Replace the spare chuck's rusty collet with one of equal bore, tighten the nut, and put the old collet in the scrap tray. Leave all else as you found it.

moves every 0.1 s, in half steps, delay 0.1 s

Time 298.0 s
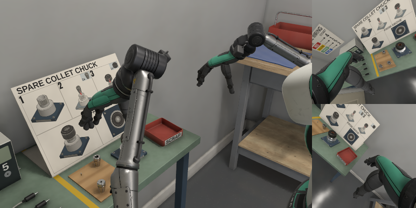C529 R551614487499600500413499550096t515488623i521606624m504606625r487607622l472604602e648606468 L475603400500600499587500451096t515512623i521394624m504394625r487393622l472396602e493610325

hold
B502499499
B508495495
L499500502 B515490490
B522486485
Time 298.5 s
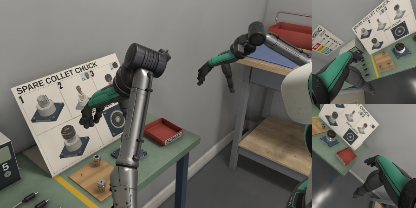C529 R552614489499600501414499551096t515488623i521606624m504606625r487607622l472604602e648606469 L475602402500600500586500450096t515512623i521394624m504394625r487393622l472396602e492610327

B528482482
B533478478
B536476476
B538475475
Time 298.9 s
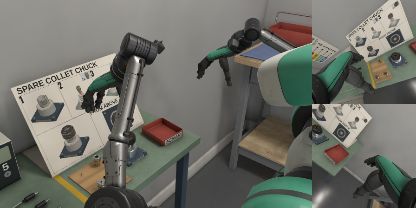C529 R553614505499600500417499555096t515488623i521606624m504606625r487607622l472604602e648606478 L472603423500600500583500445096t515512623i521394624m504394625r487393622l472396602e485610344

B538475475
B536476476
B532479479
B527482483
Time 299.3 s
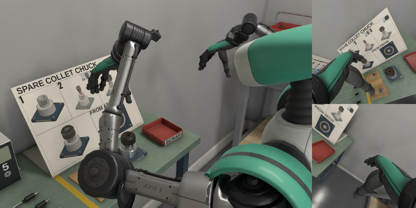C529 R556615525499600500421499561096t515488623i521606624m504606625r487607622l472604602e649606491 L469603449500600499579499439096t515512623i521394624m504394625r487393622l472396602e477610369

B521487486
B514491491
hold
hold
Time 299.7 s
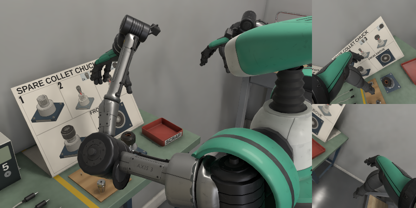C529 R558615535499600500423499564096t515488623i521606624m504606625r487607622l472604602e650606498 L469603462500600499577499437096t515512623i521394624m504394625r487393622l472396602e473610384

hold
hold
hold
hold
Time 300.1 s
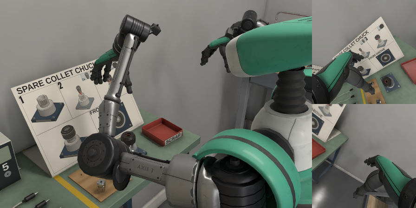C529 R559614534499600501423499564096t515488623i521606624m504606625r487607622l472604602e650606499 L469603461500600500577500437096t515512623i521394624m504394625r487393622l472396602e473610384

hold
hold
E502501
E519506
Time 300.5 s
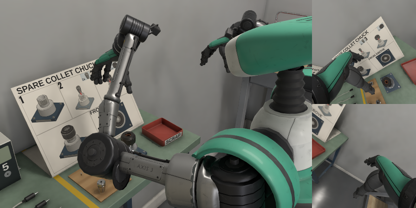C529 R559615534499600500423499564096t515488623i521606624m504606625r487607622l472604602e650606499 L469603461500600499577500437096t515512623i521394624m504394625r487393622l472396602e473610384

E548515
E581525
E603532
E607533
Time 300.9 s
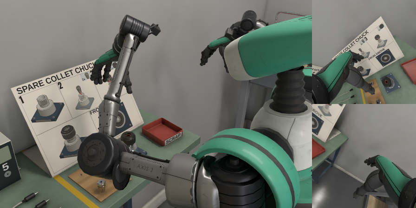C529 R559615534499600500423499564096t515488623i521606624m504606625r487607622l472604602e650606499 L469603461500600499577500437096t515512623i521394624m504394625r487393622l472396602e473610384

E589527
E556517
hold
hold
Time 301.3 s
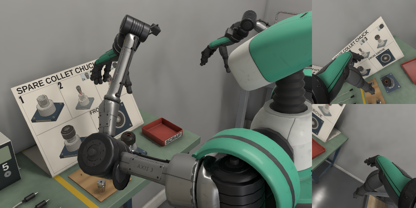C529 R559615534499600500423499564096t515488623i521606624m504606625r487607622l472604602e650606499 L469603461500600499577500437096t515512623i521394624m504394625r487393622l472396602e473610384

hold
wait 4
Rr500498500
Ri501500500m501500500r500475500l501490505
Ri502500500m502500500r501445484l504460505
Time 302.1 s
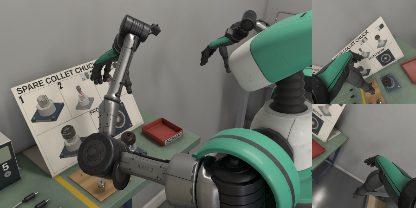C529 R559615534499600500423499564096t515488623i521606624m504606625r487604622l472604602e650606499 L469603461500600499577500437096t515512623i521394624m504394625r487393622l472396602e473610384

Ri502500500r502442458l507438483
Rr502463446l506449456
Rr501488463l503477457
Rr501499486l500498475
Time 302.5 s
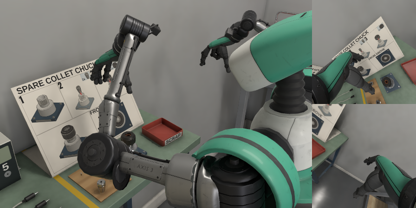C529 R559615534499600500423499564096t515488623i523606624m506606625r489540574l479538575e650606499 L469603461500600499577500437096t515512623i521394624m504394625r487393622l472396602e473610384

Rr500501497l500501494
Rr500500499l501500498 L500502500500504500500t500497501i500503501m500503500r500503500l500502501
Rr500500499l501500498 L502506499500520500500t500492501i500508501m500509500r500509500l500506503e489496476
L503512498500540500500t500488501i500511501m500512500r500512500l500508504e479490452
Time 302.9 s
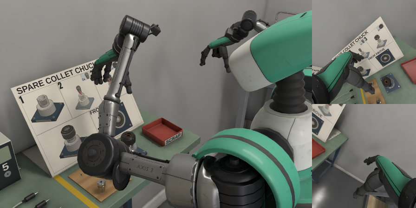C529 R559615534499600500423499564096t515488623i523606624m506606625r490540567l479538562e650606499 L469603462500600499576500435096t515510624i521396625m504396625r487395622l472397603e473611384

L507520496500562500500i500509500m500505500r500506500l500504502e478500443
L508528495500578500500t500487501i500506501m500502500r500505500l501505502
L508530495502588499500t500499500i500501500m500503500l501504502
L508530497502592499500t500491500i500504500r500504500
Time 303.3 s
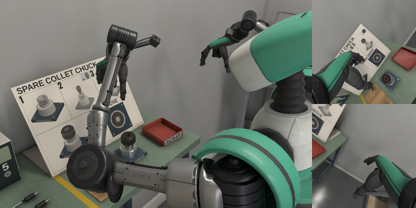C529 R559615534499600500423499564096t515488623i523606624m506606625r490540566l479539560e650606499 L470608461499600499538499408075t515496625i521408626m504404625r488405622l472405607e470611375

L507532496500594500500t501477498i500512500m500507500
L509532496500594500500t500499500i500499500m500501500
L509532496502594499500t500510500i500496500m500501500
L509532496502594499500i500494499m500499500
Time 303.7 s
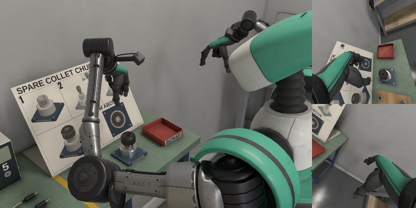C529 R559615534499600500423499564096t515488623i523606624m506606625r490540566l479539560e650606499 L472615460499600499473499404061t515486625i521412626m504409625r488408622l473407608e470617373

L507532496500594500500
L510532496500594500500e510478541
L511532498500594500500e505456534
L511532498500594500500e505440534
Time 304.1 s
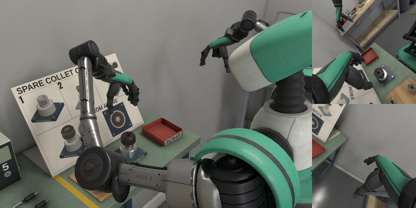C529 R559615534499600500423499564096t515488623i523606624m506606625r490540566l479539560e650606499 L474622459500600500418500442074t515497625i521409625m504409625r487408622l473407608e472616380

L508532497500594500500e511434540
L508532497500590500500e519438547
L506528498500582500500e524438544
L506526498498574501500e528430539
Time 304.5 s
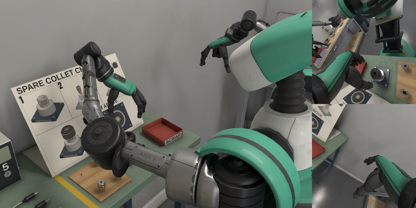C529 R559615534499600500423499564096t515488623i523606624m506606625r490540566l479539560e650606499 L476628459500600500400500504074t515498625i521409625m504409625r488408622l473407608e475604388

L503528498498568501500e533430536
L503538498500564500500e535442537
L503552498500560500500e533466533
L503564498500558500500e527494530
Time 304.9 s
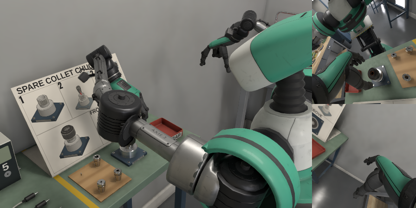C529 R559614534499600500423499564096t515488623i523606624m506606625r490540566l479539560e650606499 L477635459500600500414500550074t515498625i521409625m504409625r488408622l473407608e481590396

L502568496500552500500e517512527
L502560499500546500500e515518519
L500544500500534500500e513514513
L502524499
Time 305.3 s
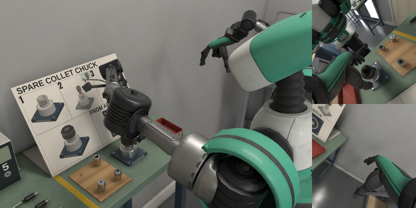C529 R558615534499600500423499564096t515488623i523606624m506606625r490540566l479539560e650606499 L477648458501600500437500578074t515498625i521409625m504409625r488408622l473407608e485591401

L500508500
hold
hold
hold
L497498499t500497500i500506500m500505500r500505500l500504501
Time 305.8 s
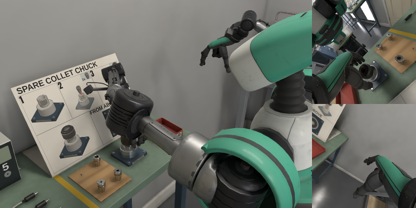C529 R559615534499600500423499564096t515488623i523606624m506606625r490540566l479539560e650606499 L477650458500600500440500580074t515498625i521409625m504409625r488408622l473407608e486592403

L494498499501498502500t500491500i500511500m500511500r500511500l500510501
L496498500500496500500t500490500i500513500m500512500r500512500l500511501
Lt500490500i500512500m500512500r500512500l500512500
L500500500500498500500t500491500i500512500m500512500r500512500l500512500
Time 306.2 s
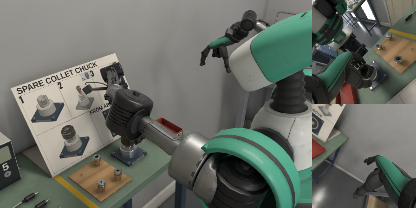C529 R559615534499600500423499564096t515488623i523606624m506606625r490540566l479539560e650606499 L476650458500600500438500579054t515489625i521421625m504420625r488420622l473418609e486592403

Lt500491500i500499500m500505500r500505500l500505500
L498500501500492500500t500490500i500498500m500499500r500505500l500504500
L498500501500486500500t501486497i499510498m500505498
L500500500500478500500t503470491i499522495m500512496
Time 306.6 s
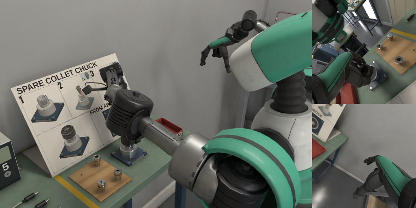C529 R559615534499600500423499564096t515488623i523606624m506606625r490540566l479539560e650606499 L476650458500600500435500576045t515482625i521422626m504423626r488429622l473427609e486593403

L502500499500474500500t505459483i499529492m501517495
L500498500500468500500t506459484
L501498502500466500500t509457483i498529492m500519495r500503500l500503500
L501498502500462500500
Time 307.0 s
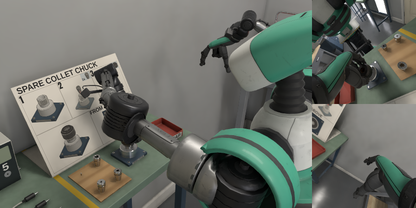C529 R558615534499600500423499564096t515488623i523606624m506606625r490540566l479539560e650606499 L476650458500600499422501563042t510480624i523424625m505423626r488430622l473428609e484593400

L501498502501456502500t513458483e478490469
L501498502503452501500t513459484i498528492
L501498502502454499500t512461486i498527493m501518495
L500498500502470499500t509463487i499526493m501516495
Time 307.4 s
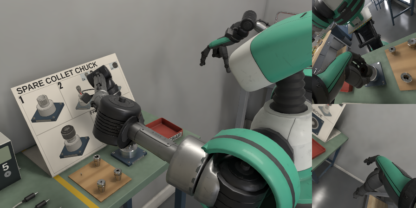C529 R559615534499600500423499564096t515488623i523606624m506606625r490540566l479539560e650606499 L476650458500600500407500537041t516481624i522424625m503425626r488433622l473431609e480592395

Lt503465488i499525494m501514496
Lt501467489i499524494m501512496
Lt500468490
L499498498500494500500t500469491i498523495
L499498498500472500500
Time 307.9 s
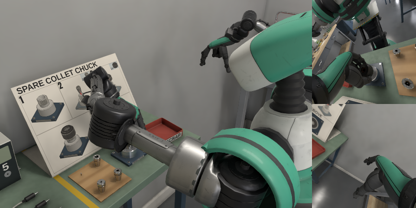C529 R559615534499600500423499564096t515488623i523606624m506606625r490540566l479539560e650606499 L477650458500600500404500528041t519481624i522424626m503426626r488433622l473431609e477592391

L499500498500446500500
L497500499501416502500m502512497
L497498499501396502500
L497498499500386500500t500467489i499524494m502513496
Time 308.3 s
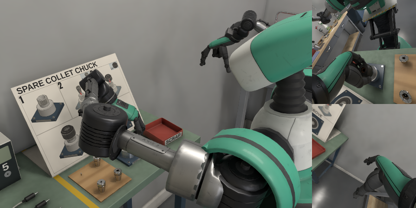C529 R559615534499600500423499564096t515488623i523606624m506606625r490540566l479539560e650606499 L477650458500600500400500493042t518481624i521424626m503426626r488433622l473431609e472592382

L497500499500384500500e481466396
L497500499500386500500t500466489
L497500499501388502500t500464488i499525493m501514496e509432432
L497500499503400501500
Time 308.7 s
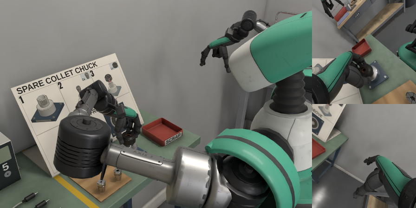C529 R559615534499600500423499564096t515488623i523606624m506606625r490540566l479539560e650606499 L477650458500600499436499423042t517481624i521424626m504426626r488433622l473431609e468586361

L497502499501414502500e534406490
L498502501500424500500
L498502501498432501500e571382545
L496502498498440501500e572404549
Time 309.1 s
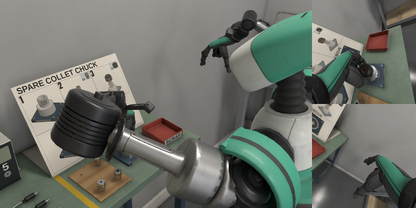C529 R559614534499600500423499564096t515488623i523606624m506606625r490540566l479539560e650606499 L477650458500600500495500400042t516482624i522425626m504426626r488433622l473431609e474567358

L496502498498446501500e553440538
L496502498500448500500e531470526
L496504498500440500500e510492520
L496504498498420501500e490518521
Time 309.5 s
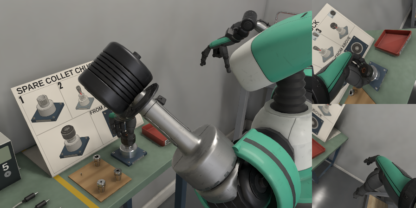C529 R559615534499600500423499564096t515488623i523606624m506606625r490540566l479539560e650606499 L477649458500600500534500406042t516482624i522425626m504426626r488433622l473431609e485553365

L496502500498404501500e473540529
L496502500500392500500e470558545
L494502499500386500500e483556566
L496502498500384500500
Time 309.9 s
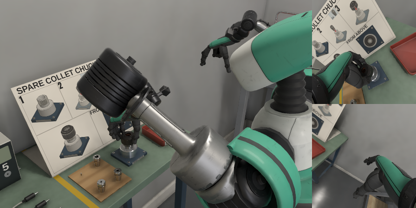C529 R559614534499600500423499564096t515488623i523606624m506606625r490540566l479539560e650606499 L477649458500600500583500445042t516482624i522425625m504427626r488433622l473431609e482559371

L496502498498382501500t502464488i498522494m501512496
L497502499497382499500
L499502498499384498500t503464489i498520495m501511497
L499502498499384498500
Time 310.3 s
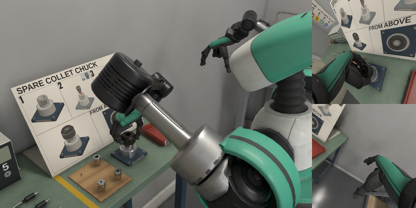C529 R559615534499600500423499564096t515488623i523606624m506606625r490540566l479539560e650606499 L476649459499600501597500524042t514483624i522427625m504427626r488433622l473431609e485567388

L499500498499386498500
L501500497499396498500
L501502497499414498500e512540533
L502502499498448497500t507465490m501512496
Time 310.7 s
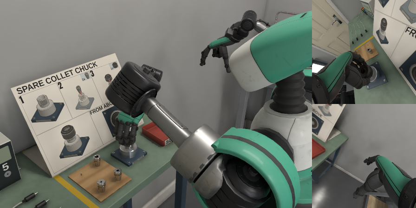C529 R559615534499600500423499564096t515488623i523606624m506606625r490540566l479539560e650606499 L476649458499600501551500586042t512483624i522426625m504426626r488433622l473431609e489576400

hold
hold
L500500500501500497500t507467491i498519495m501511496
L500500500501502497500t503483497i499509498m500505498
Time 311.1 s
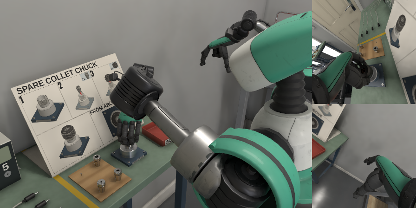C529 R559614534499600500423499564096t515488623i523606624m506606625r490540566l479539560e650606499 L476649458499600500531501595042t513483624i522426625m504426626r488433622l473431609e490579403

L502502499501506497500t499500500i501500500m500500501
L502500499501516497500t499501500i500499500m500499500r500499500l500499500
L502500499501532497500t500502500i500499500m501499500r500498500l500498500
L502500499499564498500t500502500i500498500m500498500r500497500l500497500e493470478
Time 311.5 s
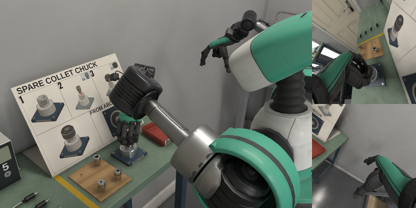C529 R559615534499600500423499564096t515488623i523606624m506606625r490540566l479539560e650606499 L476649458499600500536500593045t513485624i522425626m503425626r488433622l473431609e490579402

L502500499499594498500t500503500i500497500m500497500r500496500l500496500
L502500496499610498500t501507500i500492500m500492500r500487500l500486500
L503500498499612498500t501505500i499493500m500493499r500487500l500488500e461476432
L500498500500612500500t502502500i499496500m500496499r500490500
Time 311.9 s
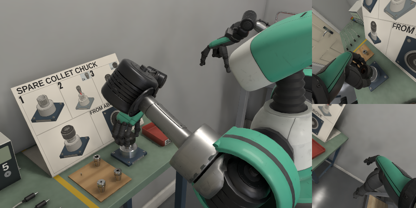C529 R559615534499600500423499564096t515488623i523606624m506606625r490540566l479539560e650606499 L476650458500600500582500557054t513489624i522420626m504420626r487426622l473424610e487572394

L498498501500612500500t501499500l500496500
L499500498500612500500l500498500e462488408
L502500499502612499500
L502500499502612499500e465510401
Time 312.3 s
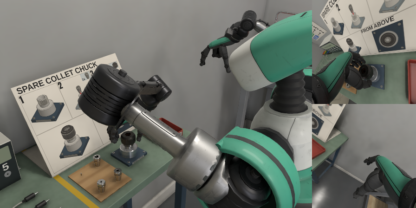C529 R559615534499600500423499564096t515488623i523606624m506606625r490540566l479539560e650606499 L476650458500600499598500479059t515490624i521416626m504416625r487417622l472414609e478569378

L499498498502610499500
L499498498500600500500
L497500499499588498500e483524444
L497500499501582497500
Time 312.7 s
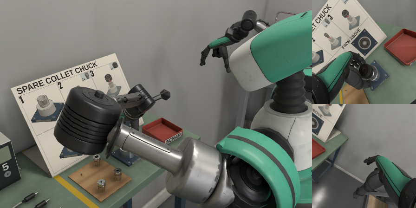C529 R559614534499600500423499564096t515488623i523606624m506606625r490540566l479539560e650606499 L477649458499600499555500416059t515490624i521416626m504416625r487417622l473414609e472572359

L496498500501578497500
L497498502501576497500e480558480
L498500501501576497500e476590489
L498500501501582497500e477606505
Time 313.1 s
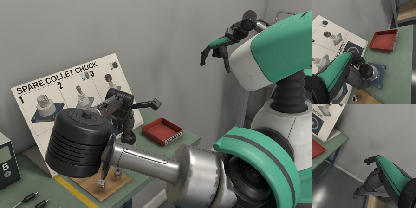C529 R559615534499600500423499564096t515488623i523606624m506606625r490540566l479539560e650606499 L477649458499600499500499400059t515490624i521416626m504416625r487417622l473414609e469580353

L497500499501588497500e486598526
L497500499499598498500
L500500500499608498500
L501500502499612498500
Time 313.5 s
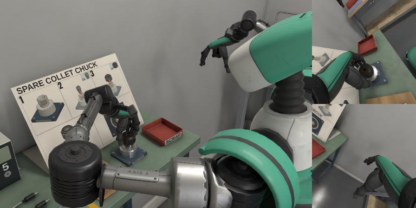C529 R558615534499600500423499564096t515488623i523606624m506606625r490540566l479539560e650606499 L476650458499600499442499419059t515490624i521416626m504416625r487417622l473414609e466598358

L501500502499614498500e526510607
L501500502500614500500e536494615
L503500501500614500500
L502500499498614501500e556486609
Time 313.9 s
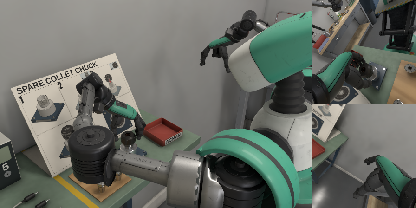C529 R559615534499600500423499564096t515488623i523606624m506606625r490540566l479539560e650606499 L476650458500600501401500486059t515490624i521416626m504416625r487417622l473414609e470601378

L502500499497614502500
L501498502498606504500e561462584
L503500501497592502500e557444563
L497494499498560504500
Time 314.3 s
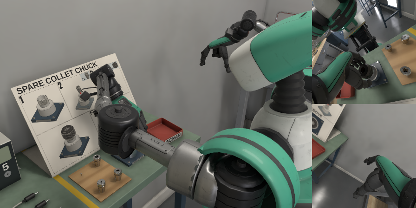C529 R559615534499600500423499564096t515488623i523606624m506606625r490540566l479539560e650606499 L477650458501600501421500561059t515490624i521416626m504416625r487417622l473414609e481598398

hold
L499500498498506501500e507494503
L499500498e504496502
L500498500500500500500e501496502
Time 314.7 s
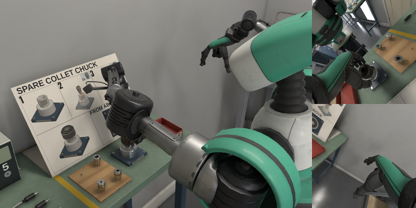C529 R559615534499600500423499564096t515488623i523606624m506606625r490540566l479539560e650606499 L477650458500600500440500580059t515490624i521416626m504416625r487417622l473414609e486592403

hold
hold
L500500500500498500500t500498500i500501500m500502500r500502500l500501500
L500500500500494500500t500492500i500507500m500507500r500507500l500507500
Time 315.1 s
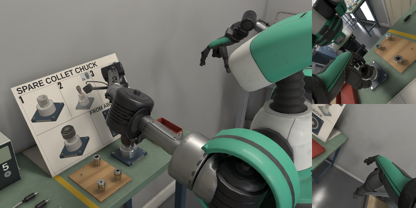C529 R559615534499600500423499564096t515488623i523606624m506606625r490540566l479539560e650606499 L477649458500600500440500580059t515490624i521416626m504416625r487417622l473414609e486592403

L500498500500484500500t500488500i500512500m500512500r500512500l500511500
L500498500500468500500t500488500i500512500m500512500r500511500l500511500
L500498500500436500500t501497500i500502500m501500500r500503500l500503500
L499498498501406502500t502480496i499510498m501503498e453492438
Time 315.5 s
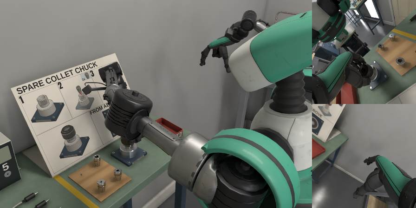C529 R559615534499600500423499564096t515488623i523606624m506606625r490540566l479539560e650606499 L477649458500600500431500572044t514483625i522423626m503424626r487428622l473425609e485592402

L499500498500390500500t504463488i499518495m501507497
L499498498502386499500t505457483i499524493m500511496
L502498499502384499500t506459484m500512497
L502496499502384499500t506458483i498529492m500517496r500504500l500504500
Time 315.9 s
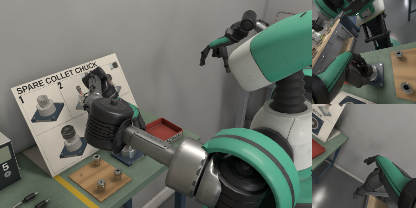C529 R558615534499600500423499564096t515488623i523606624m506606625r490540566l479539560e650606499 L476650458499600499400499509042t514479624i522423625m504423625r487427622l473425609e475591386

L503496501502386499500e470476391
L503498501502386499500
Re498500501 L503498501503388501500e498446416
L501500502503392501500t504460484i498526493m501514496
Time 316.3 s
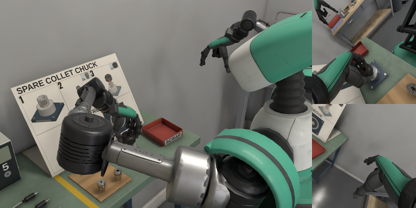C529 R559615534499600500423499564096t515488623i523606624m506606625r490540566l479539560e650606499 L476649458500600499426499433041t516480624i522423625m503424625r487430622l472428609e468587364

L501500502502402499500t504462486i498525494e528410470
L501500502500414500500t503463487i498524494m501513497
L500502504500422500500t503464487
L498502501500432500500t503465488i498523495m501512497e577392550
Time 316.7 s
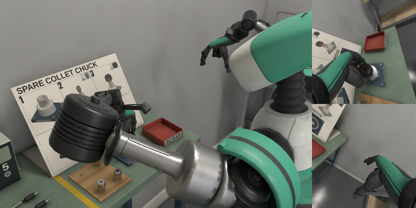C529 R559614534499600500423499564096t515488623i523606624m506606625r490540566l479539560e650606499 L477649458500600500487500401041t515480624i522423625m503424625r487430622l472428609e473569357

L497502499498442501500i498522495e559428540
L496502500498448501500t504466489e536464530
L496502500498450501500e518484521
L496504500498440501500e503502519
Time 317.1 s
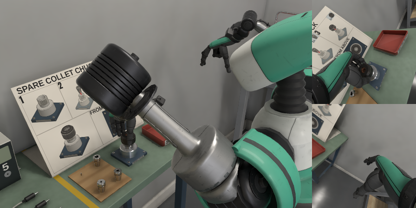C529 R559615534499600500423499564096t515488623i523606624m506606625r490540566l479539560e650606499 L477649458501600500529500404042t515480624i521423625m503425625r487430622l472428609e485553364

L497504502499420503500e485524521
L497502502501402502500t502464487i499524494e473544532
L497502502501392502500e470558550
L494502502500386500500
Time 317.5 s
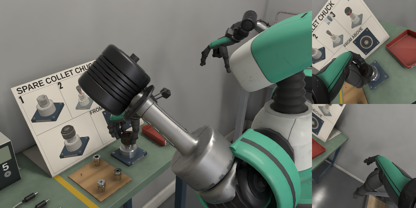C529 R559615534499600500423499564096t515488623i523606624m506606625r490540566l479539560e650606499 L477649458500600500574500432041t516480624i522423625m503425625r487430622l472428609e483557369

L496502500500384500500
L496502500498384501500e509550584
L496502500497386499500e499572577
L496502498499386498500t504462487i498521495m502511497
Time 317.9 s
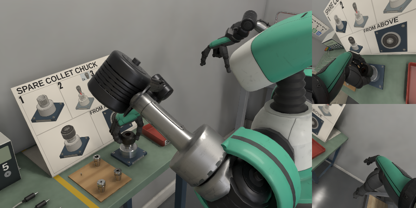C529 R559615534499600500423499564096t515488623i523606624m506606625r490540566l479539560e650606499 L477649459499600501600500507041t514481624i522425625m503426625r487430622l472428609e484565384

L496502498499384498500e525546569
L498502497497388499500e530538562
L499502498497398499500t506463488i498520495
L499502498499416498500
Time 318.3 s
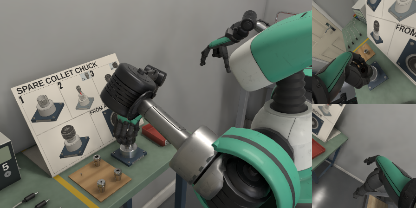C529 R559615534499600500423499564096t515488623i523606624m506606625r490540566l479539560e650606499 L477649459499600501564500577042t512481624i522425625m504425625r487430622l472428609e487576398

L498502497501452497500
hold
L501502497
hold
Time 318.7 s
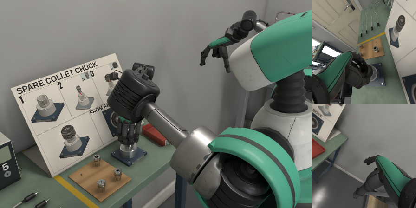C529 R559615534499600500423499564096t515488623i523606624m506606625r490540566l479539560e650606499 L476649459499600501531500595042t512481624i522425625m504425625r487430622l472428609e489581402

Lt505475494i499514497m500508498
Lt501494500i500503500m500502500
L499502498498506497500t500501500i500499500m500499500r500499500l500499500
L499502498498518497500t500501500i500498500m501498500r500498500l500498500e500490496
L502502499499538498500t500501500i500498500m501498500r500497500l500497500
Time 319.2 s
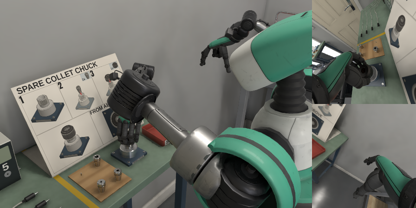C529 R559615534499600500423499564096t515488623i523606624m506606625r490540566l479539560e650606499 L476649458499600500532500595045t513484624i522424626m503425626r487430622l472428609e489581402

L501500497500572500500t499501500i500497500m500497500r500497500l500497500
L501500497500598500500t500506499i500494500m500494500r500491500l500491500e481456452
L501498497500610500500t501508499i499493500m500493500r500488500l500489500
L502498499499612498500t502506500i499496500m500496500e462476429
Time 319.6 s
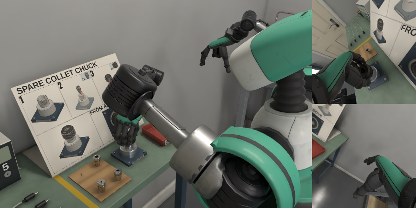C529 R559615534499600500423499564096t515488623i523606624m506606625r490540566l479539560e650606499 L476649458500600500572500570052t513487624i522420626m504420626r487425622l472423610e487575397

L500496500500612500500t502501501i499499500
L500498500500612500500t501498501i500501500l500499500
L500500500500612500500
L500500500502612499500e462504401
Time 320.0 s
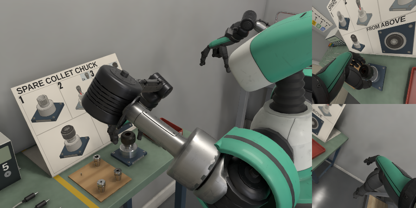C529 R559615534499600500423499564096t515488623i523606624m506606625r490540566l479539560e650606499 L476649458500600499600500496060t515491625i521416626m504416626r487416622l472415609e479571381

L499500498501612497500
L499498498501610497500e474518407
L499500498502602499500
L499500498502594499500
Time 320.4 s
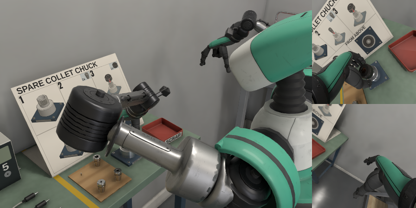C529 R559615534499600500423499564096t515488623i523606624m506606625r490540566l479539560e650606499 L477649458500600499566499425059t515490625i521417626m504416626r487416622l472414610e472573362

L498500501502586499500
L497500502501580497500
L497500502501578497500e482558490
L498500501501582497500e479588501
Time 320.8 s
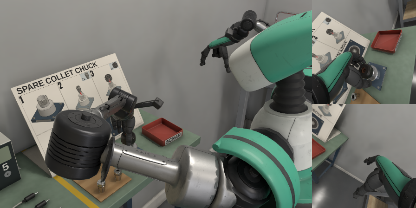C529 R559615534499600500423499564096t515488623i523606624m506606625r490540566l479539560e650606499 L477649458499600500508500400059t515490625i521417626m504416626r487416622l472414610e469579353

L498500501501586497500e483598514
L496500498499592498500
L497500499499602498500
L501500502499610498500
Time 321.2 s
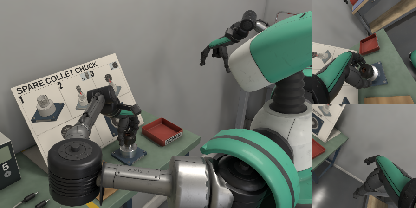C529 R558615534499600500423499564096t515488623i523606624m506606625r490540566l479539560e650606499 L476649458499600500449499414059t515490625i521417626m504416626r487416622l472414610e466596356

L504500502499614498500e519520604
L503500501499614498500
L503500501497614499500e542492618
L502502499497614499500
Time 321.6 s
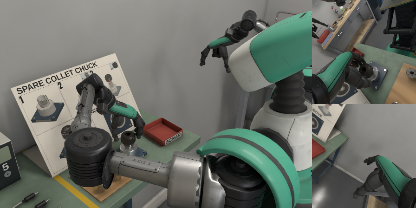C529 R559615534499600500423499564096t515488623i523606624m506606625r490540566l479539560e650606499 L476649458499600501403500476059t515490625i521417626m504416626r487416622l472414610e469601375

L501498502498614501500e561486606
L503500501498610501500e561480592
L503498501497600502500e560454575
L499498498497578502500e550446551
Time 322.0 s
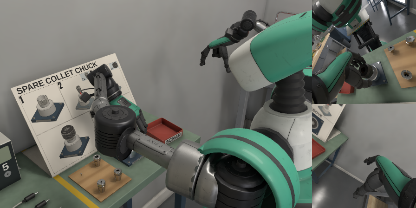C529 R559615534499600500423499564096t515488623i523606624m506606625r490540566l479539560e650606499 L477649458501600501416500554059t515490625i521417626m504416626r487416622l472414610e480598396

L497498499497542502500
L499498498
hold
hold
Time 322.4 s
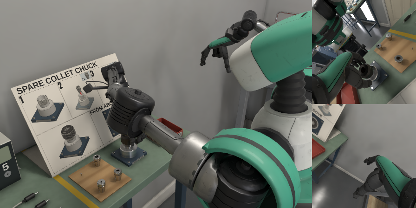C529 R559615534499600500423499564096t515488623i523606624m506606625r490540566l479539560e650606499 L477649458501600500440501580059t515490625i521417626m504416626r487416622l472414610e486592403

L500498500501498502500t500497500i500504500m500505500r500504500l500503500
L501498502501494502500t500491500i500510500m500510500r500510500l500509500
L500498500500484500500t500489500i500512500m500513500r500512500l500511500
L500498500500468500500t500489500i500505500m500506500r500507500l500509500
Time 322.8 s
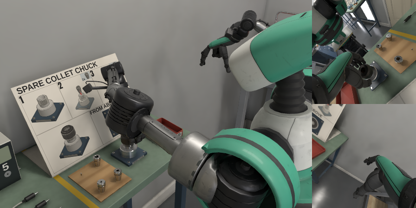C529 R559615534499600500423499564096t515488623i523606624m506606625r490540566l479539560e650606499 L476649458500600500439500579051t515487625i521421626m504421626r487420622l472419610e486591403

L500498500500436500500t501494499i499504499m500502499r500505500
L500500500500406500500t503476494i499513497m500507497e455494441
L500500500502390499500t504460486i499523494m500512496
L500498500502386499500t504457483i499525493m500514495
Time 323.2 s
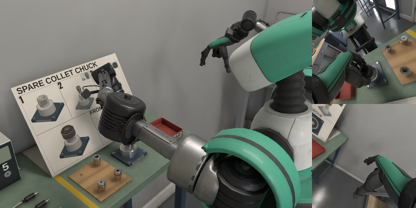C529 R559615534499600500423499564096t515488623i523606624m506606625r490540566l479539560e650606499 L477649458499600499412500547044t515482625i521424625m504424626r487429622l472427610e481592396

L500496500502384499500t504456482i499529492m501517495r500501500
L500496500502386499500r500503500l500503500
L502498499502386499500m501517495e470474391
L502498499500386500500t505459484i497528492
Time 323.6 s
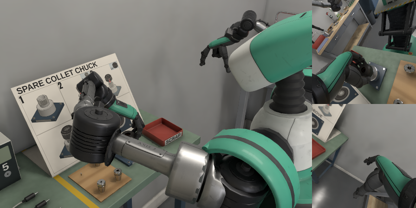C529 R558615534499600500423499564096t515488623i523606624m506606625r490540566l479539560e650606499 L476649458500600499405499468041t515480624i523424626m504424625r487431622l472428610e470590375

L501498502501388502500t505462486i497526493m501516496e502444418
L501500502501392502500t505466488i497524494m501515496
L501500502503402501500t504467490i497522495m501514497e529410472
L501502502502412499500t503469491i497521495m501513497
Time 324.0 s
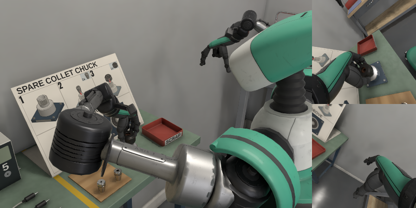C529 R559614534499600500423499564096t515488623i523606624m506606625r490540566l479539560e650606499 L477649458499600499457499410042t515481624i523424626m504424626r487432622l472430610e469579358

L498502501500420500500t504469491
L497502499498432501500t504470492i498519496m501512497e576394549
L497502499498442501500t504471492e556434540
L497502499498448501500t503469490i498521495e533468526
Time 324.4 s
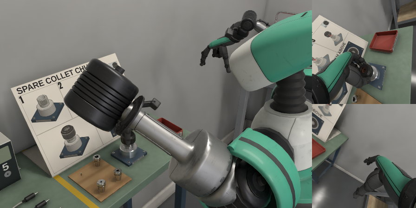C529 R559615534499600500423499564096t515488623i523606624m506606625r490540566l479539560e650606499 L477649458500600500512500401042t515481624i522424626m504425626r487432622l472430610e482557362

L497502499500450500500t503467490i498522495e518484521
L497502499500438500500t503465489i498523494m501513496e502502518
L497502499498418501500t503462487i498525494m501514496e483524522
L496502500498400501500e472546534
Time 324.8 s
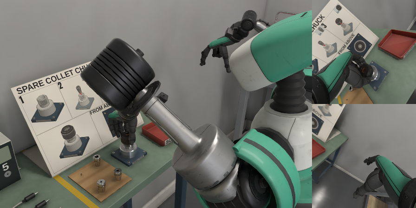C529 R559614534499600500423499564096t515488623i523606624m506606625r490540566l479539560e650606499 L477649458500600500549500413042t516481624i522424626m504425626r487432622l472430610e486553366

L496502500500390500500i498525493e472558553
L496502500500386500500
L497502499500386500500t502463488i498523494m501512496
L497502499498386501500t502464489i498521495e508552583
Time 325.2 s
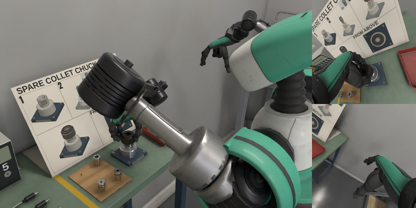C529 R559614534499600500423499564096t515488623i523606624m506606625r490540566l479539560e650606499 L477649458500600501595500469042t516482624i522425626m504426626r487432622l472430610e482561376

L497502499497386499500t502465489i498520495m501511497e501570575
L496502498499384498500t503467490
L498502497499384498500i499519495m501511497e525546569
L501502497499390498500i499518496e527540561
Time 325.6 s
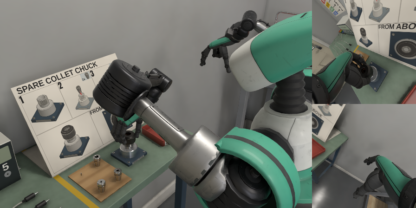C529 R559615534499600500423499564096t515488623i523606624m506606625r490540566l479539560e650606499 L477649459500600501588500547042t514483624i521426625m504426626r487432622l472430610e485572392

L501502497499400498500t505467491
L502502499499420498500
L500502500498456497500e509518518
hold
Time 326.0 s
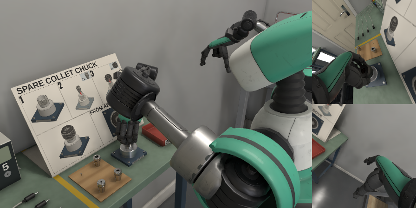C529 R559615534499600500423499564096t515488623i523606624m506606625r490540566l479539560e650606499 L476649458499600500537500593042t513483624i522426626m504426626r487432622l472430610e489580401

L502502499501498497500
hold
Lt506467490i498519495
Lt503479496i499512498m500507498
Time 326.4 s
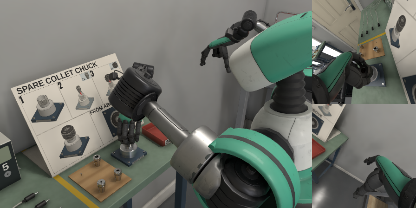C529 R559615534499600500423499564096t515488623i523606624m506606625r490540566l479539560e650606499 L477649458499600500531500595042t514483624i522426626m504426626r487432622l472430610e489580402

L500502500499502498500t500496500i500502500m500501500
L500502500499508498500t500501500i500499500m500499500r500499500l500499500
L500502500501520497500t500501500i500498500m501498500r500498500l500498500
L500502500501542497500t500501500i500498500m501498500r500497500l500497500
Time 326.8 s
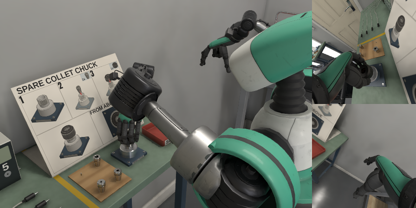C529 R559615534499600500423499564096t515488623i523606624m506606625r490540566l479539560e650606499 L476649458499600499533501594045t514484625i522425626m503425626r487432622l472430610e490580402

L502500499500574500500t500502500i500498500m500498500r500497500l500497500
L501498497500600500500t500506500i500494500m500494500r500490500l500490500e483454454
L502498499500610500500t501507500i500493500m500493500r500487500l500487500
L502498499500612500500t501504500i499495500e459480429
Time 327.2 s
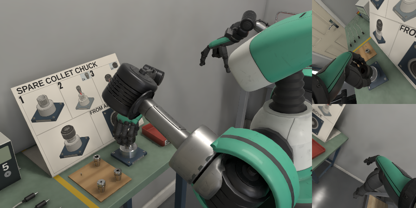C529 R559615534499600500423499564096t515488623i523606624m506606625r490540566l479539560e650606499 L476649458500600500573500568052t514488625i522421626m504421626r487427622l472425610e487574396

L502500499500612500500t501500500m500498500
L499498498500612500500i499500500
L499498498500612500500e463492405
L502500499499612498500t500499500
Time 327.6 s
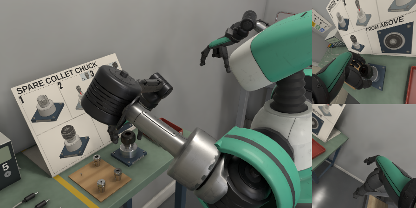C529 R559615534499600500423499564096t515488623i523606624m506606625r490540566l479539560e650606499 L476649458500600500600500494060t515491625i521416626m504416626r487417622l472415610e479570380

L500500500501612497500e468514402
L499500498501608497500
L497498499502600499500e479524423
L497498499502594499500
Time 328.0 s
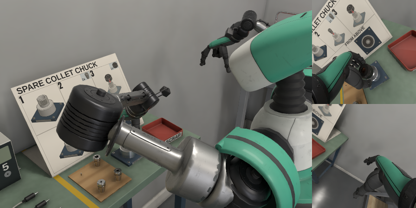C529 R559614534499600500423499564096t515488623i523606624m506606625r490540566l479539560e650606499 L477649458500600499565499424059t515490625i521416626m504416626r487417622l472415610e472573361

L498498501501586497500
L498500501501580497500
Re498500501 L497500502501578497500e480574487
L497500502501582497500e477600498
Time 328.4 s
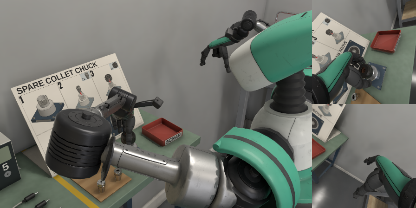C529 R559615534499600500423499564096t515488623i523606624m506606625r490540566l479539560e650606499 L477649458499600499507499400059t515490625i521416626m504416626r487417622l472415610e469579353

L497500499501588497500e483606518
L497498499501598497500
L500500500499606498500
L501500502499612498500
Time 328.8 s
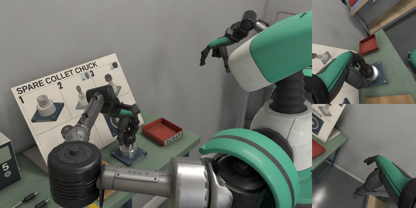C529 R558614534499600500423499564096t515488623i523606624m506606625r490540566l479539560e650606499 L476649458499600500446499416059t515490625i521416626m504416626r487417622l472415610e466598356

L501500502499614498500
L501500502499614498500e533502614
L501500502497614499500e546486616
L500498500498614501500
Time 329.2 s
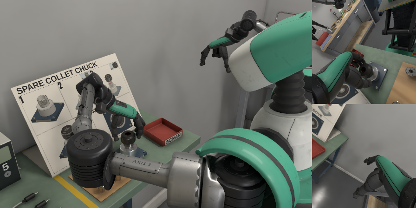C529 R559615534499600500423499564096t515488623i523606624m506606625r490540566l479539560e650606499 L476649458500600501402500480059t515490625i521416626m504416626r487417622l472415610e470602377

L503500501498614501500e560486602
L503500501498608501500e561466587
L503498501497598502500e560442568
L499496498498570504500e544444546
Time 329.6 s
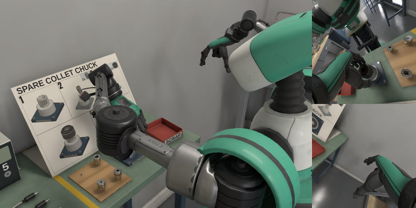C529 R559615534499600500423499564096t515488623i523606624m506606625r490540566l479539560e650606499 L477649458501600501418501557059t515490625i521416626m504416626r487417622l472415610e481598397

L497496499498534504500
hold
hold
L499500498500500500500
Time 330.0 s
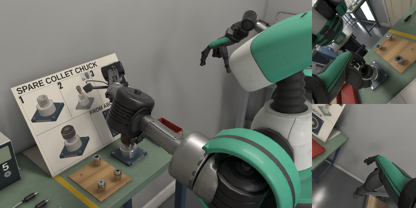C529 R559615534499600500423499564096t515488623i523606624m506606625r490540566l479539560e650606499 L477649458500600500440500580059t515490625i521416626m504416626r487417622l472415610e486592403

hold
hold
L500498500500498500500t500495500i500504500m500506500r500505500l500504500
L500498500500494500500t500489500i500510500m500512500r500511500l500510499
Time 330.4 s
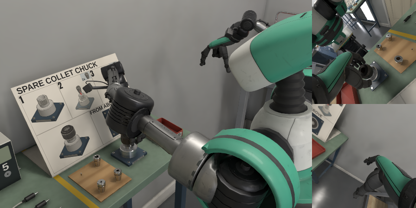C529 R559615534499600500423499564096t515488623i523606624m506606625r490540566l479539560e650606499 L477649458500600500440500580059t515490625i521417626m504416626r487417622l472415610e486592403

L500498500500484500500t500488500i500511500m500513500r500512500l500510499
L500498500500468500500t500490500i500506500m500506500r500506499l500508500
L500498500501436502500t501493499i500505499m500503498r500503499e472494468
L500500500500406500500t503475494i500514497m500508497r500501500
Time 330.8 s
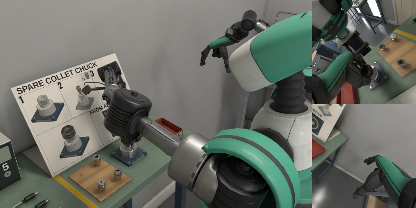C529 R559615534499600500423499564096t515488623i523606624m506606625r490540566l479539560e650606499 L477649458500600500427500568045t515483625i521423626m504424627r487428621l472426609e485592402

L499498498500390500500t504459485i499523494m500513495
L499498498502386499500t505456483i499525493m500514496
L499498498502386499500t505455482i499528492m501517495r500501500l500501500
L502498499502386499500t505456482i499529492r500503500l500503500
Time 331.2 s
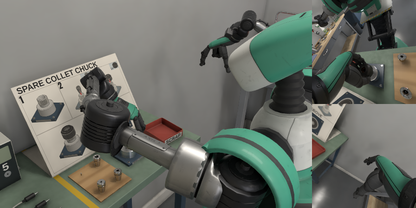C529 R558615534499600500423499564096t515488623i523606624m506606625r490540566l479539560e650606499 L476649458499600499400499498042t515480624i521423626m503424626r487429622l472428610e475591386

L502498499500386500500t505457482e473470387
L502498499502386499500t504460484i499527493
L502498499503388501500t504463487i499525494m500516496r500501500e502444413
L502500499501390502500t503466488i499523494m500514496
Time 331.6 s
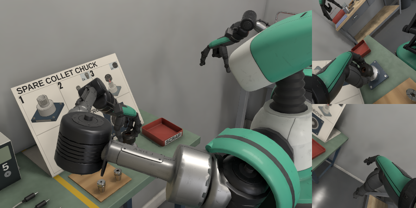C529 R559614534499600500423499564096t515488623i523606624m506606625r490540566l479539560e650606499 L476649458500600499433499426042t515480624i522423626m504425626r487432622l472431610e468586364

L501500502501400502500t503467490i499522495e533404474
L501502502500410500500t503469490i499521495m501513496
L500502500500420500500t503469491i499520496m501512497
L499502498500432500500e574398545
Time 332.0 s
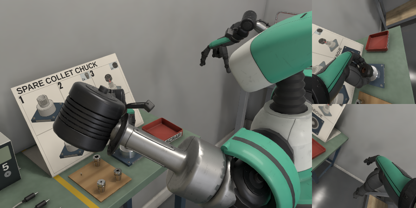C529 R559615534499600500423499564096t515488623i523606624m506606625r490540566l479539560e650606499 L477648458500600500495500400042t515481624i521424626m504425626r487433622l472431610e474567358

L499502498498444501500t504466490i499521495m501513497e551440536
L497502499498450501500e531470526
L497502499498450501500t504465489i499522495e518486521
L497502499498440501500e505500518
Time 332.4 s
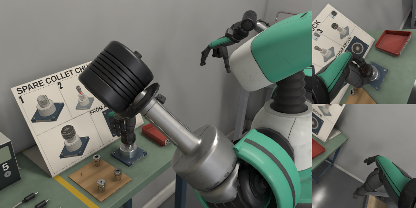C529 R559615534499600500423499564096t515488623i523606624m506606625r490540566l479539560e650606499 L477648458501600500534500406042t515481624i522424626m504425626r487433622l472431610e485553364

L498502501498422501500e485522521
L498502501501404502500e474542533
L498502501501392502500e471556552
L497502502500388500500
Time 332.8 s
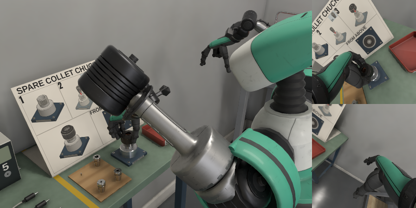C529 R559615534499600500423499564096t515488623i523606624m506606625r490540566l479539560e650606499 L477648458500600501580500440042t515481624i522424626m504425626r487433622l472431610e484556369

L497502502497386499500
L498502501498386501500e510550586
L498502501498384501500t504466490i498519496m500511497e500570578
L497502499499384498500
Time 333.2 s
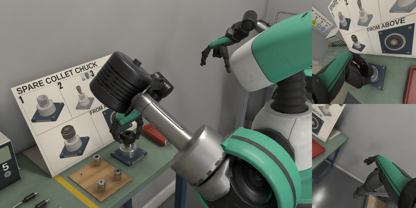C529 R559615534499600500423499564096t515488623i523606624m506606625r490540566l479539560e650606499 L477648458499600501599500516042t514482624i522425626m504426626r487433622l472431610e484564384

L497502499499386498500t506468491i499518496
L499502498497388499500e529540560
L499502498498398497500
L498502501499416498500
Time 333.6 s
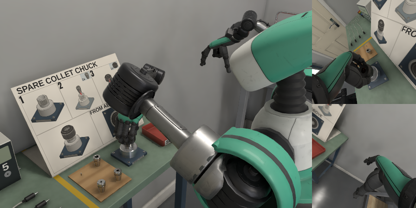C529 R559615534499600500423499564096t515488623i523606624m506606625r490540566l479539560e650606499 L477648458499600500557500582042t515482624i521425626m504426626r487433622l472431610e487575398

L497502499499452498500t505469491i499517496m501510497
hold
Li499518496
Lt506467491m501511497
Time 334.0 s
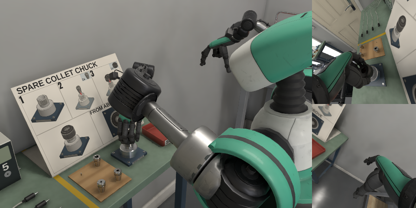C529 R559614534499600500423499564096t515488623i523606624m506606625r490540566l479539560e650606499 L477648458499600500531500595042t514482624i521425626m504426626r487433622l472431610e489580402

Lt504478495i499512498m500507498
L497502499499502498500t501495500i500503500m500502500
L497502499499506498500t500501500i500499500m500499500r500499500l500499500e504494500
L499502498499518498500t500501500i500499500m500498500r500498500l500498500
L500502500499538498500t501501500i500498500m500498500r500497500l500497500
L502500499499572498500t501501500i500497500m500497500r500497500l500497500
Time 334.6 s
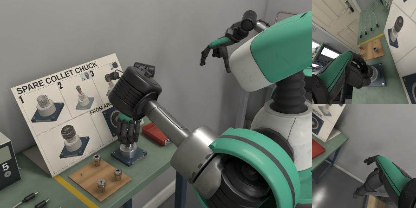C529 R559615534499600500423499564096t515488623i523606624m506606625r490540566l479539560e650606499 L476648458499600500536500593047t513485625i521423626m503424626r487432622l472430610e490579402

L502498499499598498500t500506500i500494500m500494500r500491500l500491500e484456456
L502498496499610498500t500508499i500493499m500493499r500487500l501489500
L501498497499612498500t501505499i500496499r500489500e458480427
L502500499500614500500t501500500i500499500l500493499
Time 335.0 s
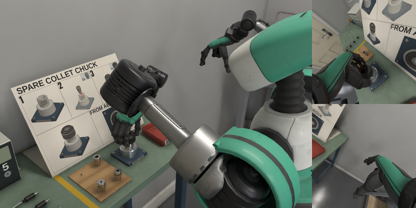C529 R559614534499600500423499564096t515488623i523606624m506606625r490540566l479539560e650606499 L476649458500600500584500554058t514490624i521418626m503418626r487422622l472421610e486571394

L500500500502612499500m501500500
L500498500502612499500l500498500e465488408
L500498500500612500500t500499500
L502498499500612500500
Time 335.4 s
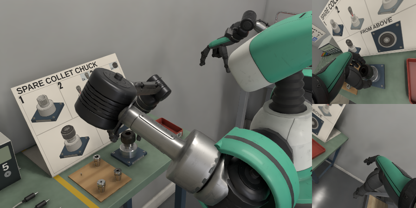C529 R558615534499600500423499564096t515488623i523606624m506606625r490540566l479539560e650606499 L476649458500600500597500476059t515491624i521417626m504416625r487417622l472414609e477570376

L499500498501608497500e471522407
L497500499501602497500
L497500499502594499500
L497498499502586499500
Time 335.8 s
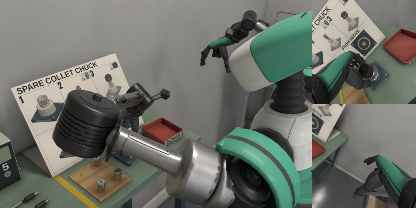C529 R559615534499600500423499564096t515488623i523606624m506606625r490540566l479539560e650607499 L477649458500600499551499414059t515490624i521417626m504417625r487416622l473414610e472573358

L498498501501580497500
Re500500500 L497498502501578497500e480568487
L497498502501582497500e477596498
L497500499501588497500e482606516
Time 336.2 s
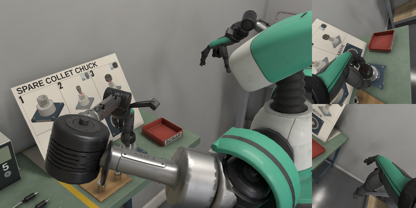C529 R559614534499600500423499564096t515488623i523606624m506606625r490540566l479539560e650606499 L477648458499600499494499400059t515490624i521417626m504417625r487416622l473414610e468583353

L497500499501596497500
L500500500499606498500
L501500502499612498500
L501500502499614498500
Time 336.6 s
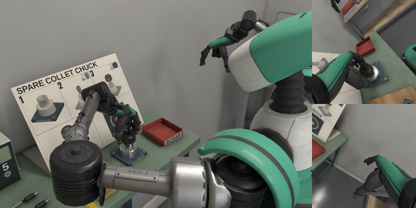C529 R558614534499600501423499564096t515488623i523606624m506606625r490540566l479539560e650606499 L476648458499600500433499426059t515490624i521417626m504417625r487416622l473414610e466599360

L500500500499614498500e532506613
L502500499497614499500e543488615
L503500501498614501500
L503500501498612501500e558486605
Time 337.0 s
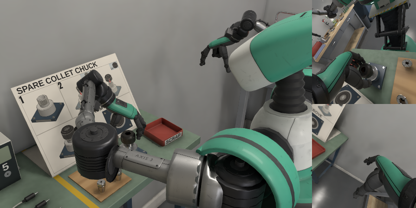C529 R558614534499600500423499564096t515488623i523606624m506606625r490540566l479539560e650606499 L476649458500600501400500499059t515490624i521417626m504417625r487416622l473414610e472601382

L503500501498608501500e560468590
L503498501497600502500e561444573
L499496498498576504500e547442551
L496496498498538504500
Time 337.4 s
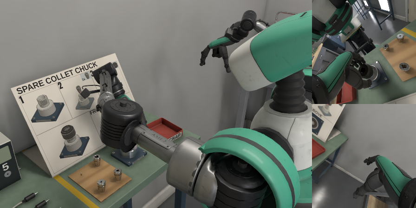C529 R559615534499600500423499564096t515488623i523606624m506606625r490540566l479539560e650606499 L477649458501600501427500569059t515490624i521417626m504417625r487416622l473414610e483595400

hold
hold
hold
L501498502500498500500t500495500i500505500m500505500r500505500l500504500
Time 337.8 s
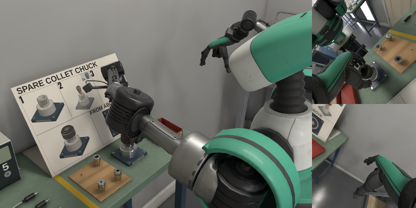C529 R559615534499600500423499564096t515488623i523606624m506606625r490540566l479539560e650606499 L476649458500600500440500580059t515490624i521417626m504417625r487416622l473414610e486591403

L503498501500494500500t500489500i500510500m500511500r500511500l500509500
L502500499500484500500t500488500i500511500m500512500r500512500l500510500
L499500498500468500500t500499500i500501500m499500500r500505500l500506500
L498500501500436500500t501494499i500503499m500499499e475500468
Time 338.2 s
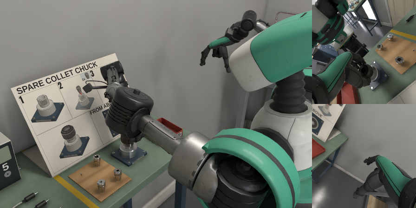C529 R559615534499600500423499564096t515488623i523606624m506606625r490540566l479539560e650606499 L477648458500600500436500577045t515483624i521423626m504424626r487426622l473423610e486591402

L498500501500406500500t502486497i500507498m500501498
L499498498500390500500t502481497i499510498m500504499e444484417
L501498497502386499500t502483497e439492397
L501496497502386499500t503482497i499513498m500507499r500503500l500502500e442508383
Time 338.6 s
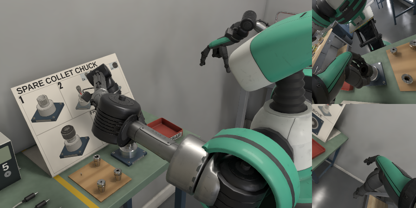C529 R559615534499600500423499564096t515488623i523606624m506606625r490540566l479539560e650607499 L476649458499600499404499528044t514481624i521423625m504423625r487427622l473425610e478590392

L501496497502386499500t503481496i500514498l500503500
L500496500502386499500
L500498500503386501500e483468395
L502498499503390501500
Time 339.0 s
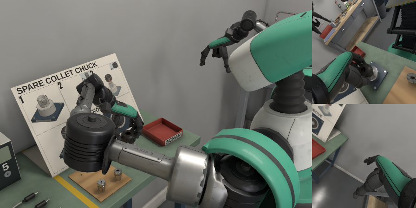C529 R558615534499600500423499564096t515488623i523606624m506606625r490540566l479539560e650607499 L476649458500600499414499450043t514481624i522423625m504424625r487429622l473428610e468590369

L502498499503394501500e511432439
L500498500502406499500
L502500499500418500500e532410491
L503500501500424500500
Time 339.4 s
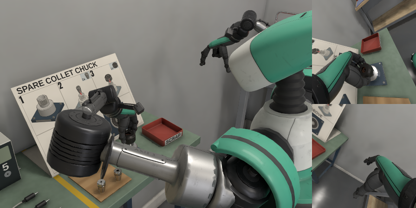C529 R559614534499600500423499564096t515488623i523606624m506606625r490540566l479539560e650606499 L476649458500600500471500404043t515482624i522423625m504424625r487430622l473428610e470578356

L500500500501430502500e569384541
L499502498501434502500e581392555
L499502498498438501500e567426550
L499502498498436501500e534468535
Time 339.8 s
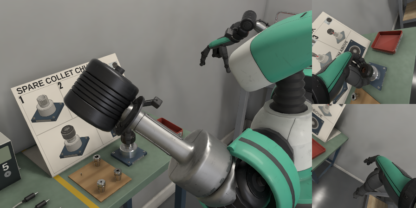C529 R559615534499600500423499564096t515488623i523606624m506606625r490540566l479539560e650606499 L477648458500600501521501402043t514482624i522424625m504425625r487430622l473428610e482556362

L497502499498422501500t504480496e502504525
L498502501500408500500e481530529
L498500501501398502500e472550542
L498498501501390502500e482550561
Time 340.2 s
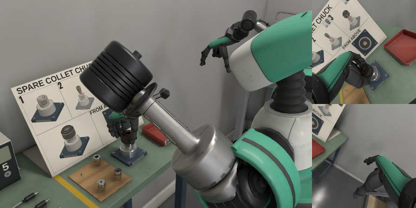C529 R559614534499600500423499564096t515488623i523606624m506606625r490540566l479539560e650606499 L477648458501600500568500427043t515482624i522424625m504425625r487430622l473428610e484555368

L498498501498386501500
L498498501498386501500e517532586
L499496503498386501500e507556581
L498496501500384500500
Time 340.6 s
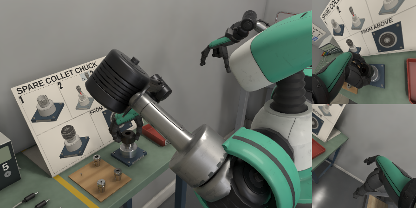C529 R559615534499600500423499564096t515488623i523606624m506606625r490540566l479539560e650606499 L477648458500600500600500496043t515483624i522424625m504425625r487430622l473428610e484563382

L497496499499384498500
L497496499499386498500e528540565
L498496501497394499500t504479496i499511498m501504499
L498494501497404499500
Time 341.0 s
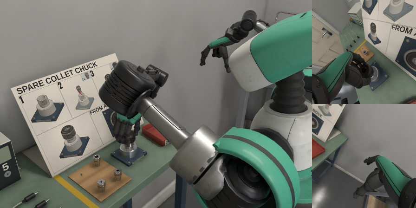C529 R559615534499600500423499564096t515488623i523606624m506606625r490540566l479539560e650606499 L477648458500600501571500570043t515483624i521424625m504425625r487430622l473428610e487573396

L497496499499434498500e513524525
hold
L502498499500494500500
hold
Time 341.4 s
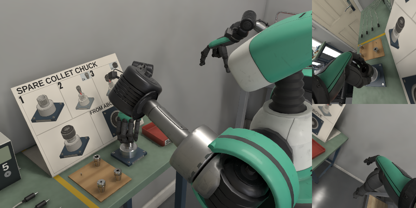C529 R558615534499600500423499564096t515488623i523606624m506606625r490540566l479539560e650606499 L476648458500600500531500595043t517482624i521423626m504425625r487430622l473428610e490579402

hold
L502498499
hold
Re498510501
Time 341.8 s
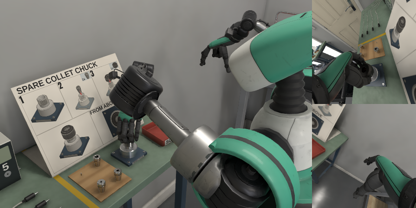C529 R559615534499600500423499564096t515488623i523606624m506606625r490540566l479539560e650607499 L476648458499600500531501595043t517482624i521423626m504425625r487430622l473428610e490579403

Re489520505 Lt500480496i499513498
Re481530507
Ri500498501e481534507
R489502490t500506501i500491501m500494500e484518508 L500484500
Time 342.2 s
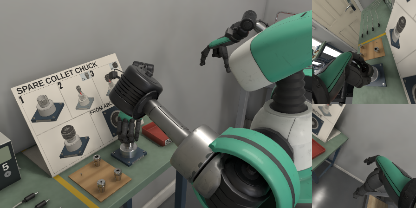C529 R559614534499600500423499564096t515488623i523606624m506606625r490540566l479539560e648610500 L477647458500600500531500595043t516481624i521423626m504425625r487430622l473428610e490578402

R475506476t500511501i500486501m500488500 L499462498
R458508460t500512501i501488500m500488500 L497442495
R443512444t500513500i501490500m500488500 L495436489
R431514433t500512500i500489500m500488500 L485448469500522500500
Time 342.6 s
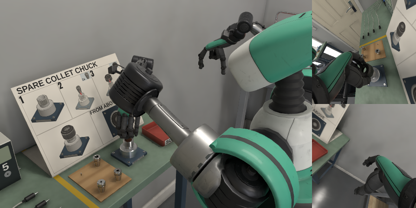C529 R554616530500600500423499564080t515498624i523592626m506595625r490540566l479539560e646610501 L476641458500600500531500595043t516481624i521423626m504424625r487430622l473428610e490576401

R422516426500500500500t500512500i500496500m500488500 L472468445500552500500
R419516426t500506500i500496500m500495500 L455484419500576500500e452446388
R418516424t500504500i500497500m501496500 L446492404499586498500e452452362
R420516423t500510499i500493499m500495499r500500499l500501498 L445494395499592498500e455466341
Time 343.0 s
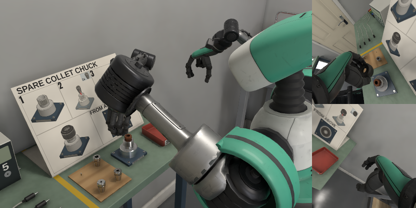C529 R539619516500600500423500564056t515512624i524584626m506582625r490540566l479539560e629618507 L471634448500600500559500581043t516481624i521423626m504424625r487430622l473428610e484567387

R423516424500502500500t500501500i500498500m500498500r500501500l500501499 L446496394500592500500e462490325
R424516425t501510499i500495499m500495499r500500499l500500499e412498504 L446496394498592501500e474512310
R422518426t500496500i500502500m500502500r500500501l500500501e421480503 L446500394497592499500e489544301
R423516428e421478499 L448496396497592499500e507578296
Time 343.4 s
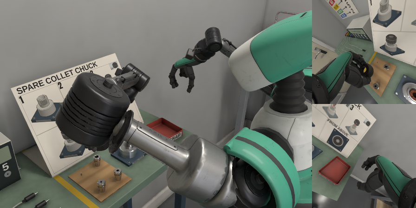C529 R522623500500600500424500565046t515517624i524578625m506579625r490540566l479539559e608622508 L459633426500600500596500527043t516481624i521423626m504424625r487430622l473428610e476564351

R425516427e415488490 L449496398500590500500e527614305
R426516429e418484486 L450498404500586500500e543648330
R425516431e419484481 L452498410500584500500e555656370
R425516431e416492473 L456500417498574501500
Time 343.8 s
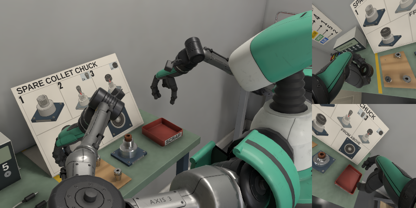C529 R506626485500600500424500565052t515514624i524580625m506581625r490540566l479539560e591618507 L449633406501600500593499463043t516481624i521423626m504424625r487430622l473428610e481586311

R424518430e412498463 L462498429499558503500
R424518430500502500500e415498457 L475496454501540502500
R426518429e418498450 L489498479500520500500
R431524433e431500452
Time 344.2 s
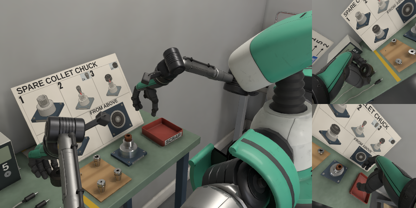C529 R490630471501600500424501565052t515513624i524580625m506581625r490540566l479539560e573616500 L441633392500600500569500428043t516481624i521423626m504424625r487430622l473428610e490605298

R444536446
R461548465
R481558481
R492560491
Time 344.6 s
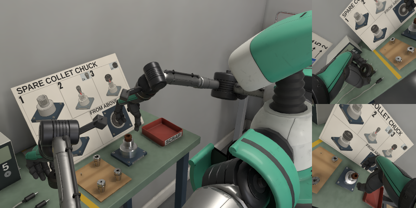C529 R478637459501600500424501566052t515513624i524580625m506581625r490540566l479539560e562617491 L441633391500600500567500426043t516481624i521423626m504424625r487430622l473428610e491605298

R498554497
R500540500
R503520501 Lt500481496
R503506501
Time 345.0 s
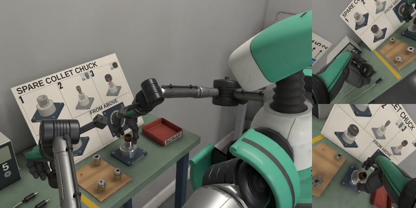C529 R477648458501600500424500565052t515513624i524580625m506581625r490540566l479539560e563623490 L441633391500600500567500426043t516481624i521423626m504424625r487430622l473428610e491605298

hold
R500500500
hold
hold
hold
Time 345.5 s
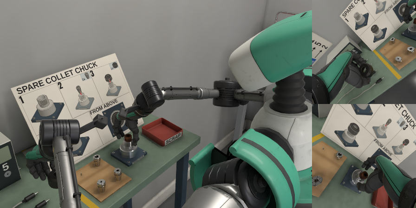C529 R477649458500600500424500566052t515513624i524580625m506581625r490540566l479539560e563623490 L441633391500600500567500426043t515481624i521423626m504424625r487430622l473428610e491605298

R498496501500498500500t500506500i500495500m500496500
R497492502500496500500t500511500i500489500m500490500
Rt500512500i500488500m500489500
Rt500510500i500489500m500489500
R501498502t500509500i500489500m500489500
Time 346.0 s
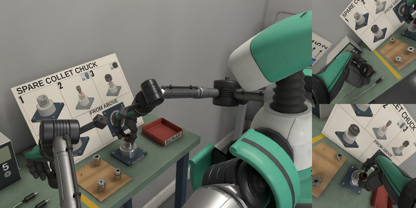C529 R476648458500600500423500564031t515524624i524569625m506570625r490540566l479539560e563623490 L441633391500600500567500426043t515481624i521423626m504424625r487430622l473428610e491605298

Rt500496500i500490500m500489500
Rt500501500i500501500m500501500r500500499l500500499
R500498500t500505498i499502499m500500498r500500497l500500498
R502490499500502500500l501500497 Lt502481496
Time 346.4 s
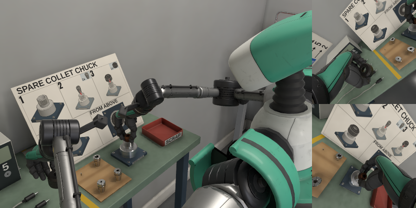C529 R476648458500600500423500564023t515525624i524562625m506564625r490540566l478539559e563623490 L441633391500600500567500426043t515481624i521423626m504424625r487430622l473428610e491605298

R502476499t500509498i500497499m500496499r500500497
R500460500500502500500t500508499i500496500r500500497l501500497
R502448503500502500500t500508499m500495499r500500497e492472503
R517448515t500508498i499497499m500494498r500500497l500500498e507472515
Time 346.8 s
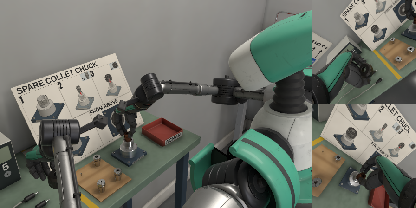C529 R476642458500600500424500565017t516530623i523561625m506565625r490540562l479539556e562621490 L441633391500600500567500426043t515481624i521423626m504424625r487430622l473428610e491605298

R536458534t500510498i499496499m500492498r500500497l500500498
R556478557t500510497m500492497l500501498
R569498570i500496499r500501498l500501498
R573506577t500511497r500501498l500501498
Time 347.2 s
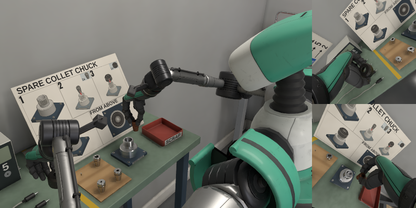C529 R485636467500600500424500566016t516531624i523560625m507564625r490540559l479540553e567618495 L441633391500600500567500426043t515481624i521423626m504424625r487430622l473428610e491605298

R575508576
R574514574e597506540
R571526571r499501499l500501499e600506533
R556546557e588514519
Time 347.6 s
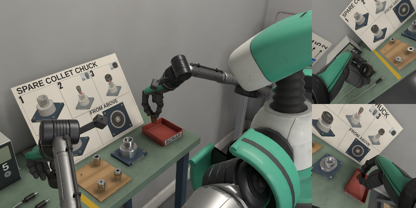C529 R500638482500600500424500566016t516531624i524559624m507564625r490541557l478541552e586621505 L441633391500600500567500426043t515481624i521423626m504424625r487430622l473428610e491605298

R539564539e569520508
R520566520r500502499
R509554506
R500528500
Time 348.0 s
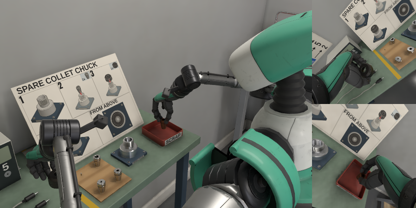C529 R507651490500600500424500565016t516531624i524559624m507564625r490543556l478542551e601624507 L441633391500600500567500426043t515481624i521423626m504424625r487430622l473428610e491605298

hold
hold
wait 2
R503510501
R503522501 Lt503481496
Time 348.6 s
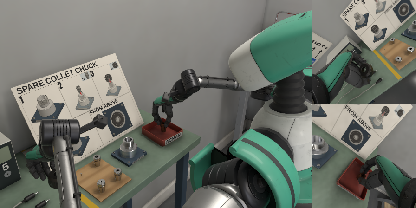C529 R507653490500600500424500566016t516531624i524559624m507564625r490543556l478542551e602625507 L441633391500600500567500426043t515481624i521423626m504424625r487430622l473428610e491605298

R504526502
R501522502
R503518501
R501512502 L500498500
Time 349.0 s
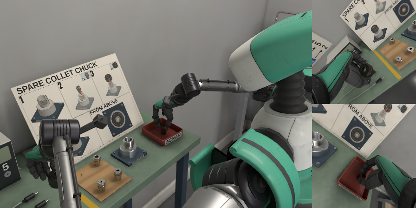C529 R507657490500600500424500566015t516531624i524558624m507563625r490543556l478542551e603627506 L441633391500600500567500426043t516481624i521423626m504424625r487430622l473428610e491605298

Ri500499500
hold
Rt500509498m499495498
R501504502500498500500t500503500i500499500m500498500
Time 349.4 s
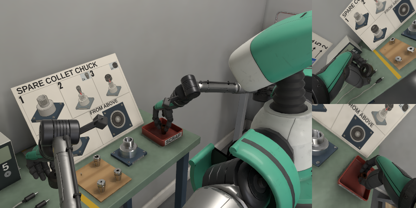C529 R507658490500600500424500566015t516531624i524558624m507563624r490543556l478542551e603627506 L441633391500600500567500426043t516481624i521423626m504424625r487430622l473428610e491605298

R501504502500496500500t500499500i500500499m500501500
Rt500499500i500501500
R501498502t500498500i500503500m500502500
R502476499t500498500i500503500m500502500
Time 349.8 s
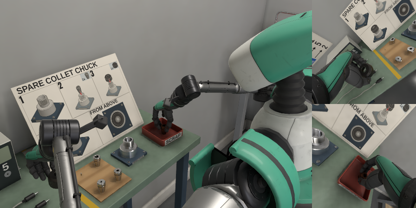C529 R507659490500600500423500564018t516529624i524559624m506565625r490543556l478542551e604627506 L441633391500600500567500426043t516481624i521423626m504424625r487430622l473428610e491605298

R499450498t499494500i500508500m500506500r500499501l500499501 Lt500481495m500505499
R490424492t499491500i500513501m500509500r500499502
R478412481i500512501r500498506l501498505e450468504
R454430458r500499504l501499504e422474493
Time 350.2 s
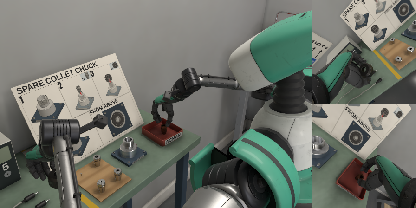C529 R506650490500600500423500564031t516523624i524567625m506571625r490542557l478541552e601625507 L441633391500600500567500426043t515481624i521423626m504424625r487430622l473428610e491605298

R433460436r500497504e399484479
R420486423i500501500m500501500r500499505l501499503e393494466
R416494421e397494457
R416498421r500501503l500499502e401492449
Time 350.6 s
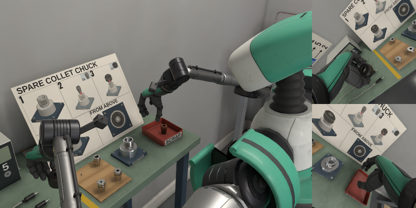C529 R494640478500600500423500564041t515519624i524575625m506575625r490539563l479539556e583621503 L441633391500600500567500426043t515481624i521423626m504424625r487430622l473428610e491605298

R419500421l500500502e408490445
R419500421e415484441
R416500421e421464439
R416498421e425460434
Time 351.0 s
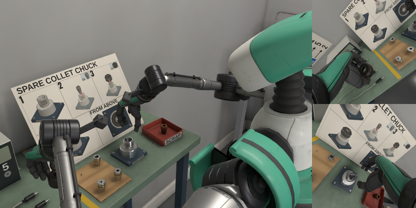C529 R477640462501600500423501564041t515518624i524575625m507575625r490540566l479539559e563618492 L441633391500600500567500426043t515481624i521423626m504424625r487430622l473428610e491605298

R418502424e431472425
R423520435e442480428
R430538450e457470440
R453548475e475476464
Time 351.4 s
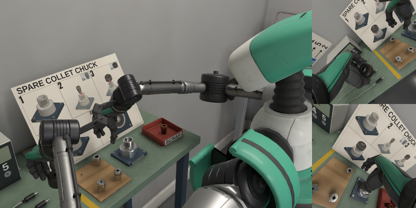C529 R460641446501600500423501564041t515518624i524575625m506575625r490540566l479539559e548611477 L441633391500600500567500426043t515481624i521423626m504424625r487430622l473428610e491605298

R473544496e491484487
R489530505e500490500
Re503492505
R501502502
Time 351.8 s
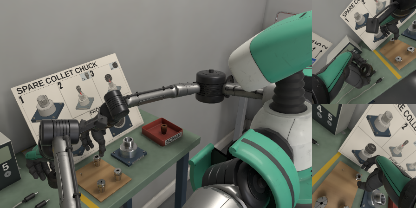C529 R453650443501600500423500564041t515518624i524575625m506575625r490540566l479539559e545607472 L441633391500600500567500426043t515481624i521423626m504424625r487430622l473428610e491605298

hold
hold
hold
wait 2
R501498502
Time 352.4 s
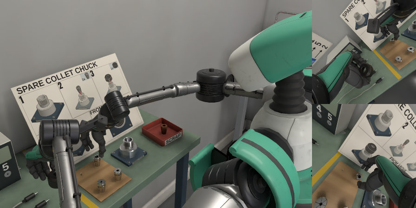C529 R453650443500600500423500564041t515518624i524575625m506575625r490540566l479539559e545607472 L441633391500600500567500426043t515481624i521423626m504424625r487430622l473428610e491605298

hold
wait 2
R501516502
R501532502
R499540503
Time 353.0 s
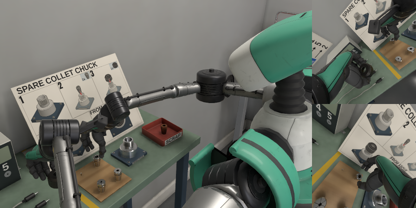C529 R453653443500600500423500564041t515518624i524575625m506575625r490540566l479539559e545607472 L441633391500600500567500426043t515481624i521423626m504424625r487430622l473428610e491605298

R500536500
R502522499
hold
hold
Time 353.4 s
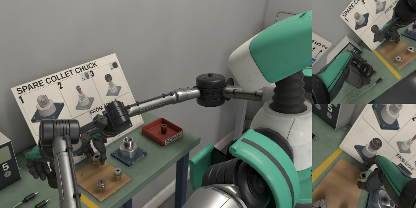C529 R453658444500600500423500564041t515518624i524575625m506575625r490540566l479539559e545611472 L441633391500600500567500426043t515481624i521423626m504424625r487430622l473428610e491605298

R500500500500498500500t500503500i500498500m500498500
R500500500500496500500t500508500i500492500m500492500
Rt500512500i500489500m500489500
Rt500511500i500488500m500489500
Rt500511500i500489500m500489500
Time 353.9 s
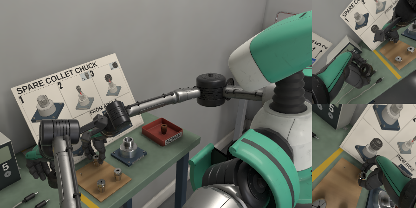C529 R452659444500600500422500563024t515527624i524566625m507566625r490540566l479539559e546611473 L441633391500600500567500426043t515481624i521423626m504424625r487430622l473428610e491605298

R500494500t500502499i499499500m500499500
R500478500t501507497i499499498m500499498r500500498l500501498
R500458500t501513495i499498498m499497497r500500497l501500497e499476503
R503438501t501511497i499496499l501500497e499460506
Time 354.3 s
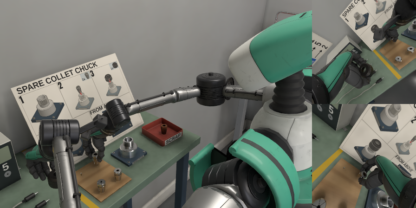C529 R452656444500600500422500563018t516531624i524563625m507564625r490540565l479539558e545611473 L441633391500600500567500426043t515481624i521423626m504424625r487430622l473428610e491605298

R508426505i499494498m500494498r500500497l501501497e501444509
R523428514t500509498i499493498r500500497l501500498e513450525
R541440526r500500497l500500498e527464542
R561464539500502500500t500511497i499495499r500500497l500500498
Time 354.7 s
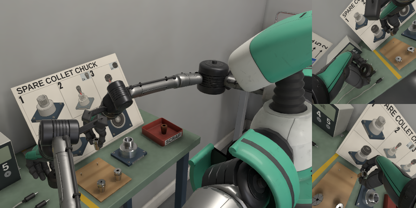C529 R455642445500600500422500563016t516531624i524562625m506563624r490540561l479539555e546601475 L441633391500600500567500426043t515481624i521423626m504424625r487430622l473428610e491605298

R575484547499504498500
R579498549499504498500r500501497l500501498
R574502545499504498500 Lt502482497
R555508534e544502543
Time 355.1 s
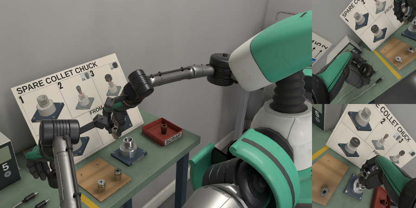C529 R470639455499600500424500565016t516531624i523562625m506563624r490541558l479540552e556600488 L441633391500600500567500426043t515481624i521423626m504424625r487430622l473428610e491605298

R535514521r499501499l500501499
R518512510
hold
Rr500501499
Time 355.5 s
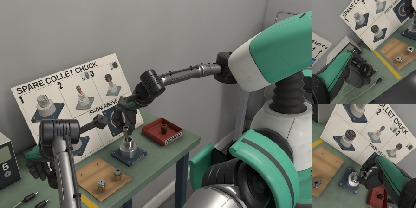C529 R477641458500600500424500565016t516531624i523562625m506563624r490542557l478541551e563601495 L441633391500600500567500426043t515481624i521423626m504424625r487430622l473428610e491606298

hold
hold
R506502498495502496500
R508508495490502495500
R508516495491500496500
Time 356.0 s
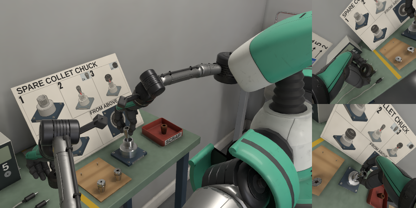C529 R477642458502600498425503566016t516531624i523562625m506563624r490542556l478541551e563601495 L441633391500600500567500426043t515481624i521423626m504424625r487430622l473428610e491606298

R505522497
R502526499
R502526499
R502520499
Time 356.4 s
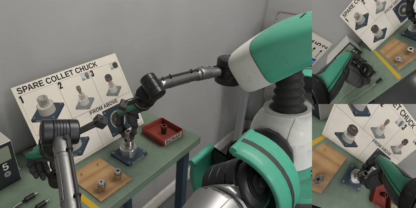C529 R478646458503600495424506565014t515533624i523562625m507563624r490542556l478541551e564604496 L441633391500600500567500426043t515481624i521423626m504424625r487430622l473428610e491606298

Rt500509498i500494499m499494499r500501500
hold
hold
R502498499507500503500
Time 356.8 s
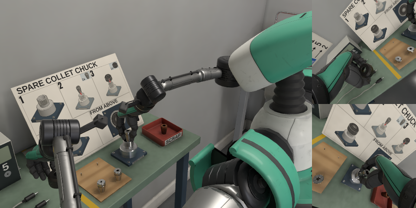C529 R478647458502600495425505565012t515534624i524560625m506561625r490543556l478541551e564605496 L441633391500600500567500426043t515481624i521423626m504424625r487430622l473428610e491606298

R502494499513500506500
R502494499520500509500
R502494499521500510500t501511497i498494498m500493497
R502496499514500507500
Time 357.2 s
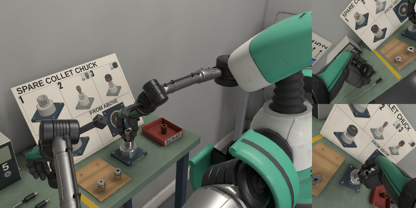C529 R478647458498600505425495565012t514533624i524560625m506561625r490543556l478541551e564604495 L441633391500600500567500426043t515481624i521423626m504424625r487430622l473428610e491606298

hold
hold
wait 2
R500500500
R498500504
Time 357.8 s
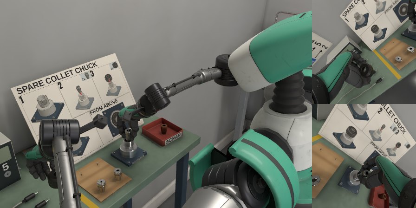C529 R478647458496600509425491565012t514533624i523560625m506561625r490543556l478541551e563603495 L441633391500600500567500426043t515481624i521423626m504424625r487430622l473428610e491606298

R498502504
R501506502
R502508499
R502508499 Lt501481496m501506499
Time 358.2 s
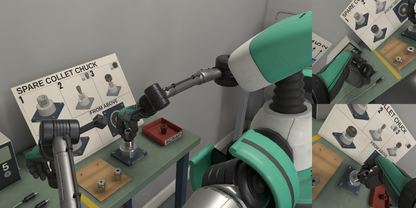C529 R478647458495600509425491565012t514533624i523560625m506561625r490543556l478541551e563603495 L441633391500600500567500426043t515481624i521423626m504424625r487430622l473428610e491606298

hold
hold
R500504500502498499500t502508498i499495498m500495498
R502502499502496499500t501503499i500498499m500498499
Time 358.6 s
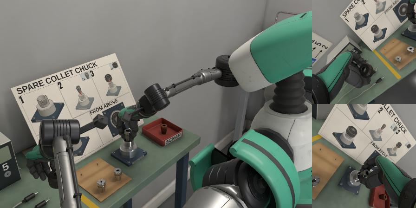C529 R478647458495600509425491565012t514534624i523560625m506561625r490543556l478541551e563603495 L441633391500600500567500426043t515481624i521423626m504424625r487430622l473428610e491606298

Rt500499500i500501500m500501500
Ri500501500m500501500
Rt500498500i500502500m500501500
Rt500497500i500502500m500502500
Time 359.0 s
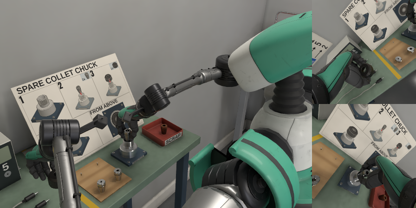C529 R478647458495599509424491564015t514533624i524563625m506563625r490543556l478541551e563603495 L441633391500600500567500426043t515481624i521423626m504424625r487430622l473428610e491606298

Rt500495501i500502500m500502500
Rt500495501i499502500
Rt500497500m500501499
Rm500500499
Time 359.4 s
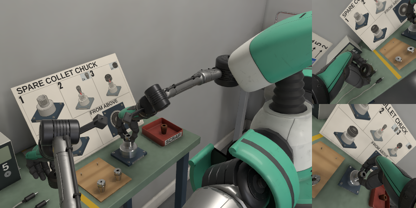C529 R478648458496599509424491564022t514528624i523565625m506566625r490543556l478541551e563604495 L441633391500600500567500426043t515481624i521423626m504424625r487430622l473428610e491606298

R500498500
R500498500500498500500t501496500i501505500m500504500r500498503l500500502
R500498500500496500500t501492500i501509500m500509501r500499503l500499503
Rt501492500r500498507l501498506
Ri500505500r500499505
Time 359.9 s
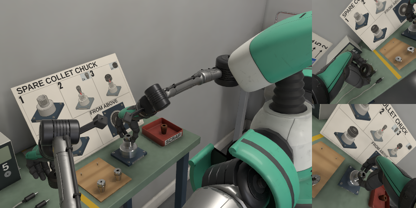C529 R478647458496599509423491563031t515524624i524570625m506570625r490542558l478541553e564603495 L441633391500600500567500426043t515481624i521423626m504424625r487430622l473428610e491606298

R502488499m501502500r500500504l500500503e504488502
R500464500r500500502l500500502e504478502
R512444507500498500500r500500502l500500502e513472509
R537438517497494499500e535476525
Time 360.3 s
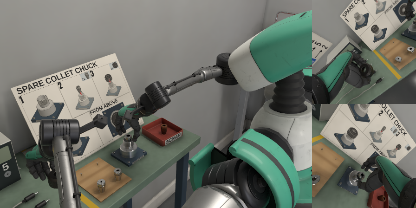C529 R478644458495599509422491562041t515519624i524575625m506575625r490541564l478540558e564601495 L441633391500600500567500426043t515481624i521423626m504424625r487430622l473428610e491605298

R565448532496492498500r500499501e563482543 L506498510500492500500
R587470544496490498500e588496553 L517498530500474500500
R599488551495486496500e607502552 L529500553498454501500
R603496553495486496500 L542500573498434501500
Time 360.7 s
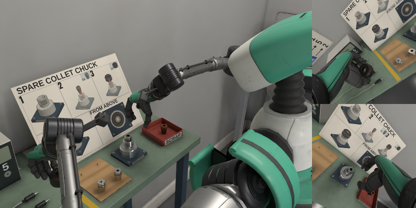C529 R489634464496600507419492558042t515518624i524575625m507575625r490540566l478539559e576598503 L442633393501600500573500432043t515481624i521423626m504424625r487430622l473428610e489603299

R604498552495486496500 L549502587500422500500
R604498552494486494500 L552502595501412502500
R603498550494486494500 L552502600501408502500
R601498550494488494500 L554502603501406502500
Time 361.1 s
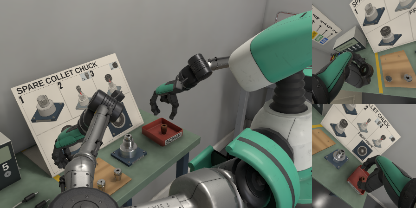C529 R510634474497600504414496550042t515518624i524575625m507575625r490540566l478539559e602600511 L451634410500600499598499478043t515481624i521423626m504424625r487430622l473428610e477583319

R590498544495490496500 L556502602502406499500
R572498535496490498500 L556502602502406499500e510470698
R548498524498492497500 L557502601500408500500e539472687
R524498511 L557502601501408502500e563474673
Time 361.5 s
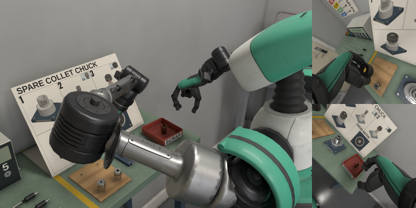C529 R529633483499600501410499543042t515518624i524575625m507575625r490540566l478539559e627601509 L462635431501600500590500544043t515481624i521423626m504424625r487430622l473428610e473570359

L554502599501410502500e569500656
L549504595501412502500e563534635
L542514577500426500500e553550609
L527528549502454499500
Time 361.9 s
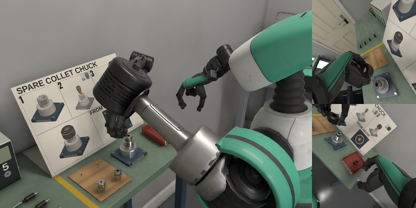C529 R532633485500600500409500542042t515518624i524575625m507575625r490540566l478539559e631600508 L473636451500600499544501590043t515481624i521423626m504424625r487430622l473428610e486570393

L511530521503480501500
L500520504
hold
hold
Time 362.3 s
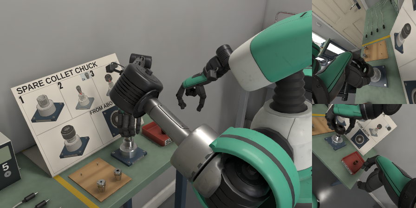C529 R532633485500600500409500542042t515518624i524575625m507575625r490540566l478539559e631600508 L477641458500600499524501597043t515481624i521423626m504424625r487430622l473428610e490577402

L500498500
hold
L500498500
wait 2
L504508500
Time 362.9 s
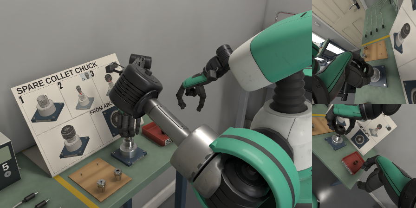C529 R532633485500600500409500542042t515518624i524575625m507575625r490540566l478539559e631600508 L476641458500600500524500597043t515481624i521423626m504424625r487430622l473428610e490577402

L507518500
L507524500
L503524501
L500522500
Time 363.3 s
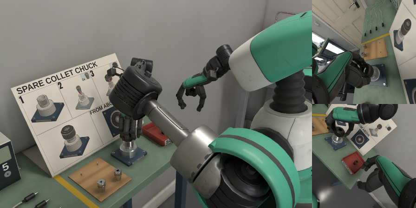C529 R532633485500600500409500542042t515518624i524575625m507575625r490540566l478539559e631600508 L478645458500600500524500597043t515481624i521423626m504424625r487430622l473428610e490579402

L500520500
hold
L502504499
hold
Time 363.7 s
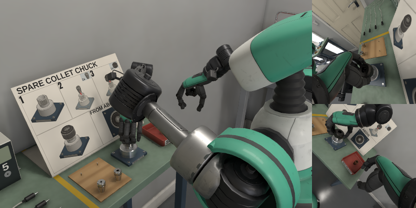C529 R532633485500600500409500542042t515518624i524575625m507575625r490540566l478539559e631600508 L477648458499600500524500597043t515481624i521423626m505425625r487430622l473428610e490581403

R500500500
hold
L501504497499502498500
L499504498499506498500
L499504498500516500500
L499504498502532499500
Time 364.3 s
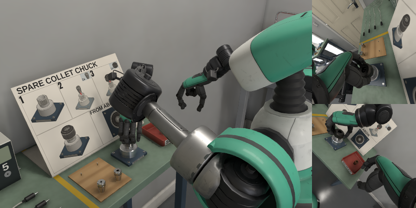C529 R532633485500600500409500542042t515518624i524575625m507575625r490540566l478539559e631600508 L477648458500600499527501596043t515481624i521423626m504425625r487430622l473428610e490581403

L497502499502566499500e490468473
L497502499500596500500
L496502498500612500500e479454449
L496502498500614500500e464470433
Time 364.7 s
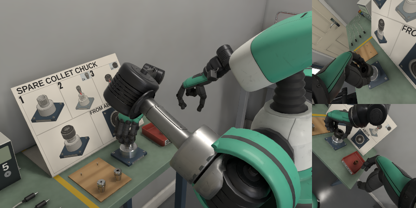C529 R532633484500600500409500542042t515518624i524575625m507575625r490540566l478539559e631601508 L477648458500600500571500570043t515481624i521423626m504425625r487430622l473428610e488575398

L496502500500614500500
L496502500500614500500
L496502500500616500500
L496502500500616500500e460500400
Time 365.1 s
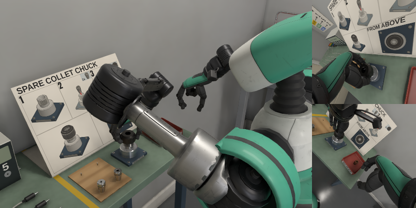C529 R532633484500600500409500542042t515518624i524575625m507575625r490540566l478539559e631601508 L477648458500600500600500496043t514482624i520424626m504425625r487430622l473428610e480570383

L496500500500614500500
L498500501499612498500t503480496m499504499e469518403
L498502501501606497500
L498500501502600499500e481528434
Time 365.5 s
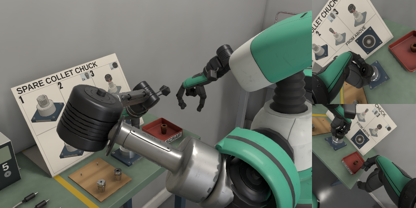C529 R532633484500600500409500542042t515518624i524575625m507575625r490540566l478539559e631600508 L477648458500600499566499425043t515482624i520424626m504425625r487430622l473428610e473572364

L500500500502592499500
L500500500502586499500
L501500502502582499500e482558479
L501500502502582499500e479584497
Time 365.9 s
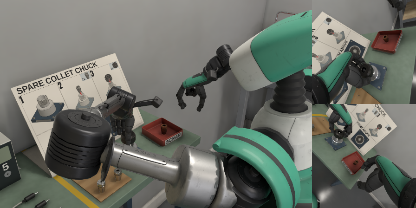C529 R532633485500600500409500542042t515518624i524575625m507575625r490540566l478539559e631600508 L476648458500600500508500400043t516482624i520424626m503425625r487430622l473428610e469578353

L501498502500586500500e480600510
L500498500500590500500e488596529
L500500500500600500500
L500498500500610500500
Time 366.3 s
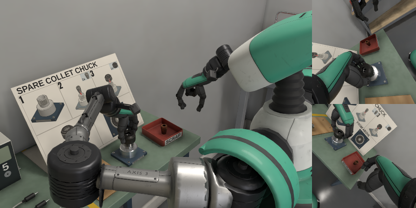C529 R532633485500600500409500542042t515518624i524575625m507575625r490540566l478539559e631601508 L476649458500600500448500414043t516482624i520423626m503425625r487430622l473428610e466596355

L502498499500614500500t500481496m501505499
L502500499500614500500e525506610
L502500499498614501500e537488614
L500500500498616501500
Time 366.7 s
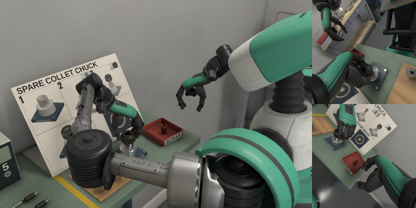C529 R531633485500600500409500542042t515518624i524575625m507575625r490540566l478539559e631600508 L476649458501600501402501478043t515481624i520423626m503425625r487430622l473428610e469603373

L499500498499616503500e556486609
L501502497499612503500e558478594
L501502497498602504500e556456573
L499502498498594504500e556440562
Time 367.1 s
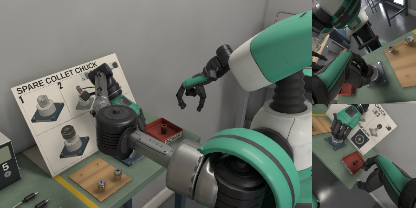C529 R532633485500600500409500542042t515518624i524575625m507575625r490540566l478539559e631600508 L477649459502600501417501555043t515482624i520424626m504425625r487430622l473428610e479599395

L498502497498570504500e541450538
L496502498499536503500
hold
hold
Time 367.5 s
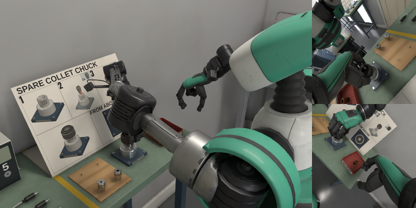C529 R532633485500600500409500542042t515518624i524575625m507575625r490540566l478539559e631600508 L477649459501600500446500584043t515482624i521423626m504425625r487430622l473428610e487591404

L496502498499496503500t500485498i500509499m500504499
L498502497499494503500t500495500i500503500m500501500
L498502497499482503500t501500500i500499500m500499500r500499500l500499500
L497500499499466503500t501501500i500498500r500498500l500498500
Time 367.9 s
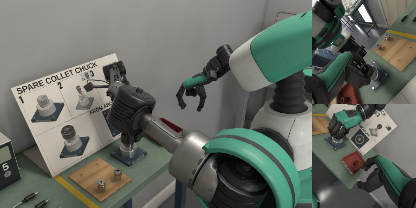C529 R532633485500600500409500542042t515518624i524575625m507575625r490540566l478539559e631600508 L477648458501600500443500582044t514483625i521423626m504425625r487430622l473428610e487591403

L497500499501434502500t501501500i500498500m500498500r500497500l500497500e474496474
L497500499500406500500t501502500i500498500m500498500r500497500l500497500
L498500497500390500500t501505500i500495500m500494500r500493500l500493500
L498498497500386500500t500506500i500494500m500494500r500489500l500492500
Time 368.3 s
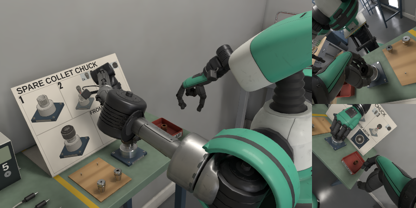C529 R532633485500600500409500542042t515518624i524575625m507575625r490540566l478539559e631601508 L477649459500600499410500544049t515485625i521420626m504422626r487426622l473424610e482591398

L499496498500384500500t500504500i500497500l500493500e440504384
L500496500502384499500l500495499
L499496498503384501500e463484383
L501496497503384501500
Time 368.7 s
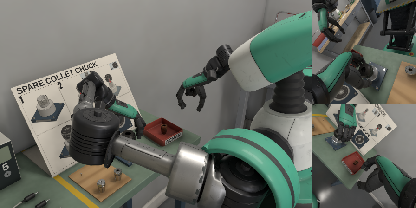C529 R532633485500600500409500542042t515518624i524575625m507575625r490540566l478539559e631600508 L476649458500600499407499464059t515490625i521416626m504417625r487416622l472416609e471591377

L502498499503386501500l500499500e492452406
L502500499503390501500
L502498499503402501500e521422458
L502500499503412501500
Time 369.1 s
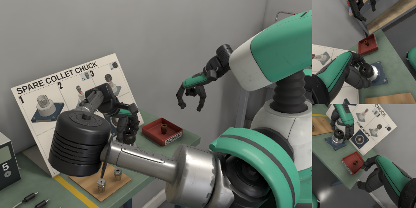C529 R532633484500600500409500542042t515518624i524575625m507575625r490540566l478539559e631600508 L476649458500600499460499408059t515490625i521416626m504417625r487416622l472414609e469581358

L503500501501420502500e558384520
L503498501501432502500
L499498498501444502500e570406543
L498500497500448500500e549444533
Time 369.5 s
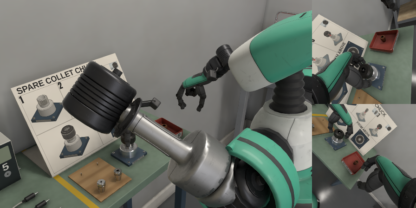C529 R532633485500600500409500542042t515518624i524575625m507575625r490540566l478539559e631600508 L477649459500600500512500401059t515490625i521416626m504417625r487416622l472414609e479560361

L498500497500450500500e530472524
L499500498500440500500e514490517
L500498500501422502500e494512520
L501498502501408502500e478534528
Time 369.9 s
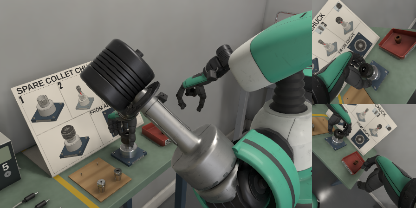C529 R532633484500600500409500542042t515518624i524575625m507575625r490540566l478539559e631600508 L476649458500600499550499414059t515490625i521416626m504417625r487416622l472414609e486553366

L500496504501396502500e471552544
L501500502500388500500e484550565
L500502500500386500500
L503500501500386500500e517536586
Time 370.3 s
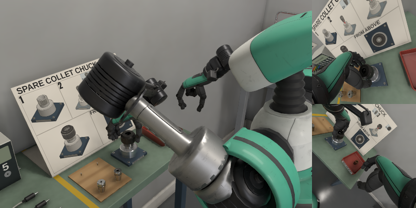C529 R532633484500600500409500542042t515518624i524575625m507575625r490540566l478539559e631601508 L476649458500600501596500471059t515490625i521416626m504417625r487416622l472414609e482561374

L504500500499386498500e503564579
L503500498499384498500
L501502497499384498500
L503502498499386498500e531538568
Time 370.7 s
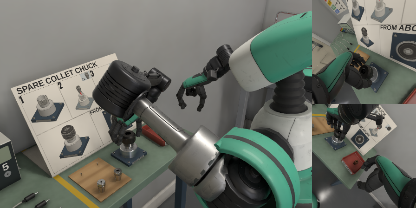C529 R532633485500600500409500542042t515518624i524575625m507575625r490540566l478539559e631601508 L476648458499600501586500550059t515490625i521416626m504417625r487416622l472414609e484571390

L504502500498386497500
L503500501499398498500
L502500499499436498500
hold
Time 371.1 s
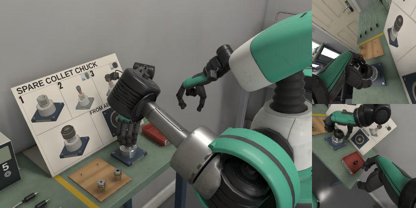C529 R532633485500600500409500542042t515518624i524575625m507575625r490540566l478539559e631600508 L476649458500600500528500596059t515490625i521416626m504417625r487416622l472414609e489580402

hold
hold
L500500500500502500500t500497500i500502500m500504500r500503500l500504500
L500502500500506500500t500491500i500508500m500509500r500509500l500509500
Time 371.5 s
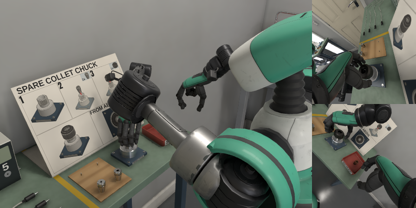C529 R532633484500600500409500542042t515518624i524575625m507575625r490540566l478539559e631600508 L477649458500600500524500597059t515490625i521416626m504417626r487416622l472414609e489581403

L500502500500518500500t500488500i500511500m500512500r500512500l500512500
L500500500500532500500t500489500i500512500m500505500r500511500l500505500e502480492
L500500500500564500500t500501500i500502500l500505500
L500500500500594500500t501484497i500509498m501505498
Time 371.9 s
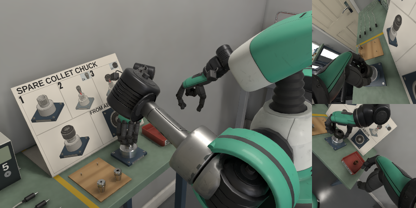C529 R532633485500600500409500542042t515518624i524575625m507575625r490540566l478539559e631601508 L476649458500600500540500591045t515484625i521425626m503425626r487429622l472425609e489580402

L499500498500610500500t502466490i500518495m501510497e478454447
L499498498500614500500t504454482i499525493m501513496e466466432
L499498498500614500500i499524493m501513496
L498498497500612500500t503454481i499527492m501516495r500503500l500503500
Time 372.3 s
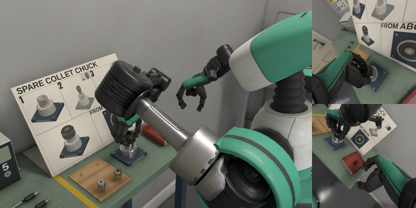C529 R532633485500600500409500542042t515518624i524575625m507575625r490540566l478539559e631600508 L477649459500600500594500535041t516481624i521425626m504426625r487430622l472428609e485572392

L496498498500612500500t503455482
L496498498500614500500t502458483i499526492
L496498498502614499500t502461486i498524493m501515496e463510398
L496498498502612499500t501466489i498521495m501513497
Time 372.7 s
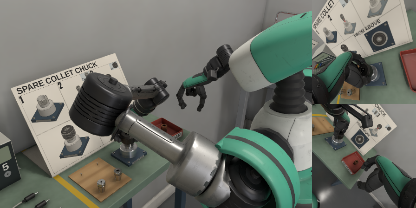C529 R532633485500600500409500542042t515518624i524575625m507575625r490540566l478539559e631601508 L477649458500600499590500456041t516481624i522425626m504425625r487433622l472431609e476571374

L496498498502604499500t501468490i498520495e477522415
L496498498502598499500t500470492i499519496m501512497
L497498499501590497500t500472492i499519496
L496498500501584497500t500473493
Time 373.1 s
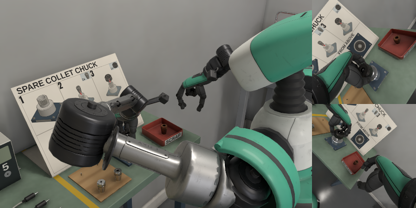C529 R532633485500600500409500542042t515518624i524575625m507575625r490540566l478539559e631600508 L477649458499600499536500407042t516481625i522424626m504425626r487433622l472431609e471575357

L496496500501580497500i499518496e484552482
L498496501502580499500t500470492i499519496e480582494
L498496501501584497500t500469490i498520495e480602506
L496496500499588498500t501467490e488596529
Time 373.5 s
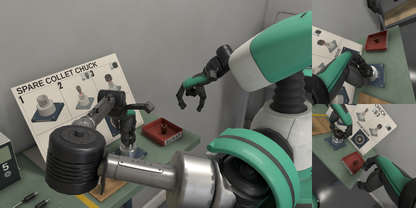C529 R532633485500600500409500542042t515518624i524575625m507575625r490540566l478539559e631601508 L477649458499600500478500402042t516482625i522425626m504426626r487433622l472431609e467586352

L496496500499598498500
L496496500499608498500t501465489i499521495m501513496
L497496499499614498500i499522495
L498496501499614498500m501514496e526508611
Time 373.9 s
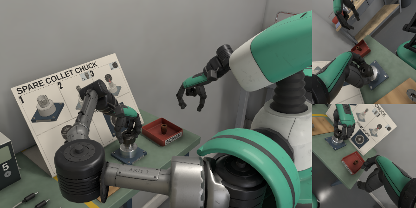C529 R532633485500600500409500542042t515518624i524575625m507575625r490540566l478539559e631600508 L477650458499600500419499441042t517481624i522424626m504425626r487433622l472431609e466601362

L498496501499614498500e537490617
L498496501497614499500
L498496501497614499500t500467490e558486613
L500496500497612499500e562478600
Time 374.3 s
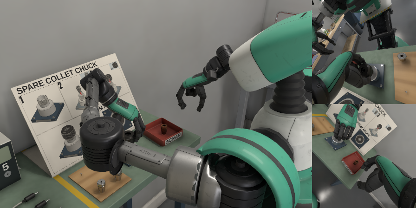C529 R532633484500600500409500542042t515518624i524575625m507575625r490540566l478539559e631600508 L477650458500600501402500519042t517481624i522424626m504425626r487433622l472431609e473601385

L501498502498604501500t500468491i499522495m501514496e561456580
L500498500497594502500e559440562
L500496500497568502500t500469491i499521495e545450540
L500496500498534501500
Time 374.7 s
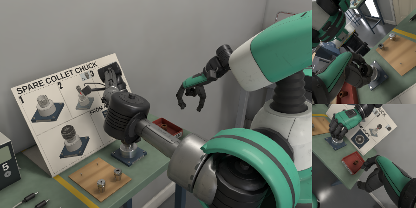C529 R532633484500600500409500542042t515518624i524575625m507575625r490540566l478539559e631600508 L477649458500600500438500579042t515482624i522425626m504425626r487433622l472431609e484594401

Lt501469491i498519495m501513496
Lt501470491
hold
Lt501469491
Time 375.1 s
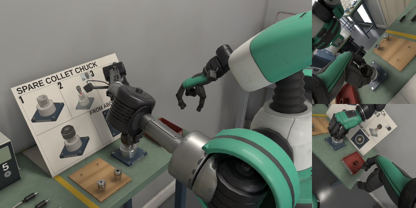C529 R532633485500600500409500542042t515518624i524575625m507575625r490540566l478539559e631600508 L476649458500600500445500584042t515482624i522425626m504425626r487433622l472431609e487591403

hold
L501494502t502468491i499520495
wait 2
Lt501476494i499515497m501510497
L501494502500494500500t500492499i499505499m500504499
L501494502500484500500t500501500i500499500m500499500r500499500l500499500
L503494501500468500500t500501500i500499500m500499500r500498500l500498500
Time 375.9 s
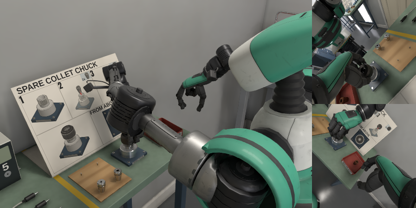C529 R532633485500600500409500542042t515518624i524575625m507575625r490540566l478539559e631600508 L476649458500600500443500582044t515482625i522424626m504424626r487433622l472431609e487591404

L502496499501434502500t500502500i500499500m500499500r500497500l500497500e473492472
L500500500500404500500t500502500i500499500m500498500r500497500l500497500
L499500498500390500500t500506500i499495500m500495500r500493500l500493500
L499500498502386499500t500508499i499491499m500493499r500487500l501489500e434508400
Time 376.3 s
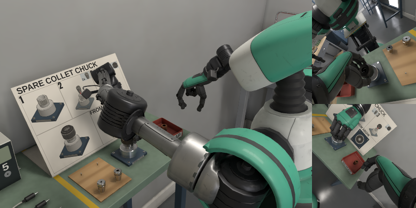C529 R532633485500600500409500542042t515518624i524575625m507575625r490540566l478539559e631600508 L477649459499600500410500543049t515485625i522421626m504422626r487430622l472427609e482590398

L499496498502384499500t500505499i499494499m500495499r500487500
L499496498502384499500t500501500i499499500m500498499
L501498497502384499500i500502500l500496500
L502498499502386499500i500502500e480466394
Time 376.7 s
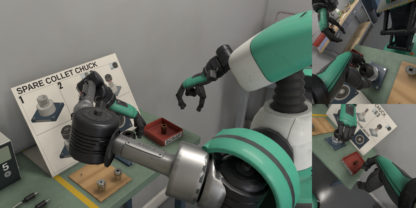C529 R532633484500600500409500542042t515518624i524575625m507575625r490540566l478539559e631600508 L476649459499600499407499464060t515491624i521415625m504416625r487416622l473417609e471590377

L502498499502388499500
L502500499502390499500e510432430
L503500498503400501500
L503500498503412501500
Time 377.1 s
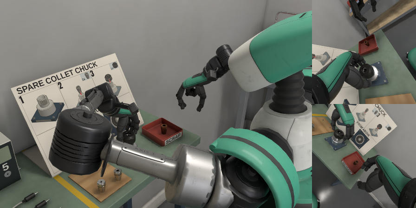C529 R532633485500600500409500542042t515518624i524575625m507575625r490540566l478539559e631601508 L476649459500600499461499408059t515490624i521416625m504416625r487416622l473414609e469581359

L503502498501420502500e560386523
L500502500500432500500
L496500498500442500500e569412544
L498500497498448501500e547450532
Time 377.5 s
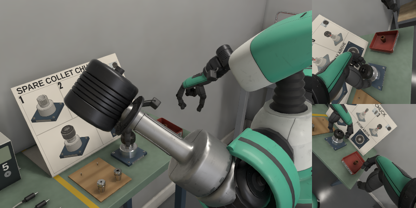C529 R532633485500600500409500542042t515518624i524575625m507575625r490540566l478539559e631600508 L477649459501600500513500401059t515490624i521416625m504416625r487416622l473414609e480559361

L501500497499448503500e530472524
L499500498501438502500e512492519
L498498501501420502500e494512520
L501498502501406502500e479536530
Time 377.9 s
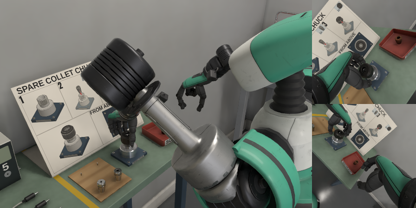C529 R532633484500600500409500542042t515518624i524575625m507575625r490540566l478539559e631600508 L477649458500600500552500414059t515490624i521416625m504416625r487416622l473414609e486552366

L502498503501396502500e471552544
L501500502500388500500e485550566
L500500500500386500500
L503500501500386500500e515540586
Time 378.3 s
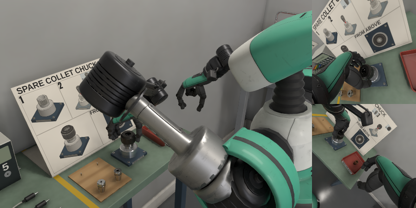C529 R532633484500600500409500542042t515518624i524575625m507575625r490540566l478539559e631600508 L476648458500600500596500473059t515490624i521416625m504416625r487416622l473414609e482561375

L503498501500386500500e505560578
L503502498499384498500
L502504496498384497500
L502502499498386497500e529542564
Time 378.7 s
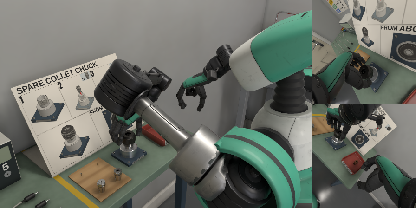C529 R532633485500600500409500542042t515518624i524575625m507575625r490540566l478539559e631600508 L476648458499600501585500552059t515490624i521416625m504416625r487416622l473414609e485571391

L503502501499386498500
L503500501500400500500
L502500499499442498500
L502500499499480498500
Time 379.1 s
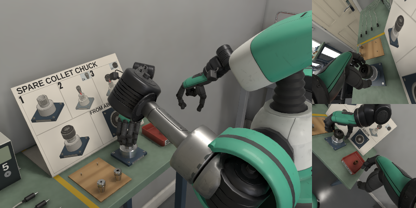C529 R532633485500600500409500542042t515518624i524575625m507575625r490540566l478539559e631600508 L477648459499600500527500596059t515490624i521416625m504416625r487416622l473414609e489580402

L502500499
hold
Lt500496500i500504500m500504500r500504500l500503500
L500500500500502500500t500490500i500510500m500509500r500509500l500509500
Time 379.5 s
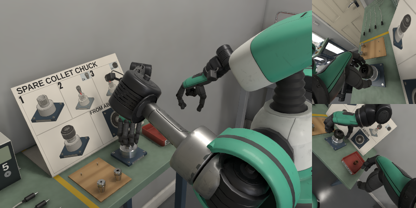C529 R532633485500600500409500542042t515518624i524575625m507575625r490540566l478539559e631600508 L477649458500600499524501597059t515490624i521417625m504417625r487416622l473414609e490582403

L500502500500508500500t500488500i500512500m500512500r500512500l500511500
L499502498500520500500t500493500i500507500m500507500r500507500l500506500e498486494
L500500500502538499500t501487498i500506499m500501499
L500502500502572499500t503469492i499514497m501505498
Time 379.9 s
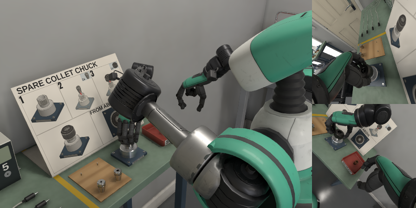C529 R532633484500600500409500542042t515518624i524575625m507575625r490540566l478539559e631600508 L477649458500600500534500594045t515484625i521424626m504425626r487427622l473425609e489580403

L500502500500600500500t504455483i499522494m501509497e485454458
L499500498500612500500t504458484i499523494m501511497
L498500497500612500500t504456482i499528492m501516496r500503500l500503500e464472433
L496500498500612500500r500504500l500504500
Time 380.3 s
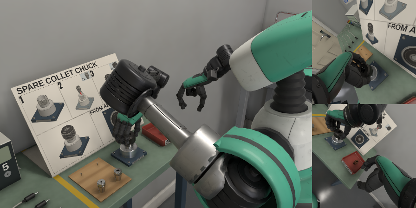C529 R532633485500600500409500542042t515518624i524575625m507575625r490540566l478539559e631600508 L477649459500600500586500550042t515480624i521423625m504423625r487427622l473425609e486572395

L496500498500614500500
L496500498500614500500i499527493m501515496
L494500499502614499500t504458483i499526493m501514496e461502402
L494500499502612499500t504460485i499525493
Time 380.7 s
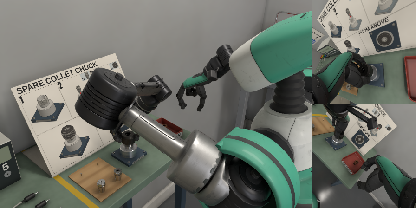C529 R532633484500600500409500542042t515518624i524575625m507575625r490540566l478539559e631601508 L477649458500600499596500471042t515480624i521424625m504424625r487431622l473428609e478570378

L494500499502610499500t504462486i499523494m500513497e470520405
L496500500500604500500t503463487
L496500500500598500500t503464488i499522495m501512497
L496500500501590497500t502465488e485530455
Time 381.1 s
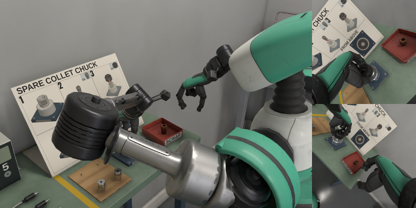C529 R532633484500600500409500542042t515518624i524575625m507575625r490540566l478539559e631601508 L477649458499600499548499413042t515481624i522424625m503424625r487431622l473428609e472573359

L497498502501584497500t502466489i498521495m501511497
L498498504502580499500t502467489i498521495e479564482
L498498504502582499500e477592493
L498498504501584497500e481602515
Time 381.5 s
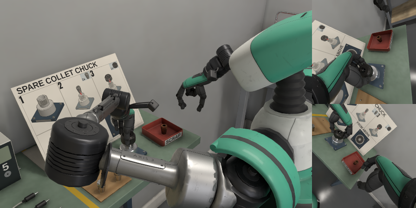C529 R532633484500600500409500542042t515518624i524575625m507575625r490540566l478539559e631600508 L477649458499600500490499400042t515481624i521424625m503424625r487431622l473428609e468582353

L497496502500590496500t502465488i499521495e489592535
L498498504501602497500t502464488i499522495m501511497
L499498503499610498500
L499496503499614498500t502462487i499523494m501512497
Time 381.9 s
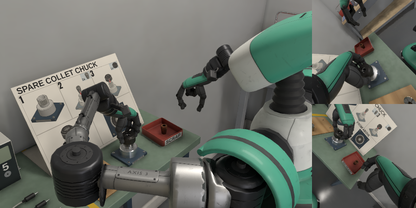C529 R532633484500600500409500542042t515518624i524575625m507575625r490540566l478539559e631601508 L477649458499600500429499429042t516481624i522424625m504425625r487431622l473428609e466600359

L499498503499614498500e528504615
L501498502499614498500t501463487i498523494e539488620
L501498502497616499500
L501498502497616499500t501464488
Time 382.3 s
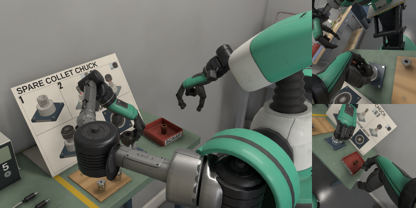C529 R532633484500600500409500542042t515518624i524575625m507575625r490540566l478539559e631600508 L476649458500600501400500503042t516480624i522424626m504424626r487431622l473428609e471601380

L502498503497610499500e563476595
L504498502498600501500e559446574
L503498501498592501500e556436557
L502498499498564501500e539452535
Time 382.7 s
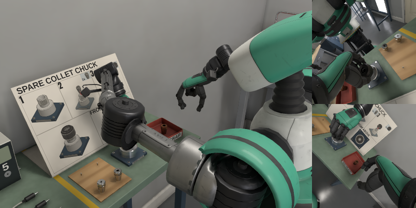C529 R531633485500600500409500542042t515518624i524575625m507575625r490540566l478539559e631601508 L476649458500600501429500571042t515481624i522424626m503424626r487431622l473428609e482596399

hold
hold
hold
Lt501468490i499520495m501511497
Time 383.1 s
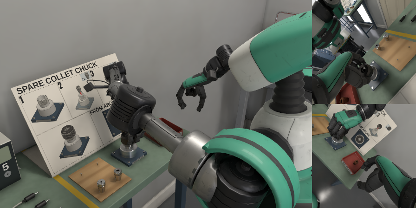C529 R532633485500600500409500542042t515518624i524575625m507575625r490540566l478539559e631601508 L476649458500600500445500584042t515481624i522424625m503424626r487431622l473428609e487590403

L503498501500496500500t501485497i499509499m501505499
L503498501500484500500t501500500i500499500m500499500
L502498499500468500500t500501500r500499500l500499500
L502498499500434500500t500501500i500498500m500498500r500498500l500498500
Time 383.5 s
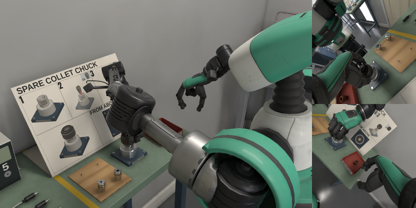C529 R532633485500600500409500542042t515518624i524575625m507575625r490540566l478539559e631600508 L477649458500600500439500579045t515483624i522422626m504423626r487431622l473428609e487591403

L500500500500404500500t500501500i500498500m500498500r500497500l500497500e456498445
L499500498500390500500t501503500i500496500m500496500r500495500l500495500
L498498497500386500500t501510500i499492500m500492500r500487500l500489500
L499496498502384499500t500507500i499494500m500495500l500491500e438506385
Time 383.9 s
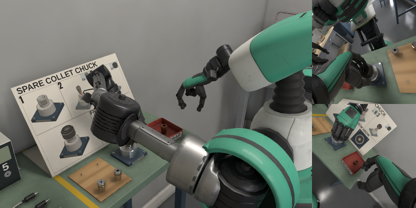C529 R532633485500600500409500542042t515518624i524575625m507575625r490540566l478539559e631601508 L477649459499600499403499525051t515485625i522419626m504420626r487426622l473424610e479590394

L500496500502384499500t500503500i499498500m500498500l500494500
L499498498502384499500i500502500l500497500e465482382
L501498497503386501500
L502498499503388501500t500499500e493452407
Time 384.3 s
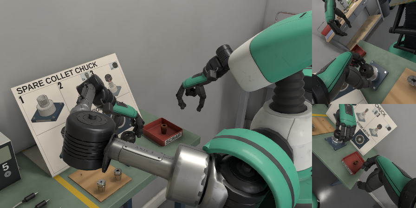C529 R531633485500600500409500542042t515518624i524575625m507575625r490540566l478539559e631600508 L476649458499600498416499445060t515491625i521416626m504416626r487416622l473414610e469589371

L502498499503390501500
L502498499503400501500e522418457
L503502501503410501500
L501502502502420499500e563380524
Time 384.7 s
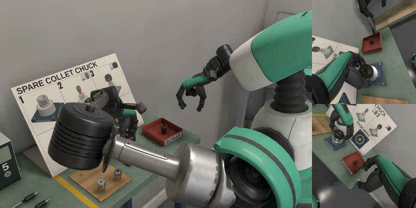C529 R532633484500600500409500542042t515518624i524575625m507575625r490540566l478539559e631600508 L477649458500600499476499403059t515490625i521416626m504416626r487416622l473414610e470576357

L500498500501432502500e576382544
L498498497499442503500e566414541
L500500496500448500500e543454530
L499500498500450500500e527476523
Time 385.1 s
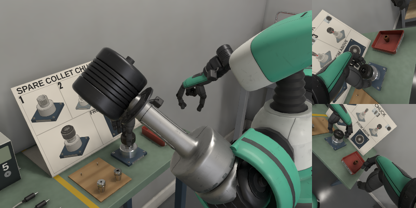C529 R532633485500600500409500542042t515518624i524575625m507575625r490540566l478539559e631600508 L477649458500600500522500402059t515490625i521416626m504416626r487416622l473414610e483555363

L497500499500438500500e512492519
L498498501501420502500e492516521
L501500502501406502500e476538530
L499498503501396502500e470556545
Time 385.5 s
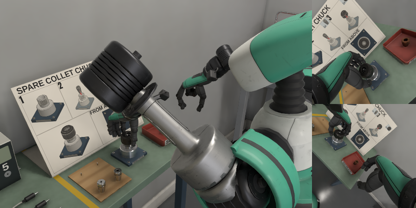C529 R532633484500600500409500542042t515518624i524575625m507575625r490540566l478539559e631600508 L477649458500600500565500424059t515490625i521416626m504416626r487416622l473414610e485554367

L501498502500388500500e487550568
L502500499500386500500
L503500501500386500500e516540587
L504500502499386498500e505562578
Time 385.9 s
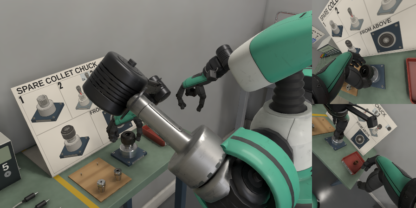C529 R531633485500600500409500542042t515518624i524575625m507575625r490540566l478539559e631600508 L476649458500600501600500493059t515490625i521416626m504416626r487416622l473414610e483562379

L504502500498384497500
L502504496496384498500
L502500499497386499500e530540562
L503500501499386498500
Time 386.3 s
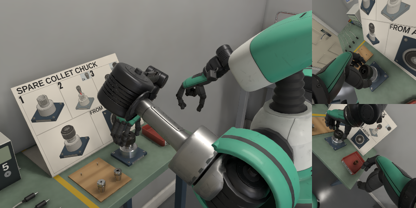C529 R532633485500600500409500542042t515518624i524575625m507575625r490540566l478539559e631600508 L476649458500600500573500569059t515490625i521416626m504416626r487416622l473414610e485574395

L503500501500400500500
L503502498499442498500
L501500497499480498500
hold
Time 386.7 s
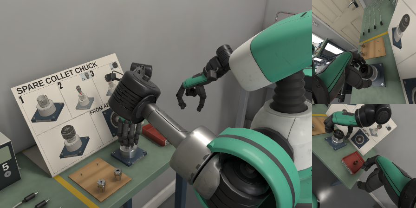C529 R532633485500600500409500542042t515518624i524575625m507575625r490540566l478539559e631600508 L477649458500600499524501597059t515490625i521416626m504416626r487416622l473414610e489582403

hold
hold
hold
L498502501
Le504496502
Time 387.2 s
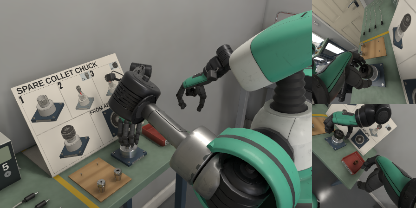C529 R532633485500600500409500542042t515518624i524575625m507575625r490540566l478539559e631600508 L477649458500600499524501597059t515490625i521416626m504416626r487416622l473414610e489582403

hold
hold
hold
L499500498500502500500t500499500m500502500r500501500
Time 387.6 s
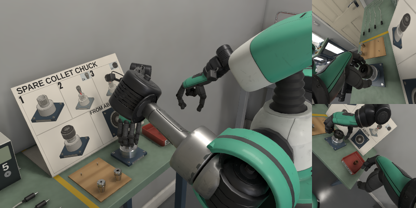C529 R532633485500600500409500542042t515518624i524575625m507575625r490540566l478539559e631601508 L477649459500600499524501597059t515490625i521416626m504416626r487416622l473414610e490582403

L499502498500506500500t500494500i500506500m500507500r500507500l500505500
L499502498501516502500t500488500i500511500m500512500r500512500l500511500
L500500500501532502500t500489500i500511500m500512500r500512499
L500500500500564500500t500501500i500506500m500506500r500506499l500508499
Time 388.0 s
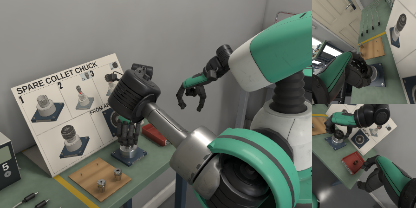C529 R532633485500600500409500542042t515518624i524575625m507575625r490540566l478539559e631601508 L476650458500600500532500595045t515484625i521424626m503425626r487425622l473422610e489581403

L500500500500594500500t500492499i500505499m501502499r500503500e485458462
L500500500500610500500t501473494i499514497m501507497
L502498499500614500500t503456485i499521494m501511496
L500498500500614500500t504454482i499524493m501512496e459480424
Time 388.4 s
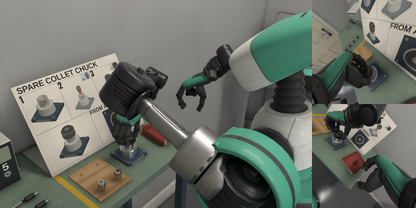C529 R532633485500600500409500542042t515518624i524575625m507575625r490540566l478539559e631600508 L476650459500600500584500554043t516483625i521425626m504426626r487430622l473428609e486574395

L499498498500614500500t504453481i499527492m501515495r500502500l500501500
L496498498500612500500t503455482m501516495r500504500l500503500
L496498498500612500500e462498403
L496498498500612500500t502459485i498525493m501515496
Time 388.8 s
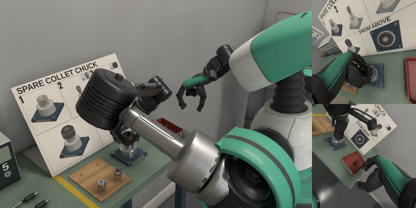C529 R532633485500600500409500542042t515518624i524575625m507575625r490540566l478539559e631600508 L477650459500600500597500475041t516481624i522425626m504425626r487433622l473430609e478571379

L494498499500612500500t501463488i498523494m501514496e470514401
L494498499501606497500t501467490i498521495m501513497
L494498499501598497500t500470492i499519496m501512497
L494498499501590497500t499472492i499518496m501511497e486528452
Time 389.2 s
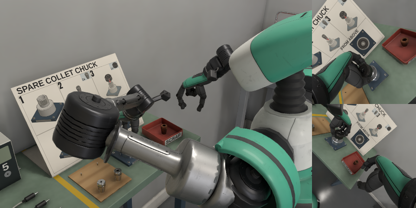C529 R532633485500600500409500542042t515518624i524575625m507575625r490540566l478539559e631600508 L477650458500600499551499414042t517482625i521425626m504425626r487434622l473431609e472573360

L494498499502582499500t499474493i499517496
L496496500502576499500t499475493m501510497e483554480
L496496500501578497500t499472493i499518496m501511497e479582492
L496496500501582497500t500468491i499519495m501512496e480598510
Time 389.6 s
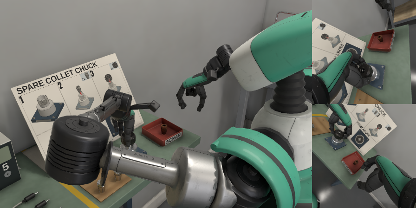C529 R532633485500600500409500542042t515518624i524575625m507575625r490540566l478539559e631600508 L477650458499600500494500400042t516482624i522425626m504426626r487434622l473431609e469581353

L496496500501588497500t500464488i499522494m501513496e487598527
L496496500499596498500
L496496500499606498500
L497496502499614498500t500464488
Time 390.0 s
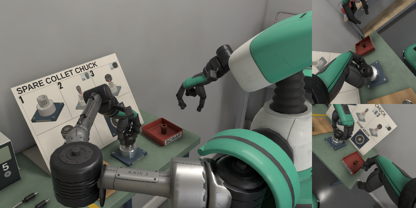C529 R532633484500600500409500542042t515518624i524575625m507575625r490540566l478539559e631601508 L477650458499600500434499425042t516482624i522425626m504426626r487434622l473431609e466599358

L497496502499614498500e526512614
L497496502499614498500t500465489e537492617
L498496504497614499500t500466489
L499496503497614499500e557486615
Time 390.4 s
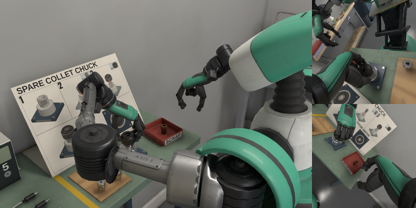C529 R532633484500600500409500542042t515518624i524575625m507575625r490540566l478539559e631600508 L477650458500600501400500497042t516481624i523424626m504425626r487434622l473431609e470602378

L499496503497612499500
L501498502498604501500e559460581
L501498502498594501500e558436565
L500496500498572501500e545442545
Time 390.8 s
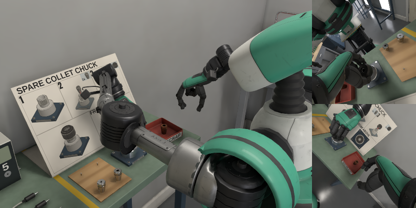C529 R531633484500600500409500542042t515518624i524575625m507575625r490540566l478539559e631600508 L476650458500600501426500568042t516481624i523424626m504425626r487434622l473431609e481598398

L500496500498538501500
hold
hold
hold
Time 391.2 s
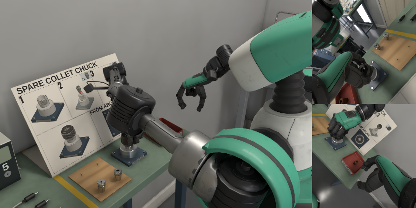C529 R532633485500600500409500542042t515518624i524575625m507575625r490540566l478539559e631600508 L476650458500600500446500584042t516481624i522424626m504425626r487434622l473431609e487591403

hold
hold
L503494501
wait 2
L503494501500498500500t500481496i499513498m501508498
L503494501500494500500t500498500i500501500m500501500
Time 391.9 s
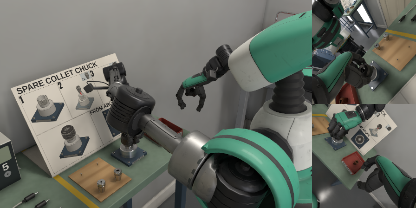C529 R531633485500600500409500542042t515518624i524575625m507575625r490540566l478539559e631600508 L476650458500600500445500584042t515481624i523424626m504425626r487434622l473431609e487591403

L503494501500484500500t500501500i500499500m500499500r500499500l500499500
L502496499500468500500t500501500i500499500m500499500r500498500l500498500
L500498500500436500500t500501500i500499500m500498500r500497500l500497500
L499500498500406500500t500502500i500498500m500497500r500497500l500496500e457494447
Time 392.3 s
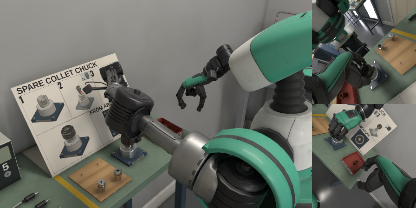C529 R532633485500600500409500542042t515518624i524575625m507575625r490540566l478539559e631600508 L477649458500600500432500573047t515484625i523422626m504423626r487432622l473430609e486591402

L498500497500390500500t501508499i499493499m500493499r500489500l500491500e441496419
L498498497500384500500i498492499r500487500l501489500
L501500497502384499500t500504500i498496500m500497499r500488500e438508388
L502498499502384499500i499501500
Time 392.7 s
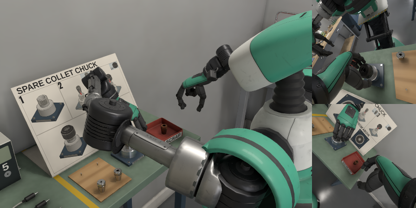C529 R532633485500600500409500542042t515518624i524575625m507575625r490540566l478539559e631600508 L476649458499600499400499504061t516491624i522415625m504416625r487420622l473419609e476591388

L502498499502386499500l499497500e465482387
L500498500502386499500
L501500497502388499500t500499500l499498500e493454407
L501500497503390501500
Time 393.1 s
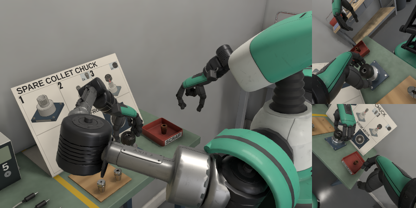C529 R532633485500600500409500542042t515518624i524575625m507575625r490540566l478539559e631601508 L476649459500600499429499430059t515491624i521417625m504417625r487416622l472415609e468588366

L502498499503400501500e520422457
L504502500503412501500
L503502501501422502500e555388519
L500502500500432500500
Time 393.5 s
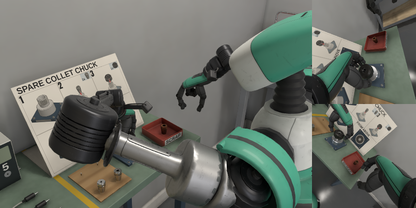C529 R532633484500600500409500542042t515518624i524575625m507575625r490540566l478539559e631600508 L477649459500600500490500401059t515490624i521417625m504417625r487416622l472415609e472573356

L498500497500440500500e572404546
L498500497498446501500e554438537
L500500496499446503500e533468526
L499500498501434502500e510494520
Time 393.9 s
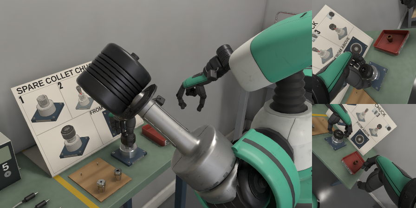C529 R532633485500600500409500542042t515518624i524575625m507575625r490540566l478539559e631600508 L477649458500600499531499405059t515490624i521417625m504417625r487416622l472415609e484554364

L499498503501418502500e490518521
L499498503500406500500e474540531
L501500502500396500500e471556547
L500498500501388502500e487550568
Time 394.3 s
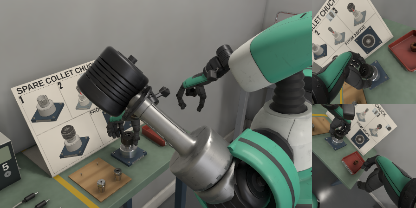C529 R532633484500600500409500542042t515518624i524575625m507575625r490540566l478539559e631601508 L477649458500600500579500439059t515490624i521417625m504417625r487416622l472415609e483557369

L502500499500384500500
L503500501500384500500
L504502500499386498500
L504502500499386498500
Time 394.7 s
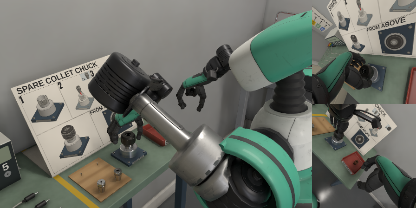C529 R532633485500600500409500542042t515518624i524575625m507575625r490540566l478539559e631600508 L476649458499600501599500516059t515490624i521417625m504417625r487416622l472415609e484565384

L502502499499386498500
L502502499499386498500e526548567
L502500499498386497500
L503500501499402498500
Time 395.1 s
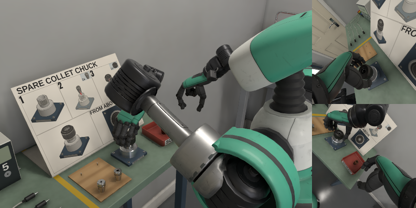C529 R532633485500600500409500542042t515518624i524575625m507575625r490540566l478539559e631600508 L476649458499600501556500583059t515490624i521417625m504417625r487416622l472415609e489573398

L503500501499444498500
hold
hold
hold
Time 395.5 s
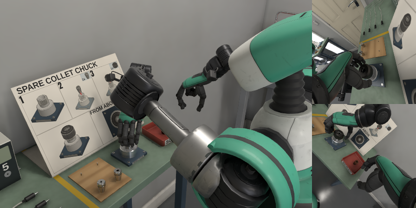C529 R532633485500600500409500542042t515518624i524575625m507575625r490540566l478539559e631600508 L477649458500600500524500597059t515490624i521417625m504417625r487416622l472415609e491580404

hold
hold
L497502499
hold
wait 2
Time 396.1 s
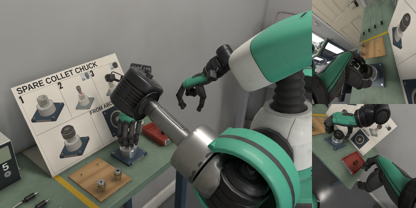C529 R532633485500600500409500542042t515518624i524575625m507575625r490540566l478539559e631600508 L476650458500600500524500597059t515490624i521417625m504417625r487416622l472415609e490580403

L500500500500502500500t500495500i500505500m500504500r500504500l500506500
L500500500500506500500t500490500i500510500m500510500r500510500l500511500
L502500499500516500500t500488500i500512500m500512500r500512500l500513500
L502498499500532500500t500489500i500510500m500511500r500507500l500506500
L500498500500564500500t500485497i500507499m500501499l501500500e496466479
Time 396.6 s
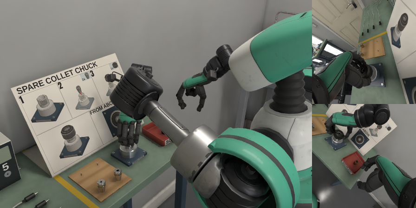C529 R532633485500600500409500542042t515518624i524575625m507575625r490540566l478539559e631600508 L476650458500600500529500596045t516484625i521424625m504424625r487425622l472425609e490579403

L500500500500592500500t501468490i499515496m500505497r500499500
L499500498500608500500t503455482i499522493m501509496l500498500
L498500497500610500500t503457484m501510497e459476432
L497498495500610500500t503456482i499527492m501515496r500504500l500504500e445498421
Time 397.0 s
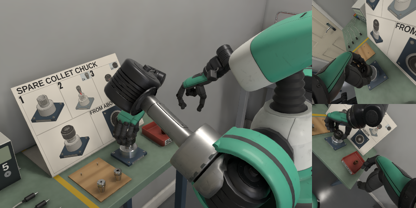C529 R532633485500600500409500542042t515518624i524575625m507575625r490540566l478539559e631600508 L477650459500600500577500563042t516481624i521424625m503424625r487427622l473425609e488572396

L495498496500610500500l500504500
L495498496502612499500
L495498496502612499500e463496405
L493498497501610502500
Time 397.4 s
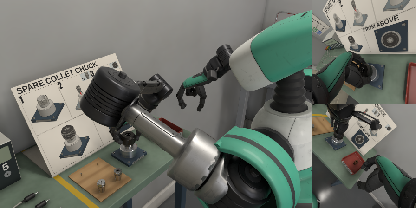C529 R532633485500600500409500542042t515518624i524575625m507575625r490540566l478539559e631600508 L477650459501600499599499488041t516481624i521424625m503425625r487431622l473429609e478571380

L493498497501610502500
L494498499502606499500e476522414
L494498499501602497500
L493498500502592499500
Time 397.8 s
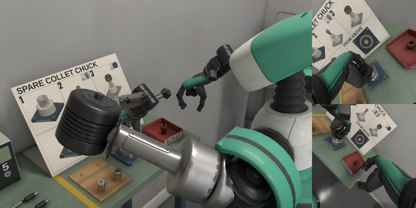C529 R532633484500600500409500542042t515518624i524575625m507575625r490540566l478539559e631600508 L477650458500600499562499421041t517480624i521424625m503424625r487431622l472429609e472574361

L493498500502584499500
L494498502502578499500
L495496503502578499500e481576489
L495496503502580499500e479596501
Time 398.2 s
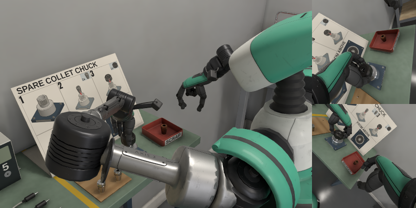C529 R532633484500600500409500542042t515518624i524575625m507575625r490540566l478539559e631601508 L477650458499600499504499400041t517480624i521424625m503424625r487431622l472429609e469580353

L495496503501586497500t502457483i499527493e486596523
L495496503499596498500
L495496503501606497500
L498496504501610497500t500458483m501514496
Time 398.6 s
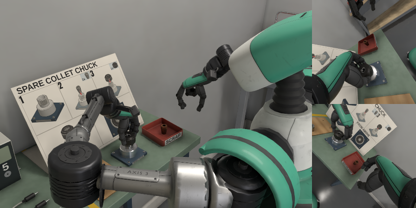C529 R532633484500600500409500542042t515518624i524575625m507575625r490540566l478539559e631600508 L477650458499600499445499417041t517480624i522424625m503424625r487431622l472429609e466598357

L498496504499612498500
L498496504499612498500t500459484i499526493e533502614
L499496503499610498500
L499496503500602500500e547486603
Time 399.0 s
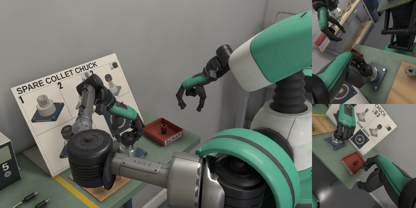C529 R532633484500600500409500542042t515518624i524575625m507575625r490540566l478539559e631600508 L476650458500600500402500481041t517480624i522424626m503424625r487431622l472429609e470603377

L501498502498594501500t499460485
L501498502498586501500
L502498499498576501500e542476561
L502498499498566501500t492461485m503513496e538454545
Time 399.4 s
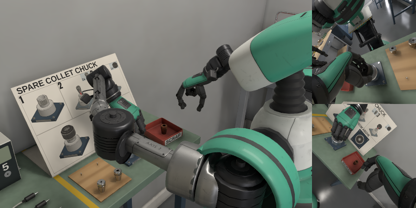C529 R532633485500600500409500542042t515518624i524575625m507575625r490540566l478539559e631600508 L477650459500600501411500546040t522479624i521423626m502425625r487431622l472429609e479601395

L500498500498554501500t489462485e533456533
L502498503498532501500t487464486m503514496
Lt486465486m502515496r500503499
Lt486466487i498522494r501505498
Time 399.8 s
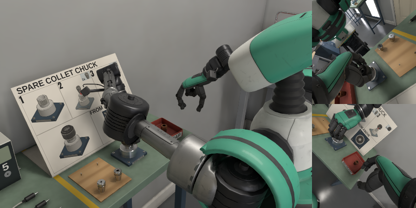C529 R531633484500600500409500542042t515518624i524575625m507575625r490540566l478539559e631600508 L475650457500600500433500574037t524476624i522426625m504423625r487430622l472429609e484594401

Lt485467487
Lt491477493i499514497m501510498r501502499
L507498507502500499500t497495499i500504499m500503499r500501500
L507498507502494499500t500501500i501500500m500499500r500499500l500499500
L507498507500482500500t499501500i500499500m500499500r500498500l500498500
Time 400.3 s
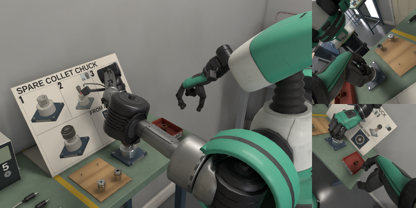C529 R531633484500600500409500542042t515518624i524575625m507575625r490540566l478539559e631600508 L476650458500600500433500574039t526477624i522425625m503423626r487431622l472429609e485594401

L506498506500466500500t498502500i500499500m500498500r500497500l500497500
L505498504500440500500t498502500i499499500m500498500r500497500l500497500e475496468
L503498501500418500500t496508500i499496500m500494500r500491500l500492500
L499498498502408499500t492512500i498492500m500492500r500488500l501490500e451490427
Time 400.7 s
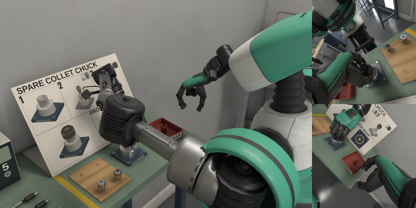C529 R532633485500600500409500542042t515518624i524575625m507575625r490540566l478539559e631600508 L477650459499600500413499550047t525482624i523421626m503420626r487427622l472425609e482594398

L499500498501416497500t491510500m500495500
L501498497501450497500t494504500i499498500m501500500l500496500
L502498499501482497500t497499500i500502500m500503500l499497500
hold
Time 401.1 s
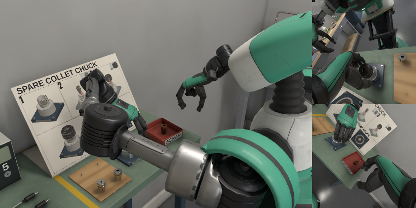C529 R532633484500600500409500542042t515518624i524575625m507575625r490540566l478539559e631601508 L476650458500600500400500505062t516491624i521415626m504415626r487416622l473416609e474593386

Ll500499500
Lt500495500i500502499m500504499r500504500l500505500
L499500503500502500500t500490500i500508500m500509500r500510500l500510500
L500500504500504500500t500488500i500512500m500512500r500512500l500512500
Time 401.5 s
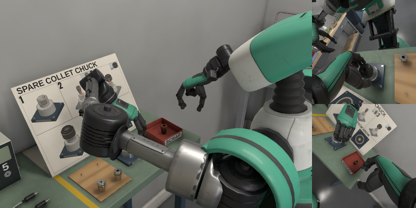C529 R532633485500600500409500542042t515518624i524575625m507575625r490540566l478539559e631601508 L476650458500600500400500505055t515488624i521418625m504419625r487418622l472418609e474593385

Lt500489500i500512500m500511500r500511500l500506500
L501500502500502500500t500491499i500505499m501501499r500502500l500501500
L498500501t501473493i499513497m501503498
L498500501500504500500t503457483i499521494m501508496
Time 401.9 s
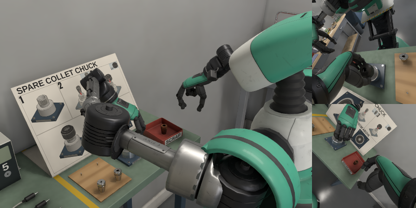C529 R532633484500600500409500542042t515518624i524575625m507575625r490540566l478539559e631601508 L477650459500600500400500507044t516482625i522423626m504425626r487429622l472425609e474593386

L500500500500512500500t503458483i499524494m500511496
L504498500500520500500t504457483i499529493m500515496r500502500l500502500
L504498500500530500500t503459483i499530492m501516496r500504500l500504500
L506498498500538500500r500503500
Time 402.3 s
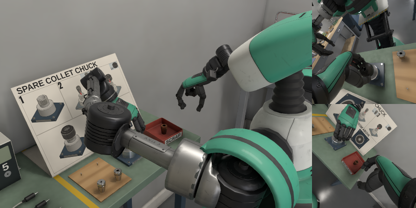C529 R531633485500600500409500542042t515518624i524575625m507575625r490540566l478539559e631601508 L476650459500600500401500516041t518479624i521422626m503425625r487428622l472426609e475594389

L503500498500540500500t499458482m502513496e523498533
L502500496500540500500
L503498493498542501500
L502498492498544501500t491458482
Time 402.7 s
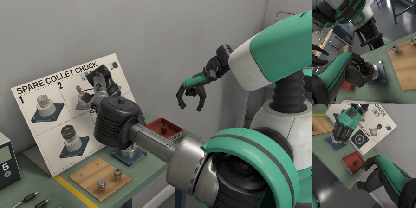C529 R532633485500600500409500542042t515518624i524575625m507575625r490540566l478539559e631600508 L477650460501600501409500541039t525478624i519421625m503427625r487430622l472429609e480594395

L500500493498544501500
L500500493498540501500t488458482
L499498491498526501500
Lt486457482m502510497
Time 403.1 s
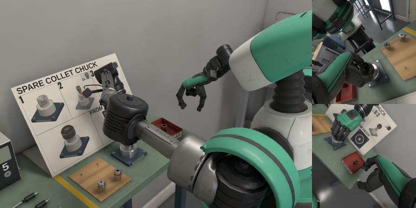C529 R532633485500600500409500542042t515518624i524575625m507575625r490540566l478539559e631600508 L477650460500600500422500563039t526479624i519422625m503428625r487430622l472429609e484595400

hold
Lt486458482
Lt492470490i501519496m502508498
L501500497500504500500t497493499i500505500m501502500
L501498497500502500500t500501500i500499500m500499500r500499500l500499500
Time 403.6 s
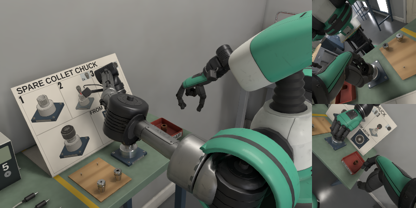C529 R532633485500600500409500542042t515518624i524575625m507575625r490540566l478539559e631600508 L477650459500600500423500563040t525479624i520421625m502426625r487430622l472429609e484595401

Lt500501500i500499500r500498500l500498500
L500492496t499501500i500498500m500498500r500497500l500497500
L501472497500498500500t499501500i500497500m500498500r500497500l500497500
L501448494500492500500t497507500i500494500m501494500r500491500l500491500e495468489
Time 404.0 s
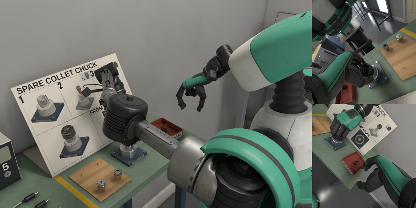C529 R532633485500600500409500542042t515518624i524575625m507575625r490540566l478539559e631600508 L477649459500600500423500564046t525482624i520419626m502424625r487428622l472426609e484594400

L502426485500480500500t493514500i501489500m501489500r500486500l500485500
L500420467500462500500t492514500i501488500m501488500r500485500l500485499
L498430444500438500500t494508500i501494500m501493500
L499444427500418500500i501500500e438460359
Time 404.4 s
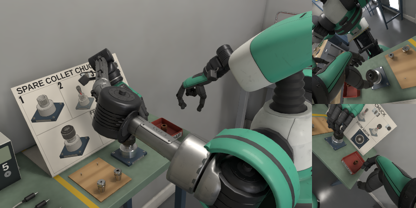C529 R532633485500600500409500542042t515518624i524575625m507575625r490540566l478539559e631601508 L477634455500600500412500547071t518495625i521407626m503412625r487412622l472410609e480587394

L500450422500412500500t498500500i500503500e453462345
L503454427501420497500i500503500e469474356
L503466441501436497500t499499500e486484381
L503476460501454497500e495490418
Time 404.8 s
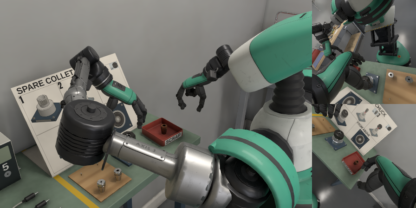C529 R532633484500600500409500542042t515518624i524575625m507575625r490540566l478539559e631601508 L477624440500600500400500491071t515496625i521410626m504411625r487410622l472409608e470580364

L501488480499476498500i500501500e499496458
Le500500486
L498500501
L498500501500500500500
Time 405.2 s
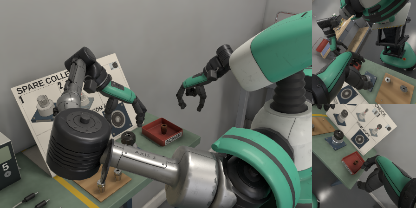C529 R532633485500600500409500542042t515518624i524575625m507575625r490540566l478539559e631600508 L478622436500600500403500476070t515496624i521411626m504411625r487410622l472409608e469578353

hold
hold
hold
hold
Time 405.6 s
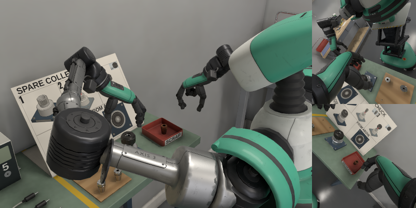C529 R532633484500600500409500542042t515518624i524575625m507575625r490540566l478539559e631600508 L477622436500600500403500476070t515496624i521411626m504411625r487410622l472409608e469578353

hold
hold
hold
hold
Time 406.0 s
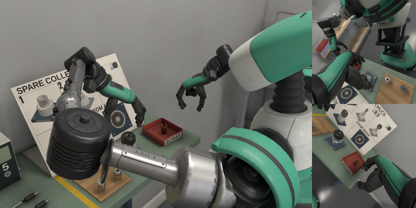C529 R532633485500600500409500542042t515518624i524575625m507575625r490540566l478539559e631600508 L477622436500600500403500476070t515496624i521411626m504411625r487410622l472409608e469578353

hold
hold
hold
hold
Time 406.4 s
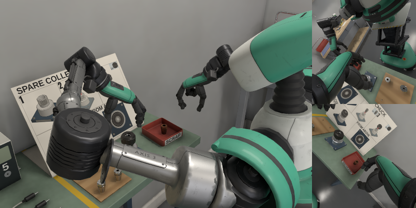C529 R532633485500600500409500542042t515518624i524575625m507575625r490540566l478539559e631600508 L477622436500600500403500476070t515496624i521411626m504411625r487410622l472409608e469578353

done
